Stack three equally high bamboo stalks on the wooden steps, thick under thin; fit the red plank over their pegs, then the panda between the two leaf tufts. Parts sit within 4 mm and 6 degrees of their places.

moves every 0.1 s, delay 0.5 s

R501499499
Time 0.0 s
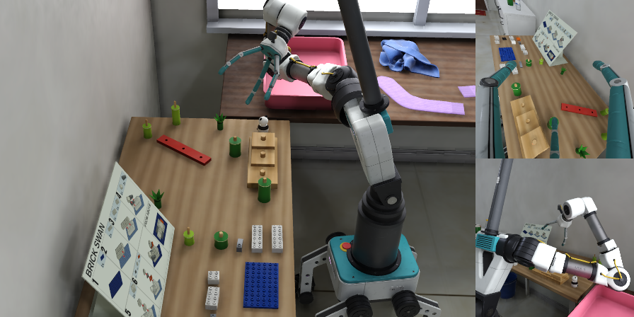C539 R503786690446552434433521571175t500404700i583548700m417548700e538820788

hold
R501499498
R501499498e503507497
Re505508496
Re507509494
Re508510493
Re510510493
Re511511492
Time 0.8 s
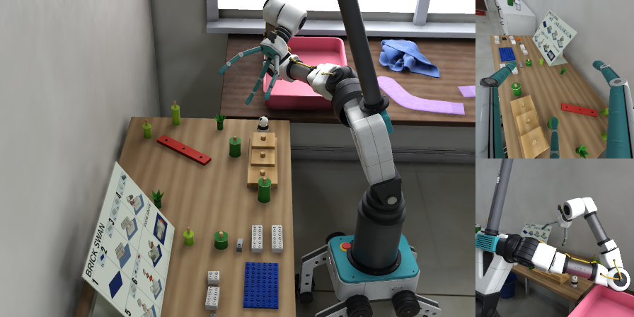C539 R503786690446552434433521571175t500404700i583548700m417548700e538820788

R501500499e514511491
Re516511490
Re519511489
Re521510488
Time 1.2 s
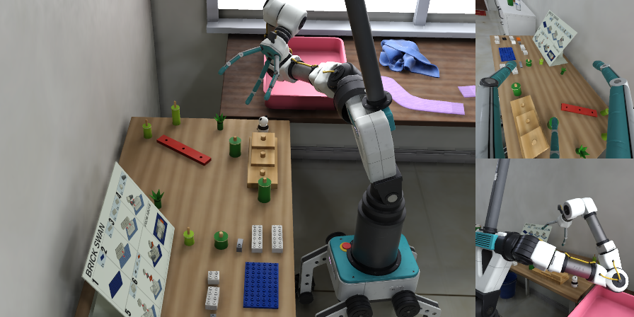C539 R503786690446552434433521571175t500404700i583548700m417548700e540822786

Re523510487
Re525509487
Re527508487
Re529507487
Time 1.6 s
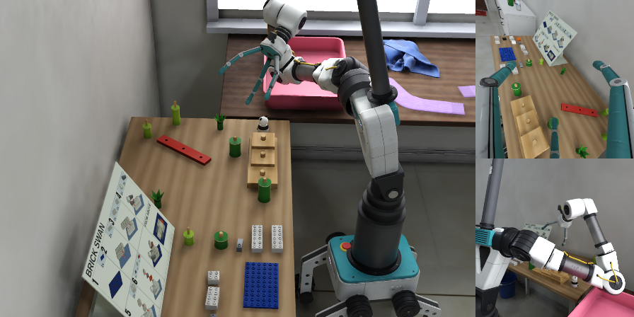C539 R503786690446552433433521571175t500404700i583548700m417548700e544824783

Re530505487
Re531504488
Re531502488
Re531501488
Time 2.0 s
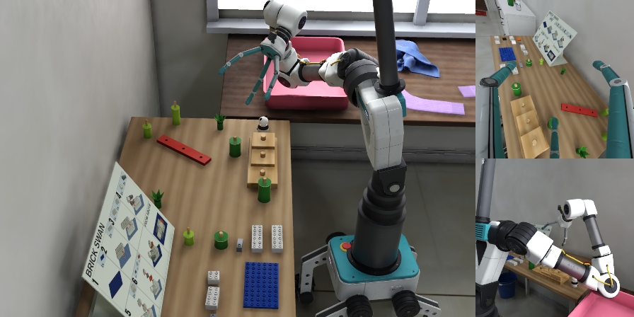C539 R503786690446552433433521571175t500404700i583548700m417548700e551826779

Re532500488
Re532498488
Re533497489
Re532495489
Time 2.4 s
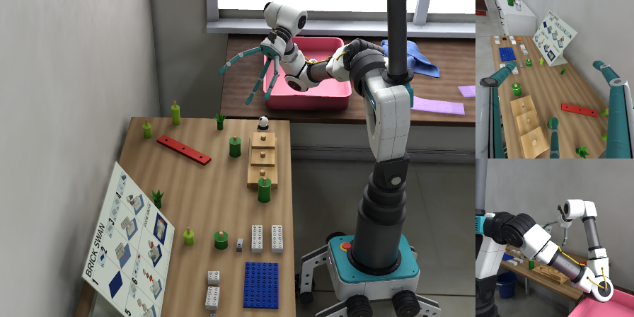C539 R503786690446552433433521571175t500404700i583548700m417548700e560827775

Re532494489
Re532493489
Re532491489
Re532490490
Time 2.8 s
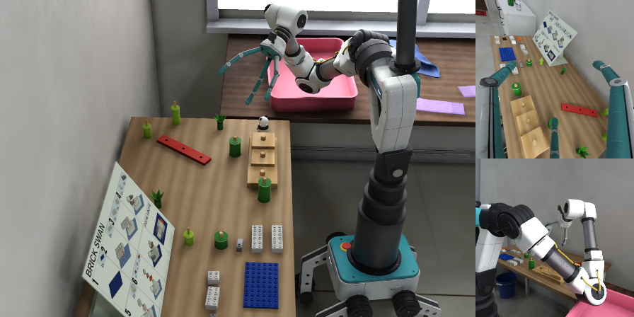C539 R503786690446552433433521571175t500404700i583548700m417548700e569826771

Re531489490
R501498499e530488490
Re530487490
Re530486490
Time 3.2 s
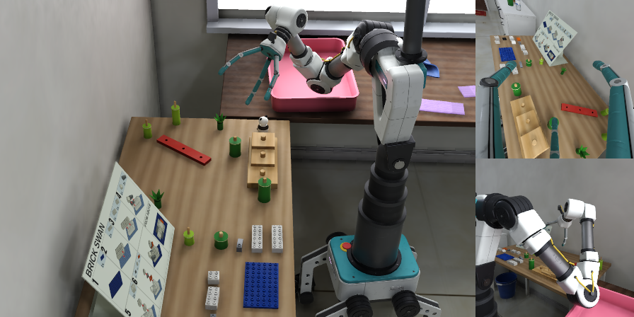C539 R503786690446552433433521571175t500404700i583548700m417548700e579824767

Re527487491
Re522488493
Re517490495
Re514492496
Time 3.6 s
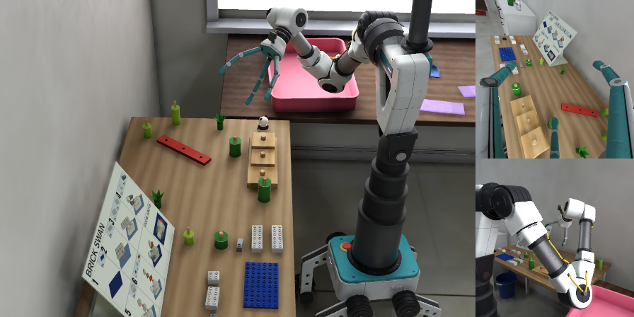C539 R503786690446552433433521571175t500404700i583548700m417548700e588820764

R501498499
Re509494498
hold
hold
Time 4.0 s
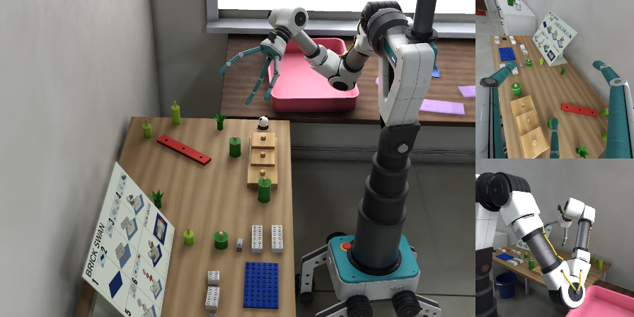C539 R503786690446552433433521571175t500404700i583548700m417548700e595816761

hold
hold
R500502490501501499500t500502500i498499500m502499500
R498508479502502497500t500508500i493496500m507496500
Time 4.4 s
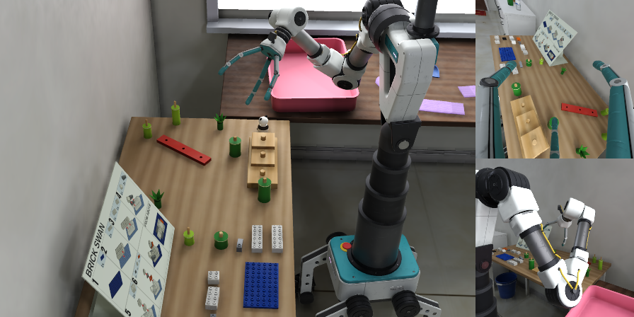C539 R503786690446552434433521571175t500404700i583548700m417548700e598814760

R495515464503503495500t500512500i490494500m510494500e482503486
R493521452504505493500t500511500i490494500m510495500e474506478
R492525444505505492500t500511500i491495500m509495500e469507470
R491527440506506491500t500511500i490495500m509495500e465508464
R490527438506506491500t500511500i491495500m509494500e465507458
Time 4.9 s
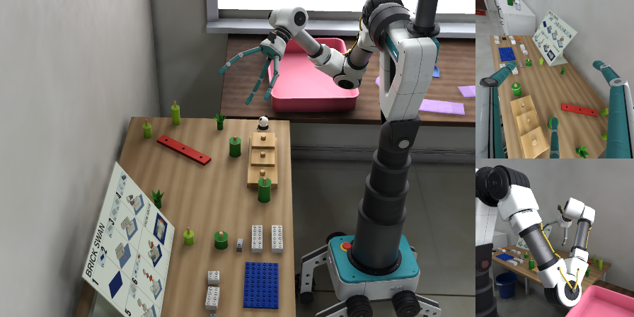C539 R503787687446553434434522572172t500407700i580546700m420546700e597814759

R490528437506506491500t500511500i491494500m509494500e467507454
R490528437506506491500t500511500i491494500m509494500e469506450
R491528437506506491500t500511500i490494500m510495500e472504448
R491528437506506491500t500511500i490495500m510495500e469498455
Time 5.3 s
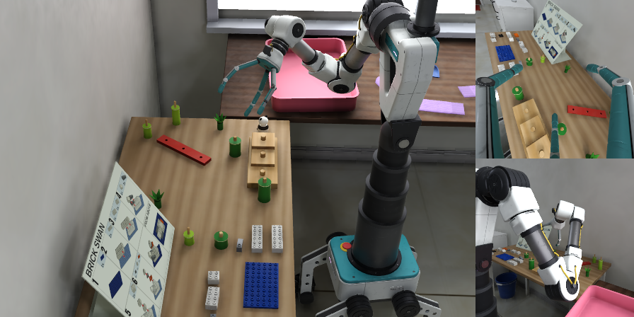C539 R500795674448560439439523576145t500421700i568539700m432540700e587816751

R491528437506506491500t500511500i490495500m510495500e461489468
R490528437506506491500t500511500i490494500m510494500e453481479
R489529438506506491500t500504500i494497500m506496500e448474482
R489529439505506491500t500517498i479488497m521488497e447470479
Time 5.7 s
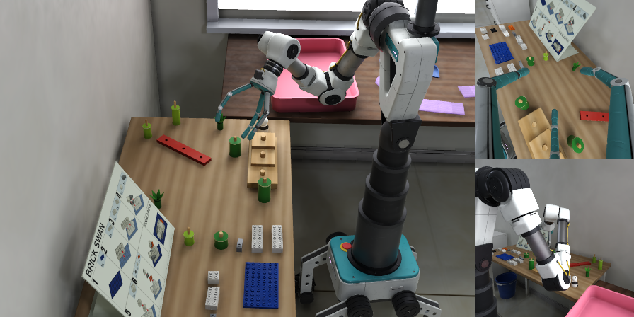C539 R496805654451569447447524581116t500436700i556532700m443532700e576819734

R490530439505506490500t500502500i498499500m502499500e448467474
R490530438505506490500e450464469
R490529438505506491500i509505501e452461463
R489528440505506491500e456458460
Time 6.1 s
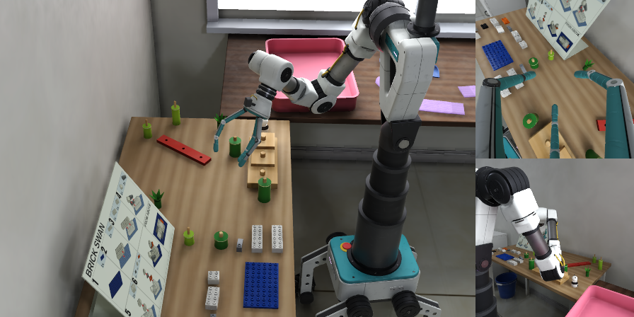C539 R493815634455577455455524586088t500451700i544525700m456526700e562814725

R490527444505505492500t500499500e465462456
R492522454504505493500e474467460
R494517464503503495500e482474468
R496509478502502497500e489483480
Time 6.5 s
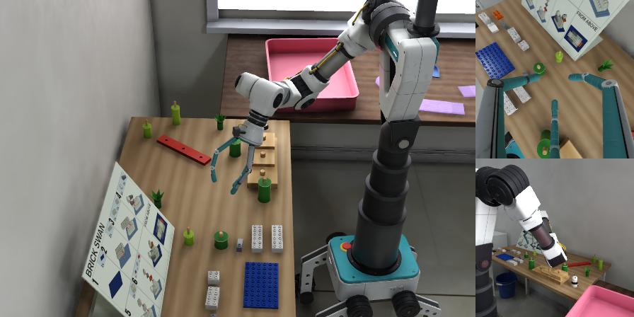C539 R488827612462585464465523591080t500453700i540523700m460523700e545802715

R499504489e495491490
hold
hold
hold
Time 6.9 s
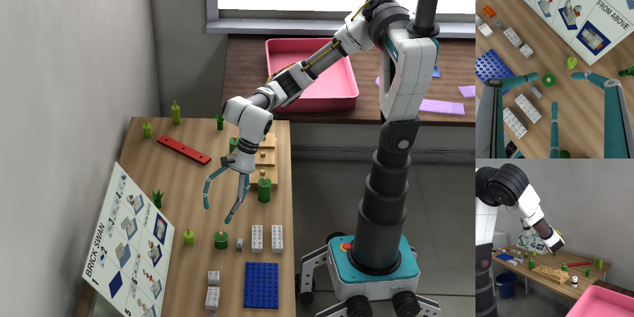C539 R486835598468590470472521594082t500453700i541524699m459524700e534791702

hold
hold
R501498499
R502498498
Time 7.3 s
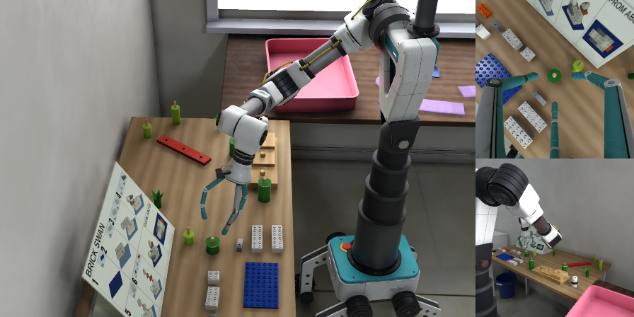C539 R485837594469591471473521594082t500453700i541524699m459524700e533789699

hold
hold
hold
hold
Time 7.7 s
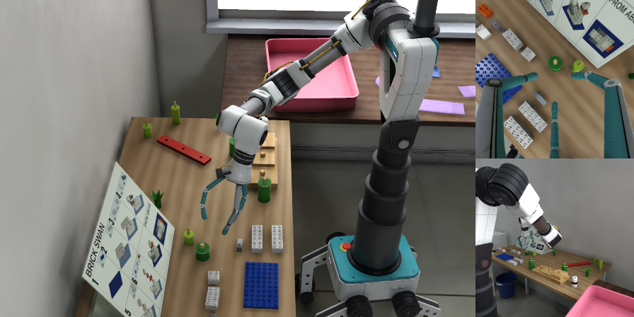C539 R485837594469591471473521594082t500453700i541524699m459524700e533789699

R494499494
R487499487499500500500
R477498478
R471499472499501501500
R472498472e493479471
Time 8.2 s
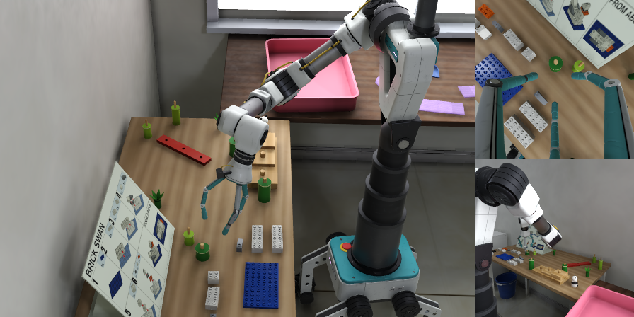C539 R485837594469591471473521594082t500453700i541524699m459524700e533789699

R477499477e492478477
R485498485499500501500e493483487
hold
hold
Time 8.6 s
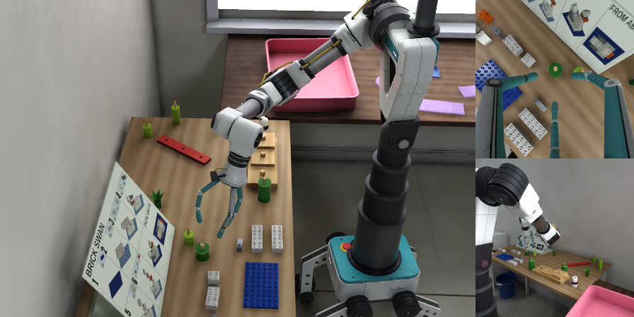C539 R479836588469590471474521594082t500453700i541524699m459524700e532785693

hold
hold
R501508500t500503500i498498500m502499500
R501518500t500505500i496497500m504497500
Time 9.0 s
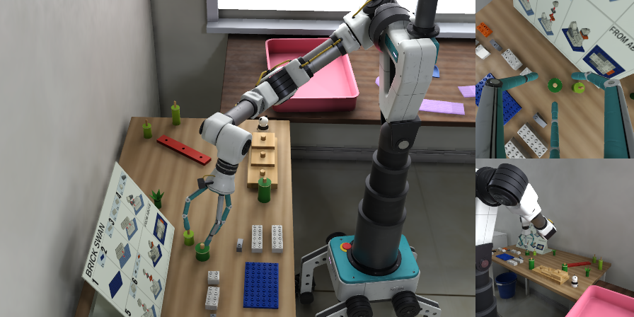C539 R472836583468590470474522594082t500453700i541524699m459524700e529779687

R501528500t500505500
R501532500t500505500i495498500m504497500
R501532500t500505500i495498500m505498500
R502528499t500505500i496498500m505498500
R502521500t500505500i496497500m505498500
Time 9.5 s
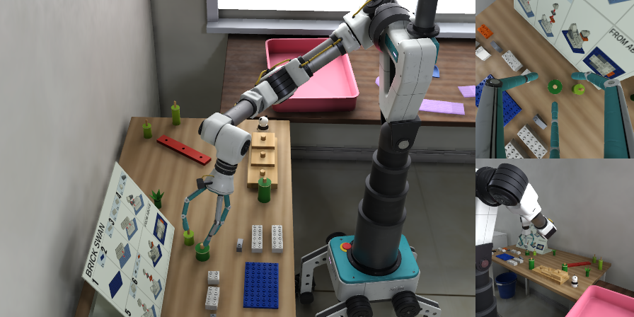C539 R472838582468590470474522594079t500454700i540523699m460523700e530780687

R502514499t500506500i496497500m505497500
Rt500506500i496497500m505497500
Rt500506500i495498500m505497500
Rt500506500i495498500m505497500
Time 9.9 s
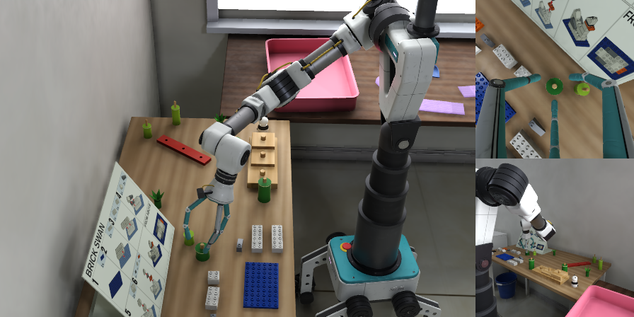C539 R472849583468590470474522594065t500462700i534520700m466520700e532783686

Rt500506500i495498500m505497500
Rt500506500i496497500m505497500
Rt500506500i496497500m505497500
Rt500501500i500499500m501499500
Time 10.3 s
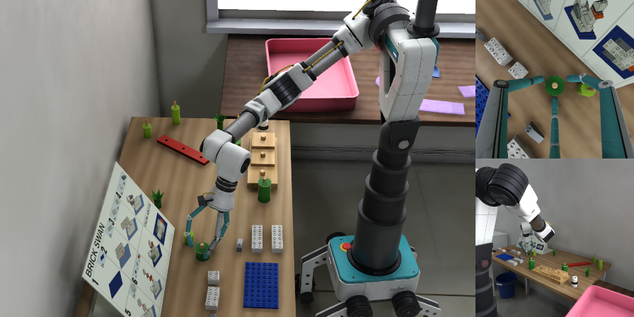C539 R472853583468590470474522594051t500469700i529516700m472516700e533784686

Rt500505498i493496498m506496498
Rt500509497i486492496m512493496
Rt500513496i482490494m516491494
hold
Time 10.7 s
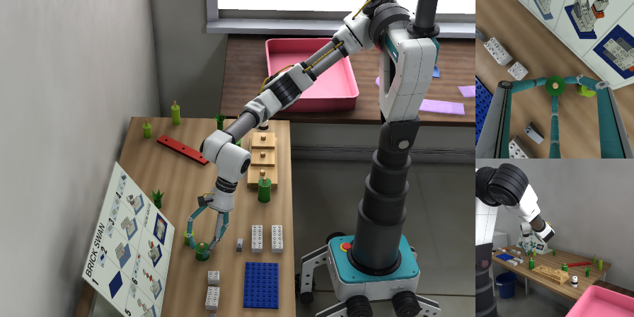C539 R472853583468590470474522594040t500476700i525514700m477513700e533784686

hold
R502489501501501500500m515493496
R503478505501503500500
R508466516501506500500
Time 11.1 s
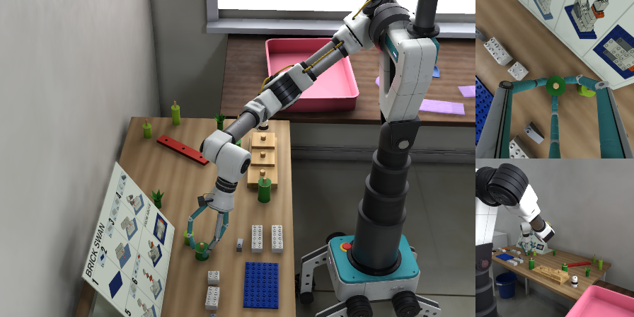C539 R472853583468590470474522594037t500477699i524514700m479512699e533784686

R514461529501508499500
R521464544501509499500
R525470553501509498500
R528479560501509498500
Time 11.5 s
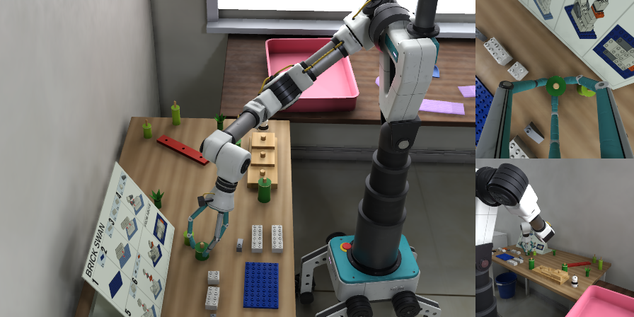C539 R472850583468590471475522594036t500478699i523514699m479512699e532784687

R530486562501508498500
R531491564501508498500
R531493564502508499500
R530494564502508498500
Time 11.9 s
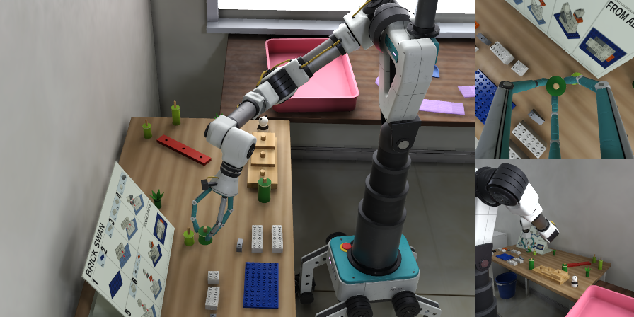C539 R476840593466590474483521596036t500478699i523514699m479512699e529784699

R530494564502508498500i484489495m516494495e513506555
R530494564501508498500e516505555
R530494564501508499500e519503556
R530493564501508499500e520500556
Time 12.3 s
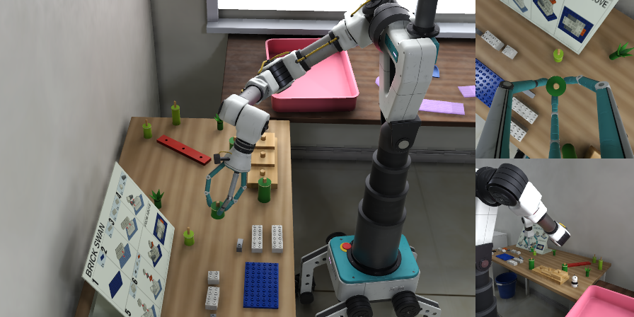C539 R486835613465591477492521597036t500478699i523514699m479512699e531787718

R530493564502508499500
R530493564502508498500
R530494563502508498500
R530495563501508498500i483491495m514493496
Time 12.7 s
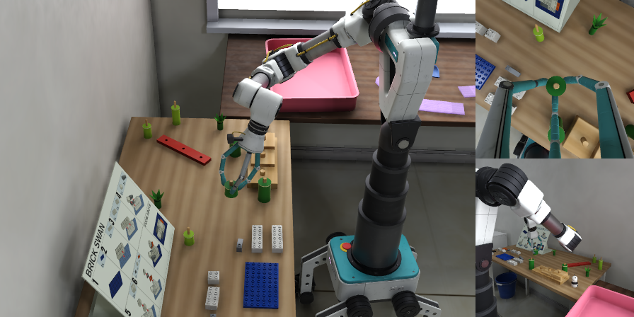C539 R496833635465592481501521598036t500478699i524513699m480513699e536789736

R530497563501508498500
R529501561501508499500
R527506557502508499500
R521512544502507499500
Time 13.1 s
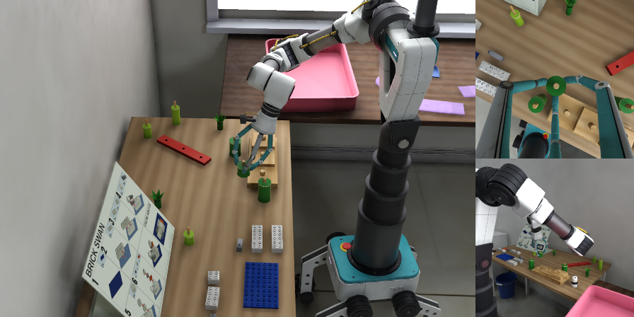C539 R507831659464592486511520597036t500478699i524513699m480513699e544787754

R515516530501506499500
R508513516501504499500
hold
R502502501
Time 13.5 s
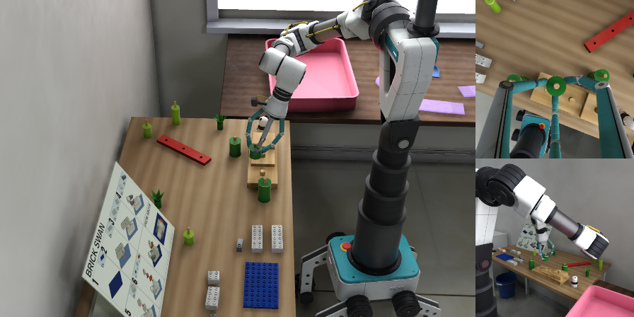C539 R515831677464593489519519596036t500478699i524514699m480513699e555782773

hold
hold
hold
R501500499
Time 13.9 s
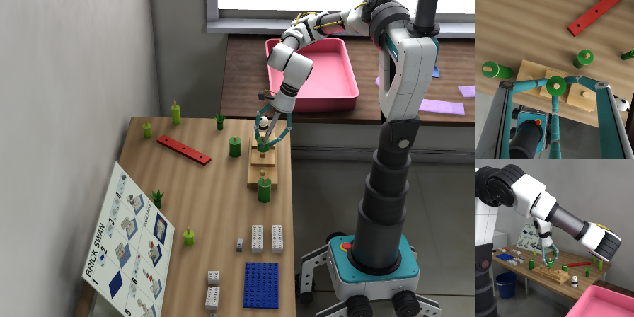C539 R520836687465593492526518595036t500478699i524514699m480513699e561780779

R501502498499500502500
R501504498498500503500t501510497i482491494
R501505498497500503500
R501505498
R501506498499500502500
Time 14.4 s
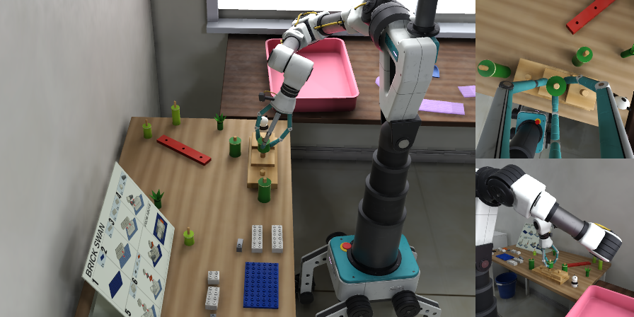C539 R520837687465593492526518595036t500478699i524514699m480513699e561780779

R501506498
R501506499
R501506499
R501506499
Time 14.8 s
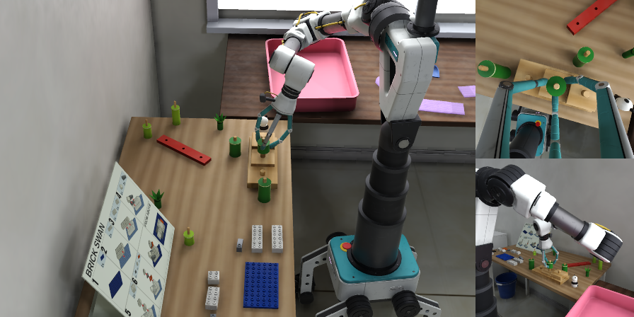C539 R520838687462592490525520595036t500478699i523515699m479513699e563780781

R501506499
R501505499
R501505499
R501505499
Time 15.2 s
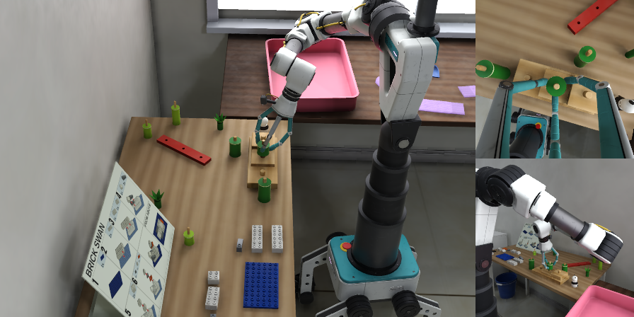C539 R520840687461592490525521595036t500478699i523515699m479513699e564781781

R501505499
hold
Rt501509498i483489494
hold
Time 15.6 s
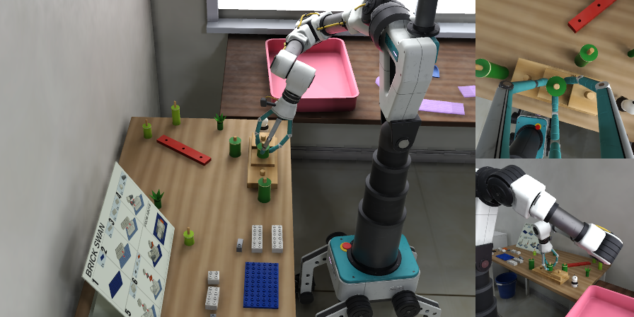C539 R520843686461592490525521595036t500478699i523515699m479513699e565781781

hold
Rt500505499i491495498m507497498
R501499499t500501500i500501500m500500501
Rt500499500i501501500m499501500
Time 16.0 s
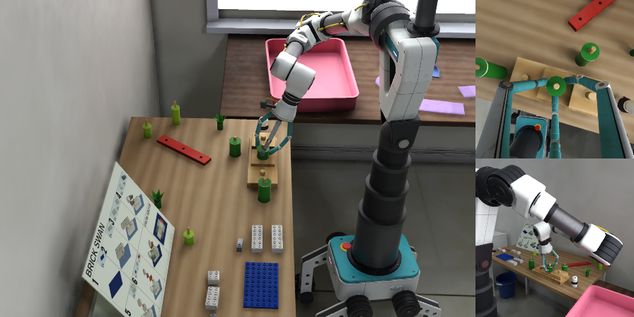C539 R519844686461592490525521595036t500478699i523514699m480513699e565782781

Rt500499500i501501500m498501500
Rt500498500i501501500m498501500
R501498499t500497500i502501500m498501500
Rt500490500i507504500m492504500
R501496499t500485500i511506500m488507500
R501491497500498500500t500482500i514508500m485508500
R501484492500495500500t500487500m488506500
R501476481500491501500i504502500
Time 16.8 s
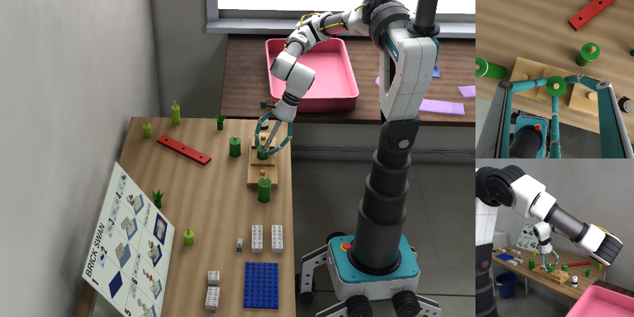C539 R520844686461592490525521595042t500475699i526515699m477514699e565782781

R501472468499487502500i501500500
R501473455499485502500
R502476447500484502500
R502480442500484502500
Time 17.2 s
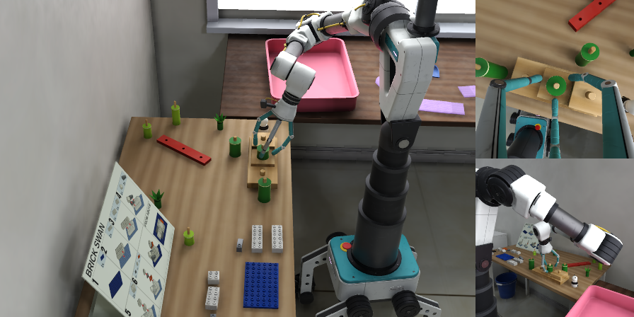C539 R520842686462592489523521595078t500455699i541524699m462522699e564781781

R502484440500485502500
R501487441500486502500
R501489444499487501500
R501491454499489501500
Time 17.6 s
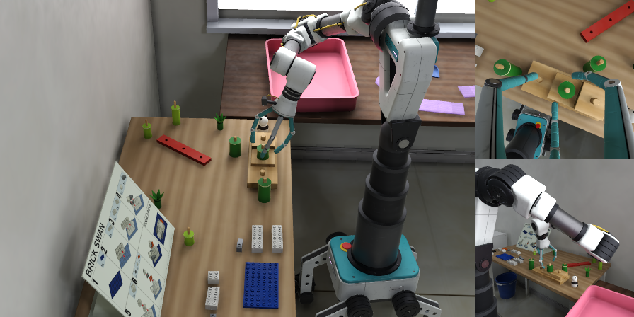C539 R519834673462591483508522597082t500453699i541524699m459524699e556784772

R502493465499492501500
R502495478500495501500
hold
hold
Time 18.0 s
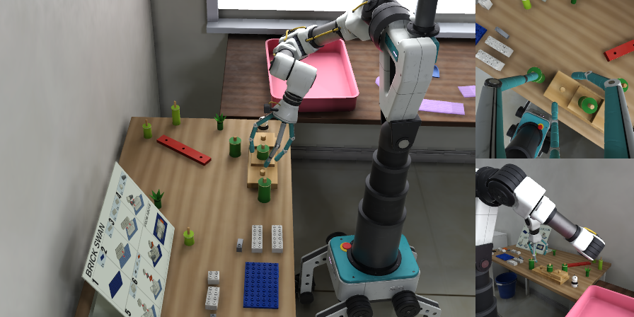C539 R519829654464590477492522597082t500453699i541524699m459524699e546788756

hold
hold
R501510500t500505500i496498500m504498500
R500521500
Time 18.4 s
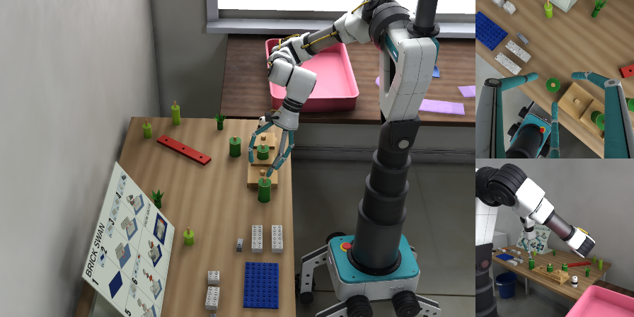C539 R519828645465590474484522596082t500453699i541524699m459524699e542789748

R500533500t500505500i496498500m504498500
R501539499t500505500i496498500m504498500
R501539499t500505500i496498500m504498500
R501535499t500505500i496497500m504498500
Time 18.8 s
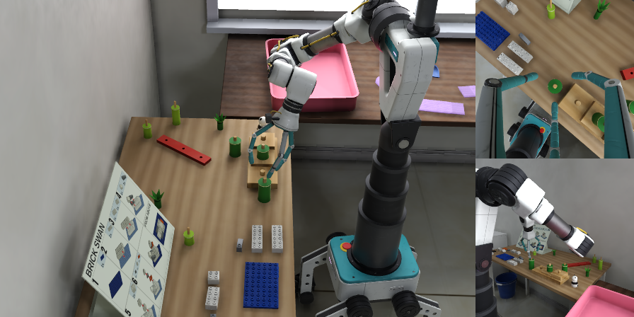C539 R519829644465590474484522596078t500455699i540523699m461523699e542789749

R501526500t500505500i496497500m504497500
R501518500t500505500i496497500m504497500
Rt500505500i495498500m504497500
Rt500505500i495498500m504498500
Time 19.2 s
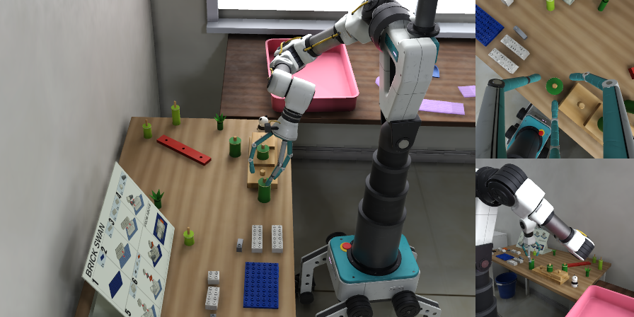C539 R519840644465590474484522596068t500461699i535521700m465520699e546792751

Rt500505500i495498500m505498500
Rt500505500i496497500m505498500
Rt500505500i496497500m504497500
Rt500505500i496497500m504497500
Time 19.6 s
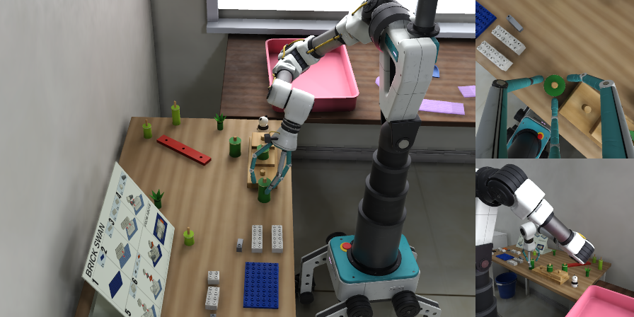C539 R519847645465590474484522596054t500468699i530517700m470517700e549794752

Rt500505500i495498500m504497500
Rt500501500i499500500m501500500
Rt500505499i493496498m506496498
Rt500509497i487492496m513493496
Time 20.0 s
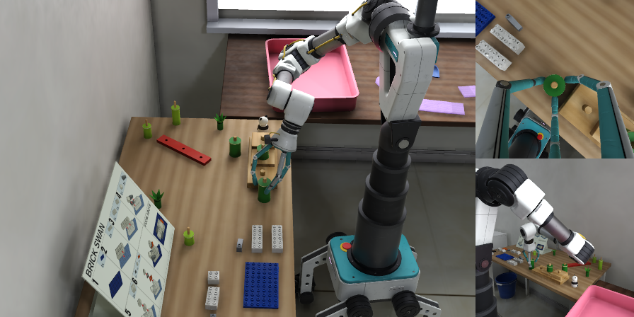C539 R519847645465590474484522596043t500474699i525514700m475515700e549794752

Rt500513496i483490495m516490495
Ri484490495m515491495
R502493499500501500500
R502483500500502500500
R501469507501504499500
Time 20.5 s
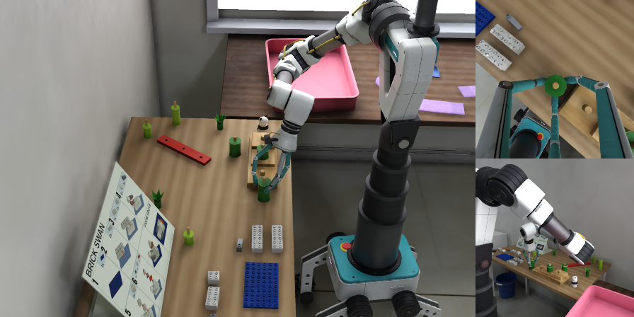C539 R519847645465590474484522596038t500476699i523513700m477513699e549794752

R500456519502507498500e491487505
R499457535503509496500
R499468550503510496500
R499485553503509496500i485488495m513493497
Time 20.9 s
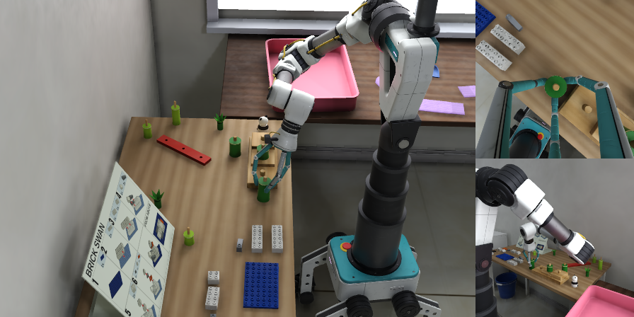C539 R519845645465590474486522596036t500477699i522514699m479512699e548794752

R499500545503508497500
R500507530502506497500
hold
hold
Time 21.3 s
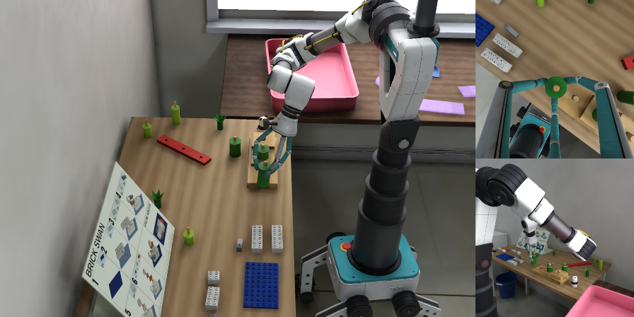C539 R519833654466592479494521598036t500477699i522514699m479512699e547789756

Rt500507498i489491496m508495497
hold
Rm508495498
Rm508496498
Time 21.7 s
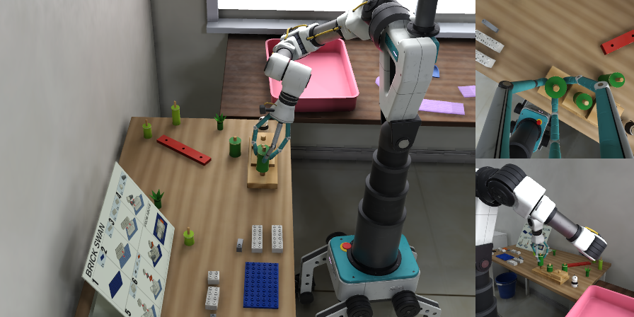C539 R519834667468593483502519598036t500477699i523513699m479512699e551786765

R500501498502500499500
R500503497503500497500
R500505497503500497500
R500505497502500497500
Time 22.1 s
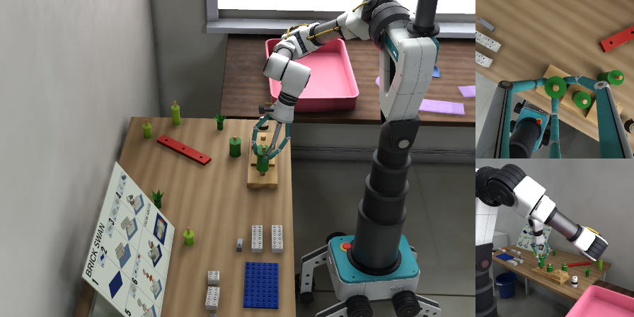C539 R519834667468593484503518598037t500476699i523512699m479512699e551786765

R500506498
R500506499
R501506499
R501506500
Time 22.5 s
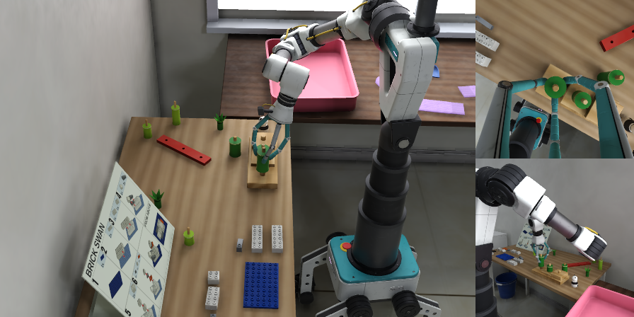C539 R519836667470594486503516599037t500476699i523512699m479512699e550786764

R501506500
R501506500
R501506499
R501506499i490491496m507495498
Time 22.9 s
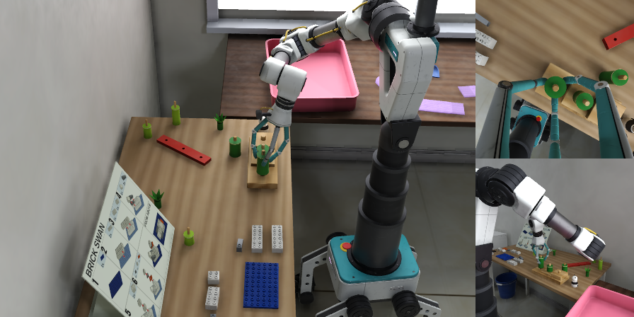C539 R519838667472595486503515599037t500476699i523512699m479512699e550787763

hold
hold
hold
Rt500506499i492494498m505497499
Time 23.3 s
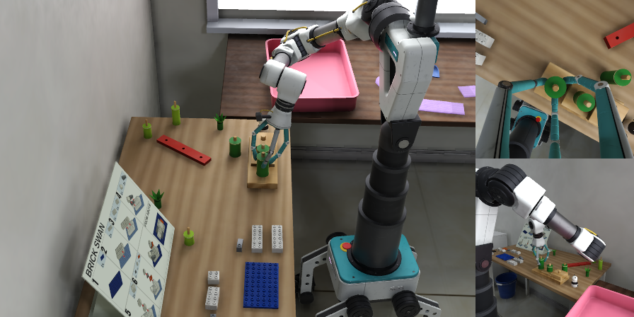C539 R519841667472595486504515599037t500476699i523512699m479512699e551788763

R501499499t500502500i497498500m502499500
Rt500499500i501500500m499500500
Rt500499500i501501500m499501500
Rt500498500i501501500m498501500
Rt500498500i502501500m498501500
R501498499t500494500i504503500m495503500
R501496499501499501500t500489500i509506500m490506500
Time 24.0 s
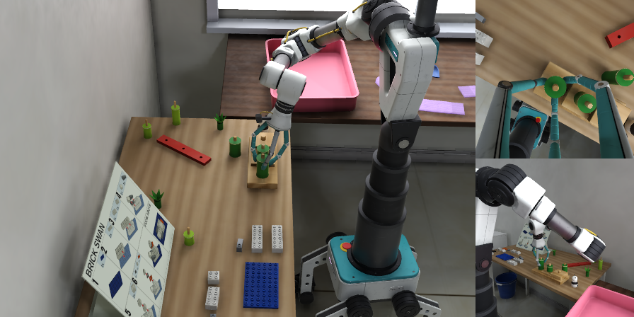C539 R518841667472595486504515599041t500473699i525513700m477513699e551788764

R501488499501496502500t500485500i513508500m486508500
R501479501502493503500t500485500i512507500m487508500
R498468505502488504500
R496461509503483505500i503502500
R490461516504480506500i501501500
R486467523504478507500
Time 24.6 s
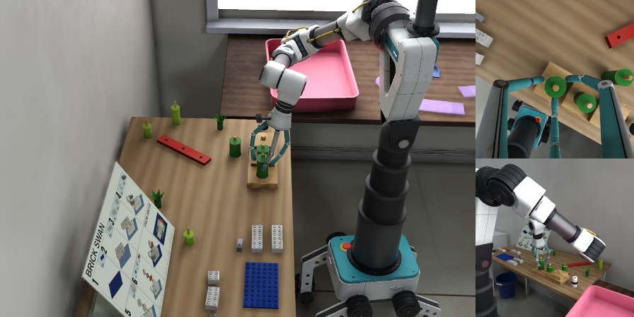C539 R518839667471595486501515599069t500459699i536520700m465520699e551787763

R481477530504478507500
R477487536504478507500
R473498543504478507500
R469507549504478507500
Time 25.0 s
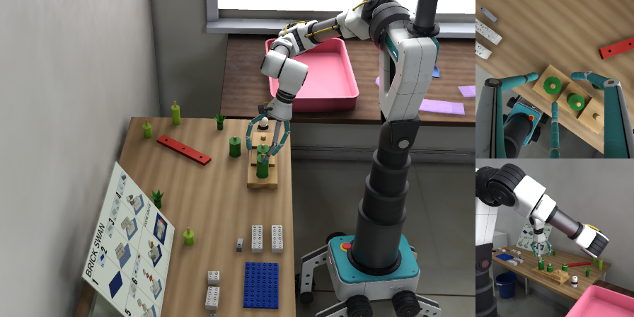C539 R517829670468594484485511598081t500453699i541523700m459524699e548781767

R467514552504478507500
R467516551504480507500
R471515543503483507500
R478512534502487505500
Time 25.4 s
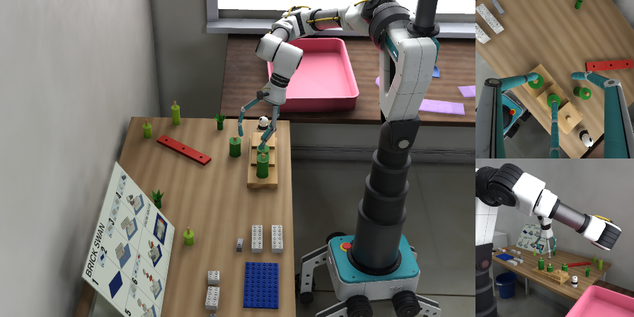C539 R508824682466592480458504591082t500453699i541523700m459524699e554770780

R487508521502492503500
R494503510501496502500
hold
hold
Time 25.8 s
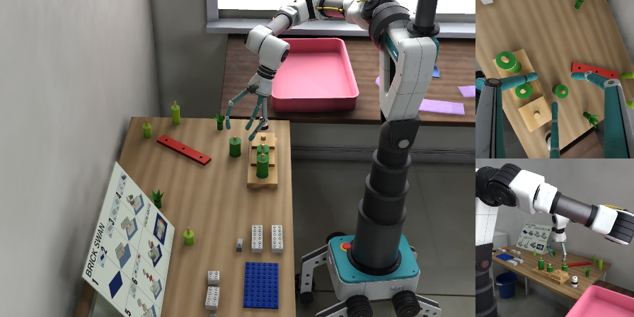C539 R499829697464590476441498580082t500453699i541523700m459524699e566760792

hold
hold
R501510498t500505500i496498500m504497500
R501521498
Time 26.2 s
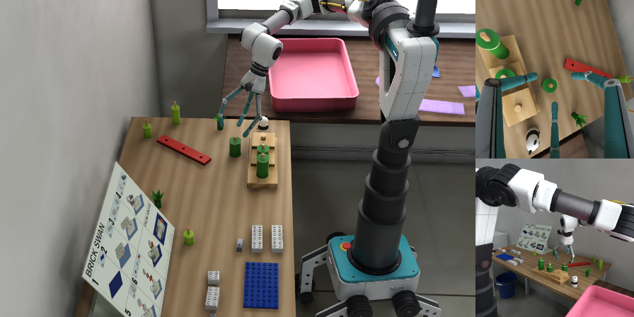C539 R496831702464590475435495576082t500453699i541523700m459524699e569758795

R501533498t500505500i496498500m504497500
R501538499t500505500i496497500m504498500
R501537499t500505500i496497500m504498500
R501534499t500505500i496497500m504498500
R502525499t500505500i495498500m504498500
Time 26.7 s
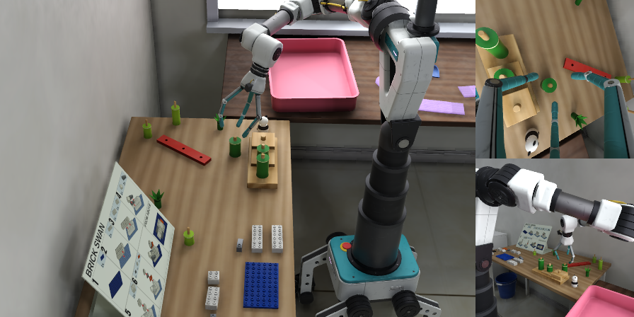C539 R495834702463590475435495576075t500456699i538522700m462522699e569759795

R502517499500500500500t500505500i495498500m504498500
R501508499t500505500i495498500m504498500
Rt500505500i495497500m504498500
Rt500505500i495497500m504498500
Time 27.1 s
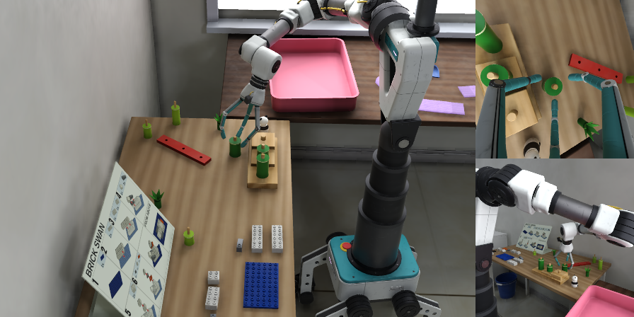C539 R495846702463590475435495576064t500462699i534519700m467519699e569763793

Rt500505500i495497500m504498500
Rt500505500i495497500m504498500
Rt500505500i495497500m504498500
Rt500505500i495497500m504498500
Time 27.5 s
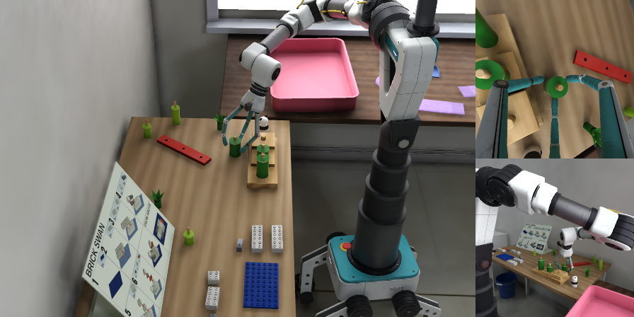C539 R495851702464590475435495576050t500470699i527516700m472516699e570765792

Rt500502500i497498499m502498500
Rt500506498i491495497m508495498
Rt500511497i485491495m514491496
Rt500512496i484490494m516490495
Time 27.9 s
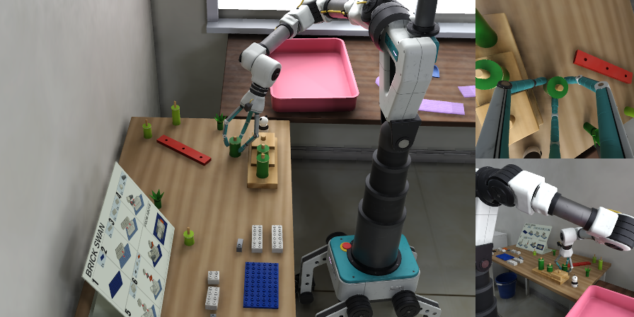C539 R495851702464590475435495576041t500474700i523513700m475515699e570765792

Ri485491495
R502494499500502499500
R502485499500504499500
R506472500500507498500t500509498i489493497m513492496
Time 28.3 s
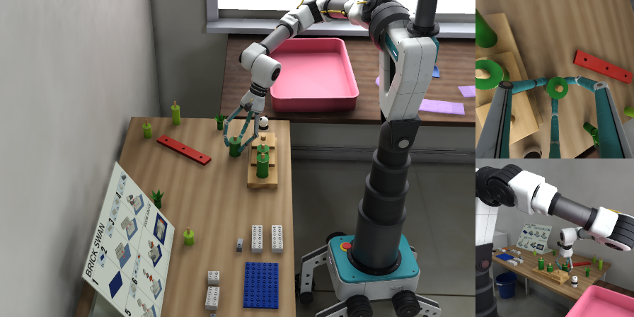C539 R495851702464590475435495576038t500476699i521513699m476514699e570765792

R512460501501510498500t500507499i491494498m511493497
R524454502502513497500
R536456505502515496500i491495497
R546464507502516496500t500509497i489494496m512492496
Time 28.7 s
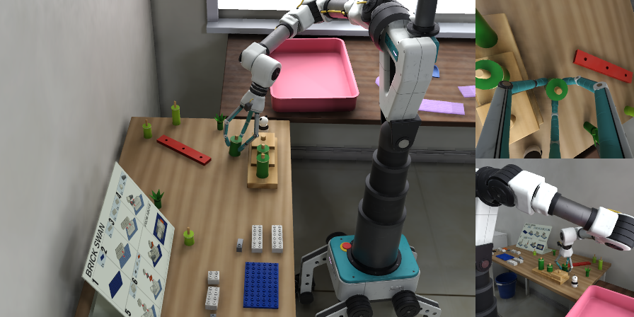C539 R496848702464590476437496578037t500477699i520512699m477514699e569765792

R552473509502515496500t500511497i488493496m514491496
R549485508502514497500t500512497i487492496m516490495
R538496506502512497500
R525502504501509498500
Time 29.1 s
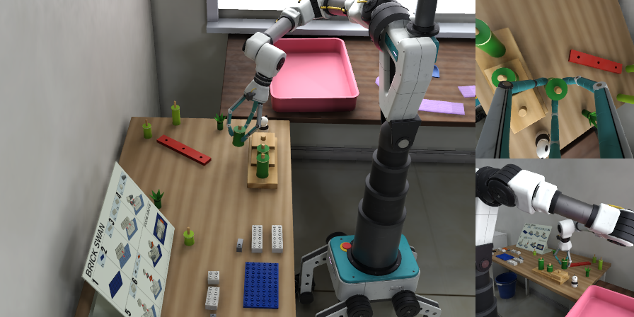C539 R502836703464591481447496585037t500476699i520512699m477514699e570760795

Rt500507498i492495497m511493496
hold
hold
Rm510492497
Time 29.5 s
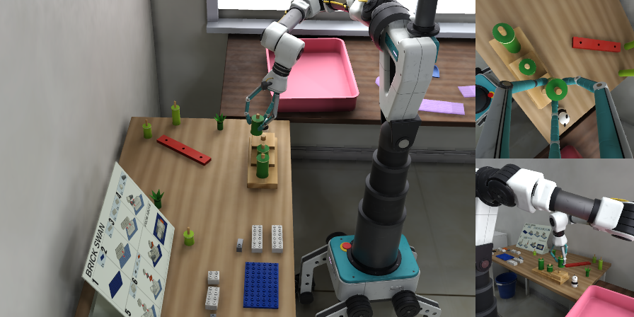C539 R518831707465593489462496593036t500476699i520512699m477514699e573756797

hold
hold
R500501498500500498500
R500503498500500497500
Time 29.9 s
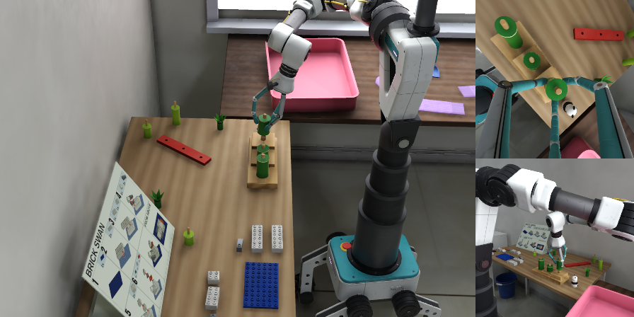C539 R520831707465593490465497594037t500476699i520512699m477514699e574756798

R499505498500500497500
R499506498500500497500
R500506498
R501506498
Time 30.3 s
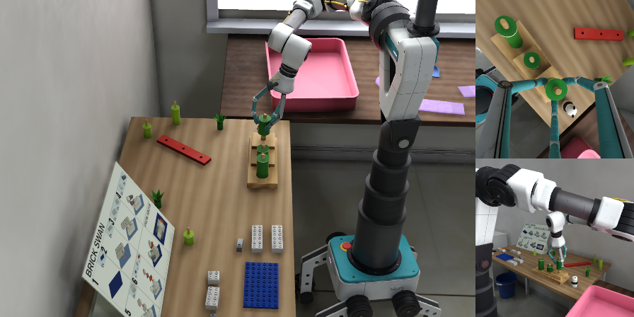C539 R520832707466594490465497594037t500476699i520512699m476513699e574757797

R501506499
R501505499
R501505499
R501506499
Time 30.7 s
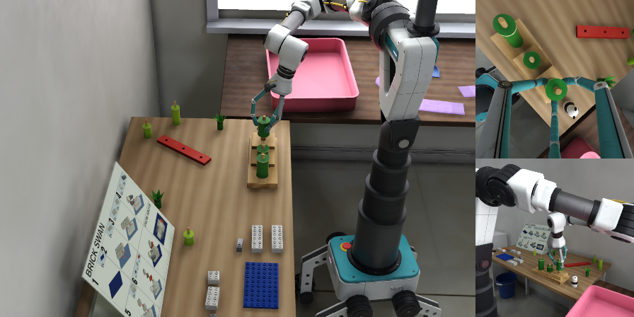C539 R520834707469595490465498594037t500476699i520512699m476513699e573758797

R501506499
R501506499i493495498
R501506499
R501505499
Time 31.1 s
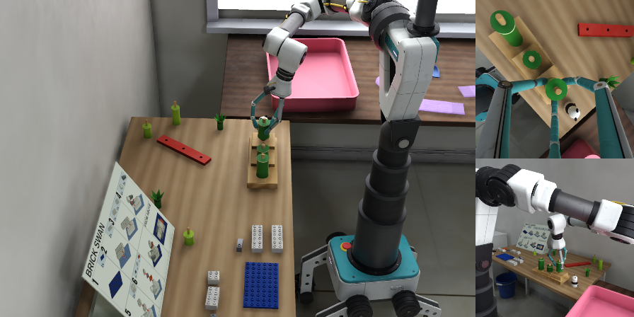C539 R520836707469595490465498594037t500476699i520512699m476513699e573759796

R501503499
hold
hold
Rt500507499i494496499m509494498
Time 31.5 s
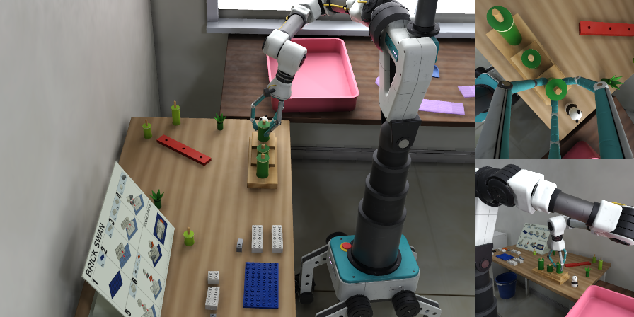C539 R520838707469595490465498594037t500476699i520512699m476513699e573760796

R501499499t500502499i498499499m503498499
Rt500499500i500501500m499500500
Rt500498500i501501500m498500500
Rt500498500i501501500m498500500
Rt500498500i502501500m498501500
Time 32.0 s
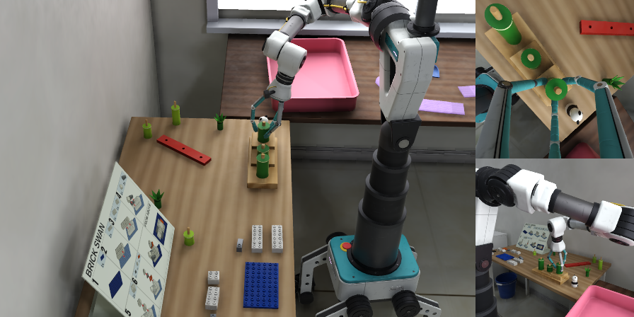C539 R519839707469595490465498594037t500476699i521512699m477514699e573760796

R501498499t500494500i506503500m495503500
R501496499t500489500i511506500m491506500
R498490500500504500500t500487500i512507500m489506500
R493483503499508501500i509505500m493504500
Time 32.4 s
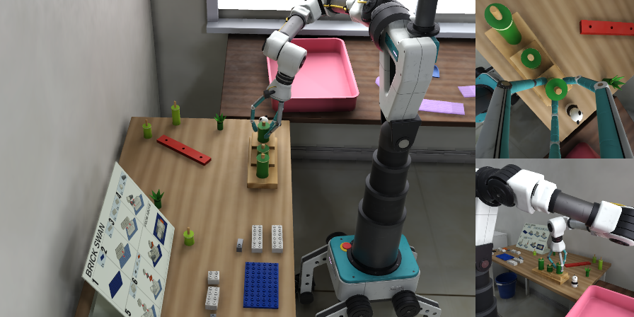C539 R520839707469595490465498594041t500474699i522513699m475514699e573760796

R481477508497514502500
R469475515496518503500
R456478521495522503500t500499500
R447482526495523503500
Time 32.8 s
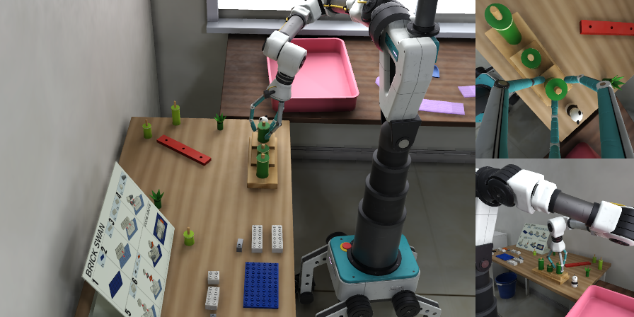C539 R520839707469595490465498594059t500465699i530517699m468519699e573760796

R440487529495524503500
R437491531495524503500
R435493531494523504500
R435495531495523504500
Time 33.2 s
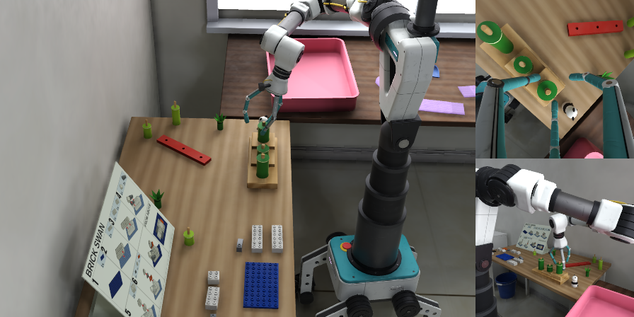C539 R510831711465594493483502599071t500458699i536521699m463521699e573757797

R435495532495523504500
R435495532495523504500e482507488
R435495532495523504500
R435495531495523504500
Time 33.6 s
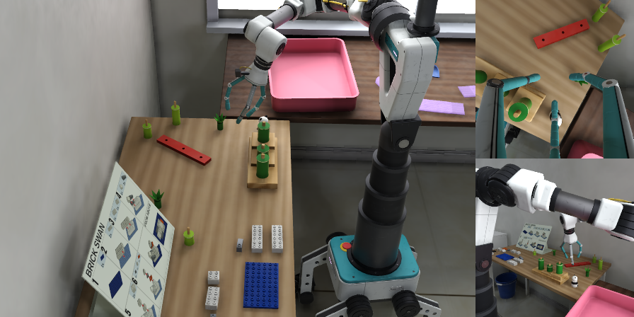C539 R493828721462592497507507600071t500458699i536521699m463521699e570757796

R436495531495523504500
R439495529495522503500
R449496524496518503500
R461497518498514502500
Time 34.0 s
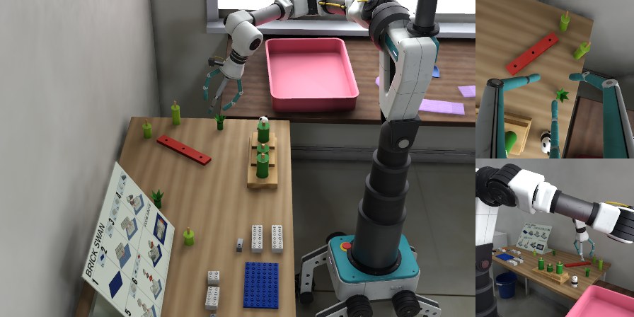C539 R468827733458591502535514593072t500458699i536521699m463521699e565760792

R477497511499509502500
hold
hold
hold
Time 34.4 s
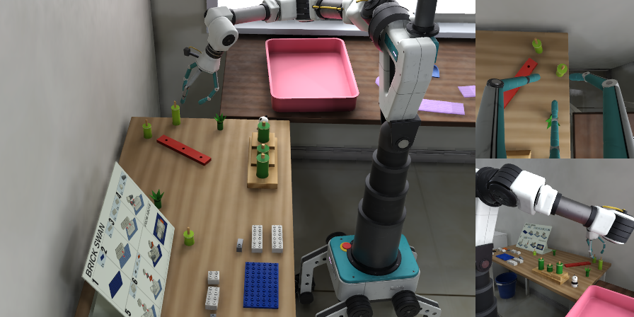C539 R448826744457590507556520581072t500458699i537521699m463521699e556763785

hold
hold
R501510499t500504500i496498500m504498500
R501523499500500501500
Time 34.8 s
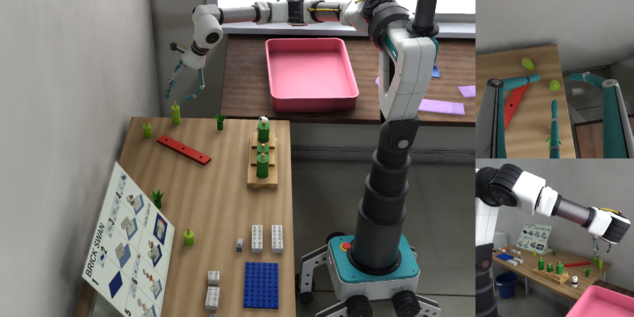C539 R442825747456589510561522576072t500458699i536521699m463521699e553764782

R500536498t500504500i496498500
R500543498t500504500i496498500m504498500
R501543498t500504500i496498500m504498500
R502538499t500504500i496498500m504498500
R502528500t500504500i496498500m504498500
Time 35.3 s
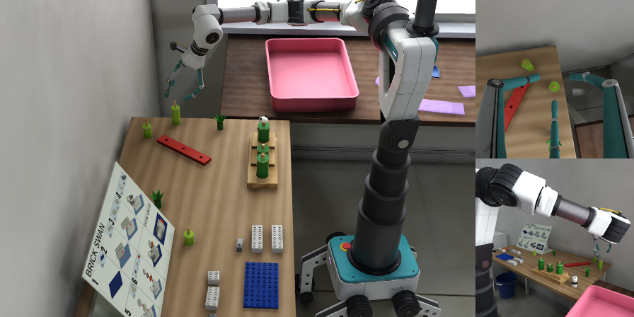C539 R442827747456589510561522576068t500460699i535520699m465520699e553765782

R501518499t500504500i496498500m504498500
R501509499t500504500i496498500m504498500
Rt500504500i496498500m504498500
Rt500504500i496498500m503498500
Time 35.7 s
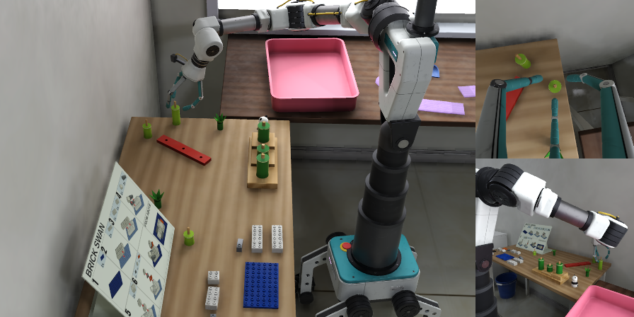C539 R441841747456589510561523576057t500465699i530517699m470518699e554770780

R501499499t500504500i496498500m503498500
Rt500504500i496498500m503498500
Rt500504500i496497500m503498500
Rt500504500i496497500m503498500
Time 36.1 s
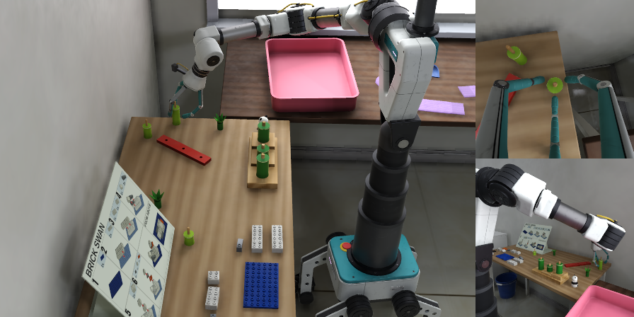C539 R441847747455589510561523576045t500471699i525515699m475515699e554771779

Rt500504500i496498500m503498500
Rt500503500i496498500m503498500
Rt500499500i501500500m503498500
Rt500502500i496497499m504498499
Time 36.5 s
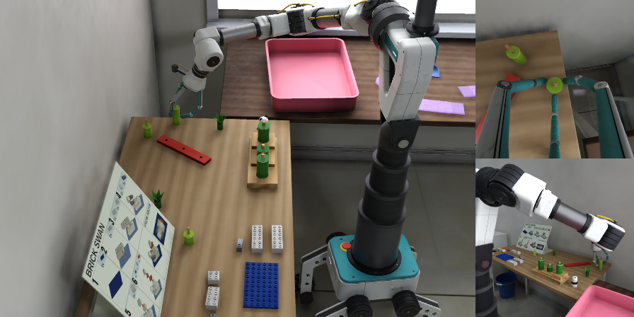C539 R441847747455589510561523576036t500475699i520512699m478513699e554772779

Rt500507498i490494496m509495497
R503493498500499500500t500509498i488494496m510494497
R507483496500498499500
R516473490500496499500i491494497
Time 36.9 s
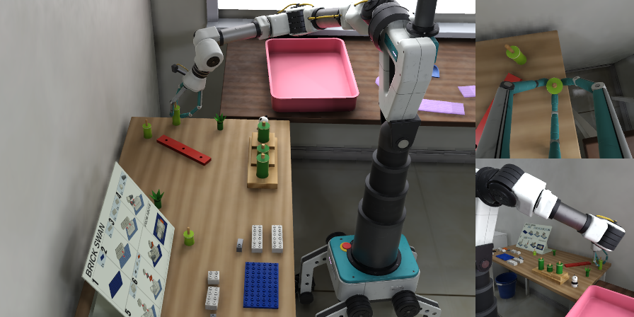C539 R441847747455589510561523576030t500479699i517510700m481511699e554772779

R529466480499495498500t500508498i491493497m509495497
R541466470500494497500m509494497
R550470463500493497500i490492497m510494497
R555475460500493497500t500508497
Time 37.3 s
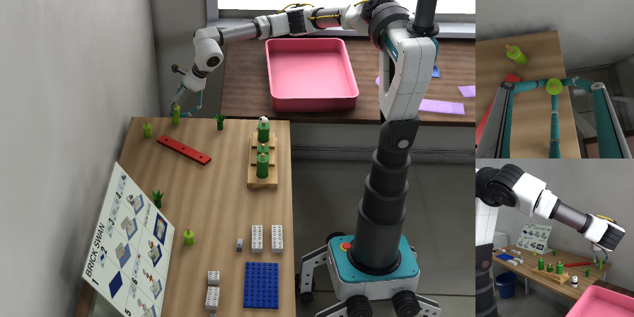C539 R442847747455589509561523576026t500480699i515510699m483510699e554771780

R558480458500493497500t500510497i489491496m511493496
R559483457500493497500t500511497i487491495m512492496
R559485456500493496500m512492495
R559485457500493496500
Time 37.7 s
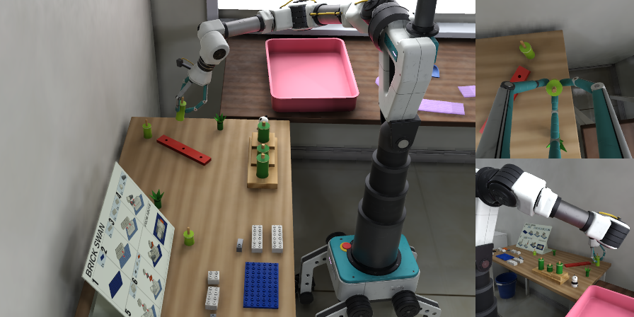C539 R453836738457590506556521580026t500480699i515510699m483510699e558767785

R559485457500494496500
R559485457500494497500
R559485456500494497500
R558485457500493497500
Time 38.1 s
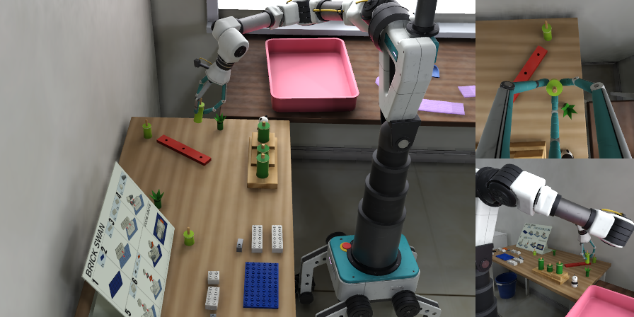C539 R469831726459591503551520584025t500480699i516509699m484510699e561765788

R558485457500493496500
R558487457500493496500
R557489458500493497500
R551494462500494497500
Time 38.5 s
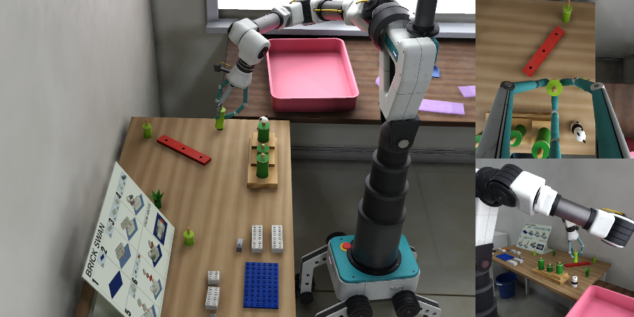C539 R490826710462592500545518587025t500480699i516509699m484510698e560766787

R541499470500495498500
R528503480500496498500
hold
R507501495
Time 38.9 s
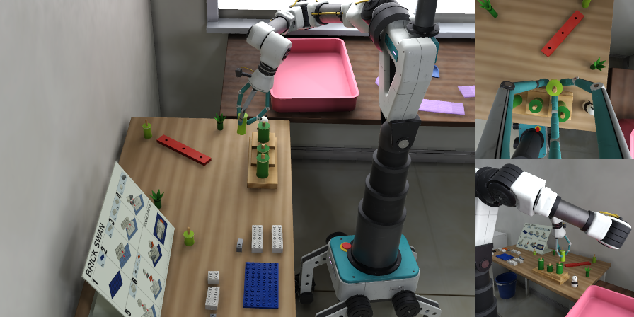C539 R506822697465594497539517590025t500480699i516509699m484510698e556770782

R503499498500500499500i487490495m511492496
hold
hold
R501499499
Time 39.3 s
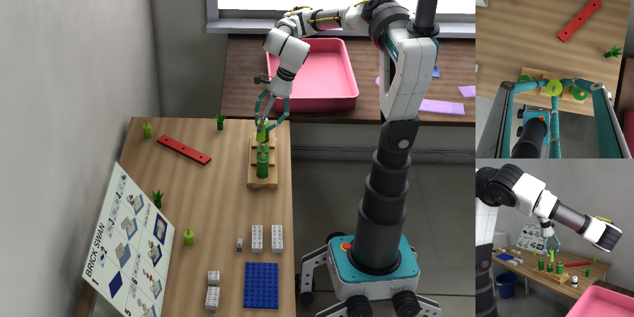C539 R519822688467594496534516592025t500480699i516509699m484510698e552774776

R500501499500500499500
R498503499501500498500
R498505499501500497500
R498506499502500497500
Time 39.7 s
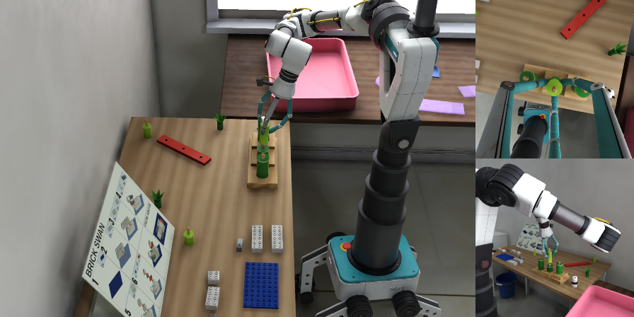C539 R520822687468595495534516593025t500480699i516509699m484510699e552774776

R500506499
R501506499
R501506499500500500500
R501506499
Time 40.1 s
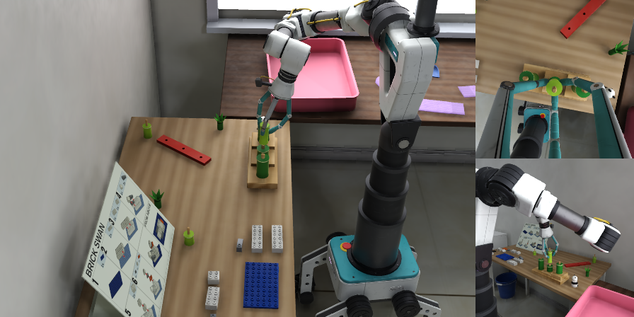C539 R519824687470595496535515593025t500480699i516509699m484510699e552775776

R501507499
R501507499
R501507499
R501506499i488490495m510491496
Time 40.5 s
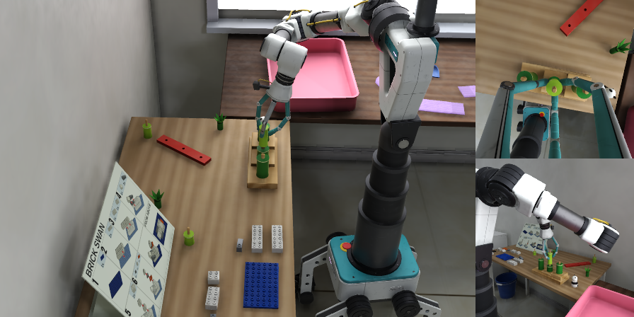C539 R519826687472596497535513593025t500480699i516509699m484510699e552775775

hold
hold
hold
Rt500509497i491493496m508494497
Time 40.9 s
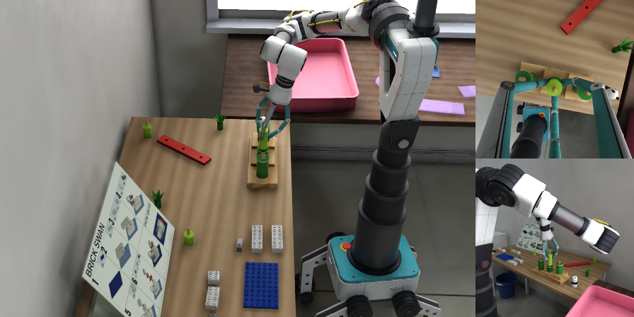C539 R519828687472596497535514593025t500480699i516509699m484510699e553776775

R501499499t500503499i497497499m503498499
Rt500499500i501500500m499500500
Rt500499500i501501500m499501500
Rt500498500i501501500m498501500
R501498499t500498500i502501500m498501500
Rt500494500i506503500m495503500
R501496499t500489500i511507500m490506500
R501488499t500485500i515509500m486508500
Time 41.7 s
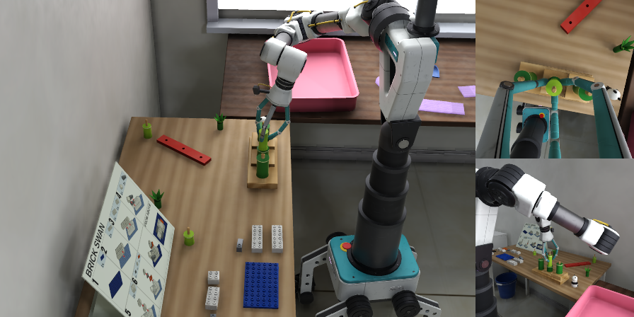C539 R519829687472596497535514593030t500477699i517510699m482510699e553777776

R501477499500500501500t500486501i514508501m487508501
R501461499501500502500t500492501e486480499
R499447499501500503500i504502500e477462500
R492438502501500503500e473445504
R482437506501501503500e478441508
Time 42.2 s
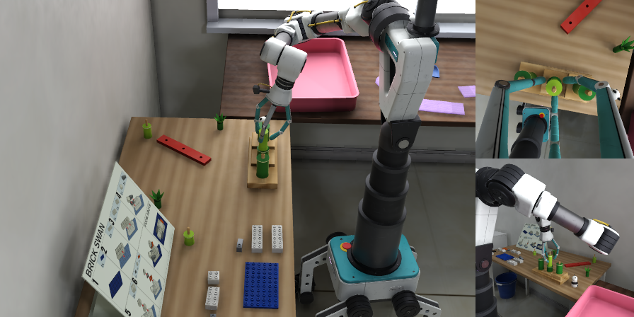C539 R519828687472596497535514593054t500466699i528516699m472516699e553776775

R467448513502501503500e489452511
R454464518502501504500
R444484521501501504500
R439501522501500504500
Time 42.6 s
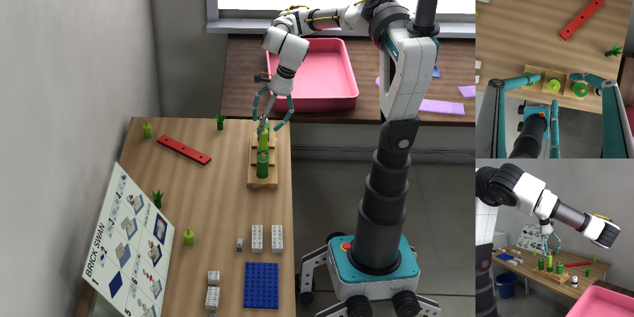C539 R518814687469595497534514593072t500458700i537521700m464521700e546766775

R437512524501500504500
R437519524501500504500
R438522524501501504500
R438523523
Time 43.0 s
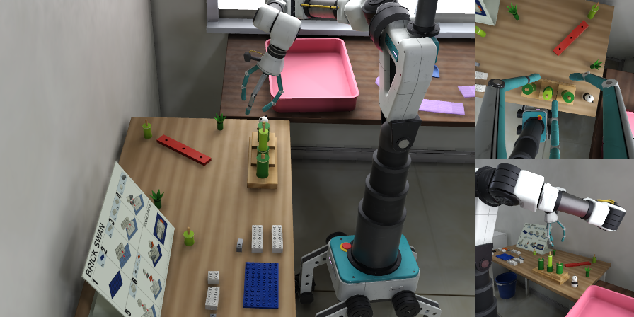C539 R505800693465594499535514593072t500458700i537521699m464521700e543754778

R438523523501500504500
R438523523501500504500
R439524523501500504500
R439524524501501504500
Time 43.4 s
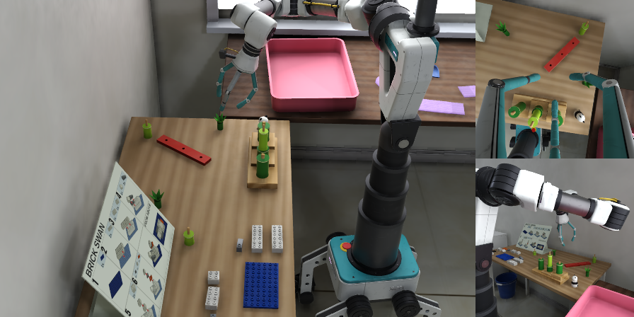C539 R484806701462593500535514593072t500458700i537521699m464521700e546754781

R438523523501501504500
R438523523
R438522523501500504500
R439522523501500504500
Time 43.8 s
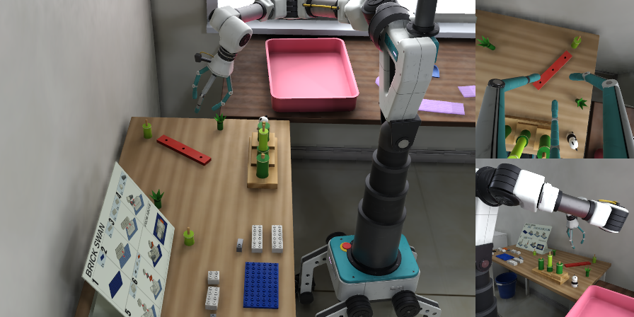C539 R463813709460592501535514593072t500458700i537521699m464521700e545756779

R440522522501500504500
R443521521501501504500
R452517518
R464513513501500503500
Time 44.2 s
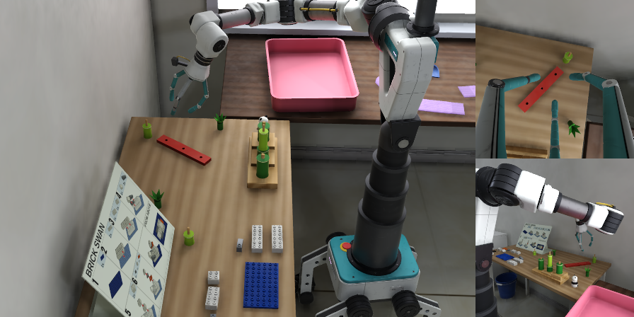C539 R440822718457590502535514593072t500458700i537521699m464521700e541759774

R478506508
hold
hold
R501499499
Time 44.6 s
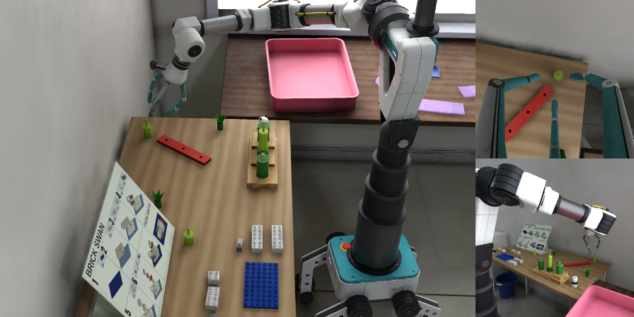C539 R421830726455589503535515593072t500458700i537521699m464521700e535761765

hold
hold
R501510499t500505500i496498500m504497500
R501521499500501500500
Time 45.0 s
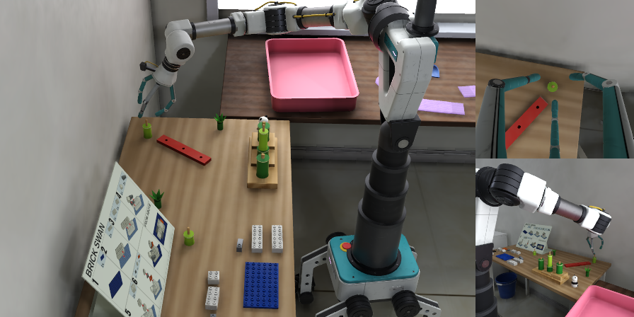C539 R417831728453588503534514593072t500458700i537521699m464521700e533761762

R501534498t500505500i496498500m505497500
R501539498t500506500i496498500m505498500
R502539499t500506500i496498500m505498500
R502535500t500506500i496498500m505497500
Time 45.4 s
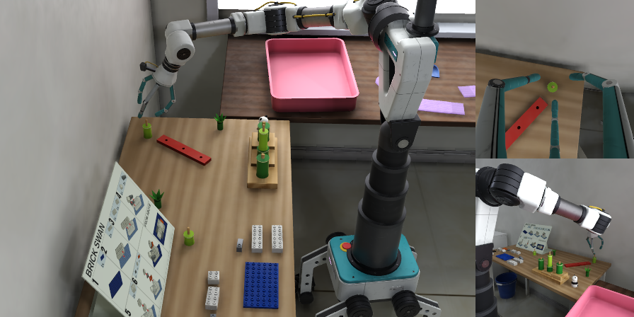C539 R417833727453588504534515593067t500460700i535520699m466520700e533762762

R502526499t500506500i496497500m505497500
R502517499t500506500i496497500m505497500
R501508499t500506500i496497500m505497500
Rt500506500i495498500m505497500
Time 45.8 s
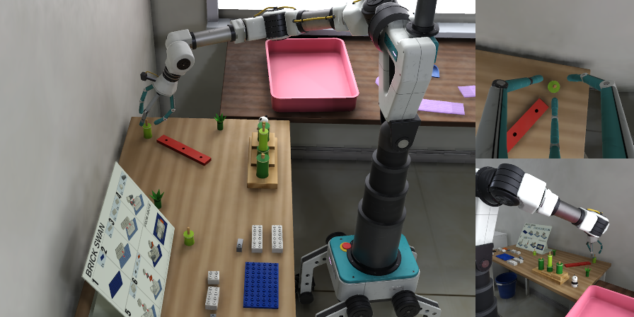C539 R417844727453588504535515593056t500467700i531518700m471517700e533766759

Rt500506500i495498500m505497500
Rt500506500i495498500m505497500
Rt500506500i496497500m505497500
Rt500506500i496497500m505497500
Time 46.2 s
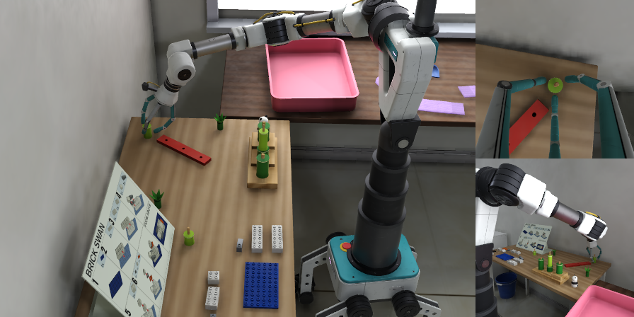C539 R417851727453588504535515593040t500475700i526514700m478513700e533769757

Rt500503499i497498499m504498499
Rt500508497i490495497m509494496
Rt500512495i485491495m515491494
Rt500513495i483490494m516490494
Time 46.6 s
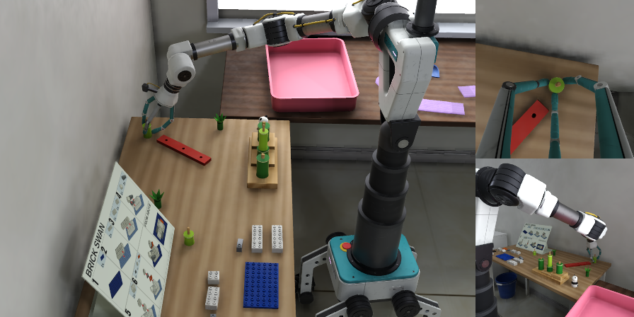C539 R417852727453588504535515593030t500481700i521512700m482511700e533769757

hold
hold
R503488499500499500500
R505475498500497500500
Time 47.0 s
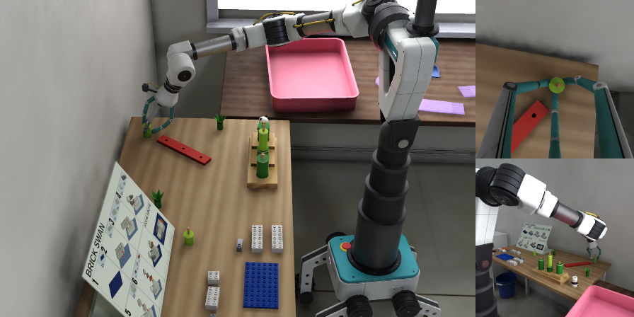C539 R417852727453588504535515593027t500483699i520512700m484510699e533769757

R511459495501495499500
R520449490501493498500
R532448482501491498500
R542453476500491497500
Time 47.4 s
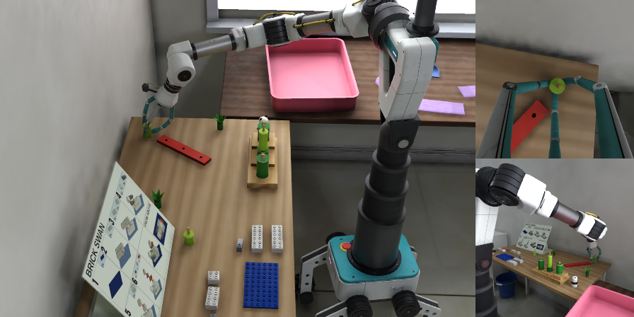C539 R417851727453588504535515593025t500484699i520512699m485509699e533769757

R551462472500491497500
R556470469500491497500t500511497i484489494m515492495
R560477467501491497500
R561481466501492497500
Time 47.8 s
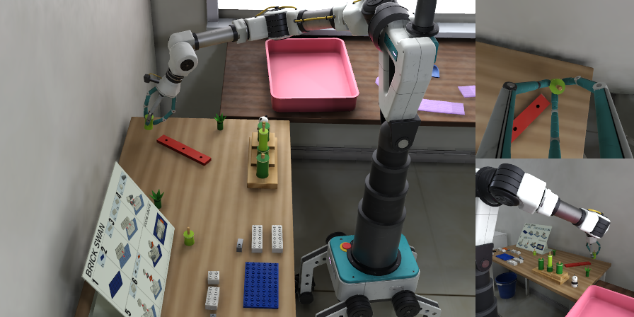C539 R424835723454589501527513595025t500484699i520512699m485509699e535764764

R562483465501492497500
R562485465500492497500
R562485464500492497500
R562485465500492497500
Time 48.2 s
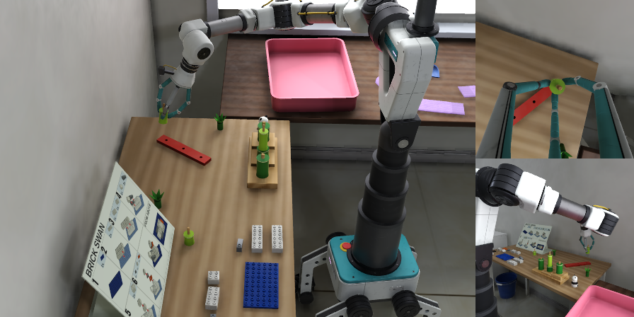C539 R442826713457590497518512598025t500484699i520512699m485509699e541761772

R562485464501492496500
R561485465501493496500
R561485465501493497500
R561485465501492497500
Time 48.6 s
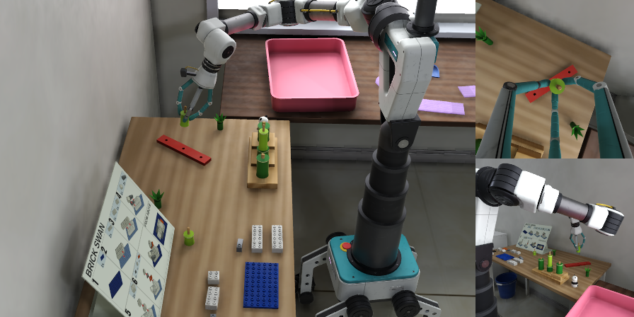C539 R459822703459591494511512599025t500484699i520512699m485509699e544759777

R562486465501492497500
R562486465500492497500
R562489465500492497500
R561492465501492497500
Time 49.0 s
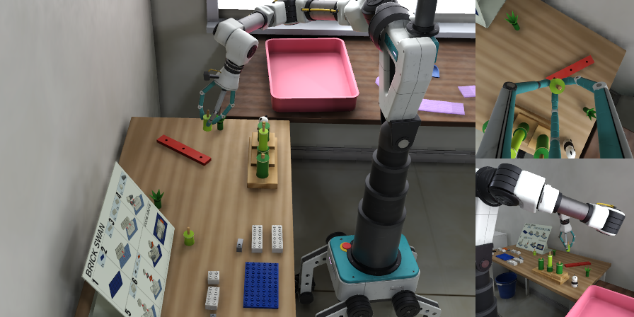C539 R481817689463592491502510599025t500484699i520512699m485509699e544759777

R559502467501492497500
R553512469501493497500i484489494m514493495
R540521478500495498500
R525523486
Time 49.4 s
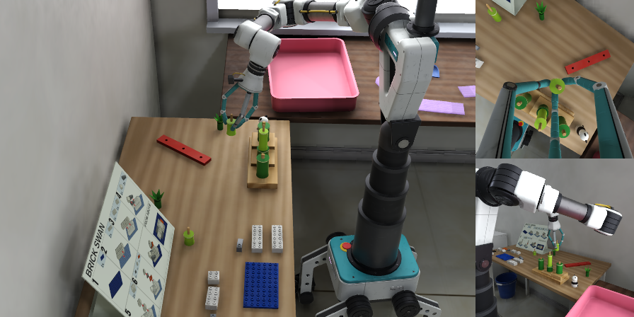C539 R501813677466593488493510599025t500484699i520512699m485509699e541760773

R513518493t500509498i487491495m512494496
Rt500507498i489492496m509496497
Ri487492496
hold
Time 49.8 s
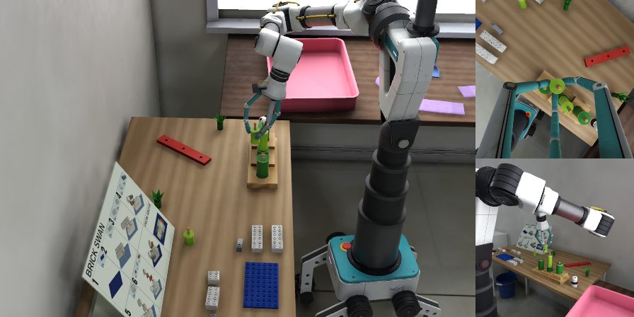C539 R517817668470594486486510599025t500484699i520511699m485509699e537765765

Rm508495497
hold
R501500499501500500500
R502502499502500501500
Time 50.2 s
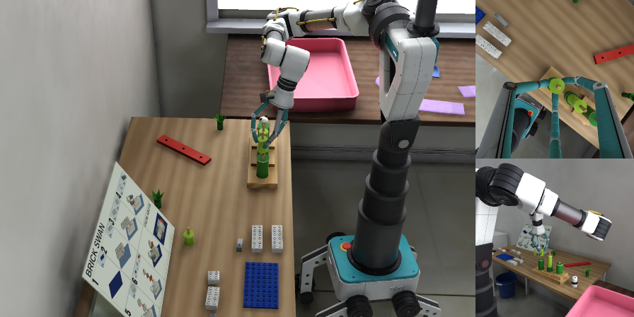C539 R519821667470594486486510598026t500483699i521511699m485510699e538768764

R502504498
R502506498502500501500
R502506498
R502506499
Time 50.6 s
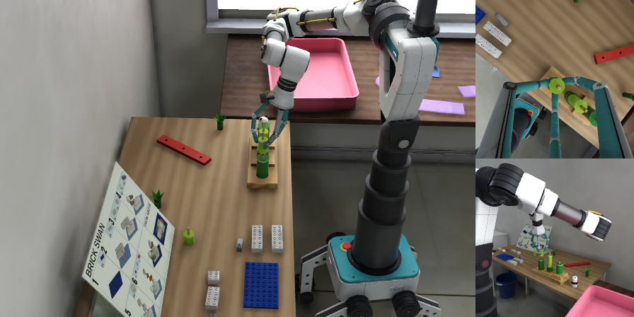C539 R519821667470594486486510598026t500483699i520511699m485509699e538768764

R501506499
R501506499
R501506499
R501506499
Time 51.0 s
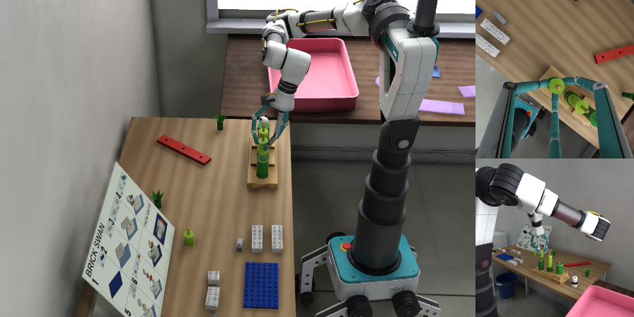C539 R519823667469594488486508599026t500483699i520511699m485509699e537769763

R501507499
R501507500
R501505500
hold
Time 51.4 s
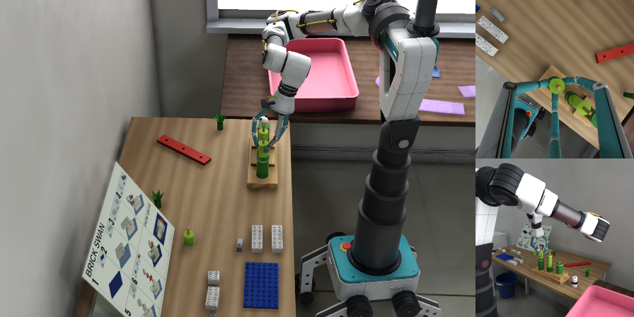C539 R519825667469594488486508599026t500483699i520511699m485509699e538770763

hold
Rt501506499i490494497m506496498
R501499499t500502499i497498499m502499499
Rt500499500i501500500m499500500
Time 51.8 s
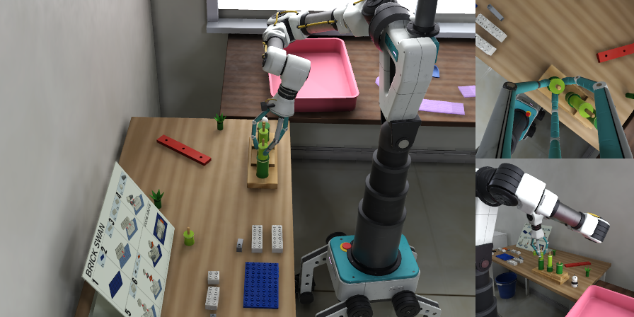C539 R519828667469594488486508599026t500483699i520511699m485509699e538771763

Rt500499500i501501500m499501500
Rt500498500i502501500m498501500
Rt500498500i502501500m498501500
R501498499t500493500i504503500m495503500
R501496499t500488500i509505500m490506500
R502488499t500484500i513507500m486508500
R502479499499501501500t500484500i514508500m485508500
R501463498499502501500i508505500
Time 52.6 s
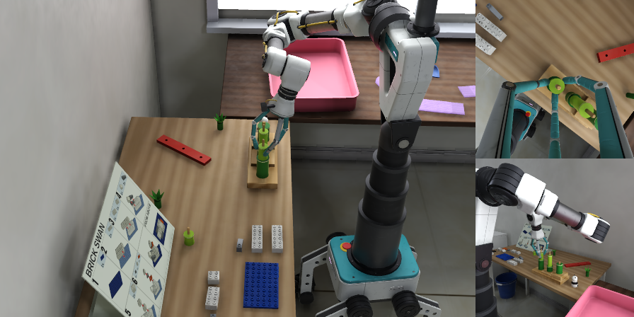C539 R519828667469594488486508599031t500480699i523513699m483510699e538771763

R500449497498503501500i502502500
R496440492498504502500i498499500
R491439484497504502500e476466484
R481451472497505502500e473465475
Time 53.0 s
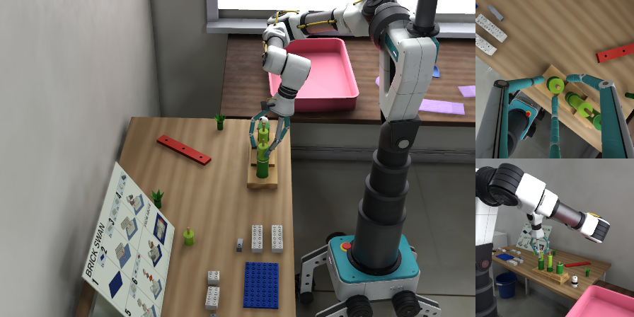C539 R519825667469594488486508599064t500462700i536520700m468519699e538770763

R471467460496505502500e475475468
R465489452497505502500e479490463
R463506449497505502500
R462519449497504502500
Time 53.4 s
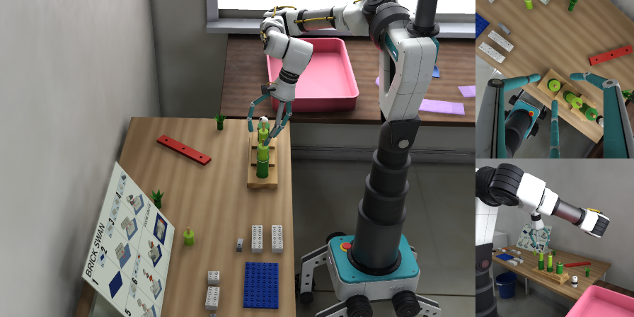C539 R517808665467593487489510599072t500458700i537522700m463521699e532763759

R462525450497504502500
R463528450497503502500
R463529450497503502500
R463530450497503502500
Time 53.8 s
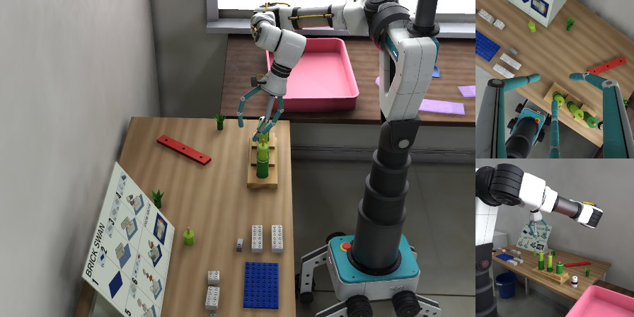C539 R505802649464592485496514599072t500458700i537521700m463521699e523757747

R463530450497503502500
R463529450497503503500
R463529450497503503500
R463529450497503503500
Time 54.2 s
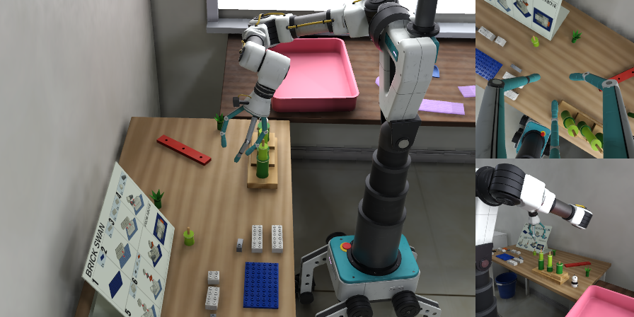C539 R492811633462591484499517599072t500458700i537521700m463521699e520761734

R464529451497503502500
R465529452497503502500
R467528455497503502500
R472523462498503502500
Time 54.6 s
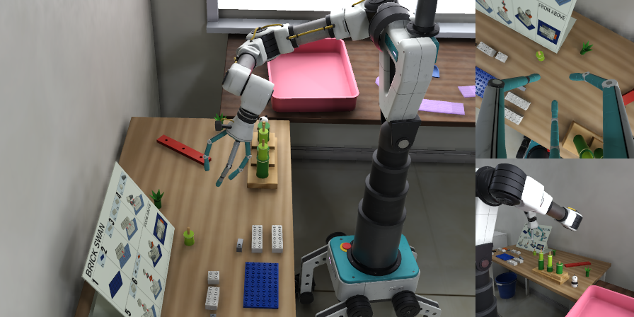C539 R479821617460590483503519598072t500458700i537521700m463521699e519765719

R478517471
R487510482
R494504491
R499501497499500501500
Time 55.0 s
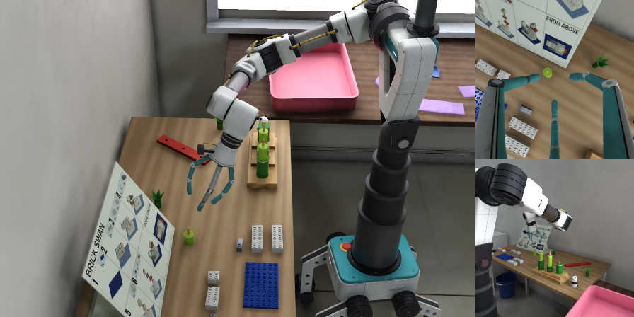C539 R466830602458589482506522597072t500458700i537521700m463521699e520767703

hold
R501499499
hold
R501504499t500505500i496498500m504498500
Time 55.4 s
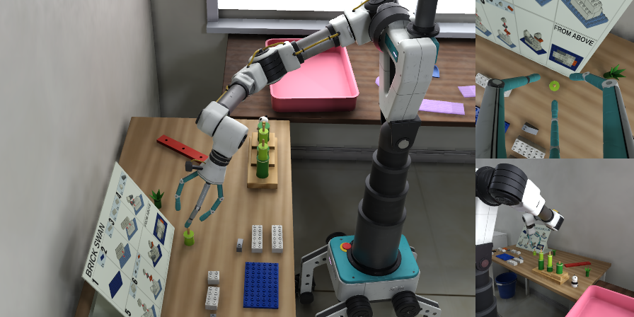C539 R462834597457589482507523597072t500458700i537521700m463521699e522767694

R501514499
R501525499t500505500i496497500m504498500
R501534499t500505500i496497500m504498500
R501537499t500505500i495497500m504498500
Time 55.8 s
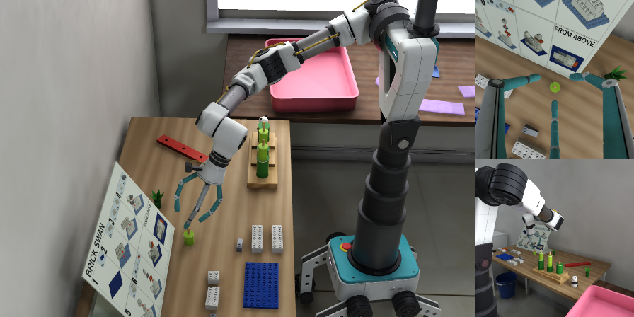C539 R462834596457588482507523597072t500458700i537521700m463521699e522767695

R501535499t500505500i495498500m504498500
R501528500t500505500i495498500m504498500
R502520500t500505500i495497500m504497500
R501512500t500505500i495497500m504497500e505509498
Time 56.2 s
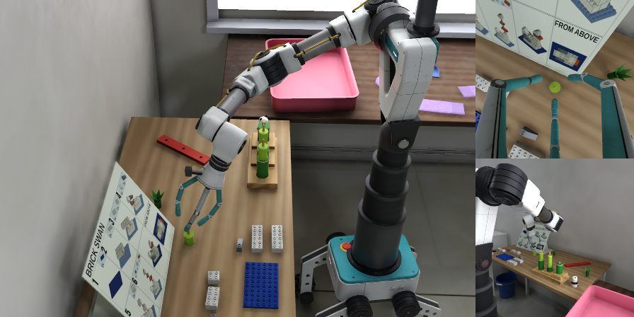C539 R461842596457588482507523597059t500465700i531518700m469518699e523770694

Rt500505500i495497500m504498500
Rt500505500i495497500m504498500
Rt500505500i495497500m504498500
Rt500505500i495497500m504498500
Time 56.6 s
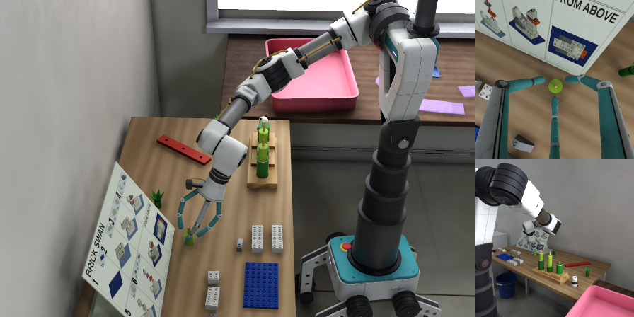C539 R461851596457588482507523597048t500471700i526515700m473516699e525774692

Rt500505500i495497500m504498500
Rt500505500i495497500m504498500
Rt500500499i500500499m504498500
Rt500504499i495497498m503498499
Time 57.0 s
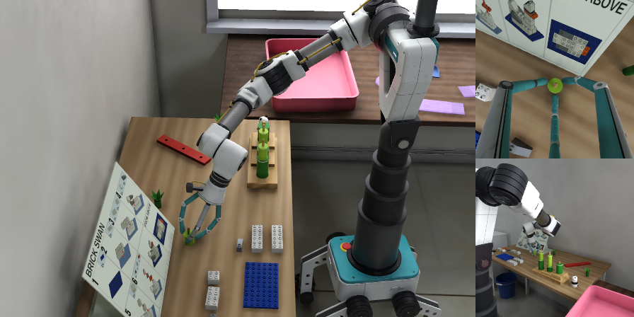C539 R461853596457588482507523597033t500478700i519511700m478513699e526775692

Rt500509497i488493496m509494497
Rt500510497i487492496m510494496
hold
R501497500500501500500
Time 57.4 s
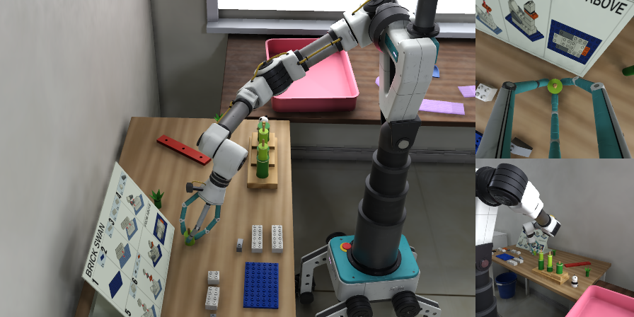C539 R462853596457588482507523597029t500480700i518511700m481511700e526775692

R503489503
R505478508500502499500
R511467520500504498500
R518460532501505498500
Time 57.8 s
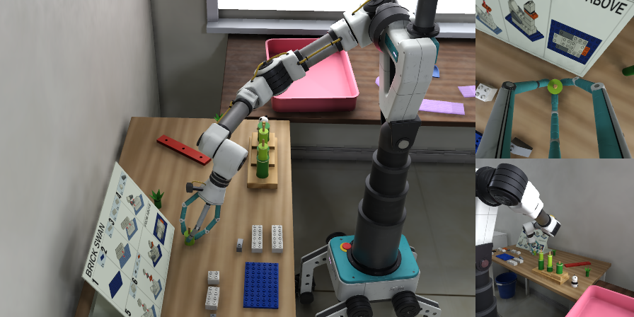C539 R461853596457588482507523597026t500482699i516510700m482511699e526775692

R524460544501505498500
R528462551501505498500t500510497i487490495m512494496
R530466556501505497500t500511497i486489495m513493496
R531469557501505497500t500512497i484488494m515492495
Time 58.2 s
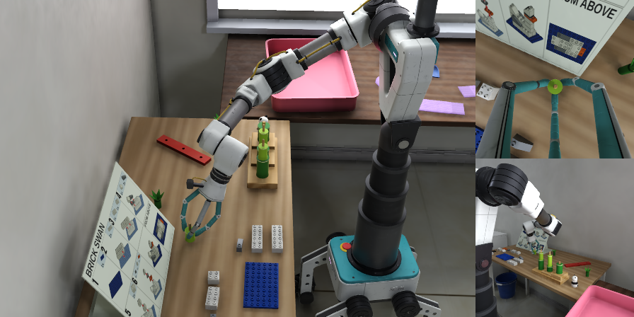C539 R463846600457589483510524597026t500482699i516510700m482511699e524774696

R532471559501506497500
R532472559501506497500
R532473559501505497500
R532473559502505497500
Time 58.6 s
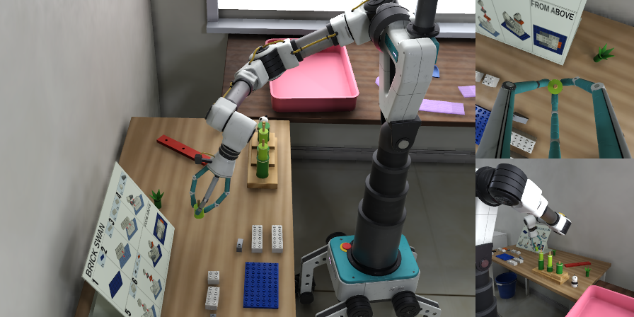C539 R472834617458590485516523596026t500482699i517510699m482511699e522771713

R532473559502505497500e511492551
R532473559502505497500
R532473559501505497500
R532473559501505497500
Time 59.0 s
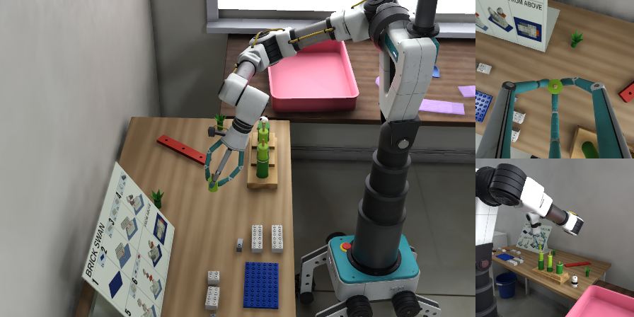C539 R483825636460591488522522595026t500482699i517510699m483511699e523769731

R532473559501506497500
R532473558502505497500
R532472558502505498500
R532473558502505498500
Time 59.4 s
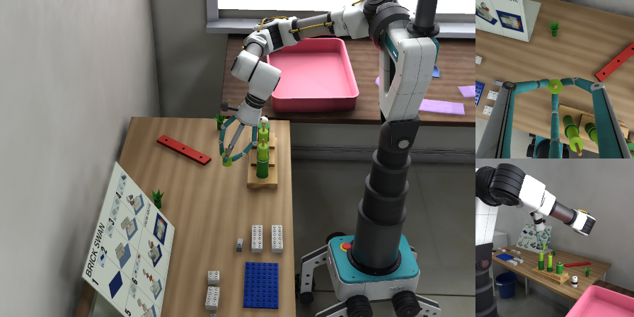C539 R492818653462592490527521594026t500482699i517510699m483511699e527766747

R533474559501506497500
R533478559501506497500
R533489559501506497500
R531504557501506497500t500510497i486490495m512493496
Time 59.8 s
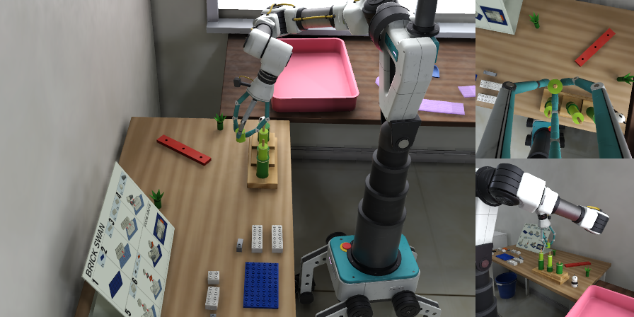C539 R502809673463593493533520592026t500482699i517510699m483511699e534761764

R526524548t500508498i488492496m509494497
R520539535
R513543521501501499500
R507538510m510495497
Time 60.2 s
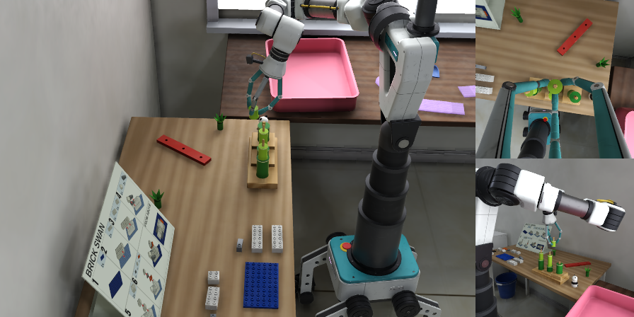C539 R513802692465594496539518590026t500482699i517510699m483511699e546754781

R504524503
R502512500
hold
hold
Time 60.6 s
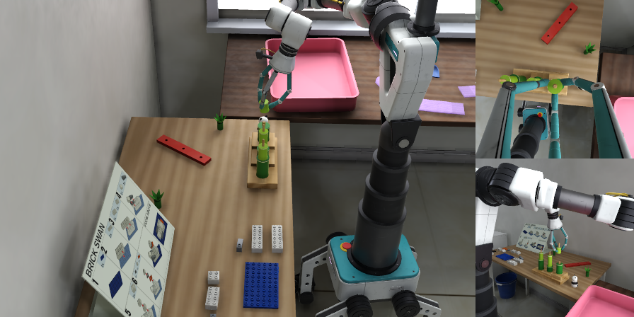C539 R521814706467594498543517589026t500481699i517510700m482510699e563751793

hold
hold
R501500499500500502500
R500502498500500506500
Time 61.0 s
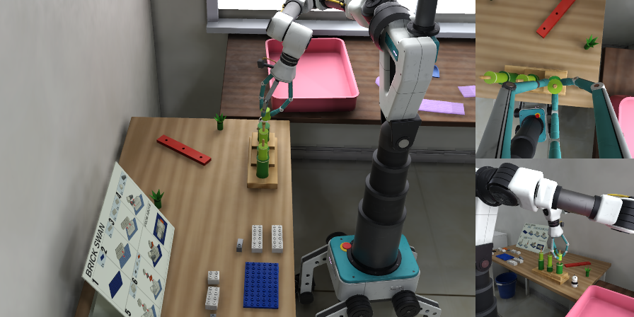C539 R521819707468595498543517589026t500481699i517510700m482511699e565753794

R500504498499500508500
R500505498499500510500
R501505498499500508500
R501505498
R501505498
R500505499500500501500
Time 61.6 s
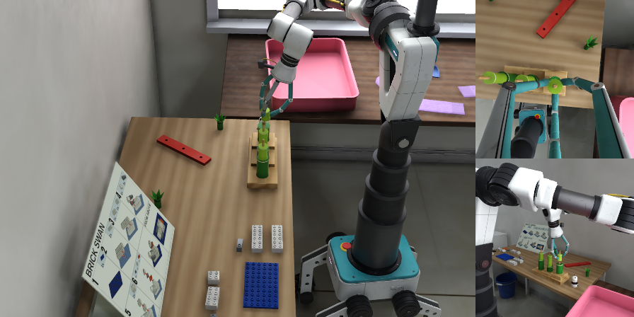C539 R521820707464593498543518589026t500481699i517510700m482511699e566753795

R501505499
R501505499
R501506499
R501506499
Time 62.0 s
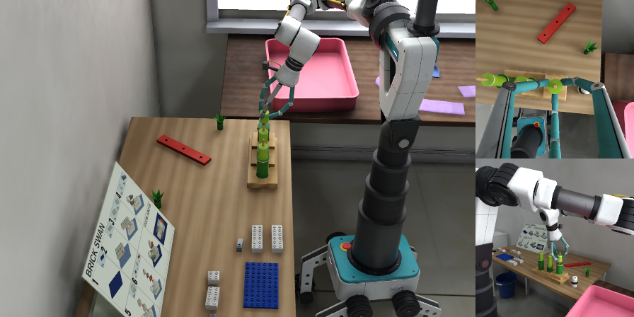C539 R520821707457590497541522588026t500481699i517510700m482511699e567753795

R501506499
R501505498
R501504498
hold
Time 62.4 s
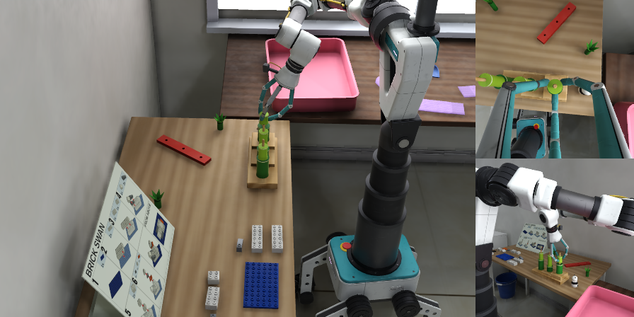C539 R520823707457590497541522588026t500481699i517510700m482511699e568754795

Ri488491496m509495497
hold
Rt501511497i486490495m511493496
Rt501512496i484489494m513492495
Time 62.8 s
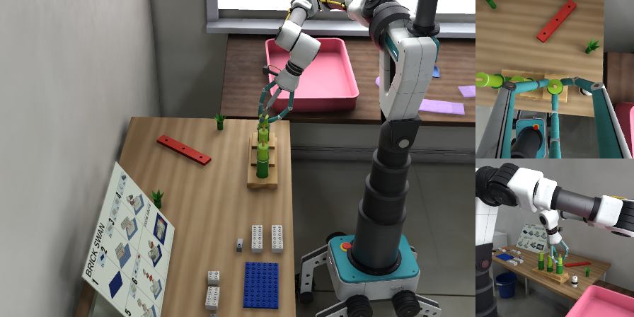C539 R520826707457590497541522588026t500481699i517510700m482511699e568755795

Rt500509497i488491495m510494496
R501499499t500503499i496497499m503498499
Rt500499500i501500500m499500500
R501498499t500499500i501501500m499501500
Rt500498500i501501500m498501500
Rt500498500i502501500m498501500
Rt500494500i505503500m495503500
R501498499t500489501i509505500m490505501
R501496499t500485501i512507500m486507501
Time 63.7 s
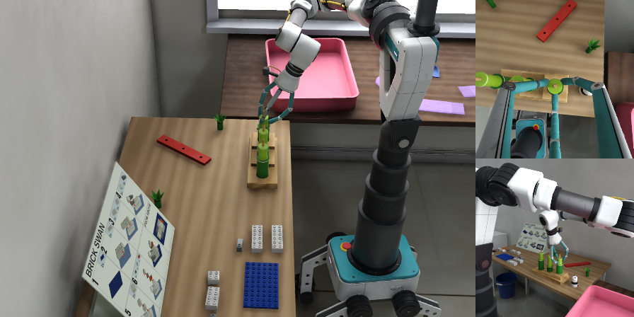C539 R520826707457590497541522588030t500479699i519511700m481512699e568755795

R501488499500501499500t500483500i514508500m485509501
R500477499500501497500t500483500i515509500m484509500
R496460498500502495500t500486500i513508500m487507500
R488447498500503492500m493504500
R473445498500504489500e476485490
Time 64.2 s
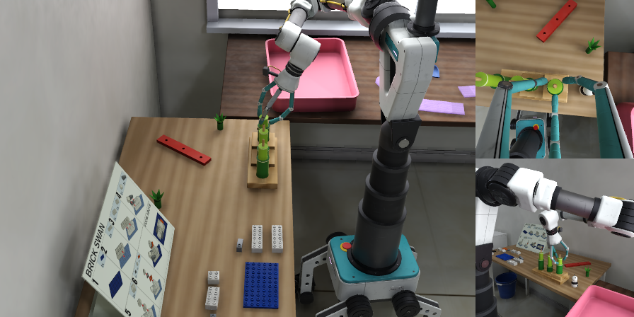C539 R520826707457590497541522588047t500470700i526515700m474515699e568755795

R458452498500505487500
R444472498500505486500
R436492497500505487500
R432510498500504489500
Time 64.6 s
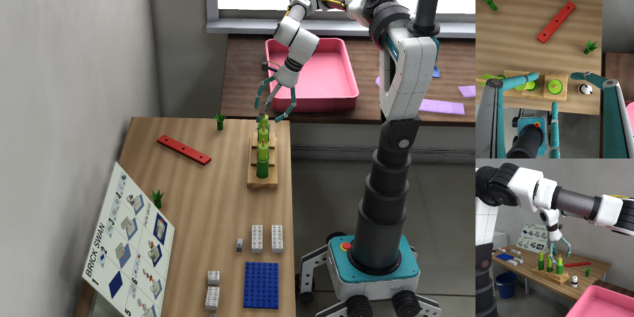C539 R519815707461592498544521588090t500449700i544526700m454526700e565752794

R432521498500504491500
R433526499500504492500
R433529499500504492500
R434531499500503492500
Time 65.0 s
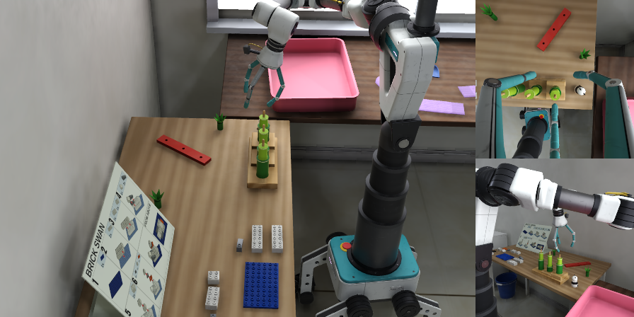C539 R503805707476597499551514585092t500448700i545526700m454526700e554751788

R436534499500503492500
R439539499501503492500
R444544499501504493500
R453550500501503495500
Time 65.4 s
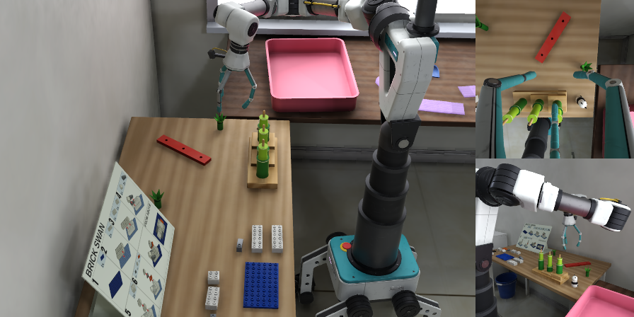C539 R482813707487599500556508582092t500448700i545526700m454526700e543756777

R463553500
R477549500
R488541500
R495525500
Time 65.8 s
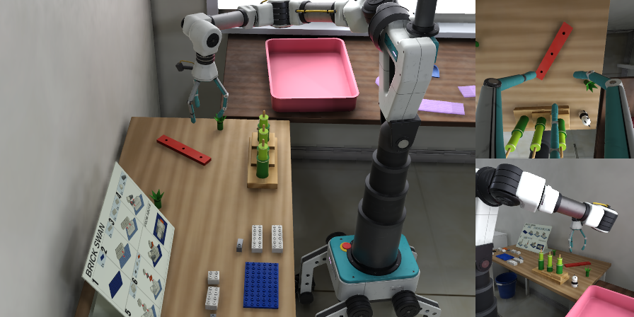C539 R464823707497600500559502581092t500448700i545526700m454526700e533759763

R499512500
hold
hold
hold
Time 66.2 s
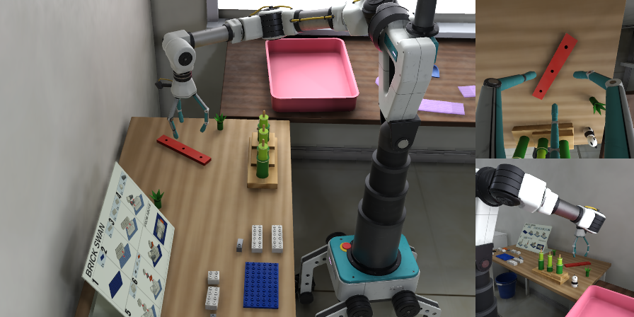C539 R452841707501600500561499579092t500448700i545526700m454526700e528763753

hold
R501505499t500504500i496497500m504498500
R501512499
R501520499t500505500i496497500m504498500
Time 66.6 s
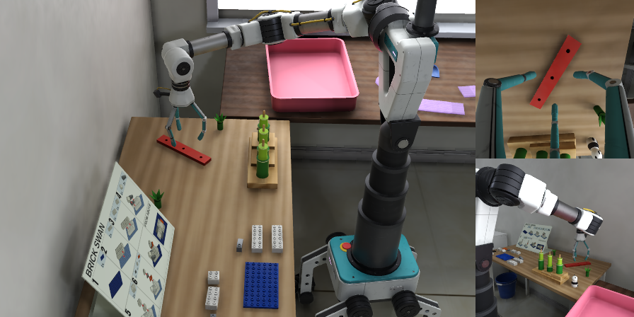C539 R451845707500600500561500580092t500448700i545526700m454526700e529765752

R501523499t500505500i496498500m504497500
R501523499t500505500i495498500m504497500
R502520499t500505500i495498500m504497500
R502515499t500506500i495497500m505498500
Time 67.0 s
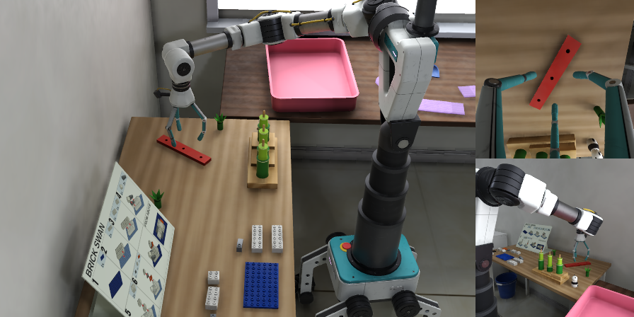C539 R451847707500600500561500579084t500452700i542524700m458525700e529765752

R501510499t500506500i495497500m505498500
Rt500506499i495497499m505497499
Rt500506499i495497499m505497499
Rt500506500i495497500m504497500
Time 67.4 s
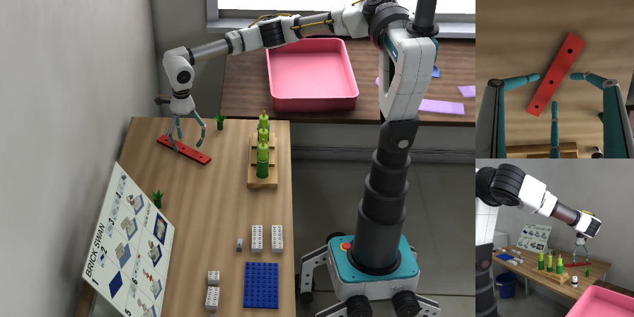C539 R451854707500600500561500580074t500457700i537522700m462522700e529768750

Rt500505500m504498500
Rt500505500i496498500m504498500
Rt500499500i500499500m504497500
Rt500499500m504497500
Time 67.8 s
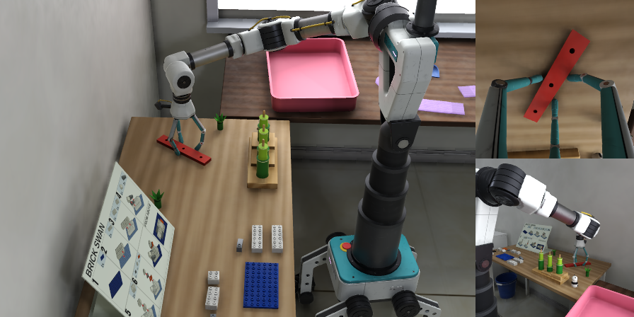C539 R451857707500600500561500580059t500465699i531518699m468519699e529769749

Rm504497500
Rm504497500
Rm504497500
Rt500505499i494497499m505497499
Rt500511497i488493497m510494497
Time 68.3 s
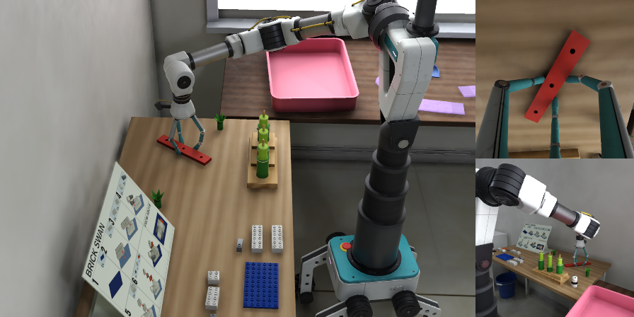C539 R451857707500600500561500580052t500467700i528516700m473516700e529769749

Rt500515496i484491495m513491495
Ri489491497m511490496
Rt500516497i494490498m508488497
Rt500514497i497489499m505488498
Ri498489498m504487498
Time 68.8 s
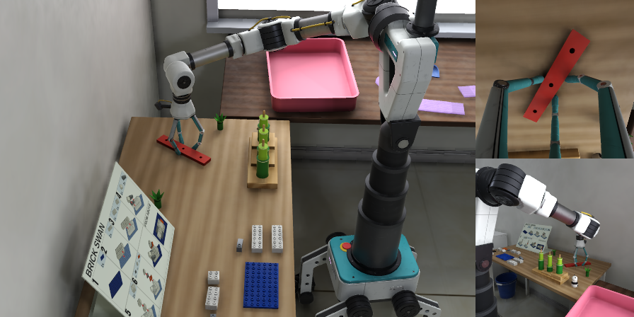C539 R451857707500600500561500580045t500468699i524515699m478515699e529769749

R502496500500501500500
R503487500499504500500i498489498m503487498
R505475499499507500500
R512459497500512500500i499489499m502487498
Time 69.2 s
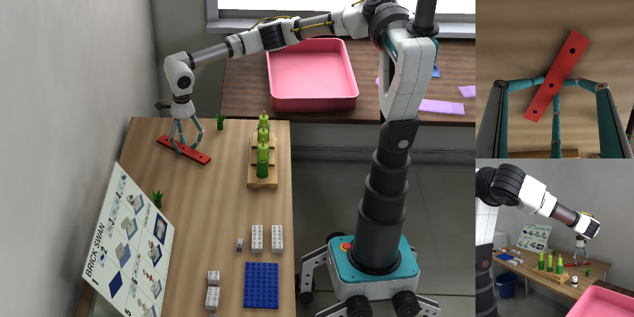C539 R451857707500600500561500580038t500468699i518514698m483514698e529769749

R521447494500517499500
R533442491500521499500i500489499m501487498
R543445488500523499500
R553451485500523500500
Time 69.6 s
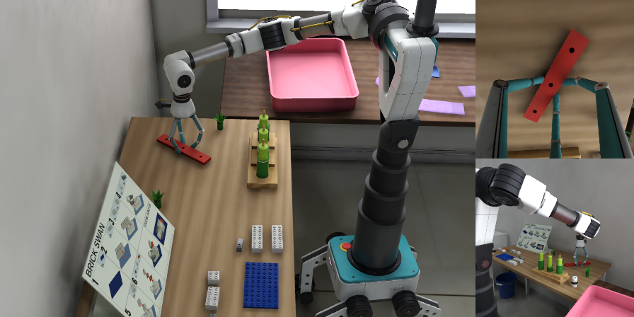C539 R452853707500600500565501576039t500467699i519513698m483513698e530768751

R559458484500522499500
R563464483500521499500
R566468482500521499500
R567470481500520499500
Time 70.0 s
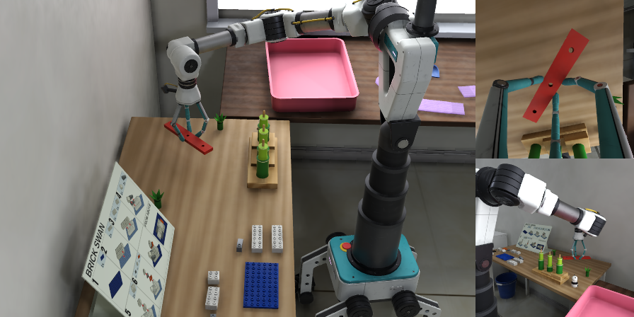C539 R460837705500600499578501562039t500467699i519512698m483512698e532764759

R567470481500520499500
R567471481500520499500e506492511
R567472481500521498500e503485511
R567475481500521498500e500479510
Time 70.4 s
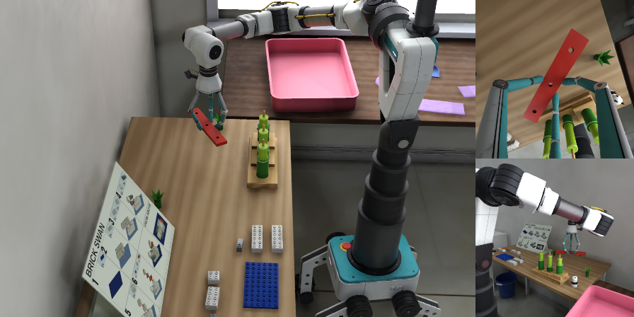C539 R482824698499600499592501539039t500467699i519512698m483512698e537763767

R564478482500521498500e498476508
R553486485500518499500e498483505
R539494489500515499500e500492504
R523499494
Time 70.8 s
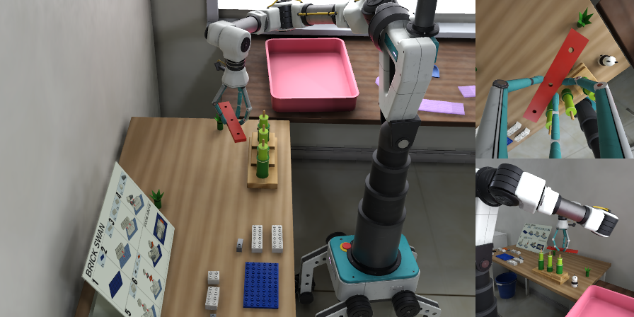C539 R503814692499600499599501517039t500467699i519512698m483512698e540761771

R511500496500505499500
hold
hold
R502499499500500499500
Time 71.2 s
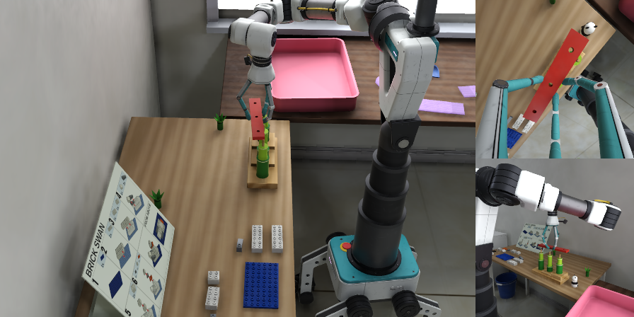C539 R518811688499600500600501499039t500467699i519512698m483512698e538755772

hold
hold
R501500499
R501502499501500501500
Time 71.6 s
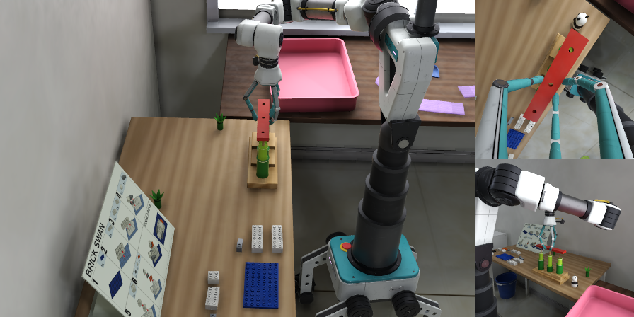C539 R521811687500600500600500495039t500467699i519512698m483512698e538755772

R502504498
R503505498502500502500
R503505498
R502506498
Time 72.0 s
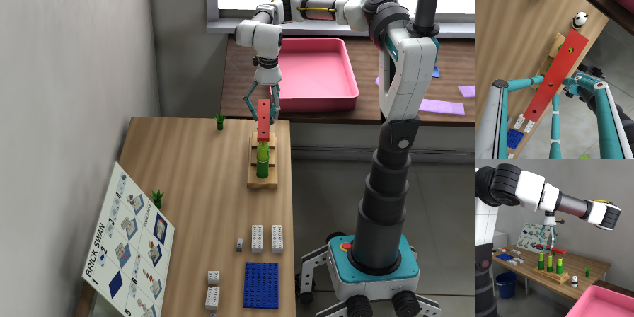C539 R521811687501600499600499495039t500467699i519512698m483512698e538755772

R501506499
R501506499
R501506499
R502506499
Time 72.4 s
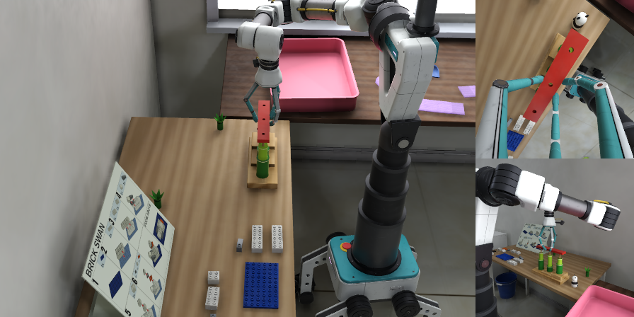C539 R521813687499600501600501495039t500467699i519512698m483512698e538756771

R502506499
R501506499
R501506499
R501506499
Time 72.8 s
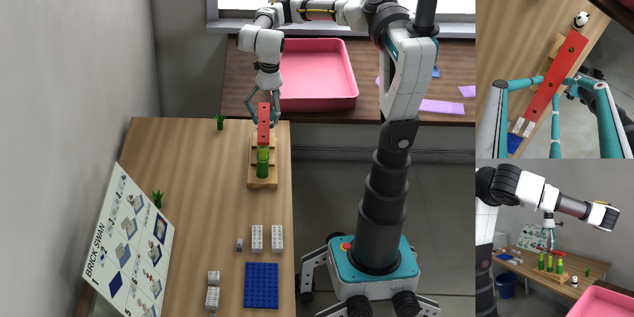C539 R521815687499600501600501495039t500467699i519512698m483512698e538757771

R501506499
R501506499
R501506499
R501506499
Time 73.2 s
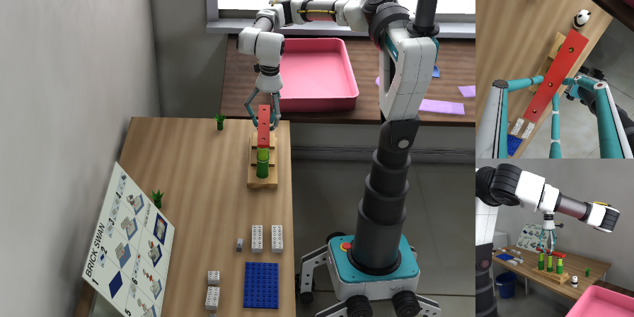C539 R521817687499600501600501495039t500467699i519512698m483512698e539758771

R501504499
R501502499
hold
hold
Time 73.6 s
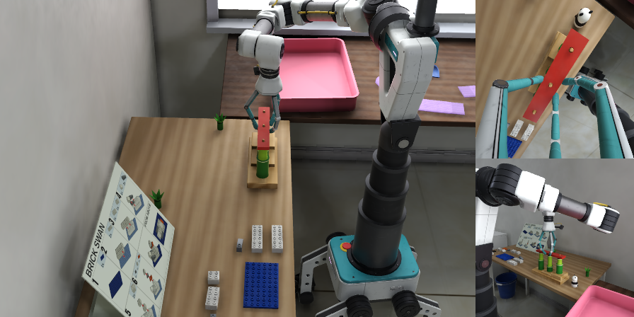C539 R521820687499600501600501495039t500467699i519512698m483512698e539759772

Rt500509498i500495499m500494499
Rt500501500i500500501m500500501
Rt500499500i501500500m499500500
R501498499t500499500i502501500m498501500
Rt500498500i503501500m497500500
Rt500498500i503501500m497501500
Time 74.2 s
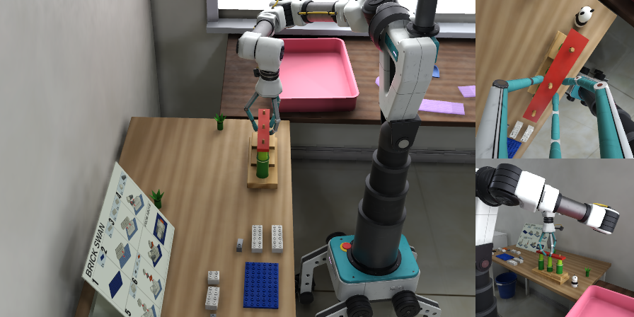C539 R521821687499600501600501495042t500464699i520514699m482514698e539759772

R502498499t500492500i512505500m488506500
R501496499t500492500i513506501m486506501
R501489500501497501500t500496500m488505501
R500480501502494503500t500501500
R497470506504489505500t500503500
R492464512505484506500i501500500m499500500e497471508
R485465521506481507500e502463516
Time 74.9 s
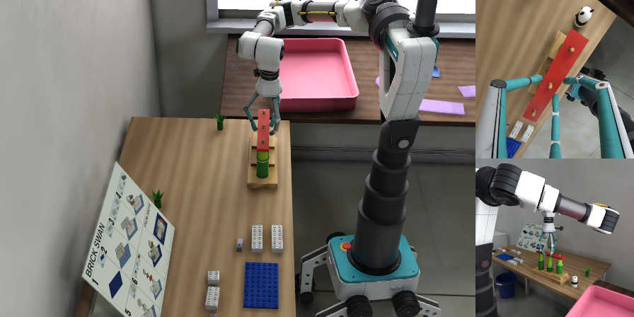C539 R521821687499600501600501495057t500459699i528517699m474517699e539759772

R479470529506480507500e510464523
R473480538506480507500
R468489544507480507500
R464498549507480508500
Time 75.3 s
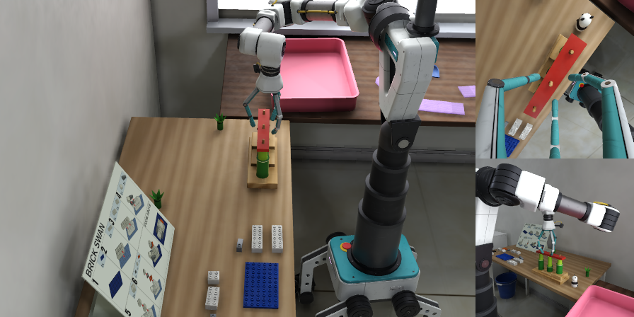C539 R520814688495600504600505503068t500459699i534520700m466520700e538755772

R462504551506480508500
R461508553506480508500
R462512553506480508500
R464517551507480508500
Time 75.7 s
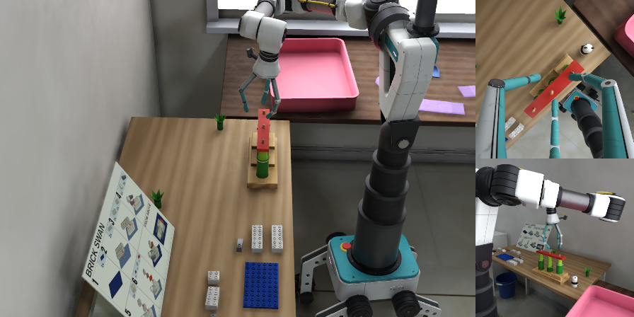C539 R513806698486599508596511525068t500459699i535520700m465520700e542745779

R466523547507480508500
R470532542506483507500
R474541536505486506500
R480548528
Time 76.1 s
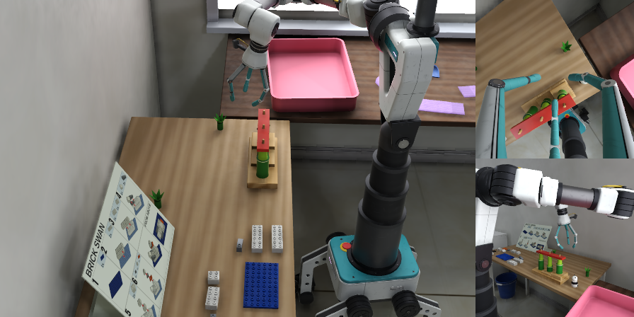C539 R499807716476597510587516547068t500459699i535520700m465520700e554742790

R485552521
R491547512
R496538506
R500523502
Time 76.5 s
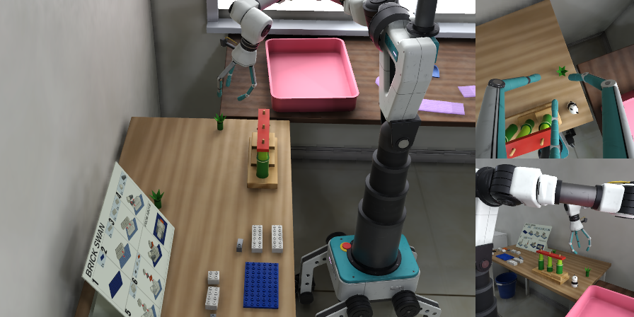C539 R488816731467594511574518565068t500459699i535520700m465520700e564742796

R501511500
hold
hold
hold
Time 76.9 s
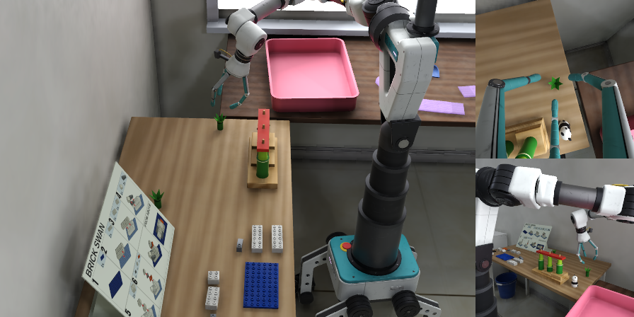C539 R482833738464593511570519569068t500459699i535520700m465520700e565746796

R501508499500499500500t500503500i497499500m502498500
R501517498t500505500i496498500m504497500
R501527498t500505500i496498500
R500532498t500505500i496497500m505498500
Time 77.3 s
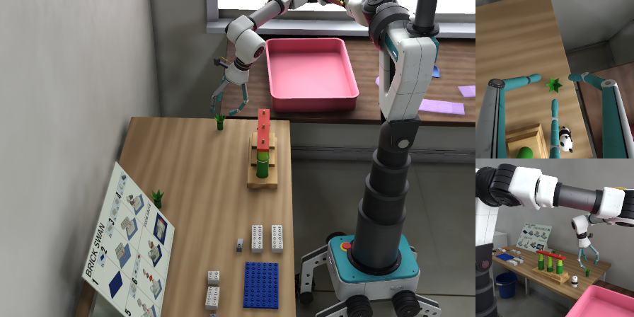C539 R482836738464593511570519569068t500459699i535520700m465520700e565747796

R501532499t500505500i496497500m505498500
R501529499t500505500i496497500m505498500
R501522499t500505500i495498500m504497500
R501514499t500505500i495498500m504497500
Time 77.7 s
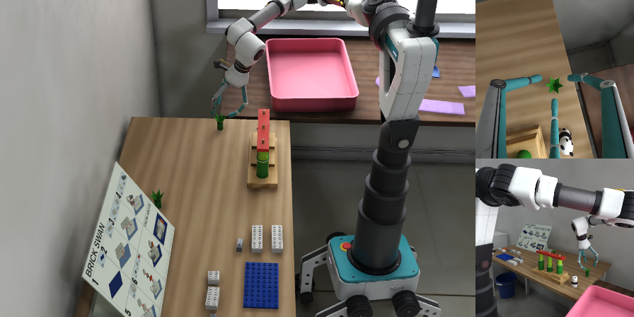C539 R482842738464593511569519570059t500464699i531518700m469518700e565749795

Rt500505500i495498500m504497500
R501502499t500505500i496497500m505498500
Rt500505500i496497500m505498500
Rt500505500i496497500m504498500
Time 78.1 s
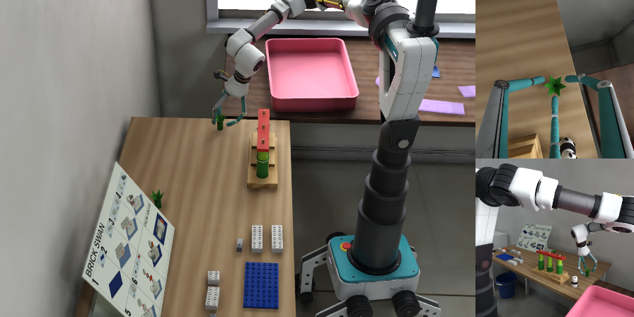C539 R482851738464593511569519570048t500470699i527515700m474515700e563752793

Rt500505500i495498500m504497500
Rt500505500i495498500m504497500
Rt500505500i496497500m504497500
Rt500505500i496497500m504498500
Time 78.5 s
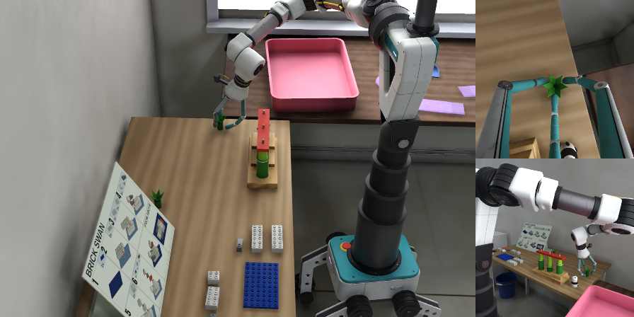C539 R482853738464593511569519570035t500477699i521512700m480512700e563753793

Rt500505500i496497500m505498500
Rt500502499i496498499m504498499
Rt500506497i490494496m509494496
Rt500511495i484491493m515491493
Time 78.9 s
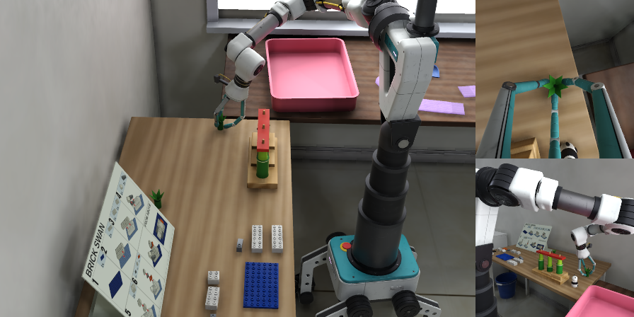C539 R482853738464593511569519570022t500484700i515509700m485509700e563753793

Rt500512496i484491493m515491494
hold
R501493499500499500500
R501483499500498499500m515492494
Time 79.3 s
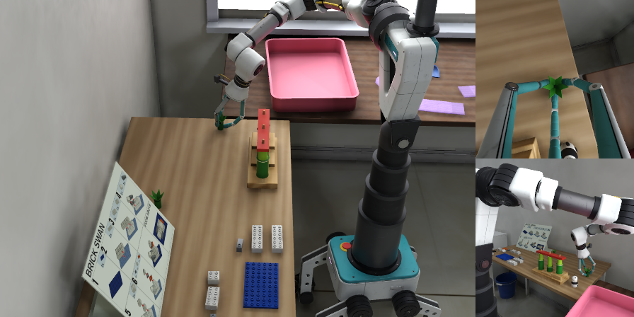C539 R482853738464593511569519570019t500485699i514508700m486508700e563753793

R502467499500496499500
R504452497500495498500
R509442494500494498500
R514437489500493498500
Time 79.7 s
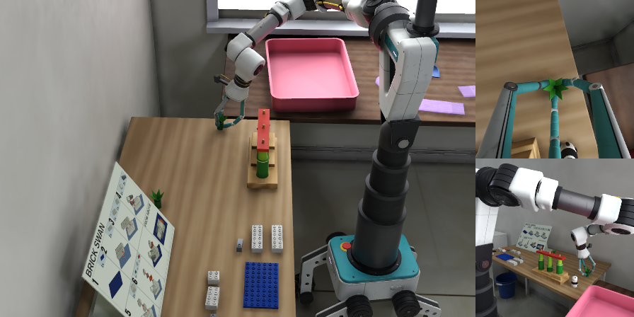C539 R482852738464593510569519570017t500486698i513508699m486507699e563753793

R522437483500492498500e510477509
R529441477500491497500
R536448472500491497500
R542456467500491497500
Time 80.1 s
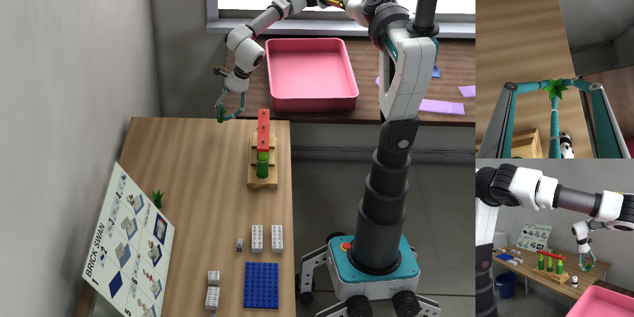C539 R483840737465593509566518573017t500486698i513508699m487507699e565748796

R547463463500492497500
R550468461500492497500
R552474459500493497500
R551478460500493498500
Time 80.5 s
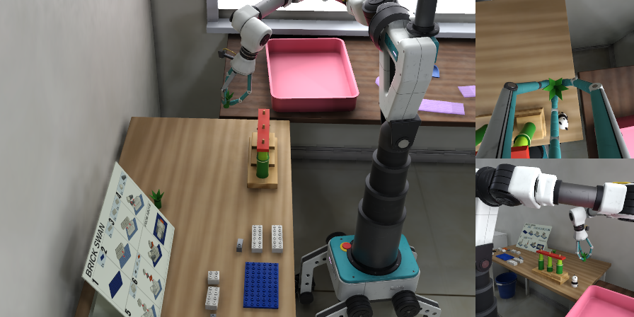C539 R491821731466594505559517579017t500486698i513508699m487507699e568742798

R546484464500493498500
R536492471500494498500
R525498480500495498500
R514500489
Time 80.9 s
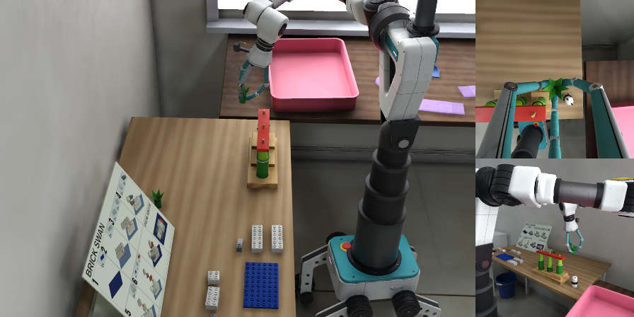C539 R506810718469595502552515584017t500486698i513508699m487507699e566740797

R507500495
Rt500510497m516493494
hold
hold
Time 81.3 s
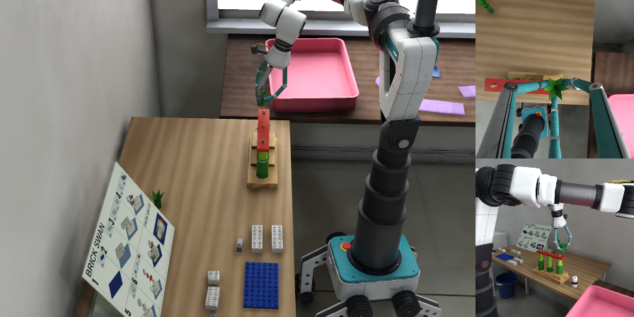C539 R519807707470596500546514588017t500486698i513508699m487507699e560742794

hold
R501501498500503499500
R500503498501506498500
R499505497502508498500
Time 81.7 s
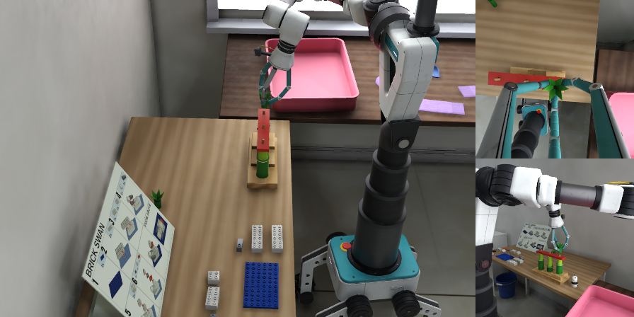C539 R520807707471596499545514588017t500486698i514508699m487508699e559742793

R499505497503508498500
R500505497
R501505498e499499500
R501505499
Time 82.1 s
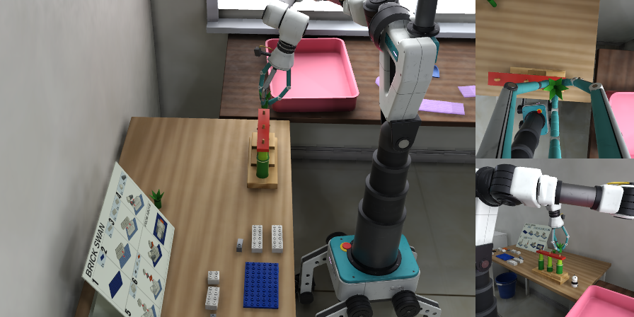C539 R520808707472596501549513586017t500486698i514508699m487508699e558742793

R501505499
R501506499
R501506499
R501505499
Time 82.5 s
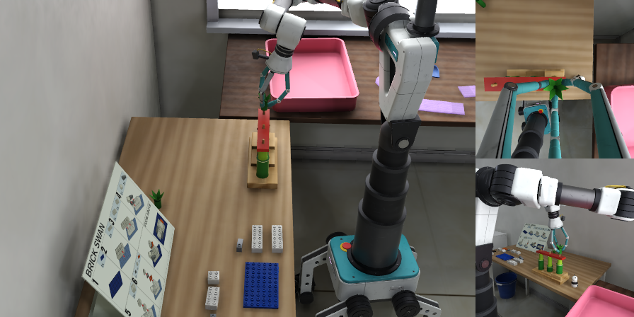C539 R520810706474596504554511584017t500486698i514508699m487508699e555744790

R502505499
R502505499
R501505499
R501504499
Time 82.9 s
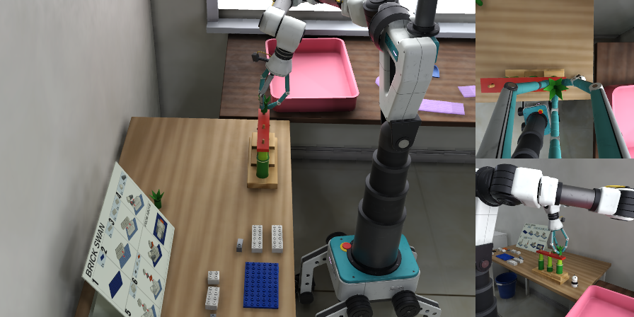C539 R520812706474596505554511584017t500486698i514508699m487508699e555744790

hold
hold
hold
Rt500505499i491496497m507496497
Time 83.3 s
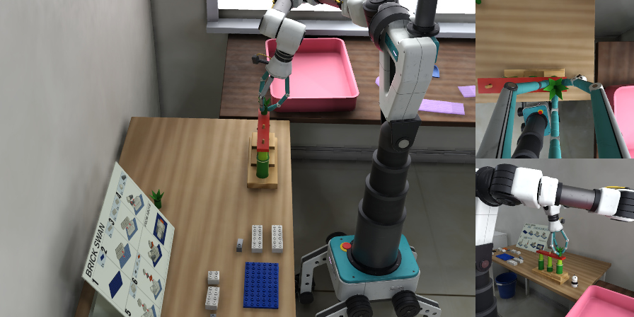C539 R520814706474596505554511584017t500486698i514508699m487508699e555745790

Rt500499500i499500500m500500501
Ri501500500m499500500
Rt500498500i501501500m499501500
Rt500498500i502501500m499501500
Rt500497500i502501500m498502500
Rt500492500i507504500m492504500
Rt500486501i511507500m488507500
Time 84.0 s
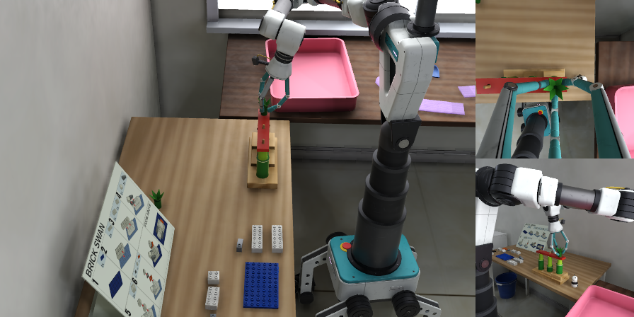C539 R520815707474596505554511584020t500484699i515508699m486508700e555745790

Rt500482501i514509500m485508500
Rt500485500i513508500m487508500
Rt500491500
hold
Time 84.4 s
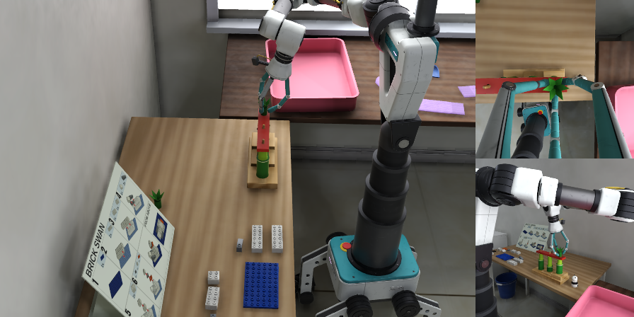C539 R520815706474596505554511584028t500480699i518510699m483510699e555745790

Rm498501500
Rm499500500
R501493499
R501482499500501501500
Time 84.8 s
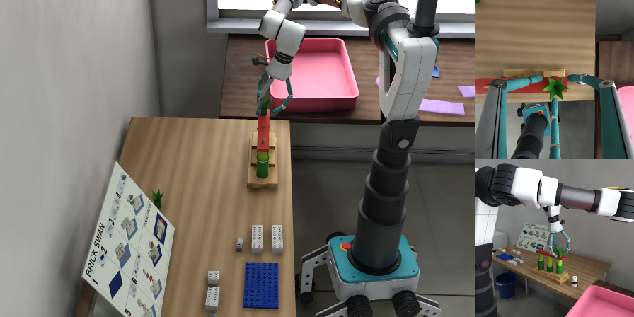C539 R520815706474596505554511584067t500460699i535520699m466520699e555745790

R501467498
R501451498500502502500
R493447491500502502500
R481454480500502503500
R468473469500502503500
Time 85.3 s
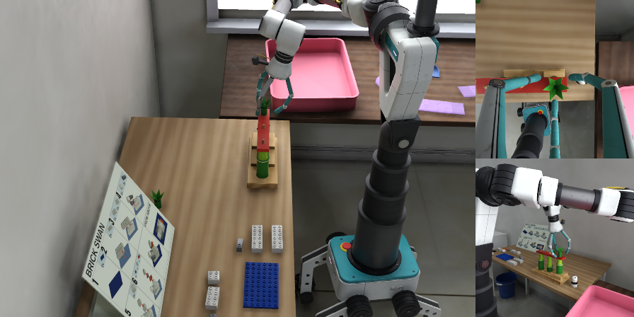C539 R520813706474596505554511584069t500459700i535520699m465520699e555745790

R459495461500502503500e463503465
R454513457500502503500e464508461
R453522455500502503500
R452526455500502503500
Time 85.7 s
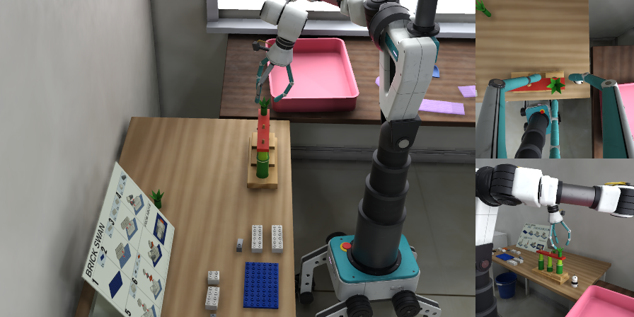C539 R517798704471596505555512582069t500459700i535520699m465520699e550740787

R452527455500502503500
R452527456500502503500
R452527455499501504500
R452527456499501504500
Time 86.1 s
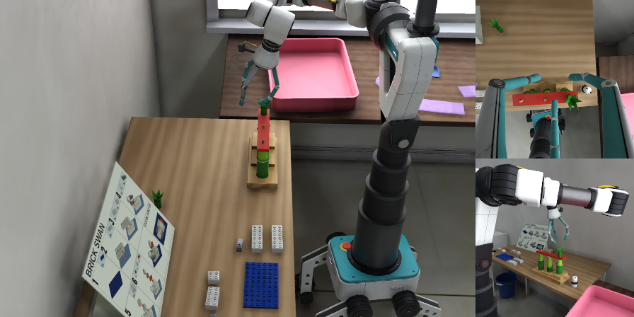C539 R503799692469595506557514581069t500459700i535520699m465520699e537742774

R452527455499501504500
R452527456500502503500
R452527455500502503500
R452526455500502504500
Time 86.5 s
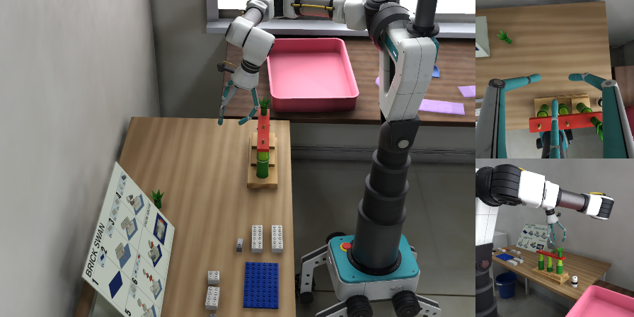C539 R486808678467594507559515580069t500459700i535520699m465520699e527747759

R452526455
R452526456499501504500
R452527456499501504500
R452526457499502504500
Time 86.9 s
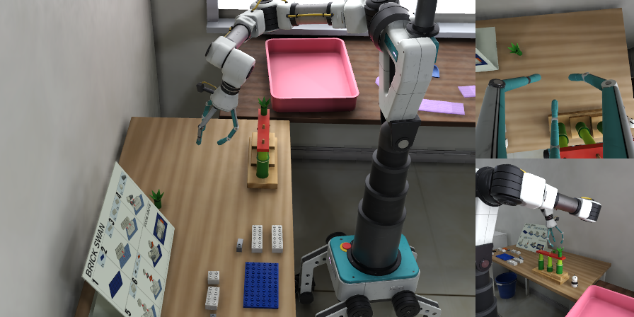C539 R469817664465593507560516579069t500459700i535520699m465520699e521752744

R454525457
R459522462499502503500
R467518469499501503500
R477512479
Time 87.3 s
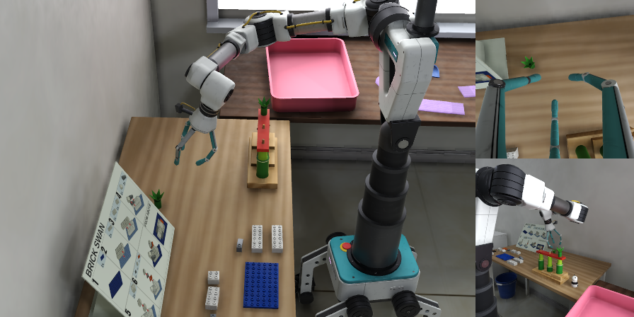C539 R451827648462592508561519577069t500459700i535520699m465520699e517755725

R487506488
hold
R499499498500500501500
hold
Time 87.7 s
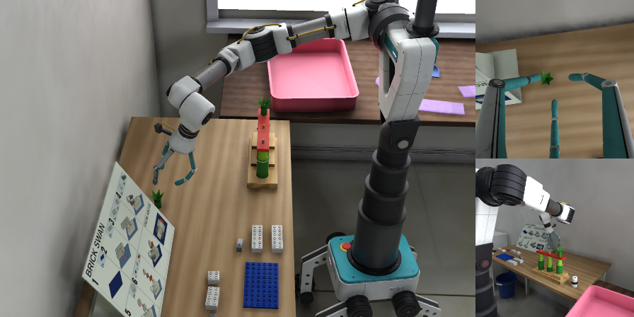C539 R437835637460591508562520576069t500459700i535520699m465520699e516756706

hold
R502508500t500503500i498499500m502499500
R502518500500500501500t500505500i496497500m504498500
R503529500t500505500
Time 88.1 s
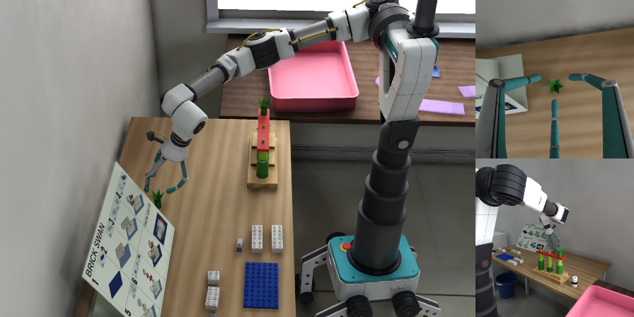C539 R434836635459591508562521576069t500459700i535520699m465520699e517757701

R502534500t500505500i496497500m504498500
R502534500t500505500i495498500m504498500
R502529499t500505500i495498500m504497500
R502522499t500505500i495498500m504497500
R501514500t500505500i496497500m504497500
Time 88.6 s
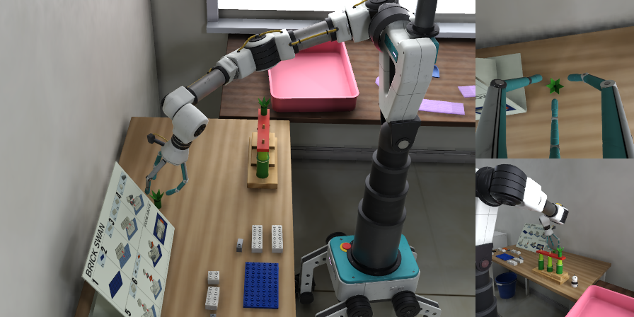C539 R434841635458591508561521576061t500464700i532518700m468519699e518759700

R501507499t500505500i496497500m504498500
Rt500505500i496497500m504498500
Rt500505500i496498500m504498500
Rt500505500i495498500m504498500
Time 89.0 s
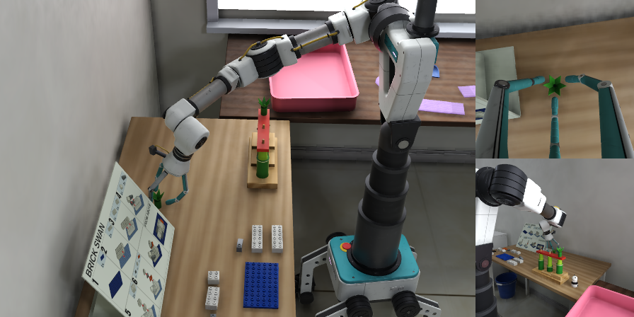C539 R435851635458591508562521576049t500470700i527516700m472516699e519763697

Rt500505500i496498500m504498500
Rt500505500i496497500m504498500
Rt500505500i496497500m504498500
Rt500505500i496497500m504498500
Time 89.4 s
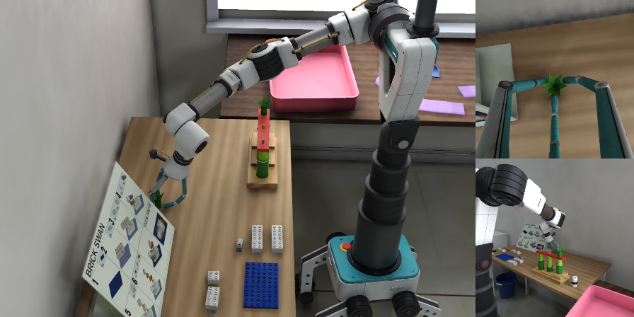C539 R435853635458590508561522576037t500477700i522512700m477513699e520764696

Rt500505500i496498500m504498500
Rt500501500i499500500m504498500
Rt500502499i497499499m501499499
Rt500507498i491495497m507496498
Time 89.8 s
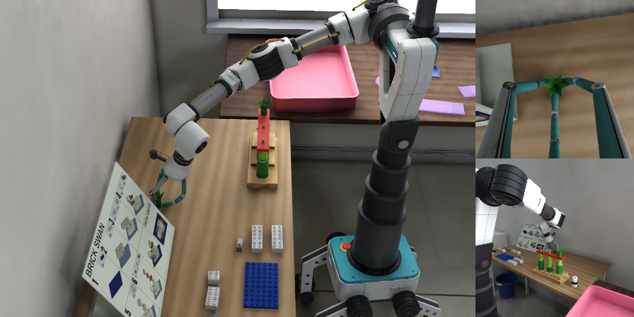C539 R435853635458590508561522576023t500484700i516509700m483510699e520764696

Rt500512496i485491494m512493495
Rt500513495i483489493m515491494
R503493501
R506483502501499499500
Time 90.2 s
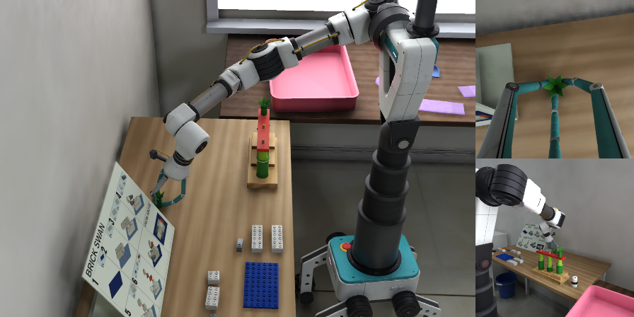C539 R435853635458590508561522576021t500485700i515509700m485509700e520764696

R514471506501498499500
R527461511500497498500
R540457516500496497500
R550458521500496497500
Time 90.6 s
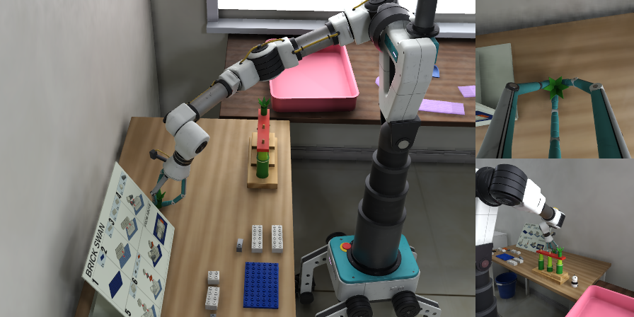C539 R435852635458591508561521576018t500488699i514509699m486509699e520764697

R557461523500496497500
R560465524500496497500
R562467525500496496500t500511497i485488494m515492495
R563469525501497496500
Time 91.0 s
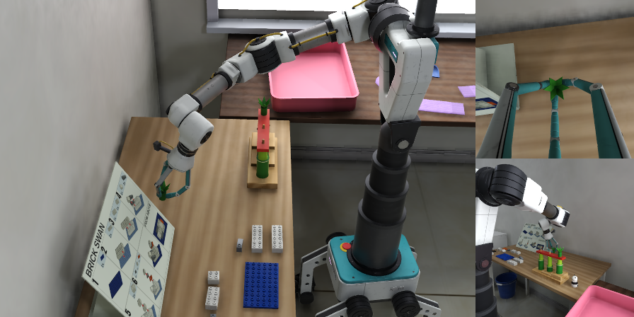C539 R444841638460591507559520578018t500488699i514509699m486509699e517761708

R563469525501497496500
R563469524501497496500
R563469525500496496500
R563469525500496496500
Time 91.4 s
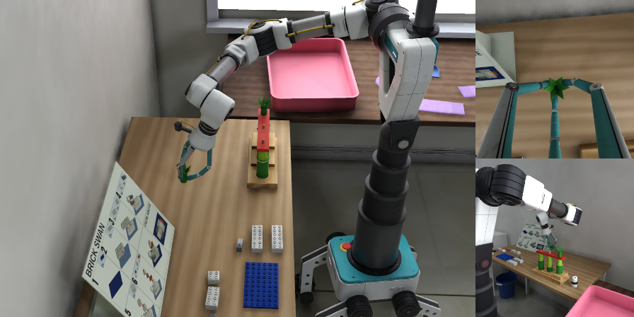C539 R463830646462592504556519581018t500487699i514508699m486509699e517757726

R563469525500496497500
R563470524501497497500
R562471524501497497500
R562473524501497496500
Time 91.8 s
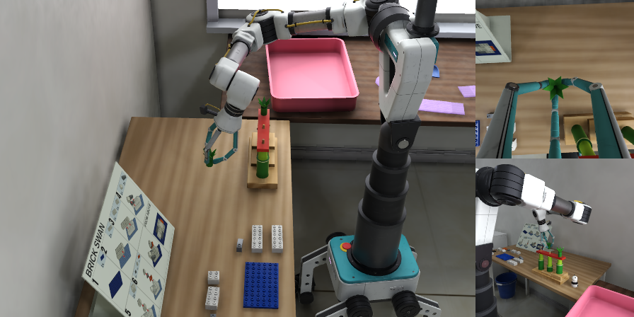C539 R481821653464593503554518583017t500487699i515508699m487508699e519754738

R555479522500496496500e507485521
R545488517e505485518
R531496512
R518499506501499498500
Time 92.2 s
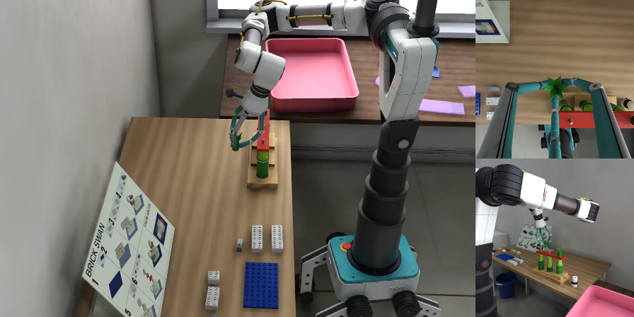C539 R501812660467594501550517585017t500487699i515508699m487508699e522751748

hold
hold
hold
hold
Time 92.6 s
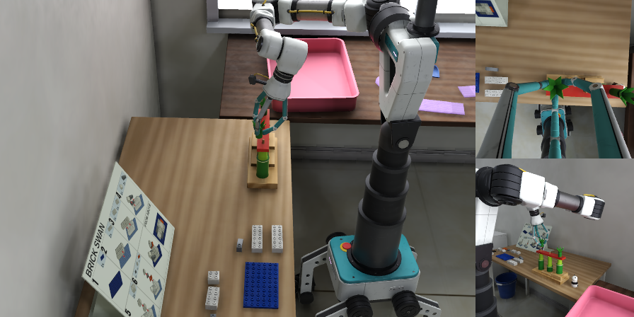C539 R518807667469595500548516586017t500487699i515508699m487508699e524747753

R501500498500502500500
R500502497500506501500m513492495
R500504496500510502500e497500493
R500505496500512503500e495493491
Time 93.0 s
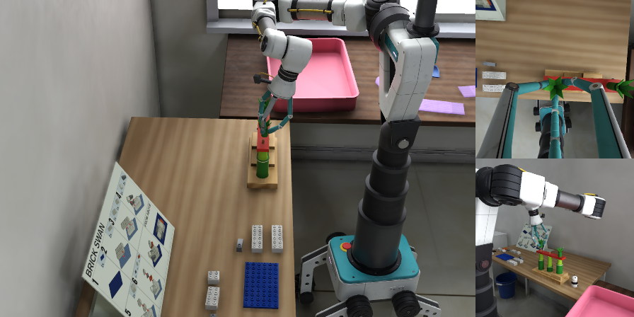C539 R519807667471596501548514587017t500487699i515508699m487508699e524746753

R500505496500511503500e495490492
R500505497
R501505498
R501506499
R501506499
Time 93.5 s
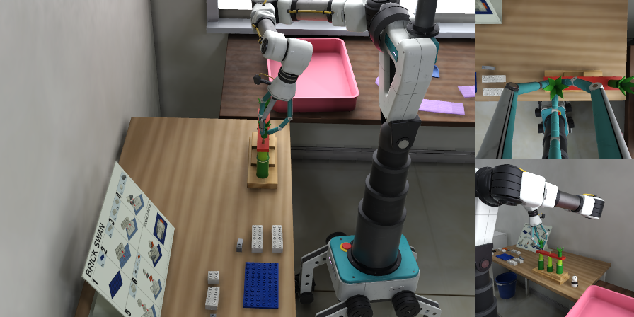C539 R518809667469595504556515581017t500487699i514508699m487508699e522746751

R501506499
R501506499
R501506499
R501506499
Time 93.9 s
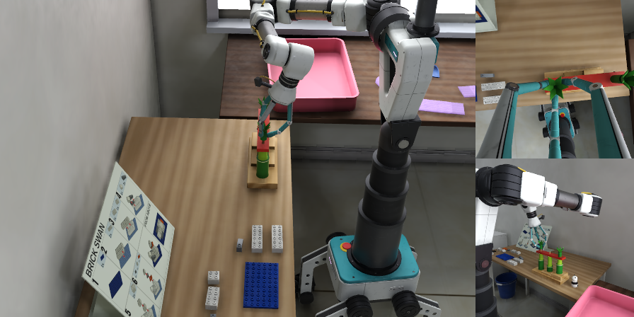C539 R518811666468595505559516579017t500487699i514508699m487508699e521745749

R501506499
hold
R501502499
hold
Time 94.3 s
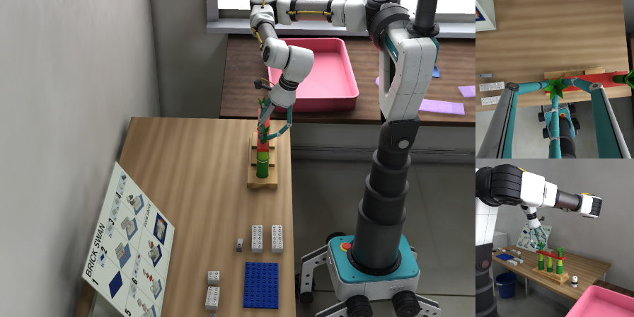C539 R518813666468595505559516579017t500487699i515508699m487508699e522746749

hold
Rt500506498i492495497m506496498
Rt500500501i499500500m500500501
Rt500499500i501500500m499500500
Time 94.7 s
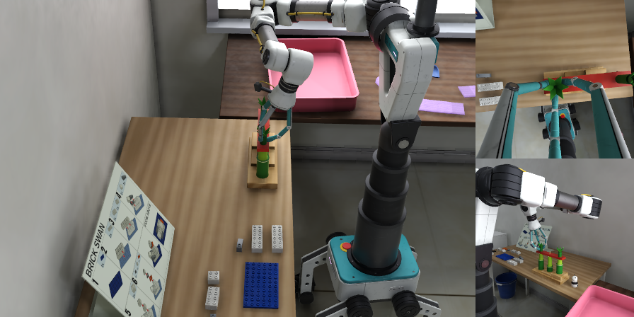C539 R518815666468595505559516579019t500486699i515508699m486509699e522747749

Rt500498500i501501500m499501500
Rt500498499i501501499m498501499
Rt500497500i502501500m498501500
Rt500491500i507504500m492504500
Rt500486500i511507500m488507500
Rt500483500i514509500m484509500
Rt500482500i515509500m484509500
Rt500485500i513507500m487507500
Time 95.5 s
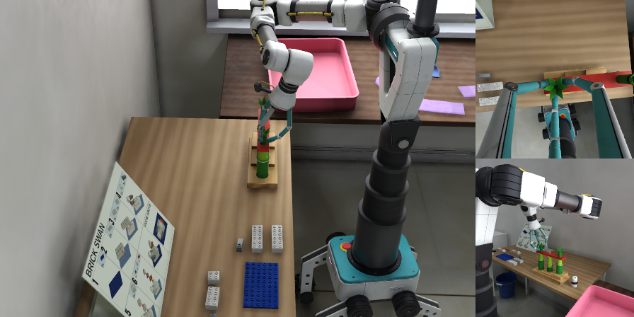C539 R518815666468595505559516579024t500483699i517509699m484510699e522747749

Ri508504500m493504500
Ri503502500
hold
R502495500500498500500
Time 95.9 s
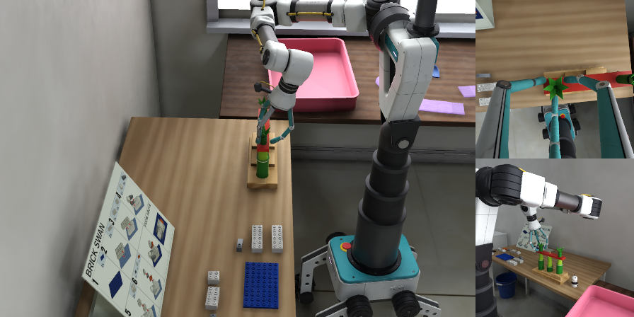C539 R518815666468595505559516579056t500466699i530517699m470518699e522747749

R502489501500495501500
R502480503500490501500
R501472506500484501500
R501468511499480501500
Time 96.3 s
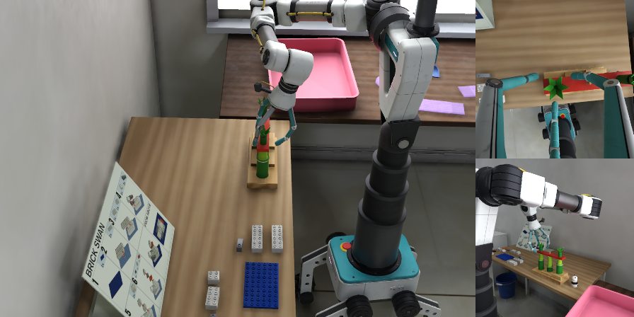C539 R518815666468595505559516579078t500455699i540523699m461523699e522747749

R502468517499478501500
R502470523499477501500
R502474527500476501500
R502478531499476501500
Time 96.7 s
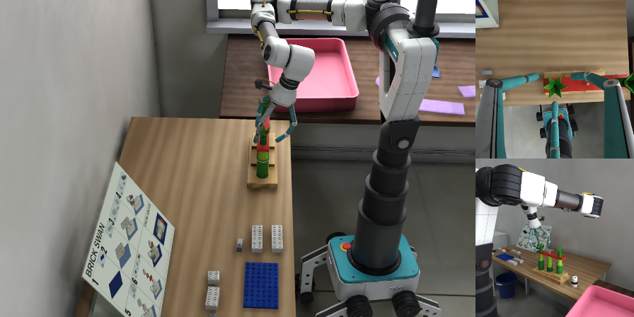C539 R518810667467594502552516584078t500455699i539523699m461523699e523744752

R502482535499476501500
R502486539499476501500
R502489542500476502500
R502492545500476502500
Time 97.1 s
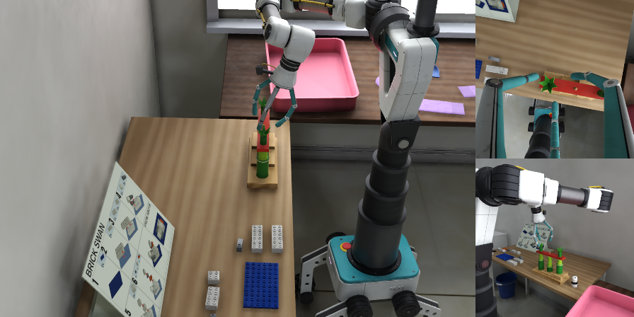C539 R518799675467594491525518595078t500455699i539523699m461523699e530737766

R501495547499476502500
R501497549499475501500
R501497550499475501500
R501498550500476501500
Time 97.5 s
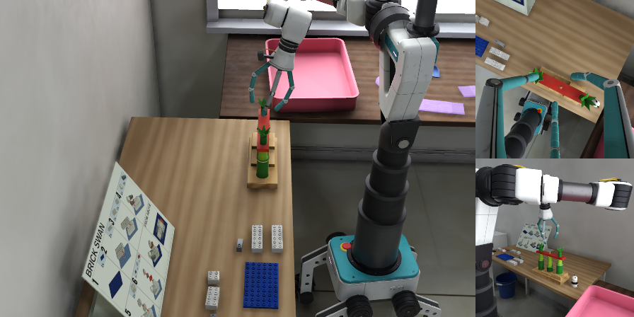C539 R519795685469594483502519598078t500454699i539523699m461523699e547735785

R501499549500476502500
R501502547500476502500
R500505544499475502500
R500509540499475501500
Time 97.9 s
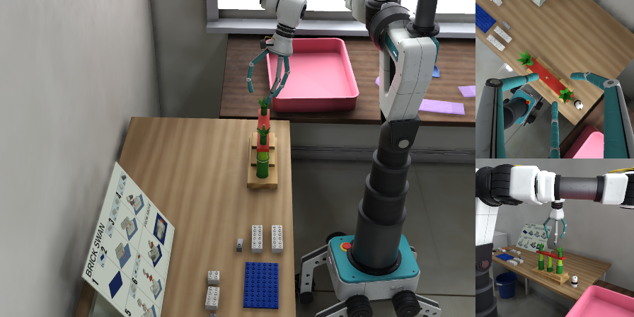C539 R520794703475593473472520594078t500454699i539523699m461523699e572733801

R500513536499475501500
R500520534500478501500
R501529534500483501500
R501541531500489501500
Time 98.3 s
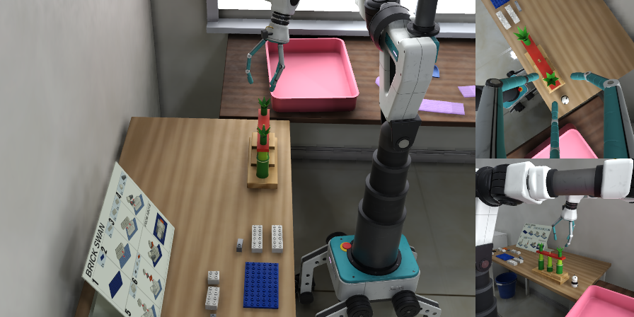C539 R520795716481592467450520584078t500454699i539523699m461523699e592730806

R502553525500494501500
R502561518
R501564510
R501559504
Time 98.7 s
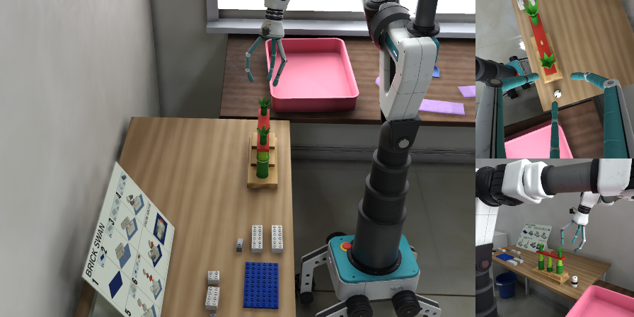C539 R521801728489592462431520569078t500454699i539523699m461523699e600729807

R501549501
R502534500
R502518499
hold
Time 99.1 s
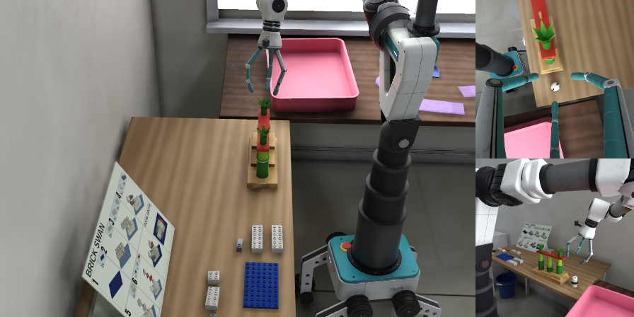C539 R521820735491592461427520565078t500454699i539523699m461523699e601729808

hold
hold
hold
R501509498t500505500i496497500m504497500
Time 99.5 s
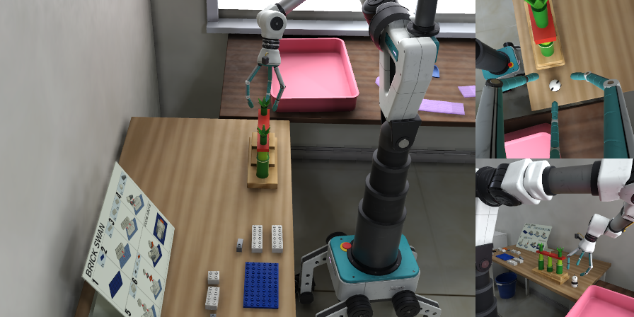C539 R521834735490592462427520565078t500454699i539523699m461523699e597732807

R500520498
R500532498500499500500t500505500i496498500
R500537498t500505500i496498500m504498500
R501537499t500505500i496498500m504498500
R501533499t500505500i496498500m504498500
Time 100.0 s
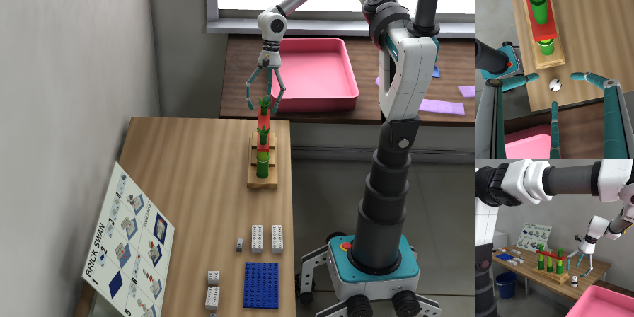C539 R521835735490592462427520566074t500457699i538521699m462522699e597732807

R501524499501500500500t500505500i496498500m504498500
R501516499t500505500i496498500m504498500
R501508499t500505500i496497500m504498500
Rt500505500i496497500m504498500
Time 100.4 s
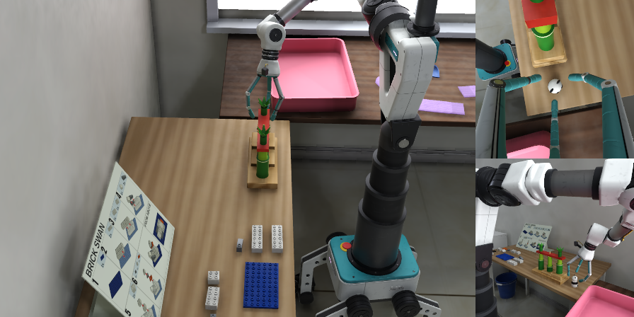C539 R521847735491592461426520565062t500464699i533519700m467519699e592735806

Rt500505500i495497500m504498500
Rt500505500i495498500m504498500
Rt500505500i495498500m504498500
Rt500505500i495498500m503498500
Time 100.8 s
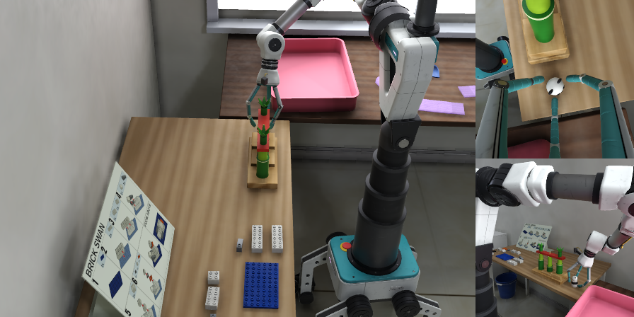C539 R521853735491592462427520565052t500469699i529517700m471517699e590738806

Rt500505500i496497500m503498500
Rt500499500i500499500m503498501
Rt500499500m499500501
Rt500506499i493495498m505497499
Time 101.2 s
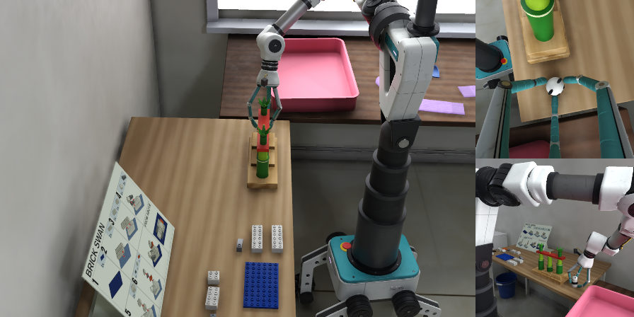C539 R521853735491592462427520565039t500476700i523513700m476514699e589738806

Rt500512497i486492496m511494496
hold
R502496498500502500500t500509497
R502489498499506500500
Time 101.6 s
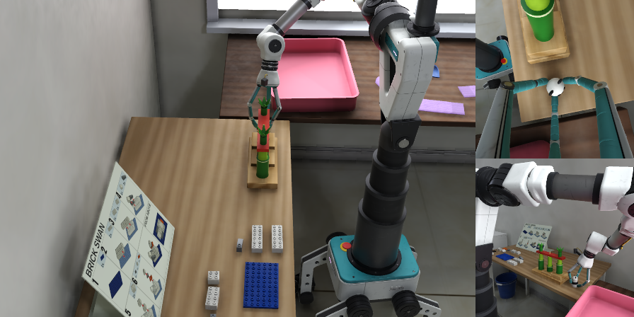C539 R521853735491592462427520565038t500476700i523513700m478513700e589738806

R502480498499512500500
R503470498500517500500
R503463498500521500500
R503458498500523500500
R503457498500524500500
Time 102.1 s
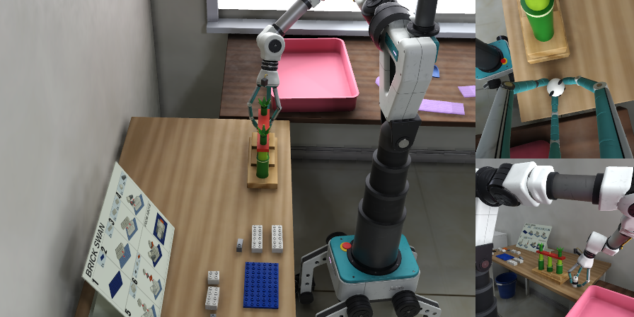C539 R521852735490592462428520567034t500479699i521513700m478513699e590738806

R503456498500525500500
R503456498500525500500
R503456497500525499500
R503457497500525499500
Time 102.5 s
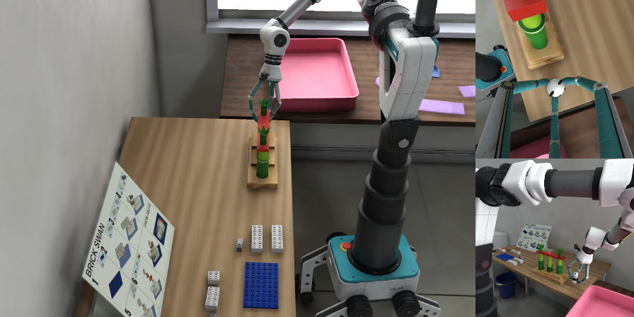C539 R521842735482592465444520580034t500479699i521513700m478513699e597732807

R502457497500525499500
R502457496500525500500
R502458495500525500500
R502460493500525500500e504501500
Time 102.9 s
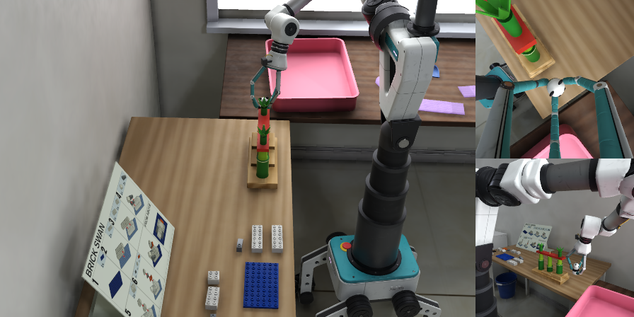C539 R521828735473592471468520593034t500479699i521513700m478513699e604727808

R502462491500525500500
R502464488500525500500
R502466485500525499500
R501468482500525499500
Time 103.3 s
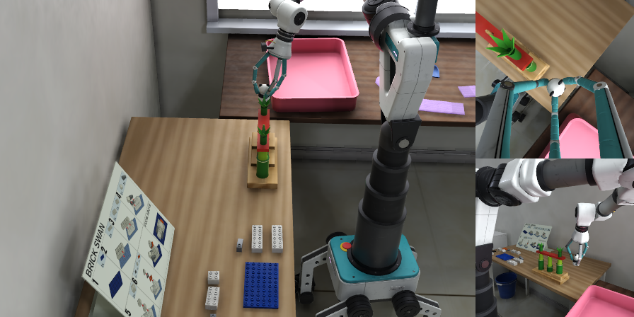C539 R521814735467592480495520598034t500479699i521513700m478513699e608724808

R500470480500525500500
R500473477500526500500t500509498i486491495m513494496
R501475474500526500500t500508498i487492496m511495497
R501477471500526500500m512495497
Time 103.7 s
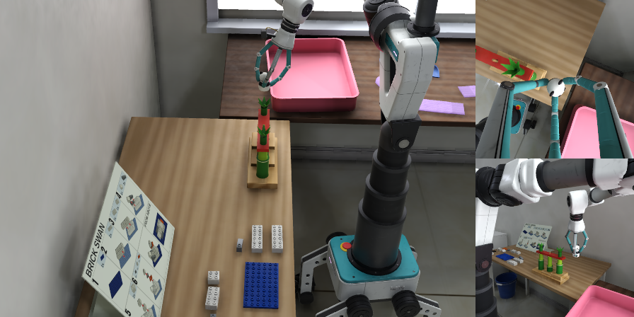C539 R521803732463592489523520595034t500479699i521513700m478513699e604726808

R500480469500525500500m511495497e428512472
R500482466501525500500t500509497i485491495m512494496e423510465
R500485463501525499500t500508498i486492496e422506456
R500487460501525499500i487492496m511495497e425498450
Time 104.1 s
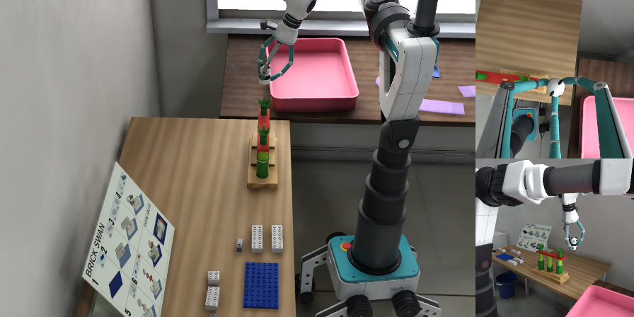C539 R521794726462592500549520585034t500479699i521513700m479513699e587731805

R500490458500525500500e433489447
R500493458500526500500e442478448
R500496460500526500500e451474448
R500500463501525500500t500509498i485492495m512494497e460470453
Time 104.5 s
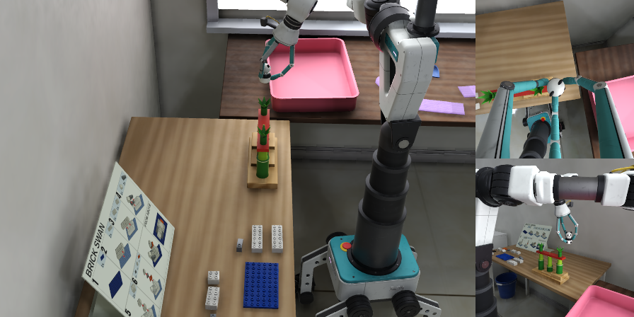C539 R520789718463593509568520571034t500479699i521513700m479513699e560735794

R500504466501525500500t500508498i487493496m511495497
R500508468500524500500e474473458
R501515469500523500500i487492496
R500525470500518500500
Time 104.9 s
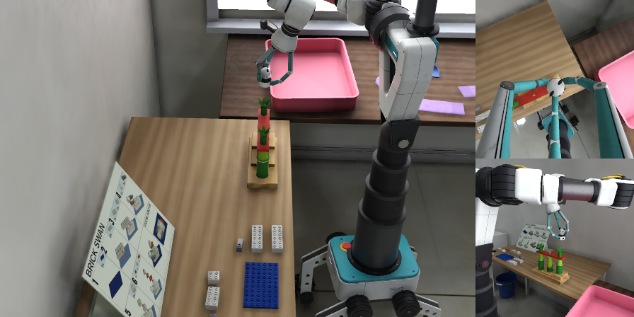C539 R520786704469593520587519545034t500479699i521513700m479513699e538730776

R500540472
R500547478499505500500
R501545485
R502533492e497473487
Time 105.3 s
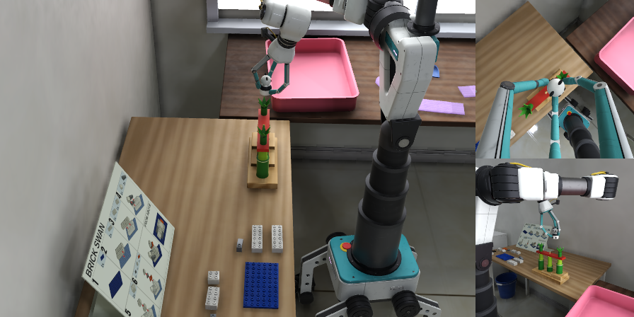C539 R520788695475593528595519524034t500479699i521513700m479513699e527722761

R502519496
R501506499i486492495m512494497
Rt500509498i484491495m513493496
Rt500507498i487492496m511495497
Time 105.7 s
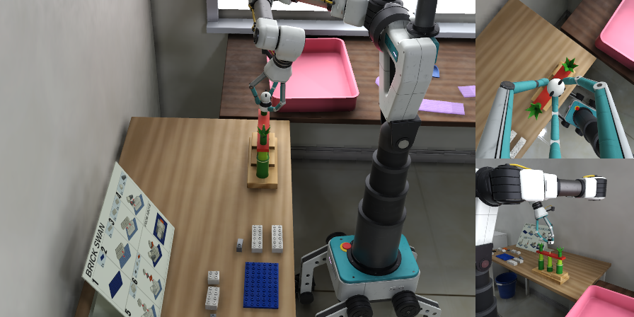C539 R519802687479593531598518511034t500479699i521513700m479513699e522729752

hold
hold
R500500499t500508498
R499502500501500499500
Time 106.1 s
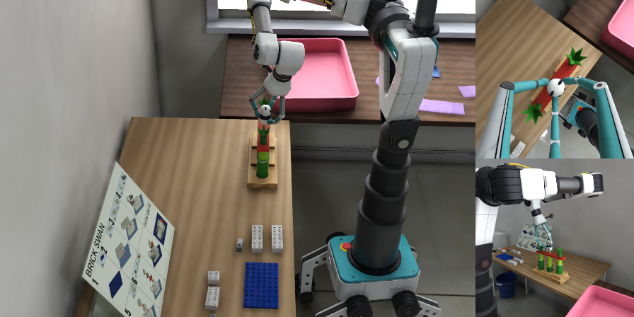C539 R519807686479593530598519511034t500479699i520513699m478513699e521720749

R498504501
R498504501500499499500
R499505501500499499500
R500505500
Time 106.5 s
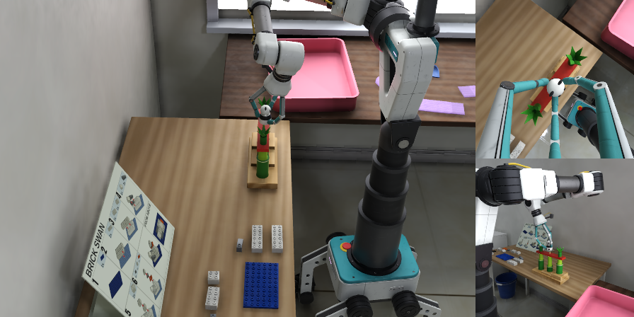C539 R519807686479593530598519511034t500479699i521513700m478513699e521720749

R500505500
R501505499
R501506499
R502506499
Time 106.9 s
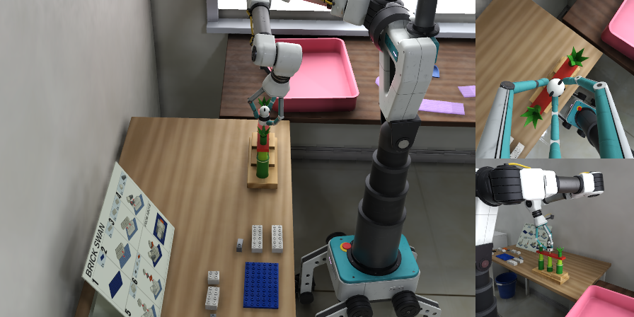C539 R518809687480593530598517512034t500479699i521513700m478513699e521721750

R501506499
R501505499
R501505499
R501505499
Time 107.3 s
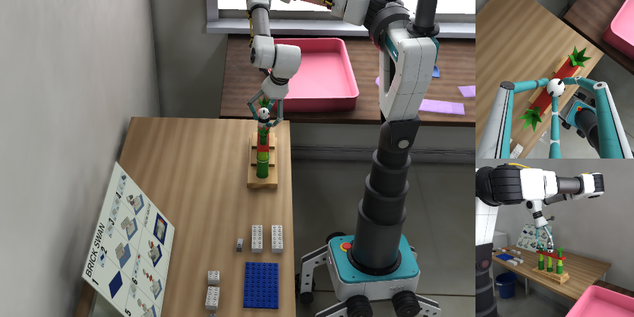C539 R518811687480593530598517512034t500479699i521513700m478513699e521722750

hold
hold
hold
hold
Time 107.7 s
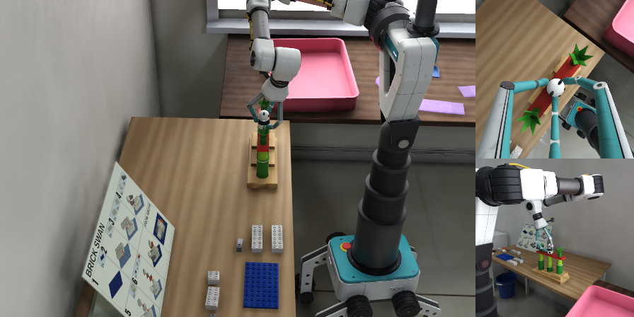C539 R518813687480593530598517512034t500479699i521513700m478513699e521723749

Rt500505499i492496497m507497498
Rt500501500i499499500m501500500
Rt500499500i501500500m499500500
Rt500498500i501500500m499501500
Rt500498500i501501500m498501500
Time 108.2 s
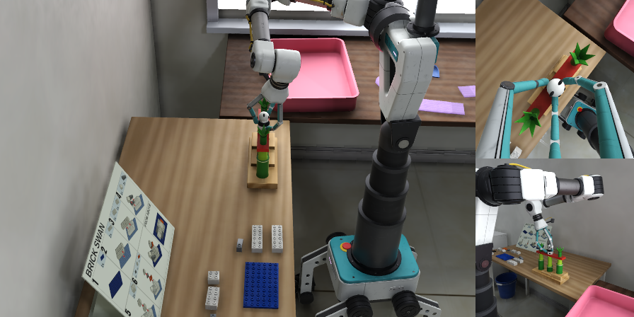C539 R518814687480593530598517512035t500479699i521513699m478513699e521724749

R501498499t500497500i502501500m498501500
Rt500492500i506503500m494503500
R501495499t500488500i509504500m491505500
R502488499m494503500
R502478499i503502500
R501462499
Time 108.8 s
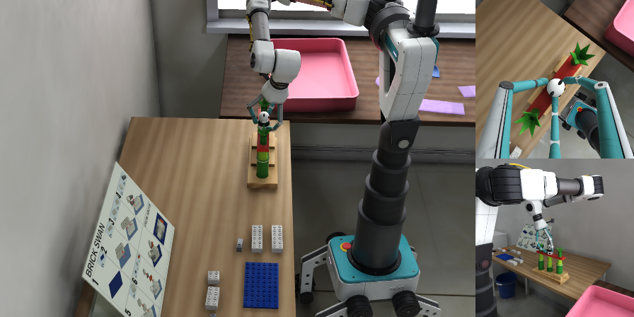C539 R518814687480593530598517512039t500476699i523514700m476514699e521724749

R503447500e508471509
R509440502e511463510
R517440504e514454509
R522451505e514459508
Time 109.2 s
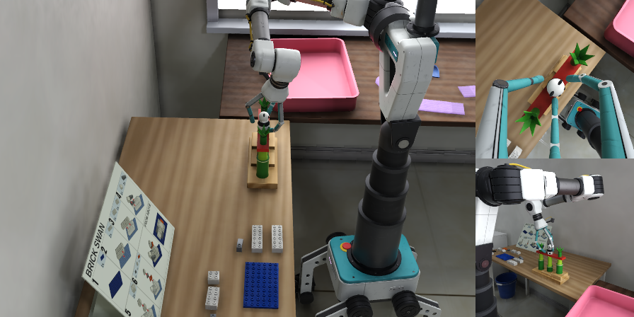C539 R518811687480593530598517512059t500464699i531518700m469518700e521722750

R521463505
R515478503
hold
hold
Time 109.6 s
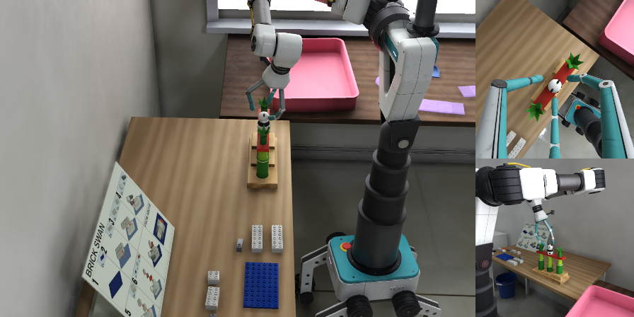C539 R520794687480593530598517512060t500464699i531518700m469518700e524711752

hold
hold
hold
hold
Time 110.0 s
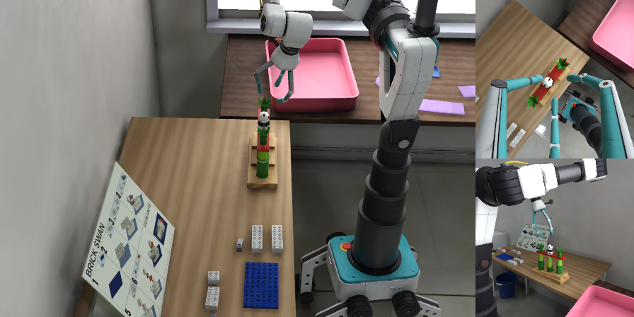C539 R525785689480593530598517512060t500464699i531518700m469518700e527703753

hold
hold
hold
hold
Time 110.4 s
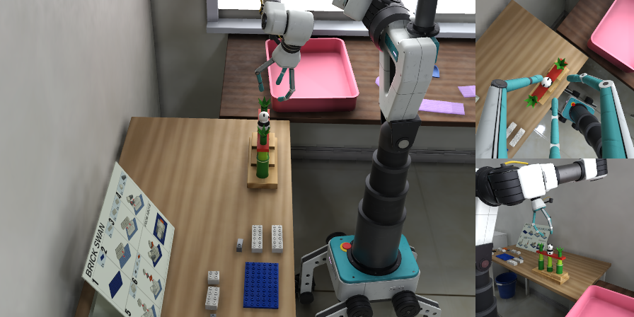C539 R526785689480593530598517512060t500464699i531518700m469518700e527703753

hold
hold
hold
hold
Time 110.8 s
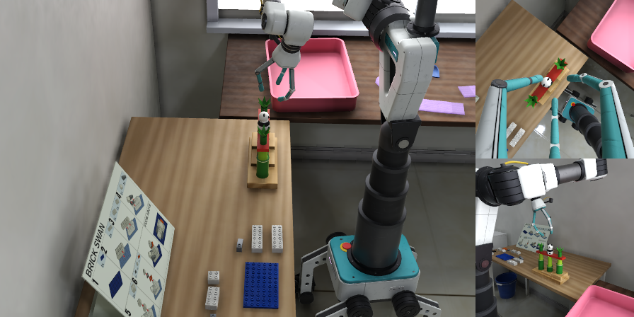C539 R525785689480593530598517512060t500464699i531518700m469518700e527703753

hold
hold
hold
hold
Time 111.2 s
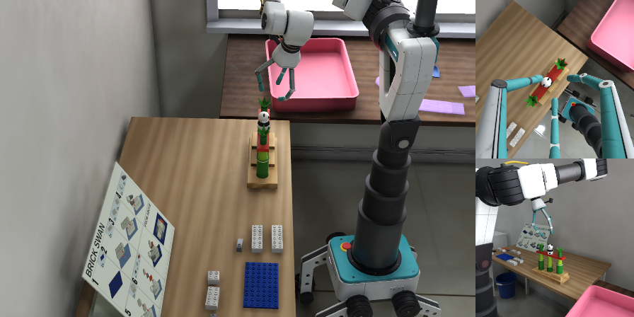C539 R525785689480593530598517512060t500464699i531518700m469518700e527703753

done
